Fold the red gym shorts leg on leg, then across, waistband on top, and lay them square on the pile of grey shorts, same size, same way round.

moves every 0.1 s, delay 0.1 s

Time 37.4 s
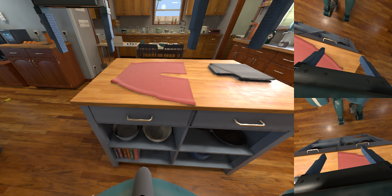C537 R537508302500600500400500496110e596478263 L463514319501600500400501496110e414477266 E498537

hold
E490496
E465487
E432475
E406466
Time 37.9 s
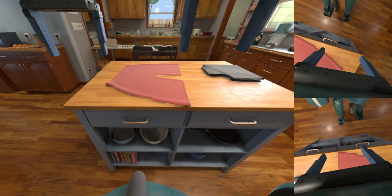C535 R531509305500600500401500488110e593479270 L456515316501600500401501488110e411478258 E494535

E396462
E406466
E435476
hold
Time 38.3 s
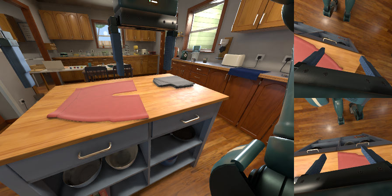C527 R501512309500600500412500453110e571481300 L427518292501600500412501452110e407481222 E472528

hold
hold
hold
hold
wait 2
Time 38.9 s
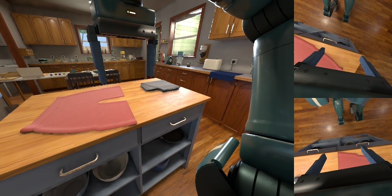C525 R491513308500600500418500442110e562482307 L420519282501600500419501442110e408482210 E465525

B500500493
B501500478
B502500461
B503500448
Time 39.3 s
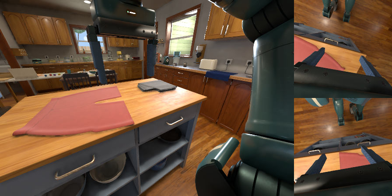C525 R491513308500600500418500442110e561482308 L420519282501600500419501442110e408482209 E465525

B504500442
B504500444
B503500454
B501500470
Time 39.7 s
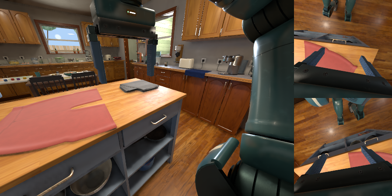C525 R491513308500600500418500442110e562482307 L420519282501600500419501442110e408482210 E465525

hold
hold
hold
hold
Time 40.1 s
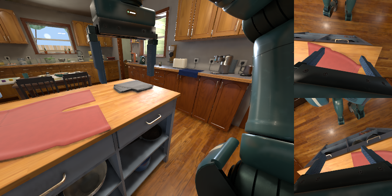C525 R491513308500600500418500442110e563483307 L420519282501600500419501442110e408482211 E465525

hold
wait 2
R500501500e501497501 L500501500e498497499
Re502494502 Le497494499
Re503492503 Le497492499
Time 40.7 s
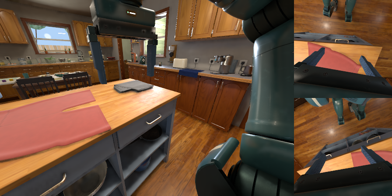C525 R491513308500600500418500442110e563483307 L420519282501600500419501442110e408482210 E465525

Re503491503 Le496490499
Re503489504 Le496489498
Re503488504 Le495487498
Re504487504 Le495486499
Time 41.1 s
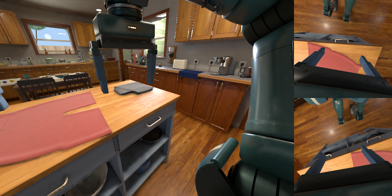C525 R491519308500600500418500442110e564484309 L420525282501600500419501442110e406483210 E465525

Re504486505 Le495485499
Re503485505 L499500500e494484499
Re503484505 Le494484500
R500501499e502484505 Le494484500
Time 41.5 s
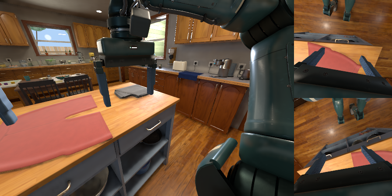C525 R491527308500600500418500442110e565486311 L420533282501600500419501442110e404485209 E465525

Re502484505 Le495484501
R500500500e502484505 Le495484501
Re501484505 L500500501e496484501
Re501484504 Le496484502
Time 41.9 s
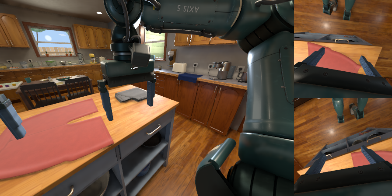C525 R491536308500600500418500442110e566488313 L420542282501600500419501442110e401487209 E465525

Re500484504 Le496484502
Re500485504 Le496485502
Re500487504 Le496487502
R500499500e500490503 Le497490502
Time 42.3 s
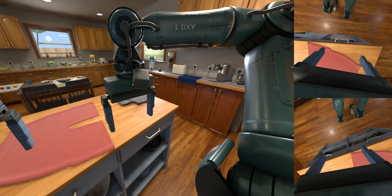C525 R491545308500600500418500442110e566490315 L420551282501600500419501442110e400488210 E465525

Re500492502 L499499500e498492501
Le499494501
hold
hold
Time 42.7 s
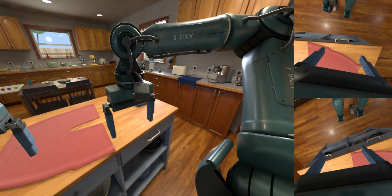C525 R491550308500600500418500442110e566490316 L420556282501600500419501442110e399490211 E465525

hold
hold
E504502
E524510
E555522
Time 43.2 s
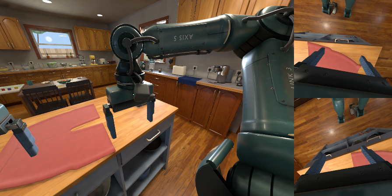C525 R491550308500600500418500443110e566491316 L420556282501600500419501442110e399490211 E465525

E587534
E608542
E612544
E595538
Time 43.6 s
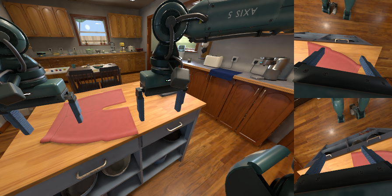C532 R516547308500600500404500471110e590488293 L441553306501600500405501470110e399487244 E483532

E563525
hold
hold
hold
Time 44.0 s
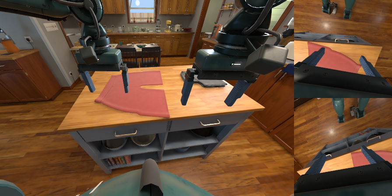C539 R541544300500600500400500503110e606485261 L469550322501600500400501503110e409484278 E502540

hold
hold
hold
R499503503500503500460 L497503503500497500460
R498507506500506500460e500502509 L494507507500494500460e495506506
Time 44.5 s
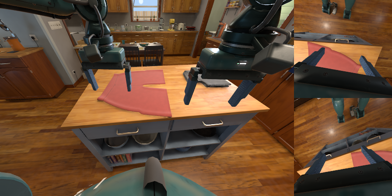C540 R542544300500600501400500505110e607485260 L470550323501600500400501504110e410484280 E503540

R497510509500508500460e500506514 L492509511500492500460e492511510
R498511510500509500460 L491509512500491500460e491514510
R498511510500509500462 L490510512500490500466e491515509
R497512511500510500500 L489511513500490500500
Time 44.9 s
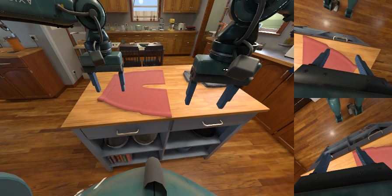C540 R541549304500600500402500518074e606487264 L467555328501600500400501491075e407489283 E503540

R497513512500511500500 L489512514500489500500
R497514513500512500500 L488512515501488500500e495510506
R497515513500512500500 L487513516501488500500e493514508
R496515514500512500500 L487513516500488500500e494513507
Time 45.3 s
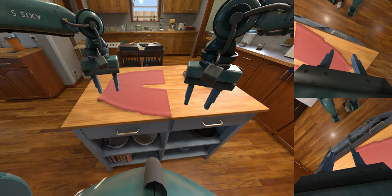C540 R540555309500600500406500535050e603487268 L461560334500600500404500474055e405493286 E503540

R496516515500513500500e493505514 L487514517500487500500e495514507
R496516515501514500500e496510516 L486515518500486500500e494516508
R496517515501514500500 L486515518500486500500
R496517516500514500500 L486515518500486500500
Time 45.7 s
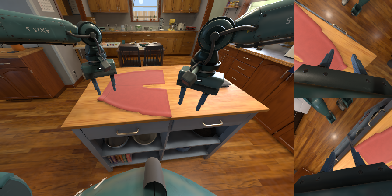C540 R538562316500600500415500553050e600489275 L455567341501600500411500454055e402500289 E503540

R496517516500515500500 L485515518501486500500e496515507
R496518516500515500500e492508515 L485516519501485500500e495517508
R496518516500514500500e495513517 L485516519500485500500
R496518516500514500500e493511515 L485515519500485500500
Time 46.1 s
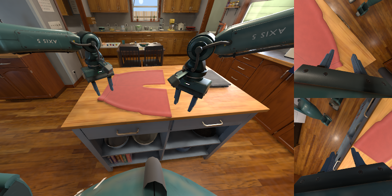C540 R536569322500600500427500569050e595492281 L449573348501600500422500438055e401506293 E503540

R496518516501515500500e491508513 L485516519500485500500
R496517516501515500500e493511514 L485516518500486500500e499516508
R496517516500514500500e495515515 L485516518501486500500e499518508
R496518516500514500500e493513513 L485515519501485500500
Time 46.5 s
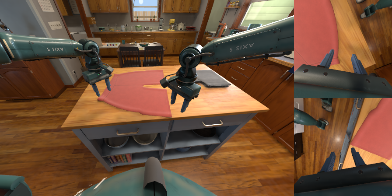C540 R534578330500600500447500585050e592497288 L442581358500600500440500420055e401512296 E503540

R496517515500514500500e491510512 L486514518500486500500
R496516515501514500500e493513512 L487514517500487500500
R496516515501514500500e495516512 L487515517500487500500
R496516514500513500500e493514511 L487514517500487500500
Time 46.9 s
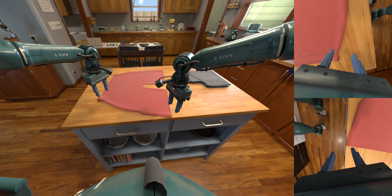C540 R532586337500600500466500594050e589502294 L435587366500600500458500409055e403516299 E503540

R497515514500512500500 L487513516501487500500
R497514513500511500500 L488513515501488501500
R497513512500511500500 L489512514500489501500
R497513511501511500500 L490511513500490500500
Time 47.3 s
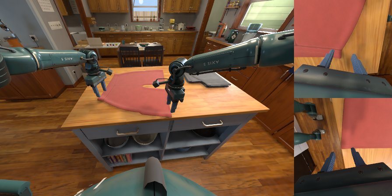C540 R531592343500600499484501599050e585508298 L430593372500600500477500403055e406521303 E503540

R497512510501510500500e495512507 L491510512500490500500
R498510510500509500500e498515507 L491509512501491500500
R498510509500508500500e497513506 L492509511501492500500
R498509507500506500500 L493508508500494500500
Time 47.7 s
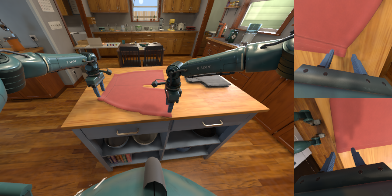C540 R530597347500600500498500600050e582513301 L426597377500600500490500401055e410526306 E503540

R499505504500503500500 L496504504500496500500
hold
hold
hold
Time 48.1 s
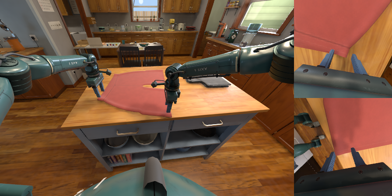C540 R529599349500600499504501600050e581515303 L424599379500600500496500400055e412528307 E503540

hold
L500500501
R500502501 L500502501
R500504501 L500504500
R500506501 L499505500
R500506500 L499506500
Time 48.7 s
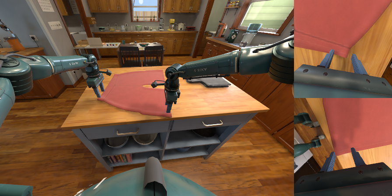C540 R529600349500600500504500600050e581516303 L424600379500600500496500400055e412528307 E503540

R500506500501501500500 L499506501
R499506500 L500506501
R499505500500500500500 L500506500
R500505501 L499505500
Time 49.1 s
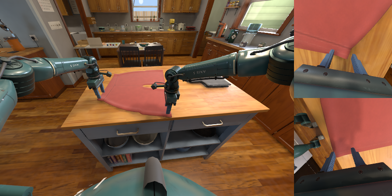C540 R529603349500600500505500600050e581517303 L424603380500600500496500400055e412530308 E503540

R500506501 L499505500
R500506501 L500506500
R500505501 L500506500
R500505501 L499506500
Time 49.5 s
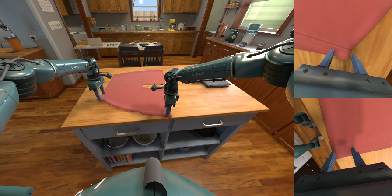C540 R529605350500600500504500600050e580519304 L423605380500600500496500400055e412531308 E503540

R500506500 L499505500
R500506500 L499505501
R500504501 L500504501
R500502501 L500503500
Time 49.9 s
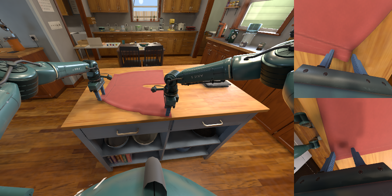C540 R529608350500600500504500600050e580520304 L423607380500600500496500400055e413533308 E503540

hold
hold
hold
R500501500 L500501500
R500502500 L500502500
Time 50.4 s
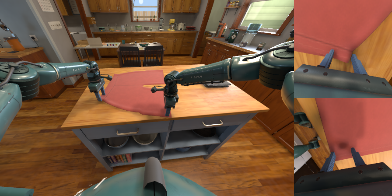C540 R529608350500600500504500600050e580520305 L423608380500600500496500400055e413533308 E503540

R500503500 L500503500
R500504500 L500503500
L500503500
L500504501
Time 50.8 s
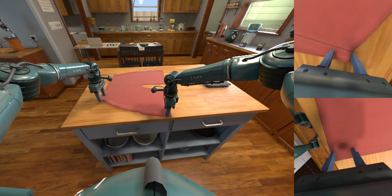C540 R529608350500600501504499600050e580521305 L423609380500600500496500400055e413534309 E503540

L500504501
L500504500
L500504500
hold
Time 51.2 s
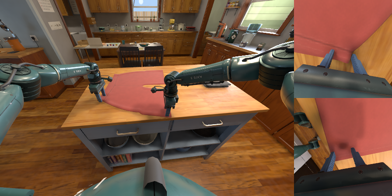C540 R529608350500600501504499600050e580521305 L423610380500600501496501400054e413534309 E503540

hold
L500504500
R500504500
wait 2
R500504500500500500497 L500504500499500499497
hold
R500504500499500500497
L500504499499501501497
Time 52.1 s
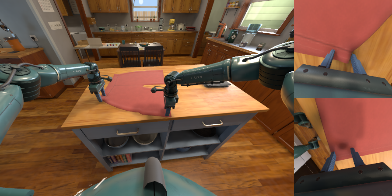C540 R529608350500600501504499600047e580521305 L423610380501600501496501400052e412534309 E503540

R500503499500500500497
L500503499499500500497
R500504500499500500497
L500504499498500500497
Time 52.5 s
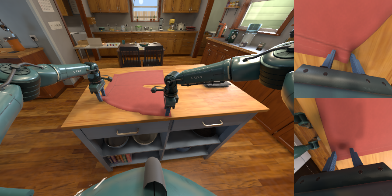C540 R529608350500600501504499600042e580521305 L423610380500600501496501400047e412534309 E503540

R500503499500500500497
L500504498499500500497
R500503500499500500497
L499504498499500500497
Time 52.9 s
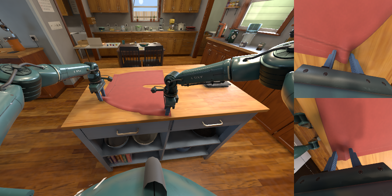C540 R529608350499600501504499600037e580521305 L423610380500600501496501400042e413534309 E503540

R500504500500500500497
L499503499498500500497
R501503499499500499497
L500504499499500501497
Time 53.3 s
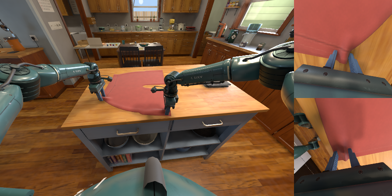C540 R529608351499600501505499600032e580521305 L423610380501600501496501400037e413534309 E503540

R500504499499500500497
L499504498499500500497
R500504499500500500497
L499504498499500500497
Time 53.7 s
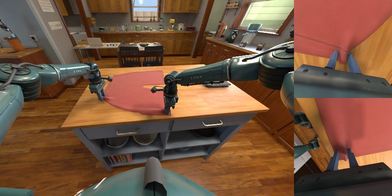C540 R529608350500600501505499600027e580521305 L423610380500600501496501400032e413534309 E503540

R501503499499500500497
L499504499498500500497
R501504500499500500497
L499503498499500501497
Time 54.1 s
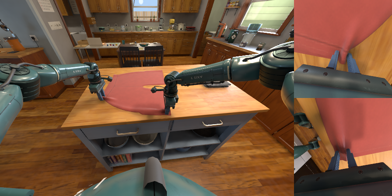C540 R529608350499600501504499600022e580521305 L423610380501600501496501400027e413534309 E503540

R500504500500500499497
L499504499499500500497
R501503499499500500497
L499504499499500500497
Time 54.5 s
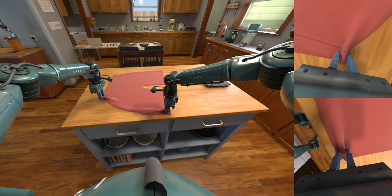C540 R529608351500600501504499600018e580521305 L423610380500600501496501400022e412534309 E503540

R500504500499500500497
L499504499499500501497
R500504499500500500497
L499504498499500500497
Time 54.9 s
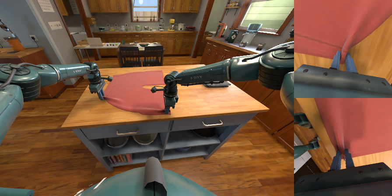C540 R529608351499600501504499600014e580521305 L423610380501600501496501400017e413534309 E503540

R501503499499500499497
L499503499498500500497
R500504499
L499504499499500501497
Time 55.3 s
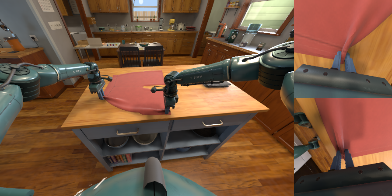C540 R529608350500600501505499600013e580521305 L423610380501600501496501400013e413534309 E503540

hold
L499504499499500500497
hold
hold
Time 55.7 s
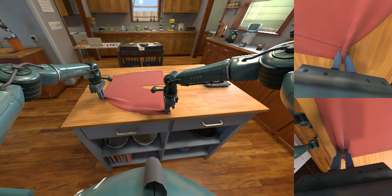C540 R529608350500600501505499600013e579521305 L423610380500600501496501400012e413535309 E503540

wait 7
R501503499
hold
hold
R500504499 L499503498
hold
L498504499
hold
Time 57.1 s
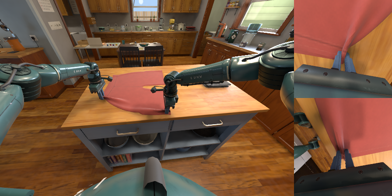C540 R529608350500600501505499600013e580521305 L423610380501600501496501400012e413534309 E503540

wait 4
R501503499500500500494 L499504499499500501494
R501503499500500500494 L499504499499500501494
R500504499499500500494 L499504499499500500495
R500504500499500500495 L498504499500500500495
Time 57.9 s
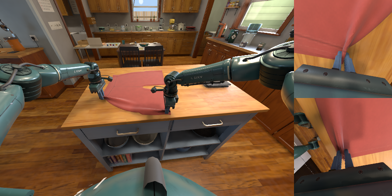C540 R529608350500600501505499600011e580521305 L423610380500600500496500400010e413535309 E503540

R500503499499500500495 L498504499500500500495
hold
hold
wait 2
R501500499 L499500498498500501500
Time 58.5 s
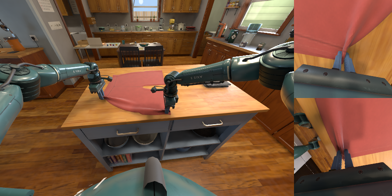C540 R529608350499600501505499600010e580521305 L423610380501600501496501400010e412534309 E503540

R501496499 L498496498
R501492499 L499492499
R500490498499500499500 L499489498
R500489498 L499489498499499501500
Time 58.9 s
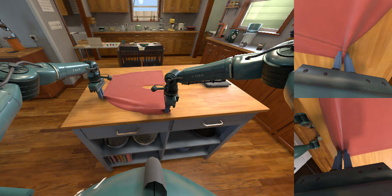C540 R529606350499600500505500600007e580520304 L423608380500600500495500400010e413533308 E503540

R500490498 L499490498
R501491496 L500490496
R500491494 L499491493
R499491492 L499492492
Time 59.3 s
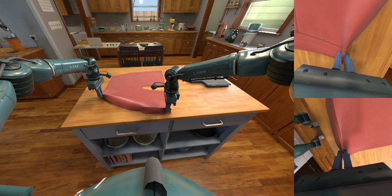C540 R529602348500600500504500600007e581517303 L423603378499600499496499400010e411530307 E503540

R499492490 L499492490
R500493489 L499493488
R500494488 L499494487
R499496487 L499495487e486497491
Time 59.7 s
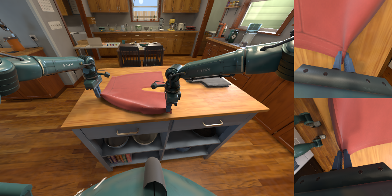C540 R529598344500600500505500600007e583514301 L423600373499600499496499400010e406527304 E503540

R499496487 L499496488e487500492
R500497488 L498498488
R500499490 L499499490
R500500494 L500499494
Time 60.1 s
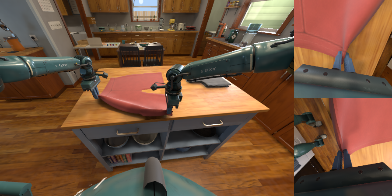C540 R528597339500600500505500600007e585511300 L423598368500600499496499400010e401525300 E503540

R500500498
hold
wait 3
R500500499 L500500499
R500499495 L499500496
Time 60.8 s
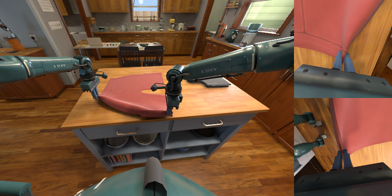C540 R528597338500600500505500600007e585511299 L423598367500600499496499400010e399525299 E503540

R500499491 L499499492
R500499489 L499499489
R500499488e502493496 L499499488
R499499487 L499500487
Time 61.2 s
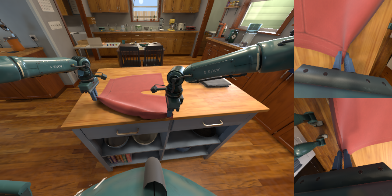C540 R528596334500600500505500600007e586510298 L422598363500600499496499400010e397524297 E503540

R499499486500499500500 L499500486
R500499486 L499499486500501500500
R500498486 L499499486
R499498485 L498500486500500500500
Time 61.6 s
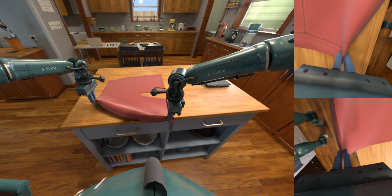C540 R528596328500600500504500600007e588507297 L422598357500600499495499400010e392523293 E503540

R499498485 L499500485
R499498484 L499499484e487504487
R500498484 L499499484e487506487
R500498484 L498500484500500500500
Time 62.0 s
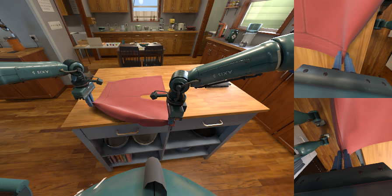C540 R528595321500600500504500600007e589505295 L422598351500600499496499400010e388524288 E503540

R499498484 L499499484
R499498483 L499499483
R499498481 L499499482
R499498480e500492495 L498499481
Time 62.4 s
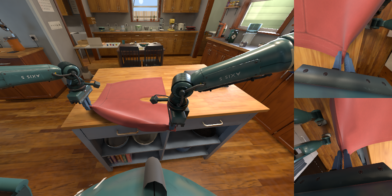C540 R527594315500600500504500600007e590503293 L422598344500600500496500400010e383525283 E503540

R499498480e499491495 L498499479
R499498480 L498500478
R499497480 L499499480
R499497481 L499499481
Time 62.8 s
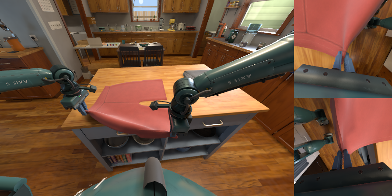C540 R527594305500600500504500600007e590500291 L421597334500600500496500400010e378526276 E503540

R500497483 L499499482
R500497485 L499499485
R499496488 L499498488
R499495493 L499498493
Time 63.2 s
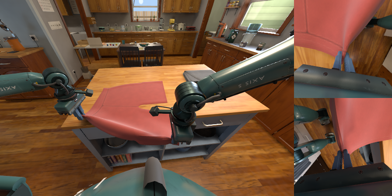C540 R527592298500600500504500600007e590498290 L421597327500600500496500400010e375528270 E503540

R500494498 L499498497
R500490502 L500495501
R501485506 L501492504
R501480510 L501490506
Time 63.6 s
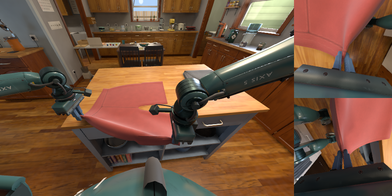C540 R527589297500600500504500600007e591496288 L421596326500600500496500400010e374528269 E503540

R500476513e505493491 L501488508
R500474515e504493492 L501485510
R500473516e504495493 L501485511
R501473518e503496494 L501485512e506490508
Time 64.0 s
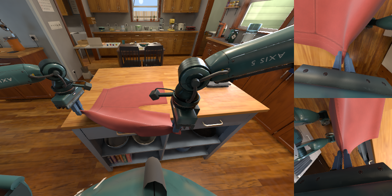C540 R527578303500600500504500600007e593494285 L421589330500600499496500400010e376526271 E503540

R501474519e502496496 L501486512
R501477518 L501487512
R500479518 L501489511
R500481519 L501490511
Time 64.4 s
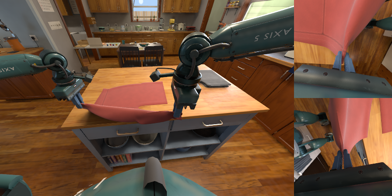C540 R527567311500600500504500600007e594492283 L422584335500600499496499400010e378522274 E503540

R501481521 L501490512
R502482522 L501490512
R502483522 L501491512
R501484522 L501492512
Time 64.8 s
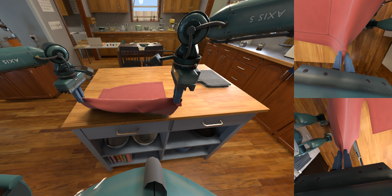C540 R527559320500600500504500600007e593492284 L422579341500600499496499400010e381520278 E503540

R501486523 L500492512
R501488522e491499504 L500493513
R501490521e491499504 L501494512
R501491521e491501505 L501495511
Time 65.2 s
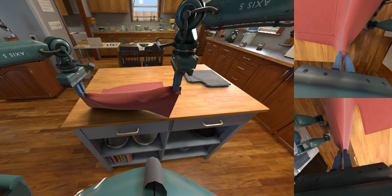C540 R527552330500600499503501600007e589493286 L422576346500600499496499400010e384518281 E503540

R502493520 L501496511
R502495519 L501497511
R501495519 L500497511
R501495519 L500497511
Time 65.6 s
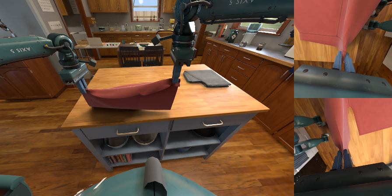C540 R528549339500600499504501600007e585494289 L422574351500600499496499400010e387517285 E503540

R501495518 L500498510
R501496517 L501498509
R501496516 L501498509
R501497515 L501498509
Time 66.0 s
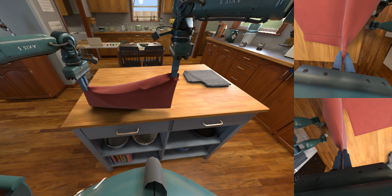C540 R528548347500600499504501600005e581495292 L422573356500600499496499400010e390517288 E503540

R501498515 L500498509
R501499514501500500490 L500499508
R501498512 L501499508
R501498511 L501499507
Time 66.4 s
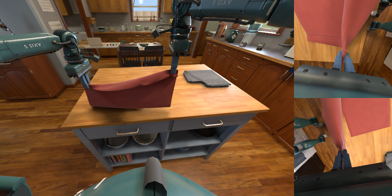C540 R529547353500600500504500600004e577498295 L423573359500600499496499400010e393517291 E503540

R500499511 L500500506
R500500507
L500500501
hold
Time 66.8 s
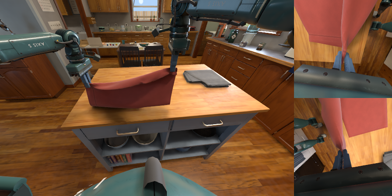C540 R529546357500600500504500600004e574499297 L423573361500600499496499400010e394517292 E503540

hold
hold
hold
hold
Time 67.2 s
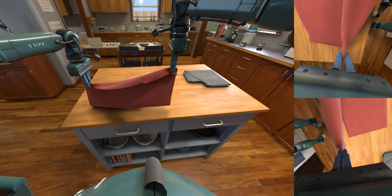C540 R529546357500600500504500600004e574499297 L423573362500600500496500400010e394517293 E503540

hold
hold
hold
hold
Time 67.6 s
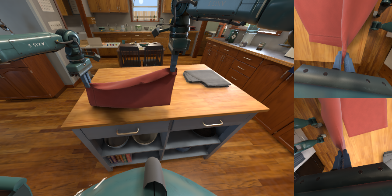C540 R529546357500600500504500600004e574499297 L423573361500600500496500400010e394517293 E503540

hold
hold
hold
hold
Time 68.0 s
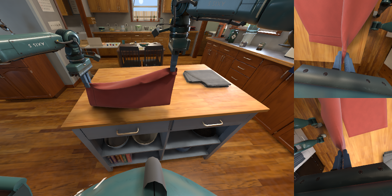C540 R529546357500600500504500600004e574499297 L423573361500600500496500400010e394517293 E503540

hold
hold
hold
hold
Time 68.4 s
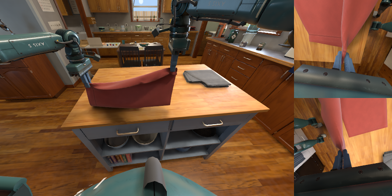C540 R529546357500600500504500600004e574499297 L423573361500600500496500400010e394517293 E503540

hold
R502500499 L501500500 B501500501
R503500497500501500500 L502500499500501500500 B502500503
R504500495 L504500499500502500500 B503499505
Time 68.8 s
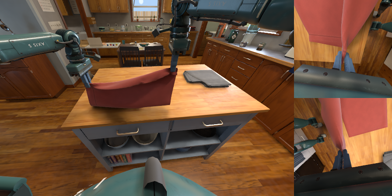C540 R529546357500600500504500600004e574499297 L423573362500600500496500400010e394517293 E503540

R505500493499501500500 L506500499e502496500 B505499508
R508499492500502500500 L508500499500502500500 B507499510
R509500490500503500500e512493492 L509500499500503500500 B508498511
R510500488500503500500 L510500498500503500500 B509498513
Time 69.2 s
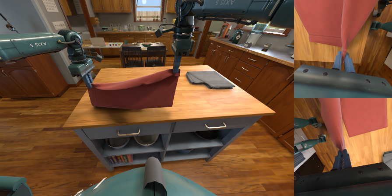C540 R532547353500600500506500600004e578498294 L426573361500600500492500400010e395516293 E503540

R511499486500503500500 L513499497500503500500 B510498515
R512500485500503500500 L513499497500503500500 B511498516
R512500484499503500500 L514500497500503500500 B513498517
R513500482499504500500 L515500496500504500500 B514498519
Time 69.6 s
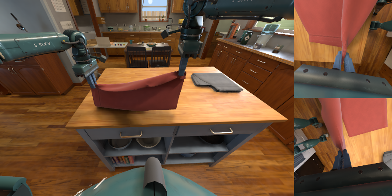C540 R537547347500600500511500599004e586495289 L431573360500600500488500401010e397515294 E503540

R514499481500504500500 L516500496500504500500 B514497521
R514500479500504500500 L516500495500504500500 B514497521
R514499478500505500500 L517500494500505500500 B515497522
R514500478499505500500e517495483 L517500495500505500500 B516497522
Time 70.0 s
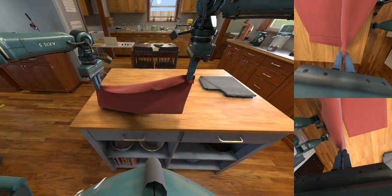C540 R543547338500600501518500598004e594494283 L439573358500600500481500402010e398515295 E503540

R514500478499504500500 L517500495500504500500 B516497523
R514499477500504500500 L518500494500504500500 B516498523
R513499476500505499500 L518500492500505500500 B516498523
R512500476499505499500 L517500492500505500500 B516497523
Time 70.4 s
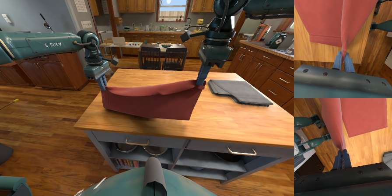C540 R549547328500600501524499597004e603493275 L447573355500600500475500403010e401514296 E503540

R512500477499504500500 L516500493499504500500 B516497522
R512500478500504501500 L516500493499504500500e507495502 B515497522
R510499478500504500500 L515500493500504500500 B514497521
R509499478499504500500e511500483 L514499493501504500500 B514497520
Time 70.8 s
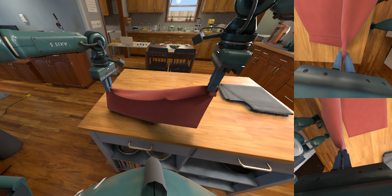C540 R554547319500600500530500595004e610494268 L453573352500600499469499405010e403513297 E503540

R508499480499504500500 L514500493500504500500 B513498519
R508500482500503500500 L512500494500504500500 B512498517
R507500483500503500500 L510500494500503500500 B511498516
R506499484500503500500 L510499494500503500500 B510498514
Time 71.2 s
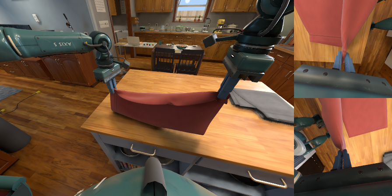C540 R558547310500600500536500593004e615495261 L459573349500600500463500407010e405512298 E503540

R505500486499503500500 L509500494500503500500 B509498513
R504500488 L507500495500502500500 B508499511
R503500491500501500500 L506500497500501500500 B506499509
R502499493500501499500 L505500497500501500500 B505499506
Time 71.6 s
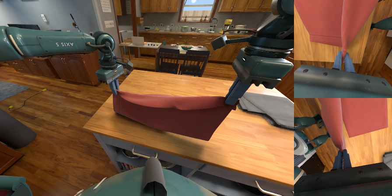C540 R560547304500600500540500592004e619497256 L463573347500600500459500409010e406511299 E503540

R502499494500501499500 B503499504
L501500499500501500500 B502500503
hold
R500500500
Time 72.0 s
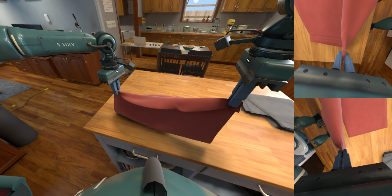C540 R561546302500600500541500591004e620498255 L464573346500600500458500409010e407511299 E503540

L500500500
hold
hold
hold
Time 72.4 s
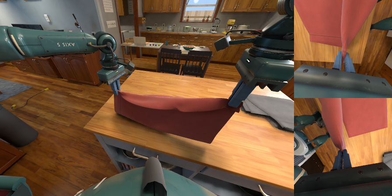C540 R561547302500600500541500591004e620498256 L464573346500600500458500409010e407511299 E503540

hold
hold
hold
hold
hold
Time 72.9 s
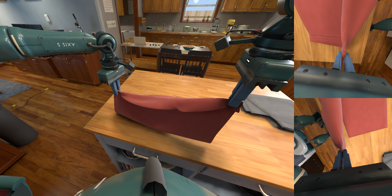C540 R561547302500600500541500591004e620498256 L464573346500600500458500409010e407511299 E503540

hold
hold
hold
hold
hold
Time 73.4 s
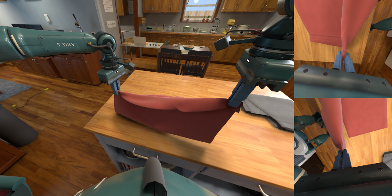C540 R561547302501600500541500591004e620498256 L464573346500600500458500409010e407511299 E503540

hold
R502500505 L501500503
R504501511499500500500e501506508 L502501506
R506502515498500501500e501509512 L503502508
R506502516e500507510 L503502509
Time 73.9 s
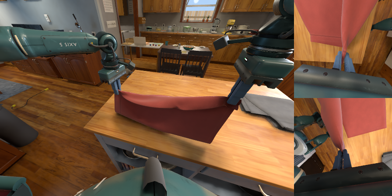C540 R562547305500600499541501591004e620499257 L465573348500600500458500409010e408511300 E503540

R506502516499500501500e498503508 L503502509500499500500
R506503517 L503502510499499500500
R507505519498500501500 L503503511
R508506520 L504504511
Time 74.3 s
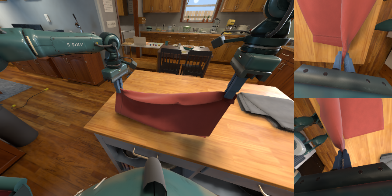C540 R565548313499600497541504591004e619501262 L466574352500600499459499409010e411512302 E503540

R508506521498500501500 L504504511
R508506521498500501500 L504504512
R509508522498500501500 L504505513500499501500
R509509522498500501500 L504506513499499501500
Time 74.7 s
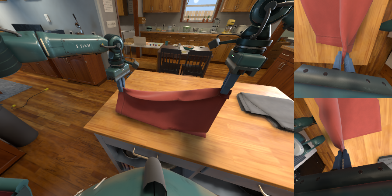C540 R568551322497600493541508591004e617502267 L468576358500600499459499409010e415514305 E503540

R510511523498500501500 L505507513
R510513524498499501500e492503514 L505508514
R510516523498499501500 L505508514500500500500
R509517523498500501500 L505509514
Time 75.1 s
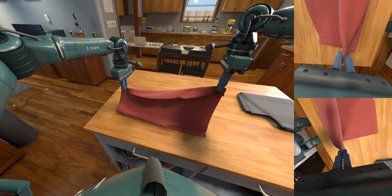C540 R572555331495599490540512591004e614504273 L470579363499600498460497409010e421517308 E503540

R509518522498500501500 L505510513
R509518521498500501500 L505511512500500500500
R508519519498500501500 L504510511
R507520518498500501500 L503511511499499500500
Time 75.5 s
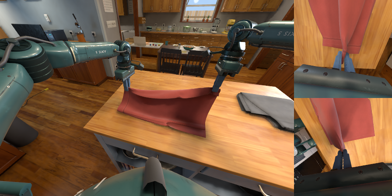C540 R576563341493599486539516591004e611508280 L472583369499600497460497409010e427521311 E503540

R507520517498500501500 L503511511
R507521516498500501500 L503512509
R506522514498500500500 L503512508500500501500
R505522513498499500500 L502512508
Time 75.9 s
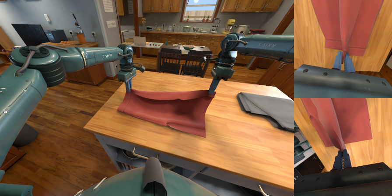C540 R579573350491598482539520590004e607513287 L473589373499600496461496408010e433525313 E503540

R504522512498499501500 L501512507
R503522509498500501500 L500512505
R502521507498500501500 L501511504499500500500
R502521507498500501500e490511511 L500512504
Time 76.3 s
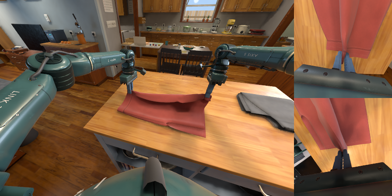C540 R580582354490597479538523589004e603520293 L474594376498600496461495408010e437529314 E503540

R501521507498500501500 L500512504
R501520505498500501500 L500511503500500501500
R501520504498500501500 L500510502
R501519504 L500509502
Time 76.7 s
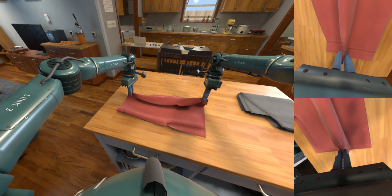C540 R581593357488596475538528588004e599526297 L474599378498600495461494408010e440533315 E503540

R501518503499500500500 L500509502499499500500
R501516502498499500500 L500509501
R501515501 L499508500
R500513501499500501500 L499507500
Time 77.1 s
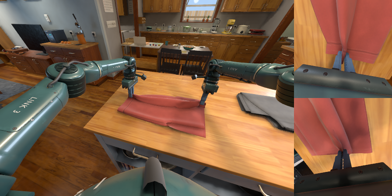C540 R581600358488595472537530588004e596531300 L474603378498600494462493408010e443536315 E503540

R500507501
R500503500 L500501501
hold
hold
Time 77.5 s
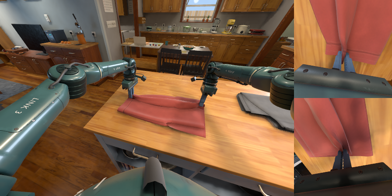C540 R581603359487595472537531588004e595534301 L474605379498600494462493408010e443537315 E503540

hold
R501500501500500500540 L500500500500500500540
R501500501501500499540 L500500501501500500500
R500500501501500499540 L501500502
R501499502501500499500 L501500502501500499500
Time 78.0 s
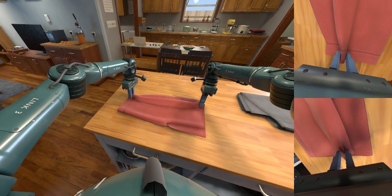C540 R581603359488595473537530588019e595534301 L474605379498600494462494408023e443537315 E503540

R502500503502500499500 L502500502502500499500
R502500504502500499500 L502500503502500499500
R502500505503500499500 L502499505503500499500
R502500506504500499500 L503500506504500498500
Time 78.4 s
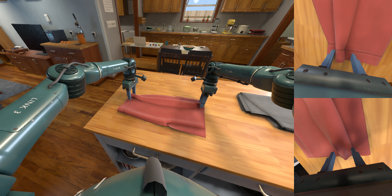C540 R582603360489596475537527589050e595534301 L475605380499600497462497408050e442537315 E503540

R503499507504500498500 L503499507505500498500
R504499508504500498500 L503499508505500498500
R504499510504500498500 L503499509505500498500
R505499510504500498500 L504499508505500498500
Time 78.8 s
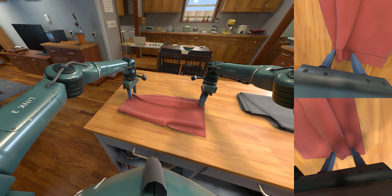C540 R583603363491598481538521590050e595533301 L476604383502600504461504408050e441536315 E503540

R505498511505500498500 L505498509505500498500
R506496513506500497500 L505496510504500498500
R506493514506500497500 L505495510504500498500
R506492513506500497500 L504493509504500498500
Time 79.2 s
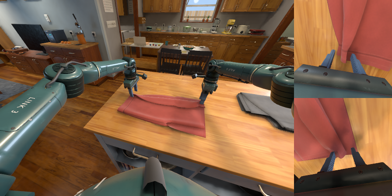C540 R586602368495599488539513591050e594533301 L478603387504599511462512408050e442536315 E503540

R504490510505500498500 L503491507504500498500
R502490506504500498500 L502491504503500498500
R501489503503500499500 L500490502
R501487500502500499500 L500488500500500500500
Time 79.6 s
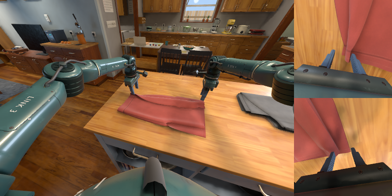C540 R587598373498600496539505592050e594530301 L479600390507598516462518409050e441535315 E503540

R501485499 L500485499499500501500
R500484499 L499483498
R499482499501500500500 L499482497499500501500
R498481498 L498480496498500501500
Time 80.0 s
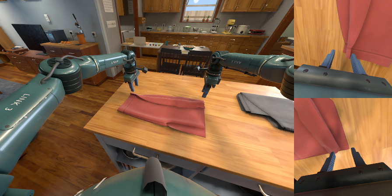C540 R588592373499600498539502592050e595527300 L479595390507599516462517409050e441532315 E503540

R499479497e501485496 L498478495
R499478497500500500500 L498476494
R497476496501500499500 L496476492499500500500
R497477495 L495476491498500501500
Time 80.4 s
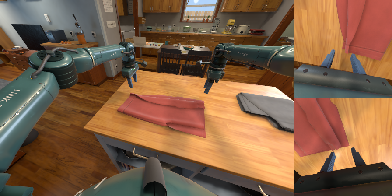C540 R587583372499600499539501592050e596521298 L478584388506599514462515409050e439527314 E503540

R499485496 L497485494
L500495498
hold
hold
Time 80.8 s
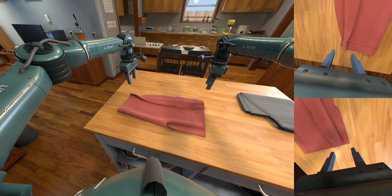C540 R587576370500600500539500592050e598517296 L477578385505599512462513409050e437523313 E503540

R499500500
hold
R500501500500500500530 L500501500500500500490
R499502501500502500500 L504501496e500495499
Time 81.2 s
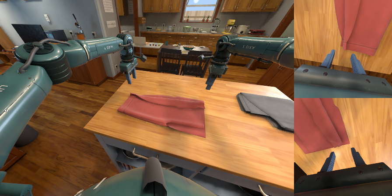C540 R586576370500600500539500592050e597517296 L477578385505599512462513409050e438523313 E503540

R498502501500505500500 L509500492
R496503501500507500500 L512499490499500500500
R496503502500508500500 L513501489
R496504502500509500500 L515501488499499500500
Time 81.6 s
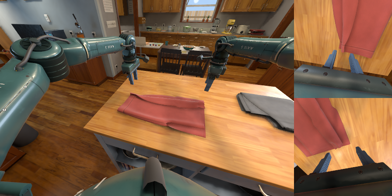C540 R585577371500600500546500589080e597517296 L481578382505599511462512408040e437521313 E503540

R496505502501510500500 L516502486499499501500
R495505502501510500500 L518502485499499501500
R495506502500511500500e499506503 L518503485499499500500
R494506502500511500500e499507503 L519504484498499500500
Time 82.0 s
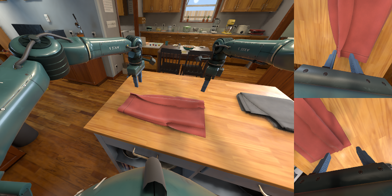C540 R583579372500600500559500580080e596518297 L489578376504599510463511408040e439519313 E503540

R494507502500512500500 L520504483
R494507503500512500500 L521504482498499501500
R494507503500513500500 L521504482
R494508503500513500500 L522506482499499500500
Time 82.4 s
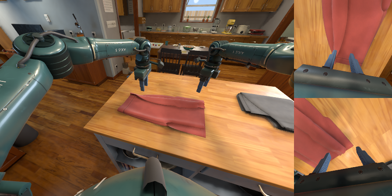C540 R580582373500600500573500568080e595520299 L498580368503600508465508407040e442518312 E503540

R494508503500513500500 L522506482498499500500
R494508502501513500500 L522506481498499501500
R494509502501513500500 L522506481498499501500
R494509503500514500500 L523507481499499500500
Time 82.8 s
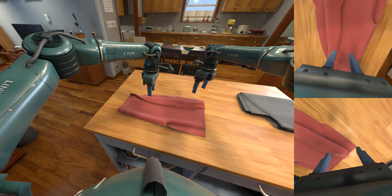C540 R578586374500600500586500552080e593522300 L508583360502600506466506406040e446518312 E503540

R494509503500514500500 L522508481499498500500
R493509503500514500500 L522509481499498500500
R493509503500514500500 L523510481499498500500
R494510503500513500500 L522511482499498500500
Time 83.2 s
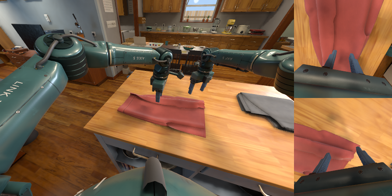C540 R575590375500600500595500532080e590524302 L518586352502600504469504405040e452519312 E503540

R494510502500513500500 L521511482
R494510502500513499500 L521512483499499501500
R495509502500512499500 L520512483499498501500e518503497
R495510502500512500500 L519512484499498500500e517502497
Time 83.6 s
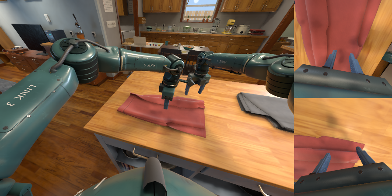C540 R572594376500600500599500514080e588526303 L526591345501600503470503405040e459521312 E503540

R495510503501512500500e498508502 L518512485
R495509503501511500500 L517512486499499500500
R495508502500510500500 L517512486
R496508501500509500500 L516511487499499500500
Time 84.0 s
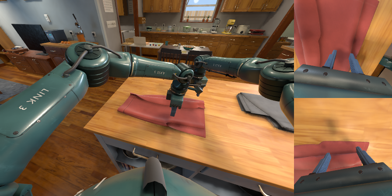C540 R570598377500600500600500494080e586529304 L535597337501600501473501404040e466523310 E503540

R497508501500508500500 L514510489
R496507501500507500500 L512509490500499500500
R496505502500506500500 L510508491500499500500
R498503501500504500500 L506504495
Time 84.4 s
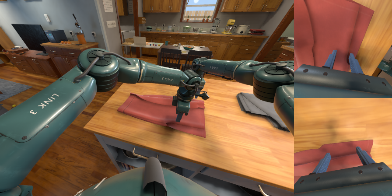C540 R568602377500600500598500483080e584531305 L541601332500600501474501403040e472526309 E503540

L502501499
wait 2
R500500500 L500501500
R500502500 L500502500
R500504500 L500503500500499500500
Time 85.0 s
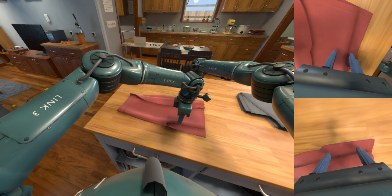C540 R568602378500600500598500480080e584532305 L542602332501600500474501403040e474527309 E503540

R500505500 L501503499
R500505500 L501504499
R500506500 L501504500499500501500
R500506500 L501504500
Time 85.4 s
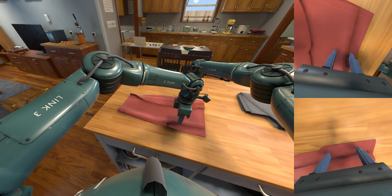C540 R568604378500600500598500480080e583533306 L542603331500600501475501403040e474527309 E503540

R500506499 L501504500
R500505499 L500503500
R500504500 L500503500
R500503500
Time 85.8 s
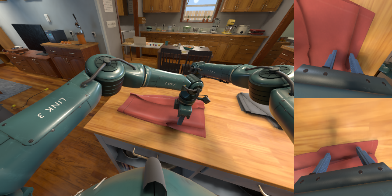C540 R568607377500600500598500480080e583534306 L543605331500600500475499403040e475529308 E503540

L501501500
hold
hold
hold
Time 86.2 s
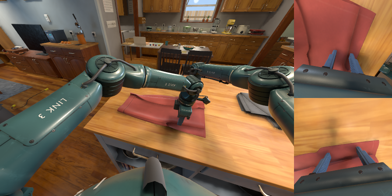C540 R568608377500600500598500480080e583535306 L543606331500600500475500403040e475529308 E503540

hold
R500502500
R500503500
R500504500
R500504500
R500504500
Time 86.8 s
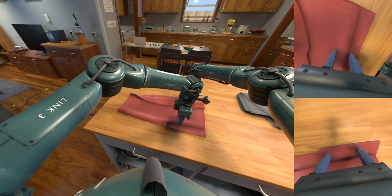C540 R568608378500600500598500480080e583535306 L543606331500600500475500403040e475529308 E503540

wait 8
L500501501
hold
L500502500
L500502500
L500502501
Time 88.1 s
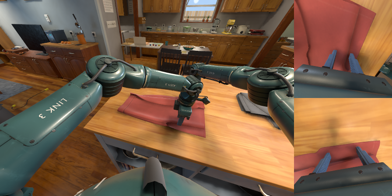C540 R568608378500600500598500480080e583535306 L543606331500600500475500403040e475529309 E503540

L500502501
L500503500
hold
L500502501
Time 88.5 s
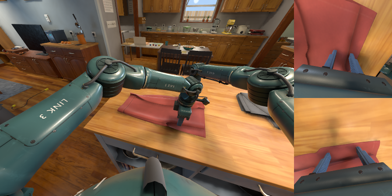C540 R568608378500600500598500480080e583535306 L543607331500600500475500403040e475530309 E503540

L500502501
L500502500
L500502500
L500502501
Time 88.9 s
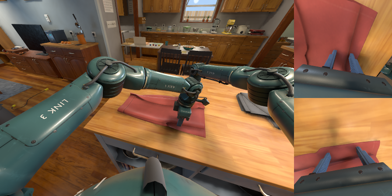C540 R568608378500600500598500480080e583535306 L543608331500600500475500403040e475530309 E503540

L500502501
L500502501
L500502500
L501502500
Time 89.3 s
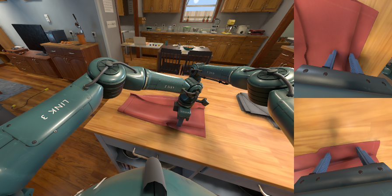C540 R568608378500600500598500480080e583535306 L543608331500600500475500403040e475531309 E503540

L501502501
L500502501
L500502500
L500502500
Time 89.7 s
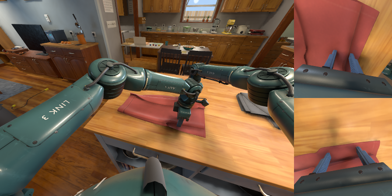C540 R568608378500600500598500480080e583535306 L543609331500600500475500403040e476531309 E503540

L500500501
L500500500
hold
hold
hold
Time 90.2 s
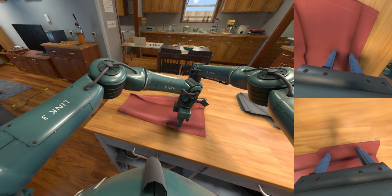C540 R568608378500600500598500480080e583535306 L543609331500600500475500403040e476531309 E503540

hold
L500501501500500500497
L500501500
hold
L500500500500500500497
hold
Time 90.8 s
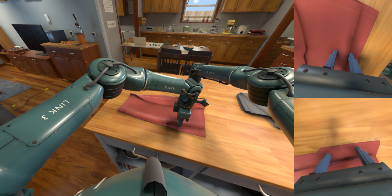C540 R568608378500600500598500480080e583535306 L543609331500600500475500403034e476531309 E503540

L500501500499500500497
hold
L500501500500500500497
hold
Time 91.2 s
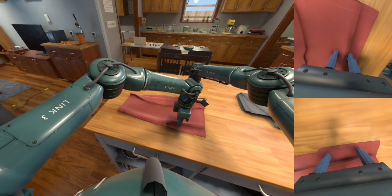C540 R568608378500600500598500480080e583535306 L543609331500600500475500403029e475531309 E503540

L500500501500500500497
hold
L500501500500500500497
L500501500
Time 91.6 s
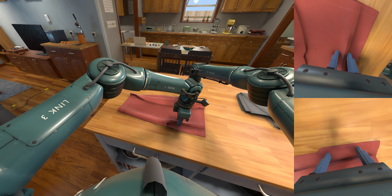C540 R568608378500600500598500480080e583535306 L543609331500600500475500403023e475531309 E503540

L500501501500500500497
hold
L500501500499500500497
hold
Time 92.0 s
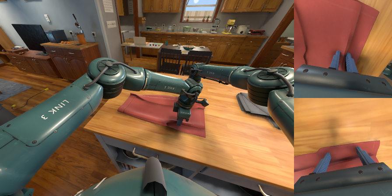C540 R568608378500600500598500480080e583535306 L543609331500600500475500403020e475531309 E503540

L500500501500500500497
hold
L500501501500499500497
hold
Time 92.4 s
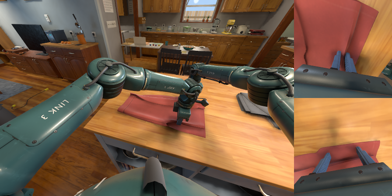C540 R568608378500600500598500480080e583535306 L543609331500600500475500403015e475531309 E503540

L501501500500500500497
hold
L500500500500500500497
hold
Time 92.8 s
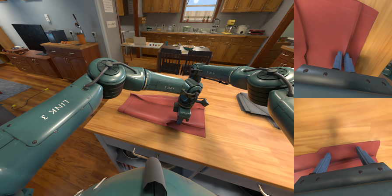C540 R568608378500600500598500480080e583535306 L543609331500600500476500403006e475531309 E503540

L500501501500500500497
hold
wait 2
L501501500
L501501500500500500507
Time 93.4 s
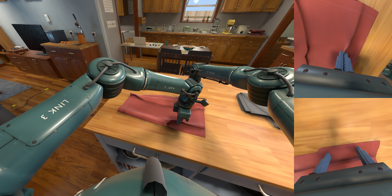C540 R568608378500600500598500480080e583535306 L543609331500600500476500403002e475531309 E503540

L500501499
hold
hold
L500501499
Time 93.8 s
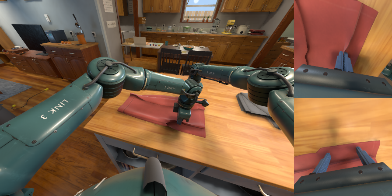C540 R568608378500600500598500480080e583535306 L543609331500600500476500403003e475531309 E503540

hold
L500500499
L500500499
L500501499
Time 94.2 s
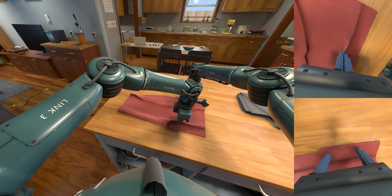C540 R568608378500600500598500480080e583535306 L543609330500600500476500403003e475531309 E503540

hold
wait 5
L500499499499500500504
L499498499
L499497499
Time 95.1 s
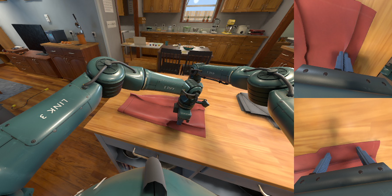C540 R568608378500600500598500480080e583535306 L543609330500600500476500403002e475530309 E503540

L499497498
L499498497
L499499497
L498500497
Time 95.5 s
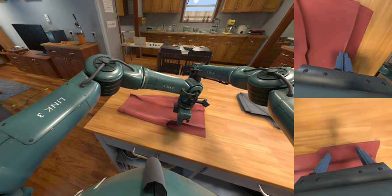C540 R568608378500600500598500480080e583535306 L542608329500600500476500403002e474529309 E503540

L498500496
L498500496
L498500496
L498500496
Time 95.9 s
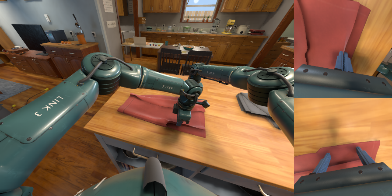C540 R568608378500600500598500480080e583535306 L541607327500600500476500403002e473528309 E503540

L498500496
L498501496
L498501497
L499501498
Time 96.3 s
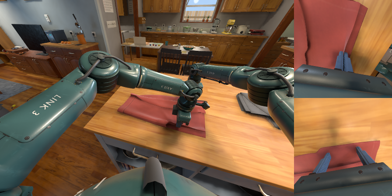C540 R568608378500600500598500480080e583535306 L540607325500600500476500403002e472527310 E503540

hold
hold
L500501499500500500521
L499502499
L499502499
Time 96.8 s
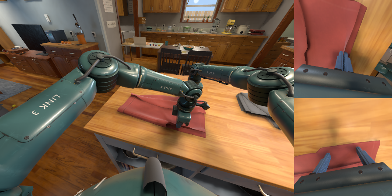C540 R568608378500600500598500480080e583535306 L540607324500600500476500403002e471527310 E503540

L499502498
L499501497
L498500497
L498500496
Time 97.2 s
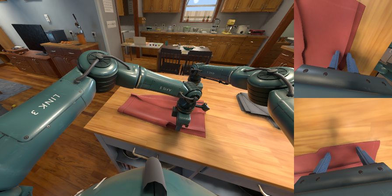C540 R568608378500600500598500480080e583535306 L540608323500600500476500403023e471527310 E503540

L498499496
L498499495
L497499495
L497499494
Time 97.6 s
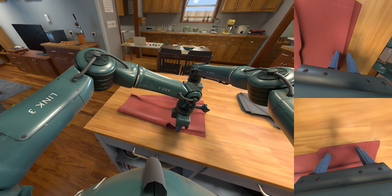C540 R568608378500600500598500480080e583535306 L539608321500600500476500403024e470526310 E503540

L497499494
hold
hold
L500500500
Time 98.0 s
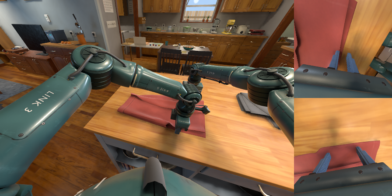C540 R568608378500600500598500480080e583535306 L537607319500600500476500403023e469524310 E503540

L500500500
hold
L500500501
R500503500 L500497500
R500501500 L500493499
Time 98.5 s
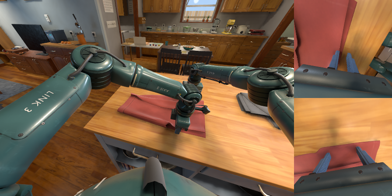C540 R568608378500600500598500480080e583535306 L537607318500600500476500403023e468524310 E503540

R500499500 L500491499
R500498500 L500491499
R500496500 L500491499
R500494500 L499490499
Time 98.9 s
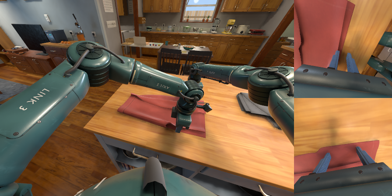C540 R568608377500600500598500480080e583535306 L537603318500600500476500403023e468522310 E503540

R500494500 L499490500
R500494501 L500491500
L500495500
R500499500 L500498500
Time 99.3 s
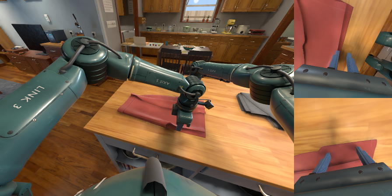C540 R568605378500600500598500480080e584534306 L537599318500600500476500403023e467520310 E503540

hold
hold
R500497500500500500530 L500497500500500500540
R500494500 L499494500500499500540
R500492500 L497493503500493500540
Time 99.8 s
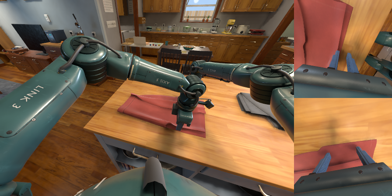C540 R568605377500600500598500480082e584533306 L537598318500600500476500403027e467519309 E503540

R500492500 L493494508500488500540
R500491499 L487494515500485500540
R499490497 L482495520500484500540
R499489495 L477495524500484500540
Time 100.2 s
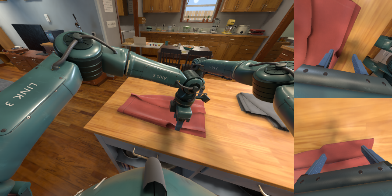C540 R568601377500600500598500480110e584531305 L534595321500600500492500400063e463517310 E503540

R499489494 L474495528500484500538
R498488492499501500500 L472495531500484500500e481495502
R497490491 L471496532500483501500
R497492490 L473497530500483501500
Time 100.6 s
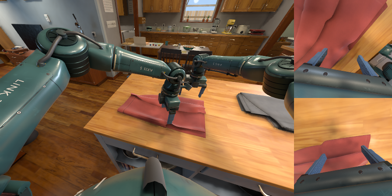C540 R567596375500600500598500480110e587527303 L523593333500600499516499401099e455516311 E503540

R498495489 L475498528500484500500
R497498488 L477499526501484500500
R495500486 L480500523501484500500
R493500484 L482502521500484500500
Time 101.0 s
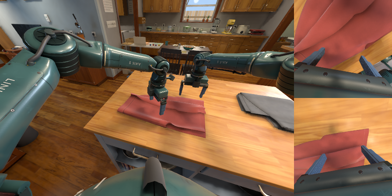C540 R566593370500600500598500479110e592523301 L511592346500600500541500409110e448516312 E503540

R493501481 L482504521500485500500
R492502479 L482505521500485500500
R492502479 L483506520500485500500
R492502479 L485507518500486500500
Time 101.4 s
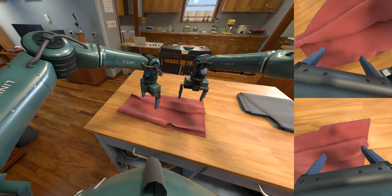C540 R563594362500600500598500480110e597520297 L503594355500600499562499421110e445518312 E503540

R492502479 L486507516500486500500
R492502481e510500493 L488507514500486500500
R492503483e509502494 L490507512501487500500
R494504485e506501496 L493507508501488500500
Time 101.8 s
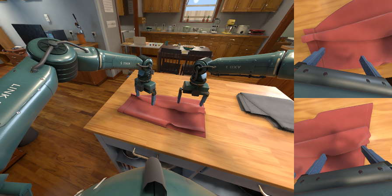C540 R560595353500600500598500480110e601518294 L497597362500600499577499437110e444522313 E503540

R495503487 L495507505500489500500
R496504490 L497508504500493500500
R497506492 L498508503500497500500
R498509494 L499507502
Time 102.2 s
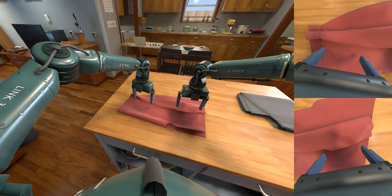C540 R557596347500600500598500480110e603518292 L494600365500600499586499449110e444524314 E503540

R498511494 L499507501500499500500
R498512495 L499507501
R499512496 L499507501500499500500
R499511497 L499506501
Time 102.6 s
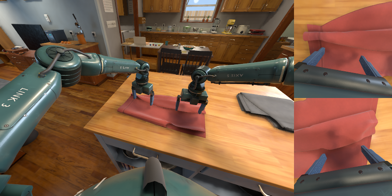C540 R556600344500600499598499480110e604519292 L494603366500600499587499451110e444526314 E503540

R499510498 L500505500501499500500
R499506499 L500503500
hold
hold
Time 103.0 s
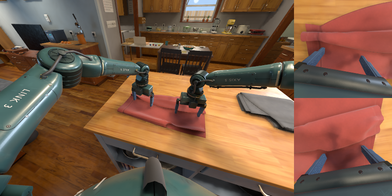C540 R556605343500600499598500480110e604521293 L494605366500600500588500452110e444526314 E503540

hold
R501501500 L500503500
R501503500 L500506500
R500504501 L501506501499500501500
R500503502501500501500 L501505502
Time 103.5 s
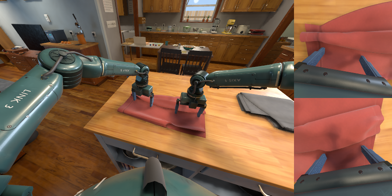C540 R556605343500600499598500480110e604521293 L493607366500600500588500452110e444527314 E503540

R501502502 L501503502500500500500
R501501503501500500500 L500501503
R501501505 L501500505
R501501508501500499500 L502500506501499500500
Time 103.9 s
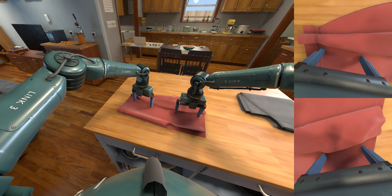C540 R556606344500600501598501480110e604522293 L494608367500600500588500452110e446529315 E503540

R502500510502499500500 L502500507
R502499510502499500500 L502501508
R502500511502500500500 L502500508501499499500
R502500511502500499500 L502500508502498499500
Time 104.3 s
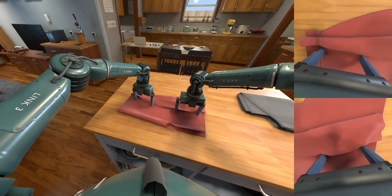C540 R557606348500600503598501480110e603523294 L494608370500600500588501453110e449531315 E503540

R502498510503500499500 L502499508503498500500
R502497510504500499500 L503498508503498500500
R503496511505500499500 L503497508503498499500
R503496511504500499500 L502498507504498499500
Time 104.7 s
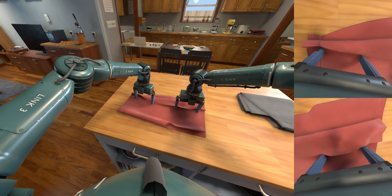C540 R558606353501600507598500480110e602523295 L495608374500600504590502455110e451532315 E503540

R502496511504500500500 L501498507504498499500
R502496511504500500500 L501497507503498499500
R503496510504500499500 L502496508503498499500
R503496510504500499500 L503497507503499499500
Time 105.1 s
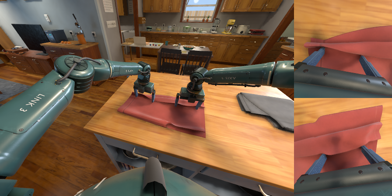C540 R559604358502599513598501480110e602522295 L496607377502600509591502458110e451531315 E503540

R503496510504500499500 L502497507503499499500
R502496510504500499500 L502497507503499499500
R502495510504500499500 L502497507503498500500
R502496510503500499500 L502497506503498500500
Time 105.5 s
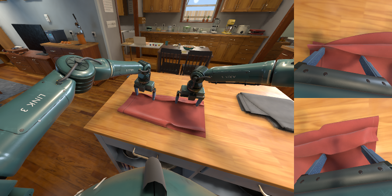C540 R560602362503598519598501480110e601522295 L497605380503599514592503460110e452531315 E503540

R502498506502500500500 L502499504
hold
R500500500 L500500500
hold
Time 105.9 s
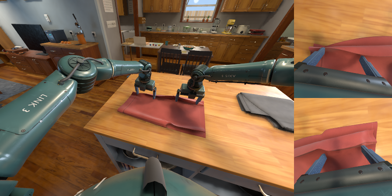C540 R561601365504597522598501480110e601522295 L498605382503599516592504462110e453531315 E503540

hold
hold
hold
hold
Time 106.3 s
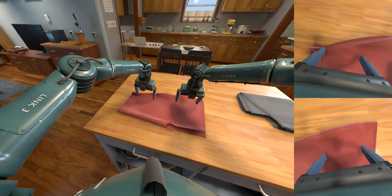C540 R561601365504597523598501480110e601522295 L498604382503599516592504462110e453531315 E503540

hold
hold
hold
hold
L497502502
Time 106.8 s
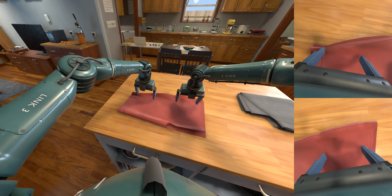C540 R561601365504597522598501480110e601522295 L498604382503599516592504462110e453531315 E503540

L494503504501500499500
L493504505502500499500
L495503505
L497503505502500500500
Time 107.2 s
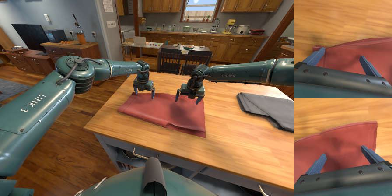C540 R561601365504597522598501480110e601522295 L495606383503598518592504462110e451532315 E503540

L499503506503500499500
L499504507503500499500
L499503507503500499500
L501502508504500500500
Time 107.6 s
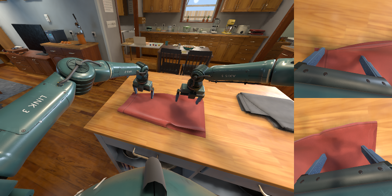C540 R561601365504597522598501480110e601522295 L495607386504597522592504462110e451533315 E503540

L501501508504500500500
L502501508504500499500
L502500509504500499500
L503500510504500499500
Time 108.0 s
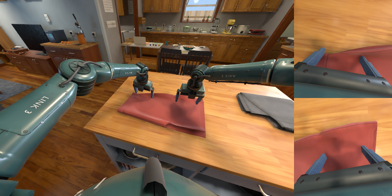C540 R561601365504597523598501480110e601522295 L495608389505596527592506462110e451534315 E503540

L504500509504500499500
L503501505
L501500502501500500500
hold
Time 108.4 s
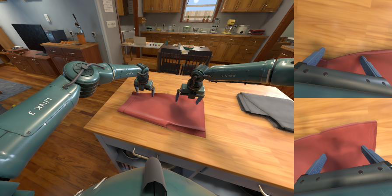C540 R561601365504597523598501480110e601522295 L496608393506595532592507462110e453535315 E503540

hold
R500498501500500500470 L499495500500500500470
R500496502 L499489500
R500494502 L500486500
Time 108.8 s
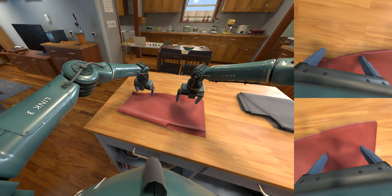C540 R561600365504597523598501480100e601522295 L496606393506595532592507462102e453535315 E503540

R500494502 L501485499
R500494503 L500485499
R499494504 L499486498e499487499
R499494505500501500500e495495502 L499487498
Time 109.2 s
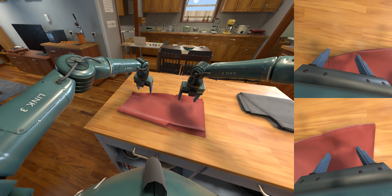C540 R561598366504597522598501480080e600521295 L496600392506595532592507462080e452531315 E503540

R499495505499501500500 L500489496499500500500
R499496505498501500500 L500492489496500501500
R499497505497502501500 L501493482494500501500
R499496506497502501500 L502493473494500501500
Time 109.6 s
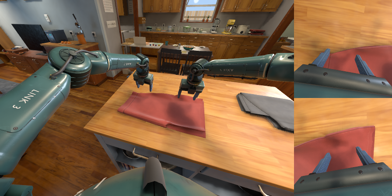C540 R560596368504598520598501479080e598520296 L496595389505596528592506462080e451526314 E503540

R498496507497502501500 L503494465494500502500
R498497507497502500500 L505494459493500502500
R498497507497502500500 L506495455493500502500
R497497508498503501500 L507496454493500501500
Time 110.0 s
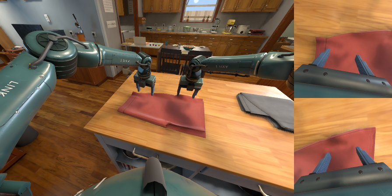C540 R560595371503599516597501476080e594521299 L498593375504598520592504462080e446518312 E503540

R496498507497503501500 L509497455493500501500
R496499506497502501500 L510498460493500501500
R495499505497502501500 L511499466493500502500
R494500504497503501500 L513500472495500501500
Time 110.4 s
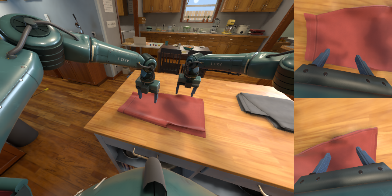C540 R558593374502599511596501472080e589523302 L502591354502600510592502462080e442511310 E503540

R493501503497503501500 L515502476497500500500
R492501504498503500500 L516503480498500501500
R490501504498503500500 L517504482498500501500
R489502503498503501500 L517505482498500500500
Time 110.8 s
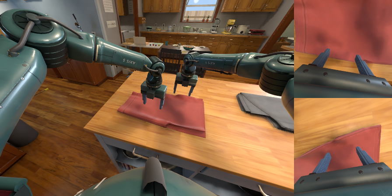C540 R555594376502600507595501468080e584525304 L508592345501600505592502462080e446510309 E503540

R489503503498503501500 L518505483498500500500
R489503503498502500500 L518505486498500500500
R489503503498502500500 L518506488e517502499
R489503502498502500500 L517507489499500500500e517502498
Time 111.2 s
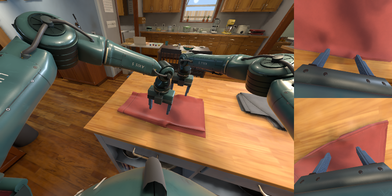C540 R550595377501600503593500464080e578528307 L516594338500600503592501461080e452510309 E503540

R489502502498502501500 L516506491499500500500
R490502502 L515505493498500500500
R492503502499501500500 L513505494
R495502501499501500500 L507503497
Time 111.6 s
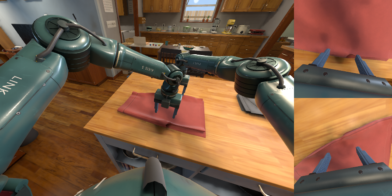C540 R545596378500600500592500461080e572530308 L524596334500600500592500461080e459512309 E503540

L502501499
hold
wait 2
R501501500 L500501501
R501503500 L500503501
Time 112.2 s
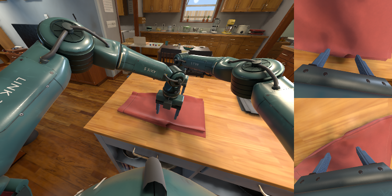C540 R544596378500600500592500461080e571531309 L525597333500600500592500461080e460513309 E503540

R500505501 L500505501
R500505501 L500506501
R500505500 L500506500
R500505500 L500505500
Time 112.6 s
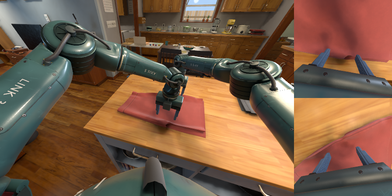C540 R544598378500600500592500461080e570532309 L525599333500600500592500461080e461514309 E503540

R500505500 L500505500
R500505501 L500506501
R500505501 L501506501
R500505500 L501505501
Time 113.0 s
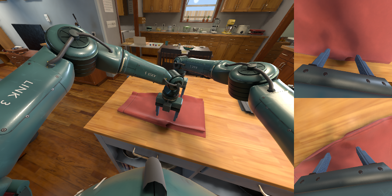C540 R544600379500600500592500461080e570533309 L525602334500600500592500461080e461515310 E503540

R500506500 L500505500
R500506500 L500506500
R500505500 L500506501
R500505500 L500505501
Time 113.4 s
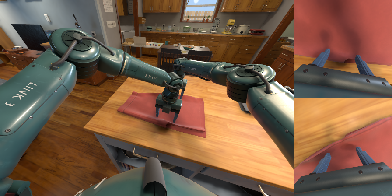C540 R544603379500600500592500461080e570535309 L525604334500600500592500461080e462517310 E503540

R500505501 L500505501500501500500
R500505501 L500506501
R500505501501499500500 L500506500
R501505500 L500505500
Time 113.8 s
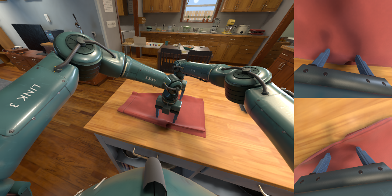C540 R544605379500600500592500461080e569536309 L525607334500600500592500461080e462518310 E503540

R501504500500500500500 L500504500
hold
hold
hold
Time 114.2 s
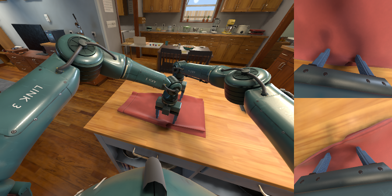C540 R544606379500600500592500461080e569537309 L525608334500600500592500461080e462519311 E503540

hold
R500502500 L500502500
R500503500 L500503500
R500504500
R500504500 L500503500
R500505500
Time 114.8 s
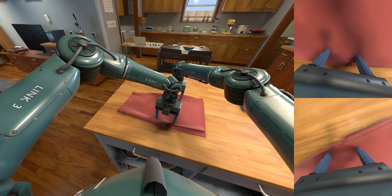C540 R544607379500600500592500461080e569538309 L525608334500600500592500461080e462520311 E503540

R500505500 L499503500
R500505500 L499504501
hold
hold
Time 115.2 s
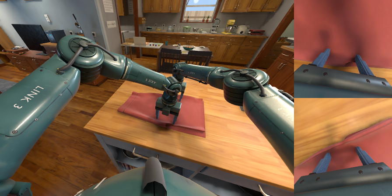C540 R544608379500600501592500461080e569538310 L525609335501600500592499461080e463520311 E503540

L499504500
hold
hold
L500504501
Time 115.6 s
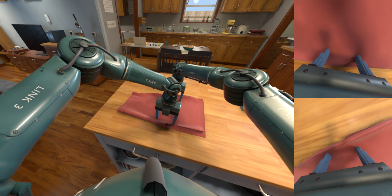C540 R544608379500600501592500461080e569538310 L525609335501600500592499461080e463520311 E503540

hold
hold
R500506500500500500497 L499503500500500501497
L499504500
R500505500499500499497 L500504501500500500497
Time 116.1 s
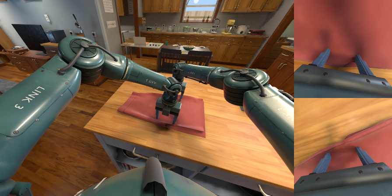C540 R544608379500600501592501461079e569538310 L525609335500600500592500461077e463520311 E503540

R500505500499500499497 L500504501
R501505500499500500497 L499505501499500501497
R501505500499500500497
R501505500500500500497 L500504500500500500497
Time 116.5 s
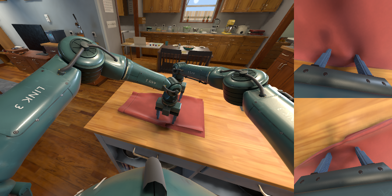C540 R544608379500600501592500461074e569538310 L525609335500600500592500461073e463520311 E503540

R501506500500500499497
R501506500499500499497 L500505500500500501497
hold
R501505499500499500497 L499505500499500500497
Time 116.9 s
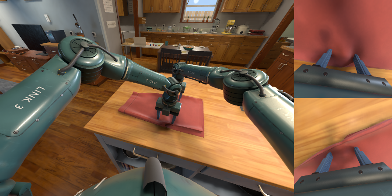C540 R544608380500600501592500461070e569538310 L526609335500600500592500461068e463520311 E503540

hold
R500506500499500499497 L499505500500500501497
hold
R501505500499500500497 L500505500500500500497
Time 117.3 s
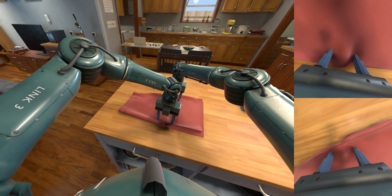C540 R544608379500600501592500461065e569538310 L525609335500600500592500461064e463520311 E503540

hold
R501506500500500500497 L499504501499501501497
hold
R501505500499500499497 L500505500500500500497
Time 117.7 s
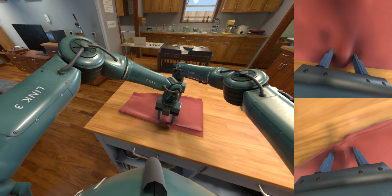C540 R544608379500600501592501461060e569538310 L525609335500600500592500461059e463520311 E503540

hold
R500506500500500500497 L499505500500500501497
R501506500500500500500
R501506499499500500497 L500504500499500500497
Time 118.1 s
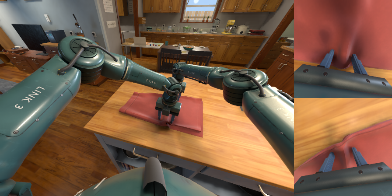C540 R544608379500600501592501461056e569538310 L526609335500600501592500461055e463520311 E503540

L499505500499500500500
R500505500499500499497 L499505501500500501497
L499505500500500501500
R501506500500499500497 L500505500500500500497
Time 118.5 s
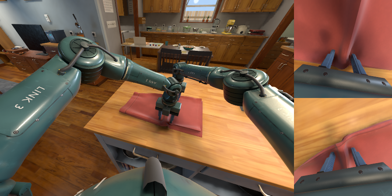C540 R544608379500600500592500461051e569538310 L525609335500600500592500461050e463520311 E503540

hold
R501506500499500500497 L499504500499500501497
hold
R500505500500500499497 L500505501500500500497
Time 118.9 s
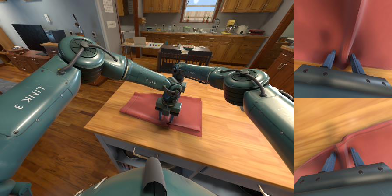C540 R544608379500600501592501461047e569538310 L525609335500600500592500461046e463520311 E503540

R501505500500500499500
R501506500499500500497 L499505500500500501497
hold
R500506499500500500497 L499505500499500500497
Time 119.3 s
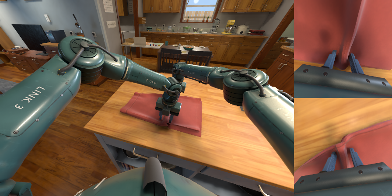C540 R544608379500600501592500461043e569538310 L526609335500600501592500461042e463520311 E503540

hold
R501505500499500499497 L499505500499500501497
hold
R500506500499500500497 L500505500500501500497
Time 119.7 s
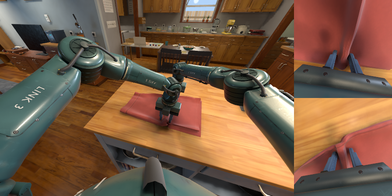C540 R544608379500600501592501461039e569538310 L525609335501600500592500461038e463520311 E503540

hold
R501506500500499500497 L499505501500500501497
hold
R501506500499500499497 L499504500499500500497
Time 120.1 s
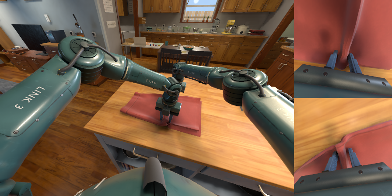C540 R544608379500600501592501461035e569538310 L526609335500600500592500461034e463520311 E503540

hold
R500505500500500500497 L499505501500500501497
R501506500500500500500 L500505501500500501500
R501506500499500500497 L499505500500500501497
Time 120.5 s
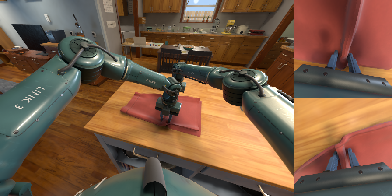C540 R544608379500600501592500461031e569538310 L526609335500600500592500461031e463520311 E503540

hold
R500506500500500500497 L499505501500500500497
hold
R500505500500500499497 L499505501499500501497
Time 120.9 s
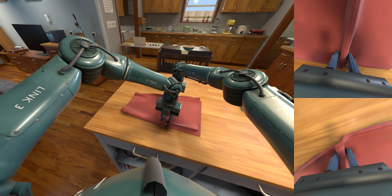C540 R544608379500600500592500461027e569538310 L526609335500600501592500461028e463520311 E503540

hold
R500506500499500500497 L499505501500500500497
hold
R500506500499500500497 L498505501500500501497
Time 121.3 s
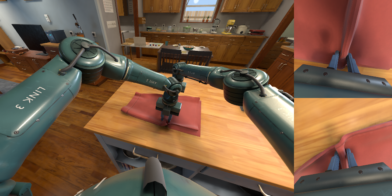C540 R544608379500600501592500461024e569538310 L526609335501600500592500461025e463520311 E503540

hold
R500505500500499500497 L499505500500501501497
hold
R501506500499500500497 L498505501499500500497
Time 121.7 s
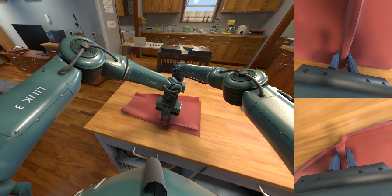C540 R544608379500600501592500461020e569538310 L526609335500600501592500461023e463520311 E503540

hold
R500506500500500500497 L498505500500500501497
L499505500
R501505500500500499497 L499505500500500501497
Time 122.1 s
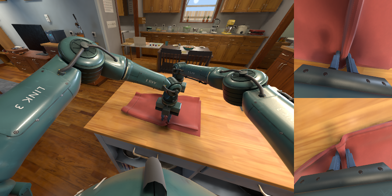C540 R544608379500600500592500461018e569538310 L526609335501600500592499461020e463520311 E503540

hold
R500506500499500500497 L498505500499501500497
hold
L499505500499500501497
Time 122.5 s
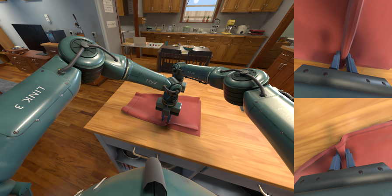C540 R544608379500600501592500461017e569538310 L526609335501600500592500461019e463520311 E503540

hold
L499505500500500501497
hold
R500506500500500500492 L498505501500500500491
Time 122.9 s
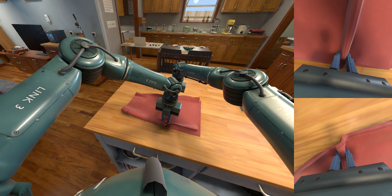C540 R544608379500600500592500461017e569538310 L526609335500600500592500461018e463520311 E503540

R500506500500500500492 L498505501499500500491
R501506500499500500492 L498505501499500501493
R501506499499500500493 L499505500500500501493
R501506499499500499493 L499505500500500501493
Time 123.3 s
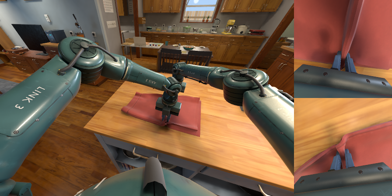C540 R544608379500600501592501461014e569538310 L526609335501600500592499461014e463521311 E503540

R502506500499500499493
L498505500500501501495
L498505500500501501495
L498505500499500501495
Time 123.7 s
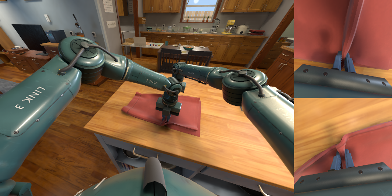C540 R544608379500600500592500461013e568538310 L526609335500600501592500461011e463520311 E503540

hold
hold
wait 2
R502503499 L499502500
R502500499 L499499500
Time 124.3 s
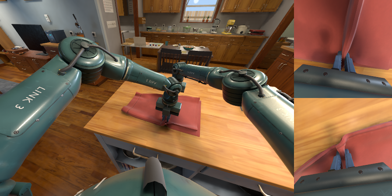C540 R544608379500600500592500461013e568538310 L526609335500600500592500461011e463520311 E503540

R501496500 L499496500
R501492500500500500500 L499492500
R500490500 L499490500
R501489500 L500489500
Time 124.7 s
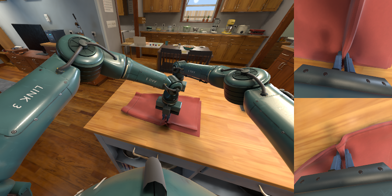C540 R544606379500600500592500461013e569537309 L525607334500600500592500461009e463519310 E503540

R500488500 L500489500
R500488500 L500488499
R500488500 L500488499
R500488500 L500488500
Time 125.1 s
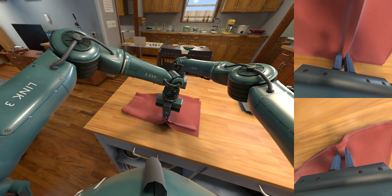C540 R544601379500600500592500461013e570534309 L525602334500600500592500461009e462516310 E503540

R500488501 L500489500
R500489501 L500489500
R500490500 L500489499
R500490500 L500490499
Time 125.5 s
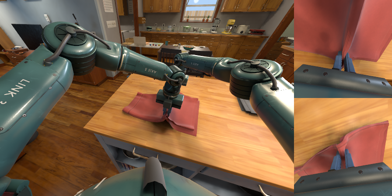C540 R544595379500600500592500461013e570531309 L525597334500600500592500461009e461514309 E503540

R500491500 L500492500
R500493501 L499494500
hold
R500499500 L500499500
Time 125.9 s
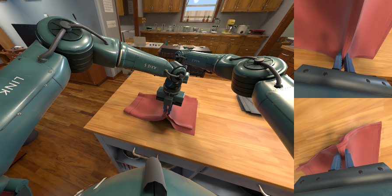C540 R544592379500600500592500461013e570529308 L525593334500600500592500461009e460512309 E503540

hold
hold
hold
hold
R500495499 L500495499
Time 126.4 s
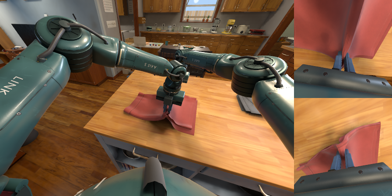C540 R544591379500600500592500461013e570529308 L525593334500600500592500461009e460512309 E503540

R499490499500501500500 L499490498
R499487498 L499487498
R499486498 L499486498500501500500
R499485498 L499485498
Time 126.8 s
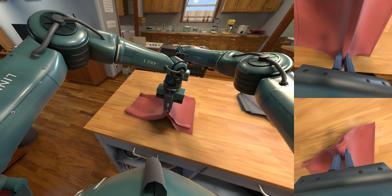C540 R544588378500600500592500460013e571527308 L525589334500600500592500461009e459510308 E503540

R498485497 L499485498
R498484497 L498484498
R499483497500501500500 L498482497
R499481497 L498481497
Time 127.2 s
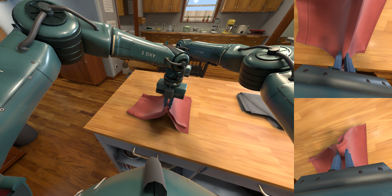C540 R543580377500600500592500460013e571524307 L524581333500600500592500460009e458507307 E503540

R498481496 L497482497
R497481496 L497481496500501500500
R498479496500501500500 L497480496
R498479495 L496479496500501500500
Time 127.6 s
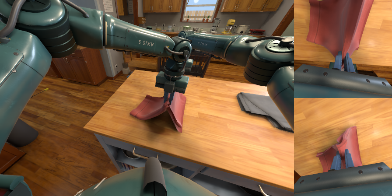C540 R542572375500600500592500460013e572519306 L523573331500600500591500459009e456502305 E503540

R498478494499502500500 L495478495500502500500e494487493
R498477493499503500500 L494477495500503500500e493486493
R498475492500504500500 L492476495499504500500
R498475491500505500500 L491475494499505500500
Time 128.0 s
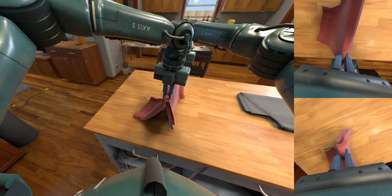C540 R542562373500600500590500456013e572514304 L521563330500600501590500456009e453497302 E503540

R499475490500506500500 L491475494500506500500
R499476490500507500500 L489476495500506501500
R499477490500507500500 L489477496500507501500
R499480491500507500500 L489480498500507500500
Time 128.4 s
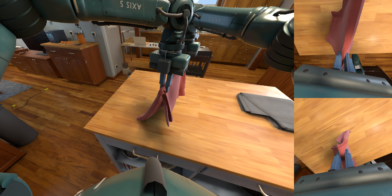C540 R541552368500600500585500448013e574508302 L516553327500600500586500448009e448493300 E503540

R500482492500508500500 L489482498499507500500
R500484493500508500500 L489484500499508500500
R500485493500508500500 L489485501500509500500
R499486493500509501500 L488486502501509501500
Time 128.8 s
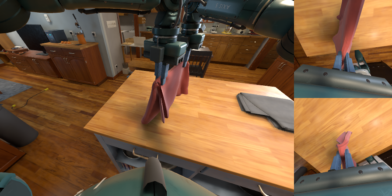C540 R541545365500600500579500439013e575504299 L512546327500600500580500440009e443491298 E503540

R499487493501509501500 L487487502501509501500
R500488492501510501500e504489492 L487488504500510501500
R499488492501511501500 L487488505500511501500
R499488492501511501500 L487489505501511502500
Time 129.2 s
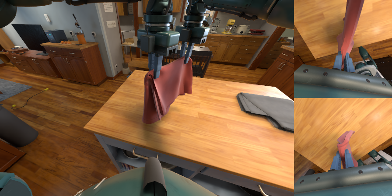C540 R541539362499600501570502429013e577500296 L507540328499600501570501429009e439490298 E503540

R499490492501511501500 L487490506502511502500
R499491492501511501500 L488491506502511501500
R498491492501511501500 L487491507501510501500
R497493492501510501500 L488492508501510501500e493498498
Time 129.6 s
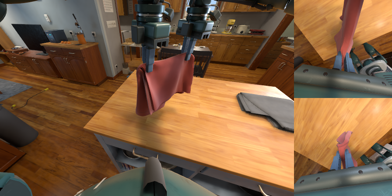C540 R540534358497600503555504416013e579496293 L500535331498600504555505417009e435490297 E503540

R497494493502510501500 L489494508501511501500e494498498
R498495494502510501500 L489495508502510501500
R497495494501510500500 L490495509502510501500
R496496494501510500495 L491496509502510501500
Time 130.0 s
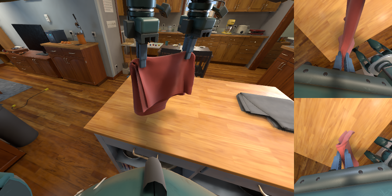C540 R539532355497600506541507409011e582493290 L495533335497600507541507409009e432490297 E503540

R496496495502509501495 L491497509502509501500
R497496495502509501495 L491497508501509501500
R496497494501509500500 L492497508501509500500
R496498495501508500500 L492497509502508500500
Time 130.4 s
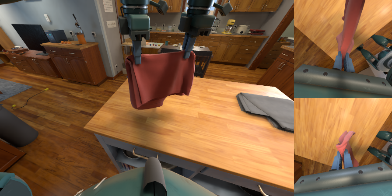C540 R537530352497600509527510404009e583491288 L492531339497600509527510404009e430491297 E503540

R495497495502508501500 L492497509502508501500
R496497495502508501500 L493497508502508501500
R496498496502508500500 L494498508502508500500
R495498496501507500500 L494498508502507500500
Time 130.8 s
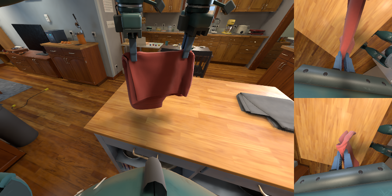C540 R536529350498599512516512402009e583489286 L489531342498599512517512402009e428493297 E503540

R495498496501507500500 L494498508502507500500
R496499496502507500500 L495498508501507500500
R496499497502506500500 L495499507501506500500
R496498497501505500500 L496499507502506500500
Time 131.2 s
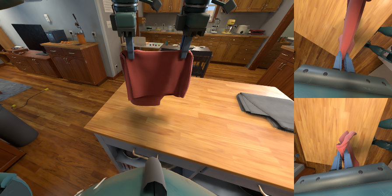C540 R533529349499599515504515401009e583487284 L486530346500599515505515401009e426494298 E503540

R496499497501505500500 L496499506502506500500
R496499498502505500500 L496499506501505500500
R497499498501505500500 L497499505501504500500
L499500503
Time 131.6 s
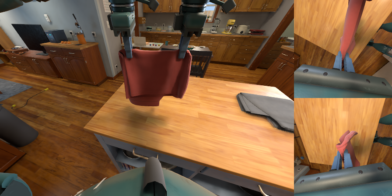C540 R532528348500599517497517402009e582486283 L484530349501599517496517401008e425495298 E503540

hold
R500500500 L500499500
hold
hold
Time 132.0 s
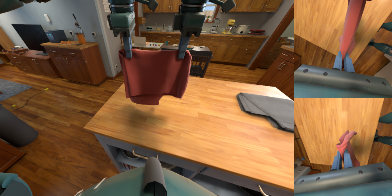C540 R531528347501599517495517402009e581486283 L484530350501598517495517402008e425495298 E503540

hold
hold
hold
hold
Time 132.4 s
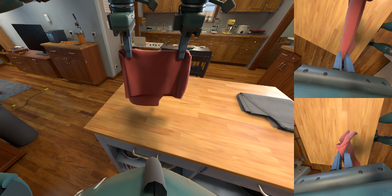C540 R531529347501599517495517402009e581486283 L484530350501598517495517402008e425495298 E503540

hold
hold
hold
hold
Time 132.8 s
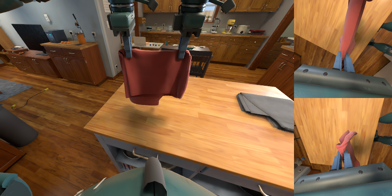C540 R531529347501599517495517402009e581486283 L484530350501598517495517402008e425495298 E503540

hold
hold
R500499501503500500500 L500500502502500500500
R500499503506500500500 L500500504505500500500
R500500504507500500500 L500500504506500500500
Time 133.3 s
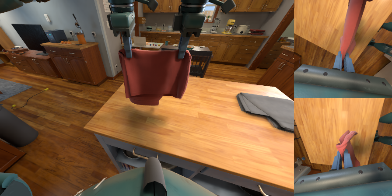C540 R531529348501598518495518402009e582485283 L484530350501598519495519402008e424495298 E503540

R501500505507500499500 L500500504507500500500
R501500506508500499500 L500500506508500500500
R500500507509500500500 L500500507509500499500
R500500507510500500500 L500500507510500499500
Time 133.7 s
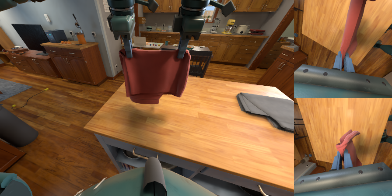C540 R532529350501596529495529405009e584484281 L484530352501596529495529404008e422495297 E503540

R501500506511500499500 L500500507511500500500
R501500506511500499500 L501500507511501500500
R500500507510500500500 L501500507511500499500
R500501508510500500500 L500500508511500499500e494497495
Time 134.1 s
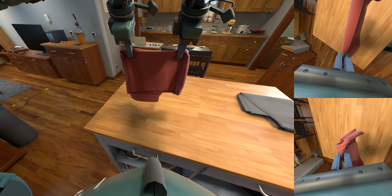C540 R532529353502590544496544410009e586483278 L484530355502590544495544410007e419495296 E503540

R500501508511500499500e501495492 L500500508511500499500
R501500507511500499500 L500500507510500500500
R500499506511500499500 L500500507510500500500
R501500507510500499500 L501500507510500499500
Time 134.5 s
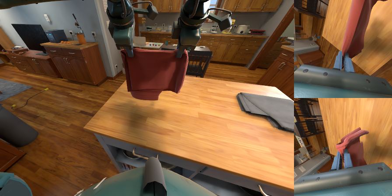C540 R532529356503583556496556417009e587481275 L484530358503583556496556417007e417494294 E503540

R501500507509500500500 L500500507510500499500
R500500506508500500500 L500500506509500500500
R500500505508500499500e502501500 L500500505508500500500
R500500504507500499500e504503502 L500500505507500499500
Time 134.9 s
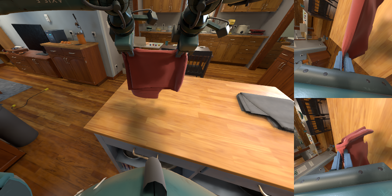C540 R532529359503574568496568427009e588480273 L484531362503574568496568426007e415494293 E503540

R500500503506500500500e504504502 L500499504506501499500
R500500502
hold
hold
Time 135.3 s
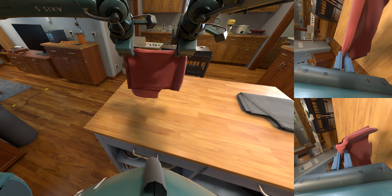C540 R532529361503567574496574433009e589482274 L485531363504567574496574433007e414495293 E503540

L500500500
hold
hold
hold
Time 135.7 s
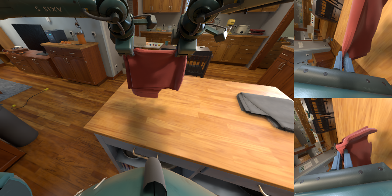C540 R532529361503567574496574433009e589482274 L485531364504567574496574433007e414495293 E503540

E499500
E486500
E461499
E428498
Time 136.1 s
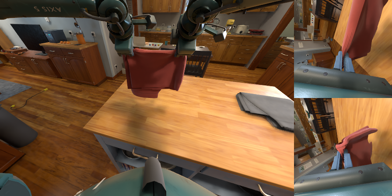C540 R530529361502567574497574433009e588482275 L483531363503567574497574433007e413495292 E502540

E397497
E373496
E360495
E358495
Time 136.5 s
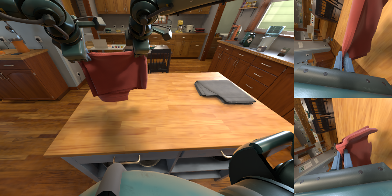C539 R478530362474567570523574437009e565482305 L434531346475567570523574437007e396495253 E480539

E369496
E391497
E424498
E458499
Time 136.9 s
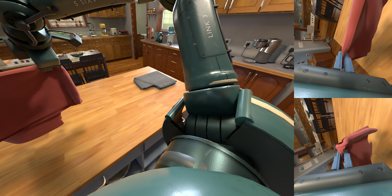C538 R409530327440567544554574460009e513482327 L381531289441567544554574460007e400495191 E446538

hold
L500499500500500501500
hold
hold
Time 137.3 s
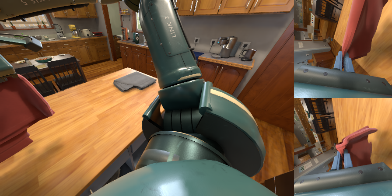C538 R396530313434567535559574468009e499482327 L373531271435567535559574468007e407495177 E438538

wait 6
B499499500
B499497500
B498494500
B497492500
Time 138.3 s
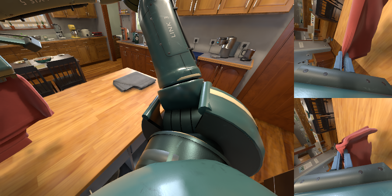C538 R396530313434567535559574469009e499482328 L373531271435567535559574468007e407495177 E438538

B497491500
B496490500
B495488500
B495485500
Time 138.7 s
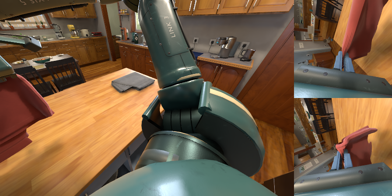C538 R396530313434567535559574469009e499482327 L373531271435567535559574468007e407495177 E438538

B494483500
B493482500
B493481500
B492479500
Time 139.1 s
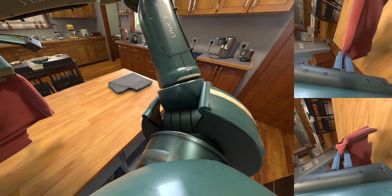C538 R396530313434567535559574468009e499482327 L373531271435567535559574468007e407495177 E438538

B491477500
B491476500
B491474500
B490473500
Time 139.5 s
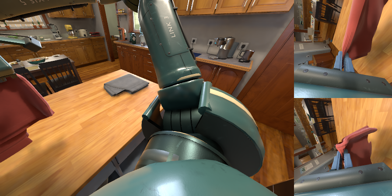C538 R396530313434567535559574468009e498482327 L373531271434567535559574468007e407495177 E438538

B489471501
B489470501
B488469500
B488468500
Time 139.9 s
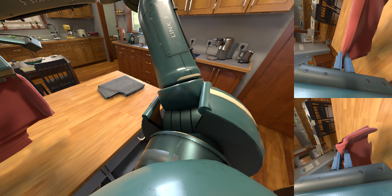C538 R396530313434567535559574469009e498482328 L373531271434567535559574468007e407495177 E438538

B488467500
B487466500
B487464500
B486463500
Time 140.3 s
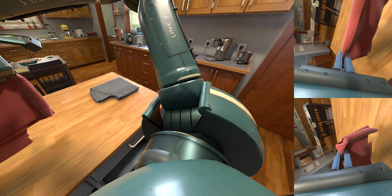C538 R396530313434567535559574469009e499482327 L373531271435567535559574468007e407495177 E438538

B486463500
B486463500
B486462500
B486461500
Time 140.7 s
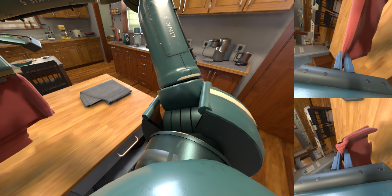C538 R396530313434567535559574469009e498482327 L373531271434567535559574468007e407495177 E438538

B485461500
B485460500
B485460500
B485460501
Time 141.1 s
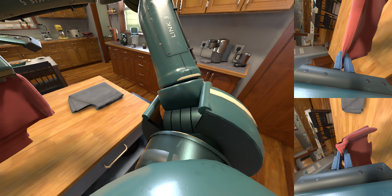C538 R396530313434567535559574469009e498482328 L373531271435567535559574468007e407495177 E438538

B485460501
B485460500
B485460500
B485460500
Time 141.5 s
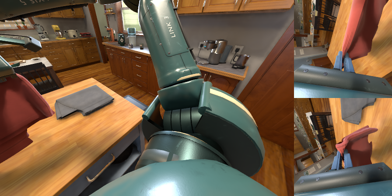C538 R396530313434567535559574469009e498482328 L373531271435567535559574468007e407495177 E438538

B485460500
B486461500
B486462500
B486462500
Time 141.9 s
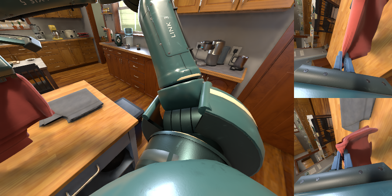C538 R396530313434567535559574469009e500482329 L373531271434567535559574468007e409495178 E438538

B486462500
B486463500
B486464500
B487465500
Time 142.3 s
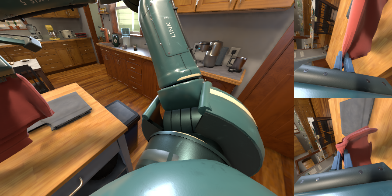C538 R396530313434567535559574468009e500482329 L373531271434567535559574468007e409495178 E438538

B487466501
B488467501
B488468500
B489469500
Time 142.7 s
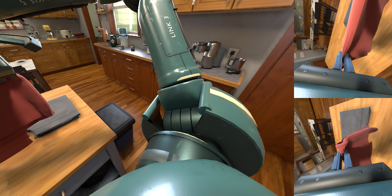C538 R396530313434567535559574468009e500482329 L373531271434567535559574468007e409495178 E438538

B489470500
B489472500
B490473500
B491475500
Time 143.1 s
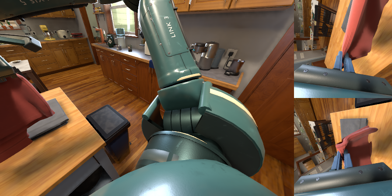C538 R396530313434567535559574468009e498482327 L373531271434567535559574468007e407495177 E438538

B491476500
B491478500
B492479500
B493481500
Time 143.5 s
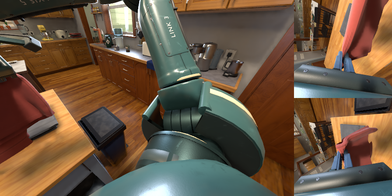C538 R396530313434567535559574468009e498482327 L373531271434567535559574468007e407495177 E438538

B494482500
B494484500
B495486500
B495488500
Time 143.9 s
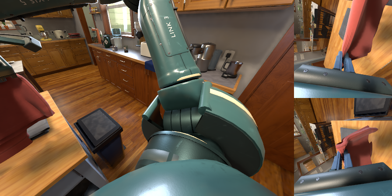C538 R396530313434567535559574468009e499482327 L373531271434567535559574468007e407495177 E438538

B496490500
B497492500
B498493500
B498495500
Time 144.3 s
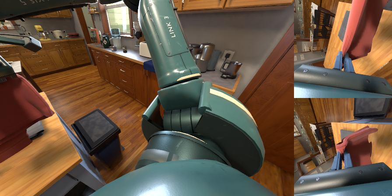C538 R396530313434567535559574469009e498482327 L373531271434567535559574468007e407495177 E438538

hold
B500499501
B500498503
B499495506
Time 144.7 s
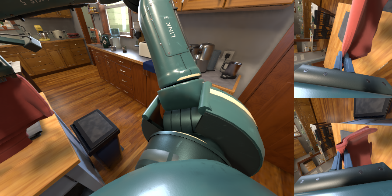C538 R396530313434567535559574469009e498482328 L373531271434567535559574468007e407495177 E438538

B498492510
B498489514
B498487518
R500500500 B497484522
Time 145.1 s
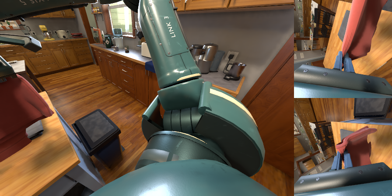C538 R396530313434567535559574469009e498482328 L373531271434567535559574468007e407495177 E438538

B496481526
B496479529
B496476533
B496474536
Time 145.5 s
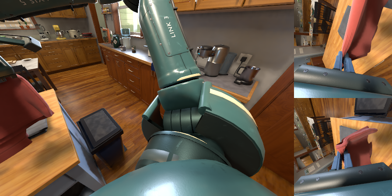C538 R396530313434567535559574468009e498482327 L373531271434567535559574468007e407495177 E438538

B496472539
B496470541
B495468544
B494466546
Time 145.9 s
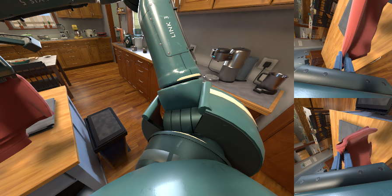C538 R396530313434567535559574469009e498482328 L373531271435567535559574468007e407495177 E438538

B494465548
B495464550
B495462551
B495461552
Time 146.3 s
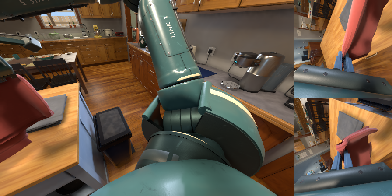C538 R396530313434567535559574469009e498482327 L373531271434567535558574468007e407495177 E438538

B494461553
B494461553
B494461554
L500500500500499500500 B495461554
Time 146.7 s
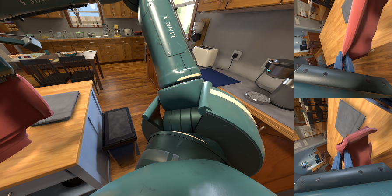C538 R396530313434567535559574468009e498482327 L373531271434567535558574468007e407495177 E438538

B495462553
B494462552
B494463551
B495464550
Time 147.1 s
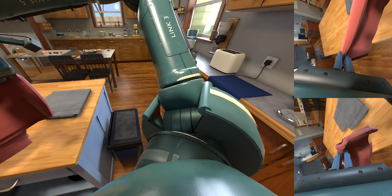C538 R396530313434567535559574468009e498482329 L373531271434567535559574468007e410495177 E438538

B495465548
B495466546
B495468543
B495470541
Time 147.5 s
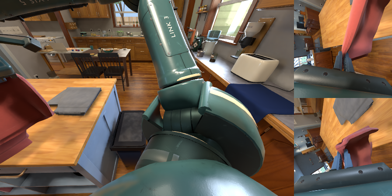C538 R396530313434567535559574468009e498482327 L373531271434567535559574468007e407495177 E438538

B495472539
B496474536
B496476532
B496479529
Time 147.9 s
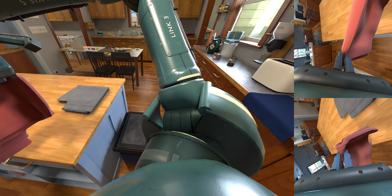C538 R396530313434567535559574468009e498482328 L373531271434567535559574468007e409495177 E438538

B497481526
B497484522
B498487518
B498490514
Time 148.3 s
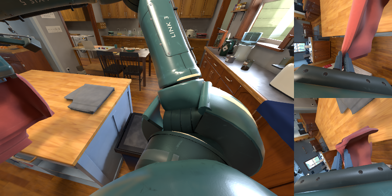C538 R396530313434567535559574468009e498482327 L373531271434567535559574468007e407495177 E438538

B499493510
B499496506
hold
B500499501
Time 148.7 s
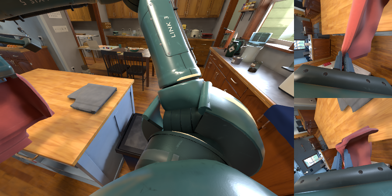C538 R396530313434567535559574468009e498482327 L373531271434567535559574468007e407495177 E438538

B500498502
B499497504
B499496505
B499496506
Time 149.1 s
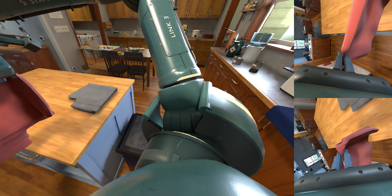C538 R396530313434567535559574468009e499482327 L373532271434567535559574468007e407495177 E438538

B499495507
B499494509
B499493510
B499492511
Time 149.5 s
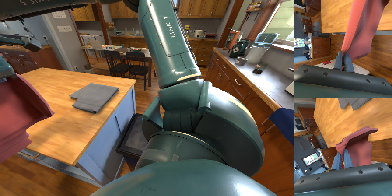C538 R396530313434567535559574469009e498482328 L373532271434567535559574468007e408495177 E438538

B498491511
B498491512
B498491513
B498490514
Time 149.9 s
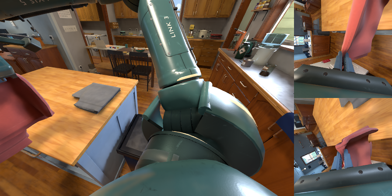C538 R396530313434567535559574468009e498482328 L373532271434567535559574468007e408495177 E438538

B498490514
B498490514
B498490514
B498489514
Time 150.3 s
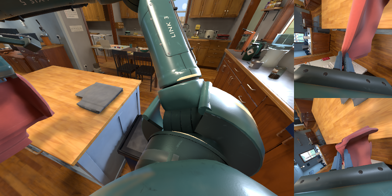C538 R396530313434567535559574468009e498482327 L373531271434567535559574468007e407495177 E438538

B499489514
B499490514
B498491513
B498491513
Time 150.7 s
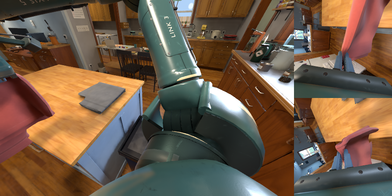C538 R396530313434567535559574468009e498482327 L373531271434567535559574468007e407495177 E438538

B498491512
B498492511
B499492510
B499493510
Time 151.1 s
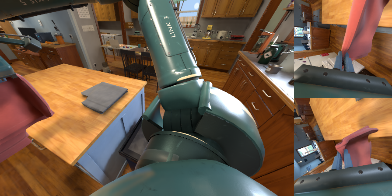C538 R396530313434567535559574468009e498482328 L373531271434567535559574468007e408495177 E438538

B499494509
B499495507
B499496505
B499497504
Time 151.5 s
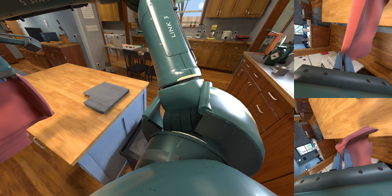C538 R396530313434567535559574469009e498482327 L373531271434567535559574468007e407495177 E438538

B500498503
B500499502
hold
hold
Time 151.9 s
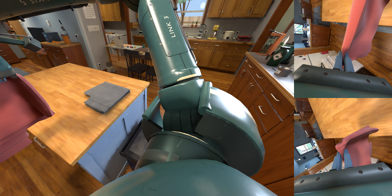C538 R396530313434567535559574468009e498482327 L373531271434567535559574468007e407495177 E438538

B500499501
hold
B500498502
B500498503
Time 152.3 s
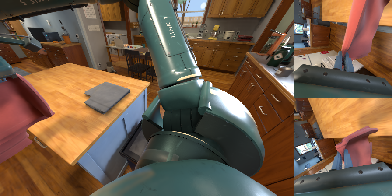C538 R396530313434567535559574468009e498482327 L373531271434567535559574468007e407495177 E438538

B499498503
B499498503
B499497504
B500497504
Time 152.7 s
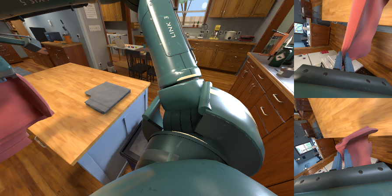C538 R396530313434567535559574469009e498482327 L373531271434567535559574468007e407495177 E438538

B500497504
B499496505
B499496506
B499496506
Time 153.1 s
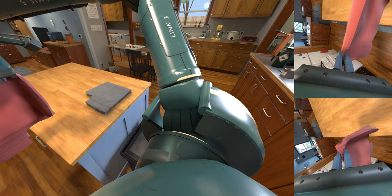C538 R396530313434567535559574469009e499482327 L373532271434567535559574468007e407495177 E438538

B499496505
B499496506
B499495506
B499495507
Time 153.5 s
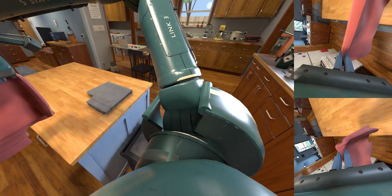C538 R396530313434567535559574468009e498482328 L373532271434567535559574468007e408495177 E438538

B499495507
B499495507
B500500499
hold
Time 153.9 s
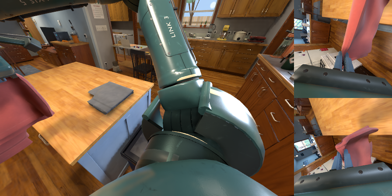C538 R396530313434567535559574469009e499482327 L373531271434567535559574468007e407495177 E438538

hold
hold
hold
hold
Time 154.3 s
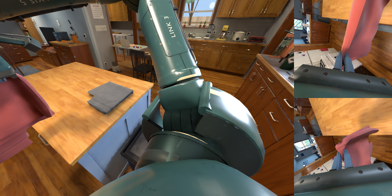C538 R396530313434567535559574469009e499482327 L373532271434567535559574468007e407495177 E438538

hold
hold
hold
hold
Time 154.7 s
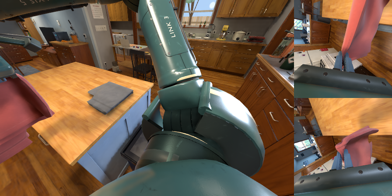C538 R396530313434567535559574469009e498482327 L373531271434567535559574468007e407495177 E438538

hold
hold
hold
hold
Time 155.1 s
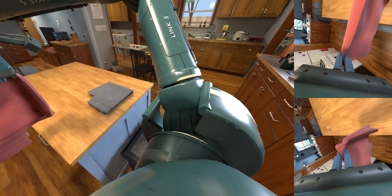C538 R396530313434567535559574468009e498482327 L373531271434567535559574468007e407495177 E438538

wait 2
B500501498
B501503495
B501505493
B501505494
B500499501
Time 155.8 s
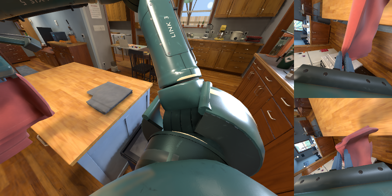C538 R396530313434567535559574468009e498482328 L373532271434567535559574468007e408495177 E438538

hold
hold
hold
hold
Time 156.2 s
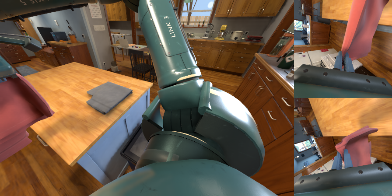C538 R396530313434567535559574468009e498482327 L373531271434567535559574468007e407495177 E438538

hold
hold
hold
hold
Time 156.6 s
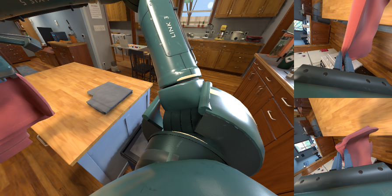C538 R396530313434567535559574468009e498482327 L373531271434567535559574468007e407495177 E438538

hold
hold
hold
hold
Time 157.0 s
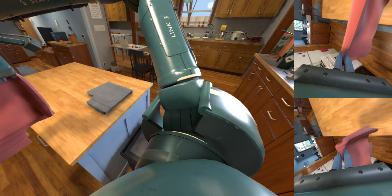C538 R396530313434567535559574468009e498482327 L373531271434567535559574468007e407495177 E438538

hold
hold
hold
hold
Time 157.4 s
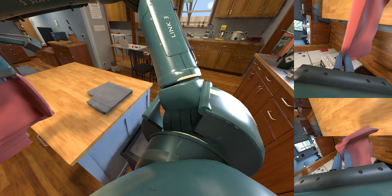C538 R396530313434567535559574468009e498482327 L373531271434567535559574468007e407495177 E438538

hold
hold
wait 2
B496500500
B486498500
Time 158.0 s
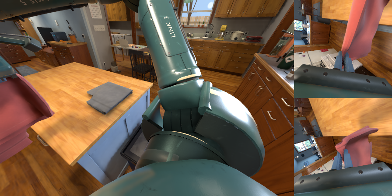C538 R396530313434567535559574468009e498482327 L373532271434567535559574468007e407495177 E438538

B474495500
B462493499
B453491499
B445490500
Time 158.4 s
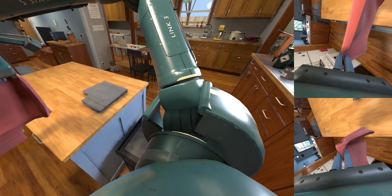C538 R396530313434567535559574468009e496482328 L373532271434567535559574468007e405495178 E438538

B440489500
B438489500
B439489500
B442489499
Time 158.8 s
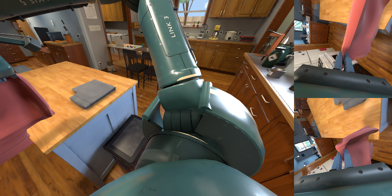C538 R396530313434567535559575469009e498482327 L373531271434567535559574468007e407495177 E438538

B447490499
B454492500
B463493500
B475495500
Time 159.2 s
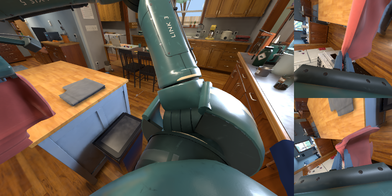C538 R396530313434567535559575469009e496482328 L373531271434567535559575468007e405495178 E438538

B487498500
B496498500
B500495500
B499490500
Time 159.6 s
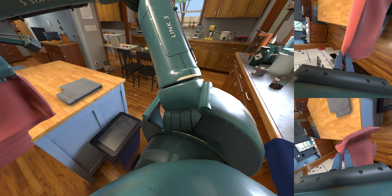C538 R396530313434567535559574469009e499482327 L373532271434567535559574468007e407495177 E438538

B497484500
B496478500
B495474500
B494471500
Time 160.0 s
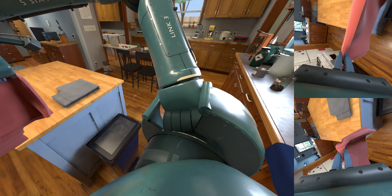C538 R396530313434567535559574469009e498482328 L373531271434567535559574468007e407495177 E438538

B494468500
B494466500
B493465500
B493465500
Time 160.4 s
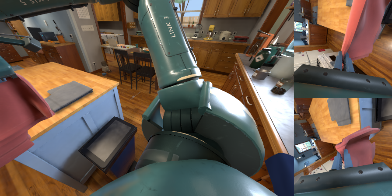C538 R396530313434567535559574468009e497482326 L373531271434567535559574468007e406495175 E438538

B494465500
B494466500
B494469500
B495472500
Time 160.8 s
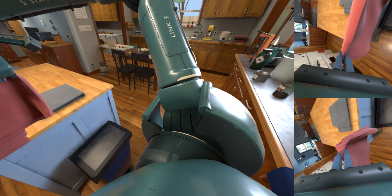C538 R396530313434567535559574468009e497482326 L373531271434567535559574468007e406495175 E438538

B496476500
B497480500
B497485500
B498490500
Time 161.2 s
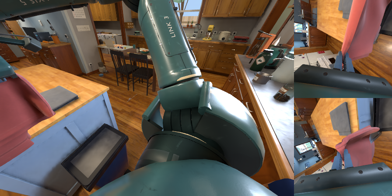C538 R396530313434567535559574468009e498482327 L373531271434567535559574468007e407495176 E438538

hold
B500498500
B500497500
B500494500
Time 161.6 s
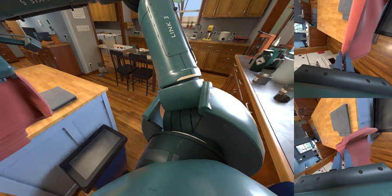C538 R396530313434567535559574469009e499482328 L373532271434567535559574468007e407495177 E438538

B500491500
B500489500
B500486499
B500484499
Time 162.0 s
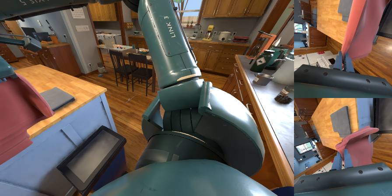C538 R396530313434567535559574469009e498482327 L373531271434567535559574468007e407495176 E438538

B500482500
B500479500
B499477500
B499475500
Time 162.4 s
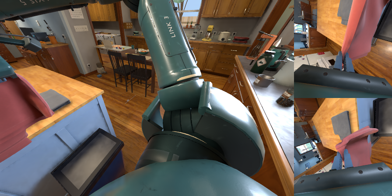C538 R396530313434567535559574469009e498482326 L373532271434567535559574468007e407495176 E438538

B500473500
B500471500
B500470500
B500468500
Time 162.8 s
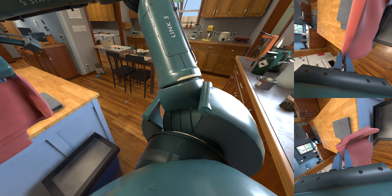C538 R396530313434567535559574468009e498482326 L373532271434567535559574468007e407495176 E438538

B500466500
B500465500
B500464499
B500463499
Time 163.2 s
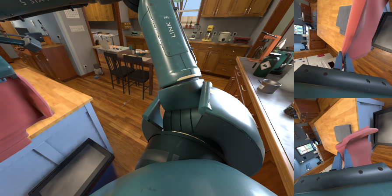C538 R396530313434567535559574468009e498482326 L373531271434567535559574468007e406495175 E438538

B499463500
B499462500
B500461500
B500461500
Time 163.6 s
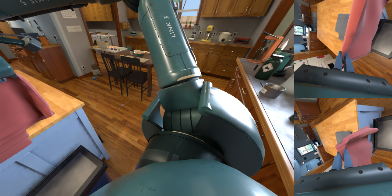C538 R396530313434567535559574469009e497482326 L373531271434567535559574468007e406495175 E438538

B500461500
B500461499
B500461499
B500461500
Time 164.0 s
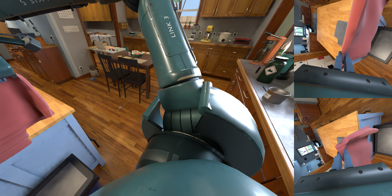C538 R396530313434567535559574469009e498482328 L373531271434567535559574468007e407495177 E438538

B500462500
B499463500
B499464500
B500464500
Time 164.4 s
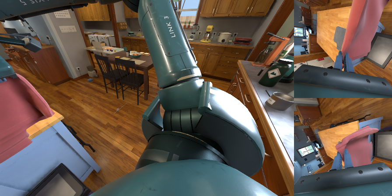C538 R396530313434567535559574468009e498482326 L373532271434567535559574468007e406495175 E438538

B500466500
B500467500
B500469500
B500471499
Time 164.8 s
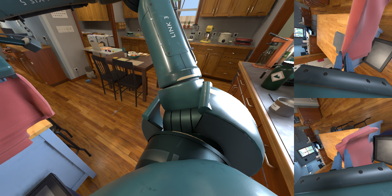C538 R396530313434567535559574469009e498482326 L373531271434567535559574468007e406495175 E438538

B500473499
B500474500
B500476500
B500479500
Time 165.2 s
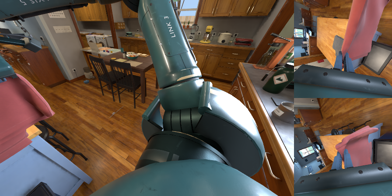C538 R396530313434567535559574468009e498482326 L373531271434567535559574468007e407495176 E438538

B500481500
B499483500
B499485500
B500488500
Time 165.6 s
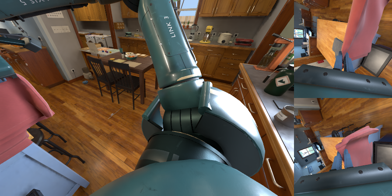C538 R396530313434567535559574468009e498482327 L373532271434567535559574468007e407495176 E438538

B500491500
B500494500
B500496500
hold
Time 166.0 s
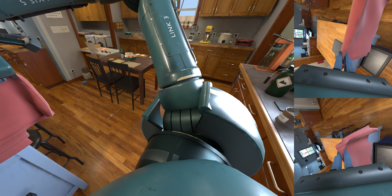C538 R396530313434567535559574468009e498482327 L373531271434567535559574468007e407495177 E438538

B501498501
B501496504
B501493507
B502491509
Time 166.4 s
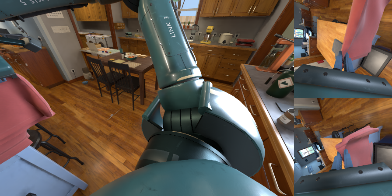C538 R396530313434567535559574469009e499482328 L373532271434567535559574468007e407495177 E438538

B503488512
B504485515
B504483518
B505481520
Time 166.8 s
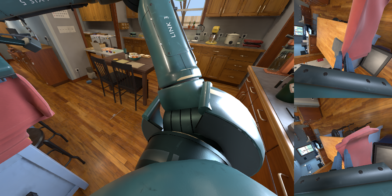C538 R396530313434567535559574469009e499482327 L373531271434567535559574468007e407495177 E438538

B505478522
B506476524
B507474526
B507472529
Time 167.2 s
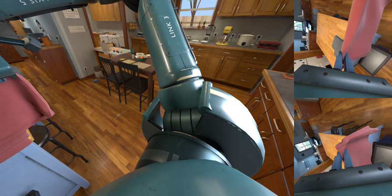C538 R396530313434567535559574468009e499482326 L373531271434567535559574468007e406495177 E438538

B508470531
B508468532
B509467533
B509466535
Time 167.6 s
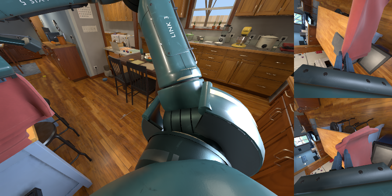C538 R396530313434567535559574468009e499482326 L373531271434567535559574468007e406495176 E438538

B509465537
B509463538
B510462538
B511462539
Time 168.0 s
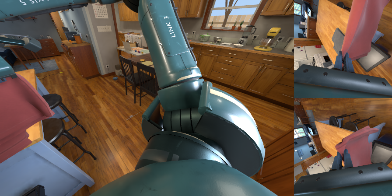C538 R396530313434567535559574469009e498482328 L373531271434567535559574468007e407495177 E438538

B511462539
B510461539
B510461540
B510461540
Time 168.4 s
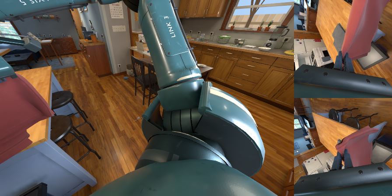C538 R396530313434567535559574469009e499482325 L373532271434567535559574468007e406495176 E438538

B510462539
B510462539
B510463539
B510464538
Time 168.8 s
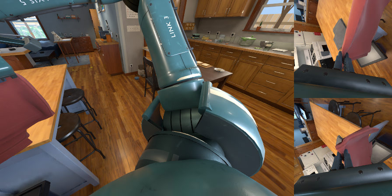C538 R396530313434567535559574469009e499482325 L373531271434567535559574468007e406495176 E438538

B510465536
B509465535
B508467533
B508469532
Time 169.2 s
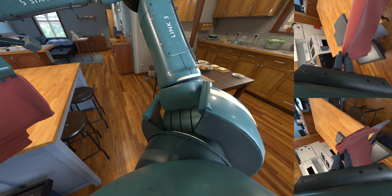C538 R396530313434567535559574468009e499482326 L373532271434567535559574468007e406495176 E438538

B508470530
B507472529
B506474527
B506476524
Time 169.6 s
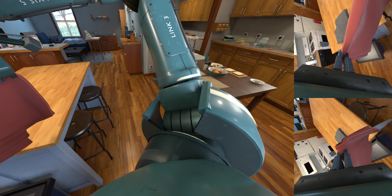C538 R396530313434567535559574468009e499482326 L373531271434567535559574468007e406495176 E438538

B506478522
B505481520
B504483517
B503486514
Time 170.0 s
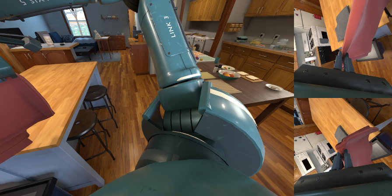C538 R396530313434567535559574468009e498482327 L373532271434567535559574468007e407495177 E438538

B503488512
B502491510
B502494507
B501496504
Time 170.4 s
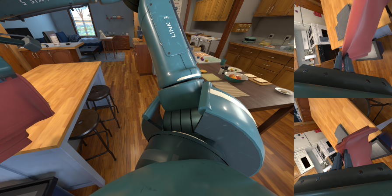C538 R396530313434567535559574468009e499482327 L373532271434567535559574468007e407495177 E438538

hold
hold
hold
hold
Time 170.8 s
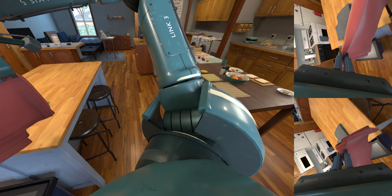C538 R396530313434567535559574469009e498482327 L373531271434567535559574468007e407495177 E438538

hold
hold
hold
E508501
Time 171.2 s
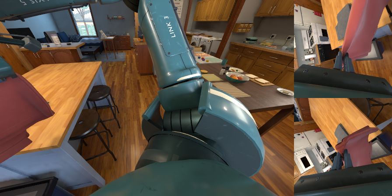C538 R396530313434567535559574468009e498482327 L373531271434567535559574468007e407495177 E438538

E532506
E565512
E595518
E610521
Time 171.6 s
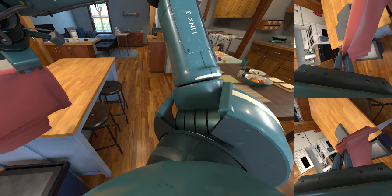C539 R411529329441567545553574459009e515482327 L382531292441567545553574459007e400495194 E448540

E606520
E583516
E549509
hold
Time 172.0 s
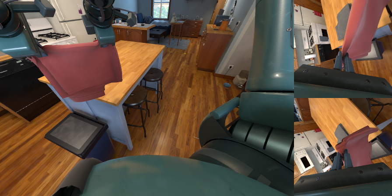C544 R461528359465567566531574441009e554480313 L419529337465567566531574441007e394493240 E472544

hold
hold
hold
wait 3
B501498502
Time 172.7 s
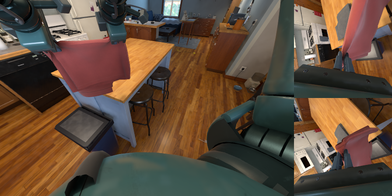C545 R467528361468567567528574440009e558480311 L424529341468567567528574439007e395493245 E475545

B503494504
B506490507
B508487509
B510484512
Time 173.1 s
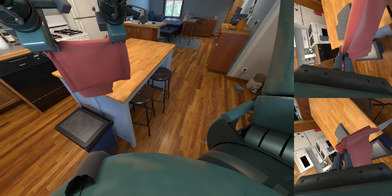C545 R467528361468567567528575440009e558480311 L424529341468567567528574439007e395493246 E475545

B511481514
B513478516
B515475518
B517473520
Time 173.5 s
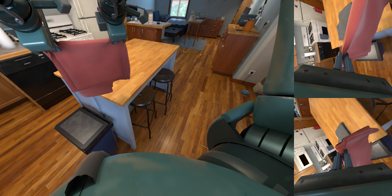C545 R467528361468567567528575440009e557480309 L424529341468567567528574439007e394493245 E475545

B518471522
B519468524
B520466525
B521465526
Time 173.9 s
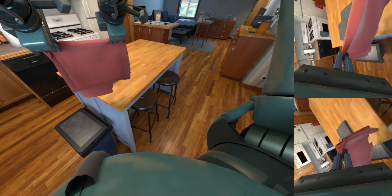C545 R467528361468567567528574440009e557480309 L424529341468567567528574439007e394493245 E475545

B522464527
B522463527
B523463528
B523463528
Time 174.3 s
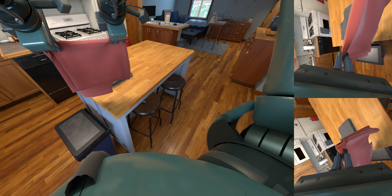C545 R467528361468567567528574440009e558480311 L424529341468567567528574439007e395493245 E475545

B523463528
B523463527
B522463527
B521464526
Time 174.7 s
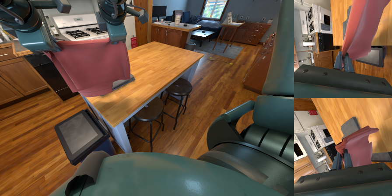C545 R467528361468567567528574440009e557480309 L424529341468567567528574439007e393493244 E475545

B520466525
B520468524
B519470523
B517472521
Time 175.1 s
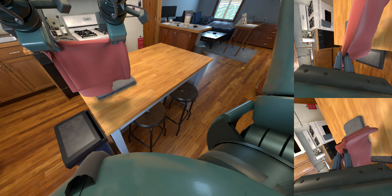C545 R467528361468567567528574440009e558480311 L424529341468567567528574439007e394493245 E475545

B515475518
B513478516
B512480515
B510483513
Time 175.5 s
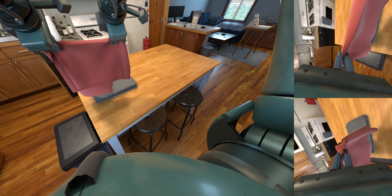C545 R466528361468567567528574439009e558480311 L424529341468567567528574439007e394493245 E475545

B508486510
B506490507
B504494505
B501497502
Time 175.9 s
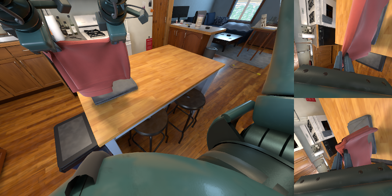C545 R466528361468567567528574439009e558480311 L424529341468567567528574439007e394493245 E475545

hold
hold
hold
hold
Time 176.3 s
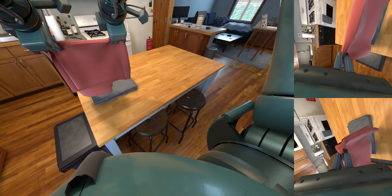C545 R467528361468567567528574440009e558480311 L424529341468567567528574439007e394493245 E475545

hold
E505499
E524492
E551483
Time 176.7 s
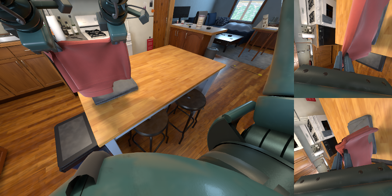C545 R467528361468567567528574439009e558480311 L424529341469567567528574439007e395493246 E475545

E571475
E572475
E551482
hold
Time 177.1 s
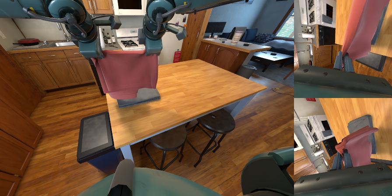C539 R505530364489567574510574434009e578482290 L458531357489567574509574434007e403495274 E492539

hold
hold
hold
hold
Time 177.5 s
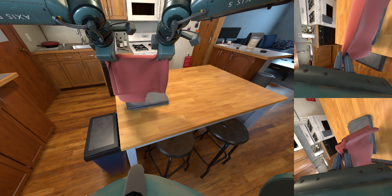C538 R513530364493567574506574433009e582482285 L466531360493567574505574433007e406495280 E495538

hold
hold
hold
R500499506 L500499504501499500500
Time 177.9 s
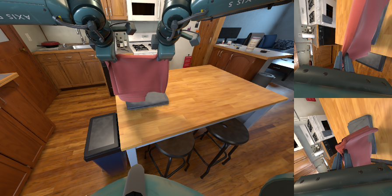C538 R513530364493567574506574433009e582482285 L466531360493567574505574433007e406495280 E495538

R501498512501499500500 L501498509
R501499516502498500500 L501498513502498499500
R501498518503498500500 L501498514502497500500
R501498519503498500500 L501498515502497500500
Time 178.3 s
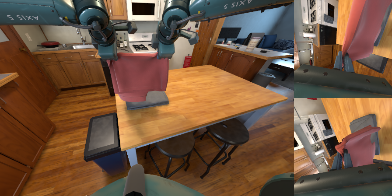C538 R514530369492565575507576435009e582484287 L466531364492565575507576435007e408495281 E495538

R501498520502497500500 L501498517503498500500
R501499522502497500500 L501498518503498500500
R501498524503497501500 L501498519503497500500
R500499524504497501500 L501498520503497500500
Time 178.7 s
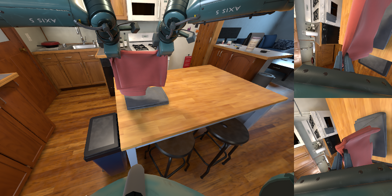C538 R514529379488563577509578438009e581487291 L467530372489563577509578438007e412496285 E495538

R500499525504498500500e494506509 L501498521504497501500
R500499526504498500500e492507509 L500498521504497501500
R500499526504497501500e494509510 L500499522504497500500
R500499527504497501500 L500499523504498500500
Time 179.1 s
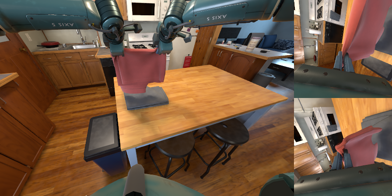C538 R514528390485559579511581442009e579490296 L467530381484559579511581442007e418498289 E495538

R500499527504498501500 L501499523505498501500
R499500527505498501500 L499499523505498501500
R499499527505498501500 L500499523505498501500
R499500527505499501500 L499500524505498501500
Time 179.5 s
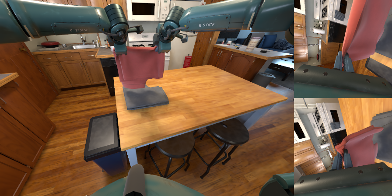C538 R513529401481554582512584447009e576496301 L467530390482554582512584447007e424501293 E495538

R499501526505499501500 L499501524505499501500
R498502526505498501500 L499501523505499501500
R498502525505498501500 L499502523505498501500
R499503524505499501500 L499503522505498501500
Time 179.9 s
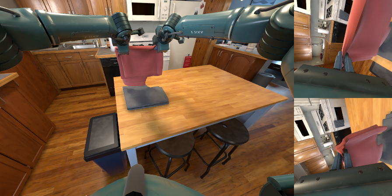C538 R512529414478548585512588454009e571502306 L466530402478548585512588454007e430505297 E495538

R498503524505499501500 L499503522505499501500
R497504523505499501500 L498503521505499501500
R497504522505499501500 L498504520505499501500
R498504521505499501500 L498504519505499501500
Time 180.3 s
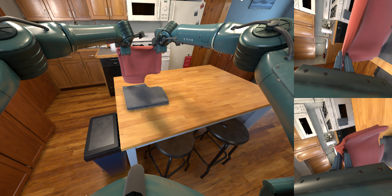C538 R511531424476541588511591460009e565510311 L466532412476542588511591460007e437510301 E495538

R499504519504500501500 L498504518505500501500
R498504518504500501500 L499504516504500501500
R497502517504499501500 L499504515504499501500
R496498515505499501500 L498503514504499501500
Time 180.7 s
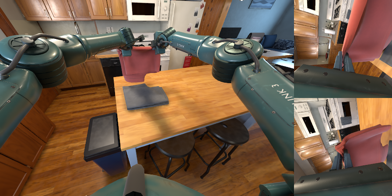C538 R510533433474536590510593465009e556520315 L465535420474536590510593465007e444517303 E495538

R499502512e459522499 L498503512503500501500
R501505506e469516498 L499501506
R501502501501501500500e487505499
R502499500
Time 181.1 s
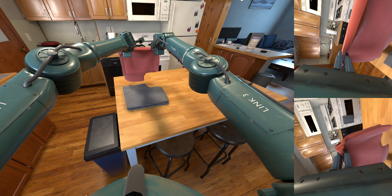C538 R510535437473533591509595469009e542528315 L464536424474533591509594468007e450522305 E495538

hold
hold
hold
hold
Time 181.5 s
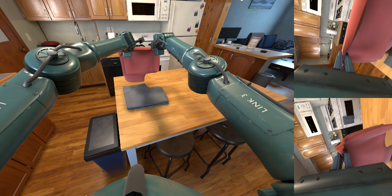C538 R510535437474532591509595469009e541529315 L464536424474533591509594468007e450522305 E495538

L500499500501500500500
R500498500
hold
L500499499
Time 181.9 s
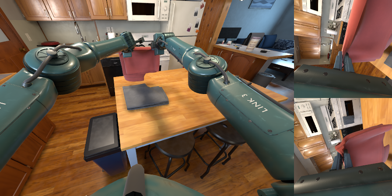C538 R510534437474532591509595469009e542528315 L464536424474532591509595469007e450522305 E495538

hold
hold
L500499500
hold
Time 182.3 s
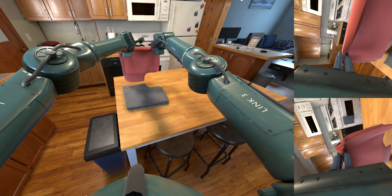C538 R510534437474532591509595469009e541528315 L464536424474532591509595469007e450522305 E495538

hold
hold
hold
hold
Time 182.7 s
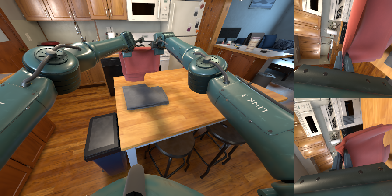C538 R510534437474532591509595469009e541528315 L464536424474533591509595469007e450522305 E495538

hold
hold
hold
hold
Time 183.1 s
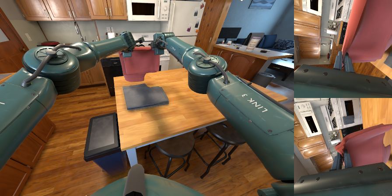C538 R510534437474532591509595469009e541528315 L464536424474533591509595469007e450522305 E495538

hold
hold
hold
hold
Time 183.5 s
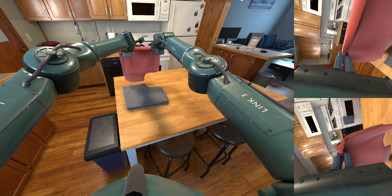C538 R510534437474532591509595469009e541528315 L464536424474533591509595469007e450522305 E495538

hold
R500503500e510498502 L500503500
R500507499500500499500 L500507500
R501510499 L500510499
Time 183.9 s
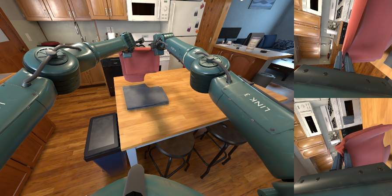C538 R510535437474533591509595469009e543528315 L464537424474532591509595469007e450522305 E495538

R501512499 L500511499
R501512498 L500511499500499500500
R501513498499500500500 L500513498
R502514497 L501513497499500500500
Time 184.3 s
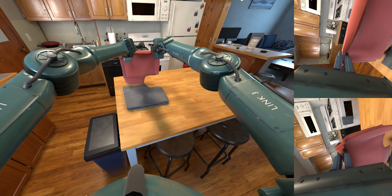C538 R510541436474533591509594469009e550527316 L465542423473533591509594468007e448523305 E495538

R501515496499500500500 L500513497
R501515496 L501514497499500499500
R502514496499500499500 L502515496
R502515494498500499500 L502515494499500500500
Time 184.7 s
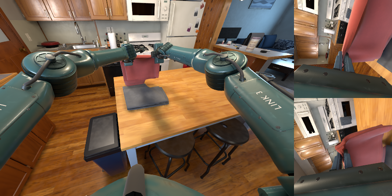C538 R511547435474534590509594467009e554527316 L465548422474535590510594467007e446524305 E495538

R502515492497500500500e512498500 L502515492498500499500
R503515491497500499500e514500500 L502514491497500499500
R503515490497500499500e514498499 L502514490497500500500
R503513489497500499500e515498498 L503513489498500499500
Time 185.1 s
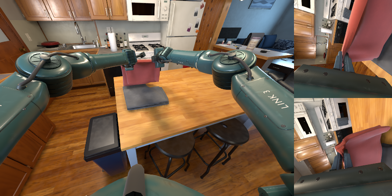C538 R512554432475538589511592463009e559526316 L466555418474538589510592463007e443524305 E495538

R504511488497500499500e517499498 L503511488498500499500
R504510486 L504509487497500499500
R504509485498500500500e518498498 L503508486497500499500
R504508485497500499500e517502498 L504509486497500499500e494493498
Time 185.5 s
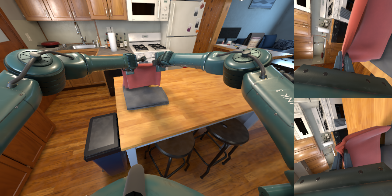C538 R513559427475541588512591460009e566525315 L467560414475541588511591460007e439523305 E495538

R504508486497500499500 L504509486
R504509487 L504508487498500500500
R503509488498500500500 L503508488
R502509489e513507498 L503509489
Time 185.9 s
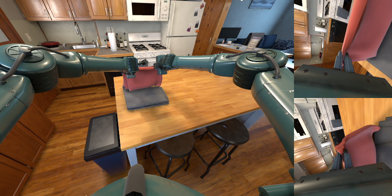C538 R515563420475545586512589457009e574525314 L469564407475545586512589457007e436521304 E495538

R503508489e514508498 L503509490499499499500
R503508490499500499500e512508498 L502508491
R502507492e508507499 L502507491499500500500
R502507493e507506499 L501506492
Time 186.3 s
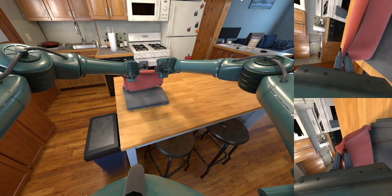C538 R516566416476546585513589455009e579528314 L470567403475546585513589456007e435520304 E495538

R501506494e507507499 L502505494499500500500
R501503497e505506499 L501503497
R501501499
hold
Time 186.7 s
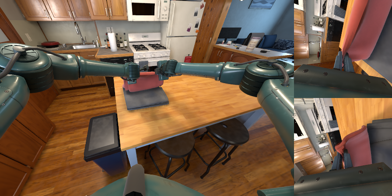C538 R517568414476547585513588455009e582530313 L471570400475547585513588455007e434520304 E495538

hold
hold
hold
R500500500
R500501500
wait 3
R500502497499500500500 L501502497
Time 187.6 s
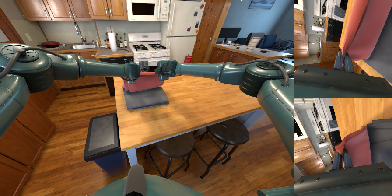C538 R517569414476547585513588455009e582531313 L471570401475547585513588455007e434520304 E495538

R501505495498500500500 L502505494
R502507493 L502507493
R501508492499500500500 L502508492499500499500
R502508491498500500500e508508498 L501509491498500499500
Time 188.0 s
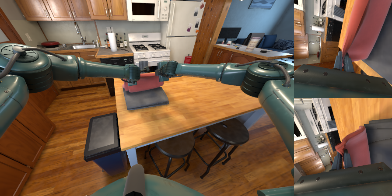C538 R517570412476548584513588454009e583531313 L472571399476547585513588455007e434520304 E495538

R502508490e509511498 L502509490
R502509490499500499500e508506497 L502510490499500500500
R503510489498500499500e508505497 L503511489498500500500
R502511488e508507497 L502511489498500499500
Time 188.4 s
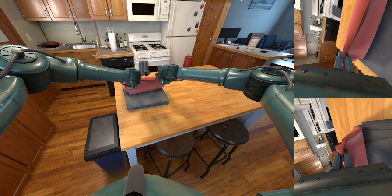C538 R518574407476550583514587452009e587534312 L473576394476549584514587453007e432521304 E495538

R503511488498500500500e510511496 L503511488498500499500
R503511488498500500500e510511496 L504511488498500499500
R503511488498500499500 L503511488498500499500
R503512487498500499500 L503512487498500500500
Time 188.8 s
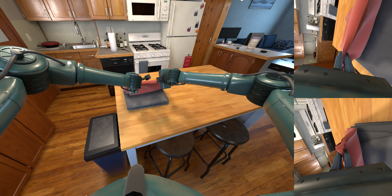C538 R519578403476552582514585450009e591538310 L474580390477552582514586450007e431521304 E495538

R503512487498500499500 L503511487498500500500
R503511488498500500500 L504511488498500499500
R503511488497500500500e507513496 L503511488497499499500
R503511487e507513496 L503511488
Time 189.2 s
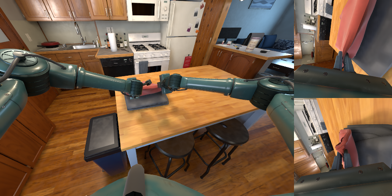C538 R521584397477555580515584447009e594541309 L475586384477554581515584448007e431523304 E495538

R504510488498500499500 L503510488498500500500
R503509489 L503509489498500500500
R502508489498500500500 L502508490498500499500
R503508490498500500500 L503508490
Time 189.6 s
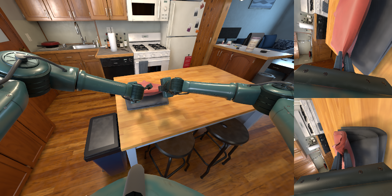C538 R522589391477558578516582444009e597545307 L477590378477557579516582445007e431524304 E495538

R502507491498500499500 L503507491499500499500
R502507492 L502507492498500500500
R502505493499500500500 L501506493
R501503496
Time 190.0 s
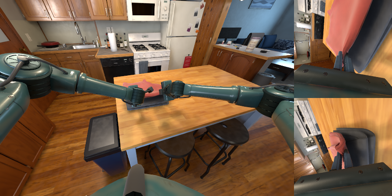C538 R523592388478560577516580442009e599546306 L478593375478559578517581443007e430525304 E495538

hold
hold
L500500499
hold
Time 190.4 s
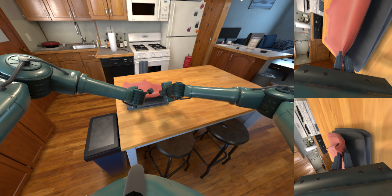C538 R524593386478560577516580442009e599546305 L478595373478560577516580443007e431525304 E495538

hold
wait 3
R500500499500499500500 L501500499
R501501498501499499500 L501501497500500499500
R501502496e502508498 L501502496
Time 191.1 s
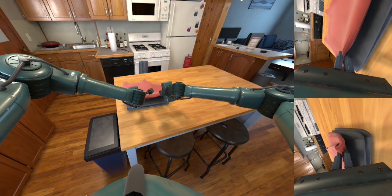C538 R524593386478560577516580442009e599546305 L478595373478560577516580443007e431525304 E495538

R500503495501500500500e503511497 L500502496
R501503495e503509497 L501503495501500500500
R501503496e504509496 L501503495
R501503496501500501500 L500503495
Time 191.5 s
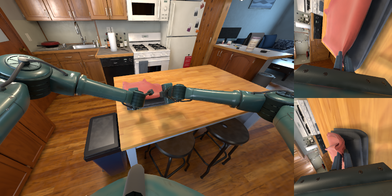C538 R524594384478559577517581443009e601549304 L479596371478559578517581443007e430526304 E495538

R501503495 L500502496501500501500
R501502495501500500500e504507496 L500503495
R501503495e501511497 L501503495
R500503496501500500500e502508497 L501502496
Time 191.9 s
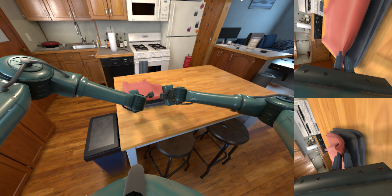C538 R524595383477558578516581444009e602553303 L479597369478558578516581444007e430526305 E495538

R500502497e502503498 L501502497501500500500
R501501497e502502498 L500501497
hold
R500500500
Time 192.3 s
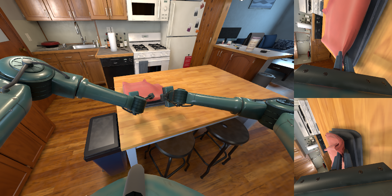C538 R525596381477558579516582445009e603555302 L479598368478557579516582445007e431527305 E495538

L500500500
hold
hold
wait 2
R499498501500500500520 L499498502500499500521
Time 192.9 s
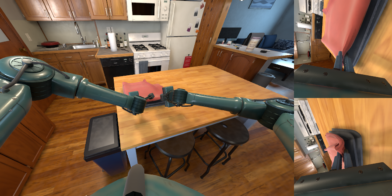C538 R525596381477558579516582445009e603555302 L479598368478557579516582445007e431527305 E495538

R499496503 L499496503
R499496503 L499496503
R499497501 L499497502
R500498499 L500497500
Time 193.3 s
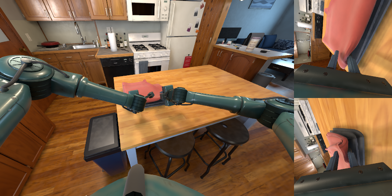C538 R524595382477558579516582445029e602555302 L479596369477558579516582445028e431526305 E495538

R501498497 L501498497
R502499495 L501499494e502494499
R502499493499500500500 L502499493499500500500e502494499
R503499491 L503499492
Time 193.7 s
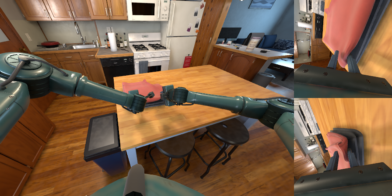C538 R525594381477558578516582445029e603554302 L479595367477558579516582445028e431525304 E495538

R503498491499500500500 L503498491499500500500
R502498491498500499500 L503498490498500500500
R503498491498500499500 L502497491498500499500
R503497490498500500500 L502497490498500499500
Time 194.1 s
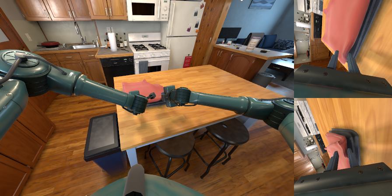C538 R526593377478560577517580443029e605554300 L480595364477560577517580443028e431523304 E495538

R503496490497500500500 L503497489497500499500
R502495490497500499500 L503496490497500499500
R502495490497500499500e503491499 L502495490497500500500
R503494491497500499500 L502494491497500500500
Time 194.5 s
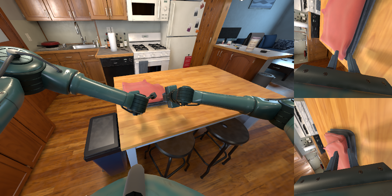C538 R527592373478562575517578440029e607552299 L481593359479563575518578440028e430522304 E495538

R503493491496500499500 L503493491496500499500
R502491491496500499500 L503491492496500499500
R502488493496500498500 L502488492496500499500
R502486493495500498500 L502486492495500498500
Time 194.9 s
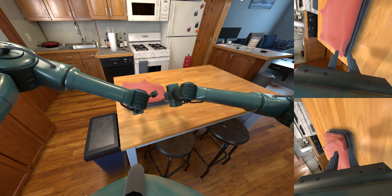C538 R528588368479567571519574436029e609549298 L483589355479567571519574435028e429519303 E495538

R502484493494500499500 L502485493495500498500
R502484494495500499500 L502484495495500499500
R501484496495500498500 L501484496494500499500
R500484497495500498500 L500484497494500499500
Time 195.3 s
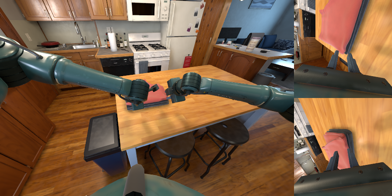C538 R529581365481573566521568430029e609544298 L483582352481573566520568430028e426515301 E495538

R500483498495501499500 L500483497495500498500
R501483498494501499500 L501484497495500498500
R501483499494500498500 L501483498495500499500
R500482500495500498500e496486503 L500482499495500499500
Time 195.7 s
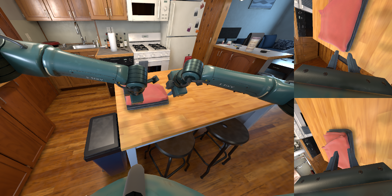C538 R529573364483579559522562424029e607540300 L484575351483579560522562425028e424512299 E495538

R500481499495500499500 L500481499494500498500e498491495
R500480499494500499500 L500480499494500498500
R500481500494500499500 L501481499495500499500
R500490500 L501489500497500499500
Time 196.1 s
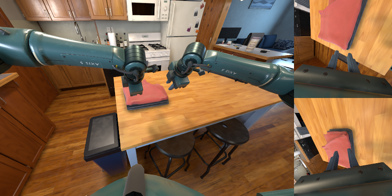C538 R529565364484584552523555419029e605534302 L484566351485584553523555420028e423508297 E495538

R500496500
hold
hold
R500501500500500499500
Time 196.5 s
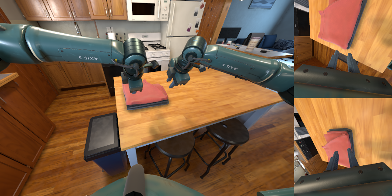C538 R529563364485585551523553419029e604532302 L484564351486585551524553419028e423507296 E495538

hold
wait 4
L500501501
hold
hold
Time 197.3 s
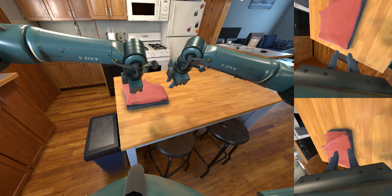C538 R529563364486585551524553419029e604532302 L484565351486585551524553419028e423507296 E495538

hold
R503498497499500500540 L496498496499500500540
R507496494498500500540 L492496491497500500540
R510494492497500499540 L490494489497500499540
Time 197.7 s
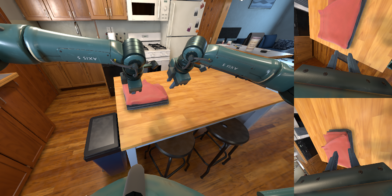C538 R530563363485585550524552418036e604532302 L483564350486585550524552418034e422507296 E495538

R511494492497500499540 L489494488497500499540
R512494491496500499540 L487494487496499499540
R513493489496500499540 L487494485496499499540
R515492488496500499540 L486493484496500499540
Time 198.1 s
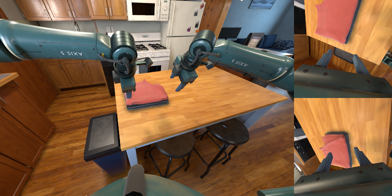C538 R535560360486588546525548416068e607531300 L478562345487588546525548416065e416506293 E495538

R515493488496500499533 L485492483495500499536
R515493487495500499500 L484492482495500499500
R515492487495500499500 L484492482495500499500
R516491487495500498500 L484492482495500499500
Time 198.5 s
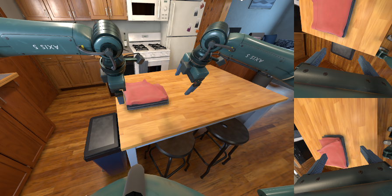C538 R542557353488591540525541413108e611530296 L471558336489591540526541413106e409505289 E495538

R516492487495501498500 L484492483495500499500
R516492488495501499500 L484492483495500499500
R515492488496500499500 L485492483495500499500
R514492488496500499500 L486493484496500499500e487497487
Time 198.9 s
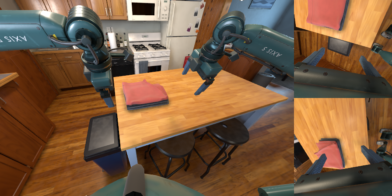C538 R549553348490594533526535410110e614529292 L464554329491594533526534410110e401505284 E495538

R513493489496500499500 L486493485496500499500
R513494490496500499500 L487493486496500499500
R511494491496500499500 L488494487496500500500
R510495492497500499500 L490495489497500500500
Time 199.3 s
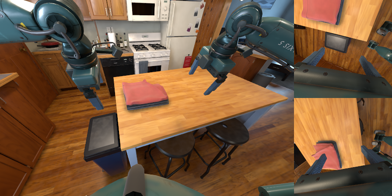C538 R555550343491596528526529408110e617528289 L458551322492596528527529408110e395505278 E495538

R508496493497500499500 L492496491497500499500
R505497496 L495498495
L499499498
hold
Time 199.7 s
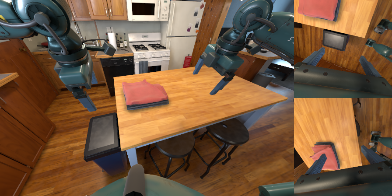C538 R558548341492597525527526407110e618528288 L455550319493597524527525407110e392505275 E495538

hold
hold
hold
hold
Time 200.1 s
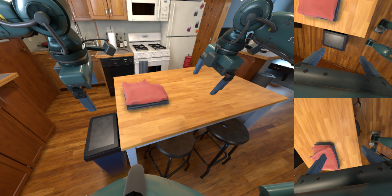C538 R558548341492597525526526407110e618528287 L456550319493597524527525407110e392505275 E495538

hold
hold
hold
hold
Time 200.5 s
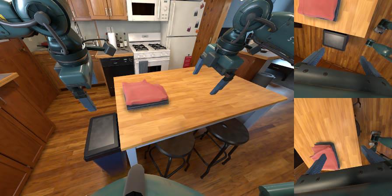C538 R558548341492597525526526407110e618528288 L456550319493597524527525407110e392505275 E495538

done
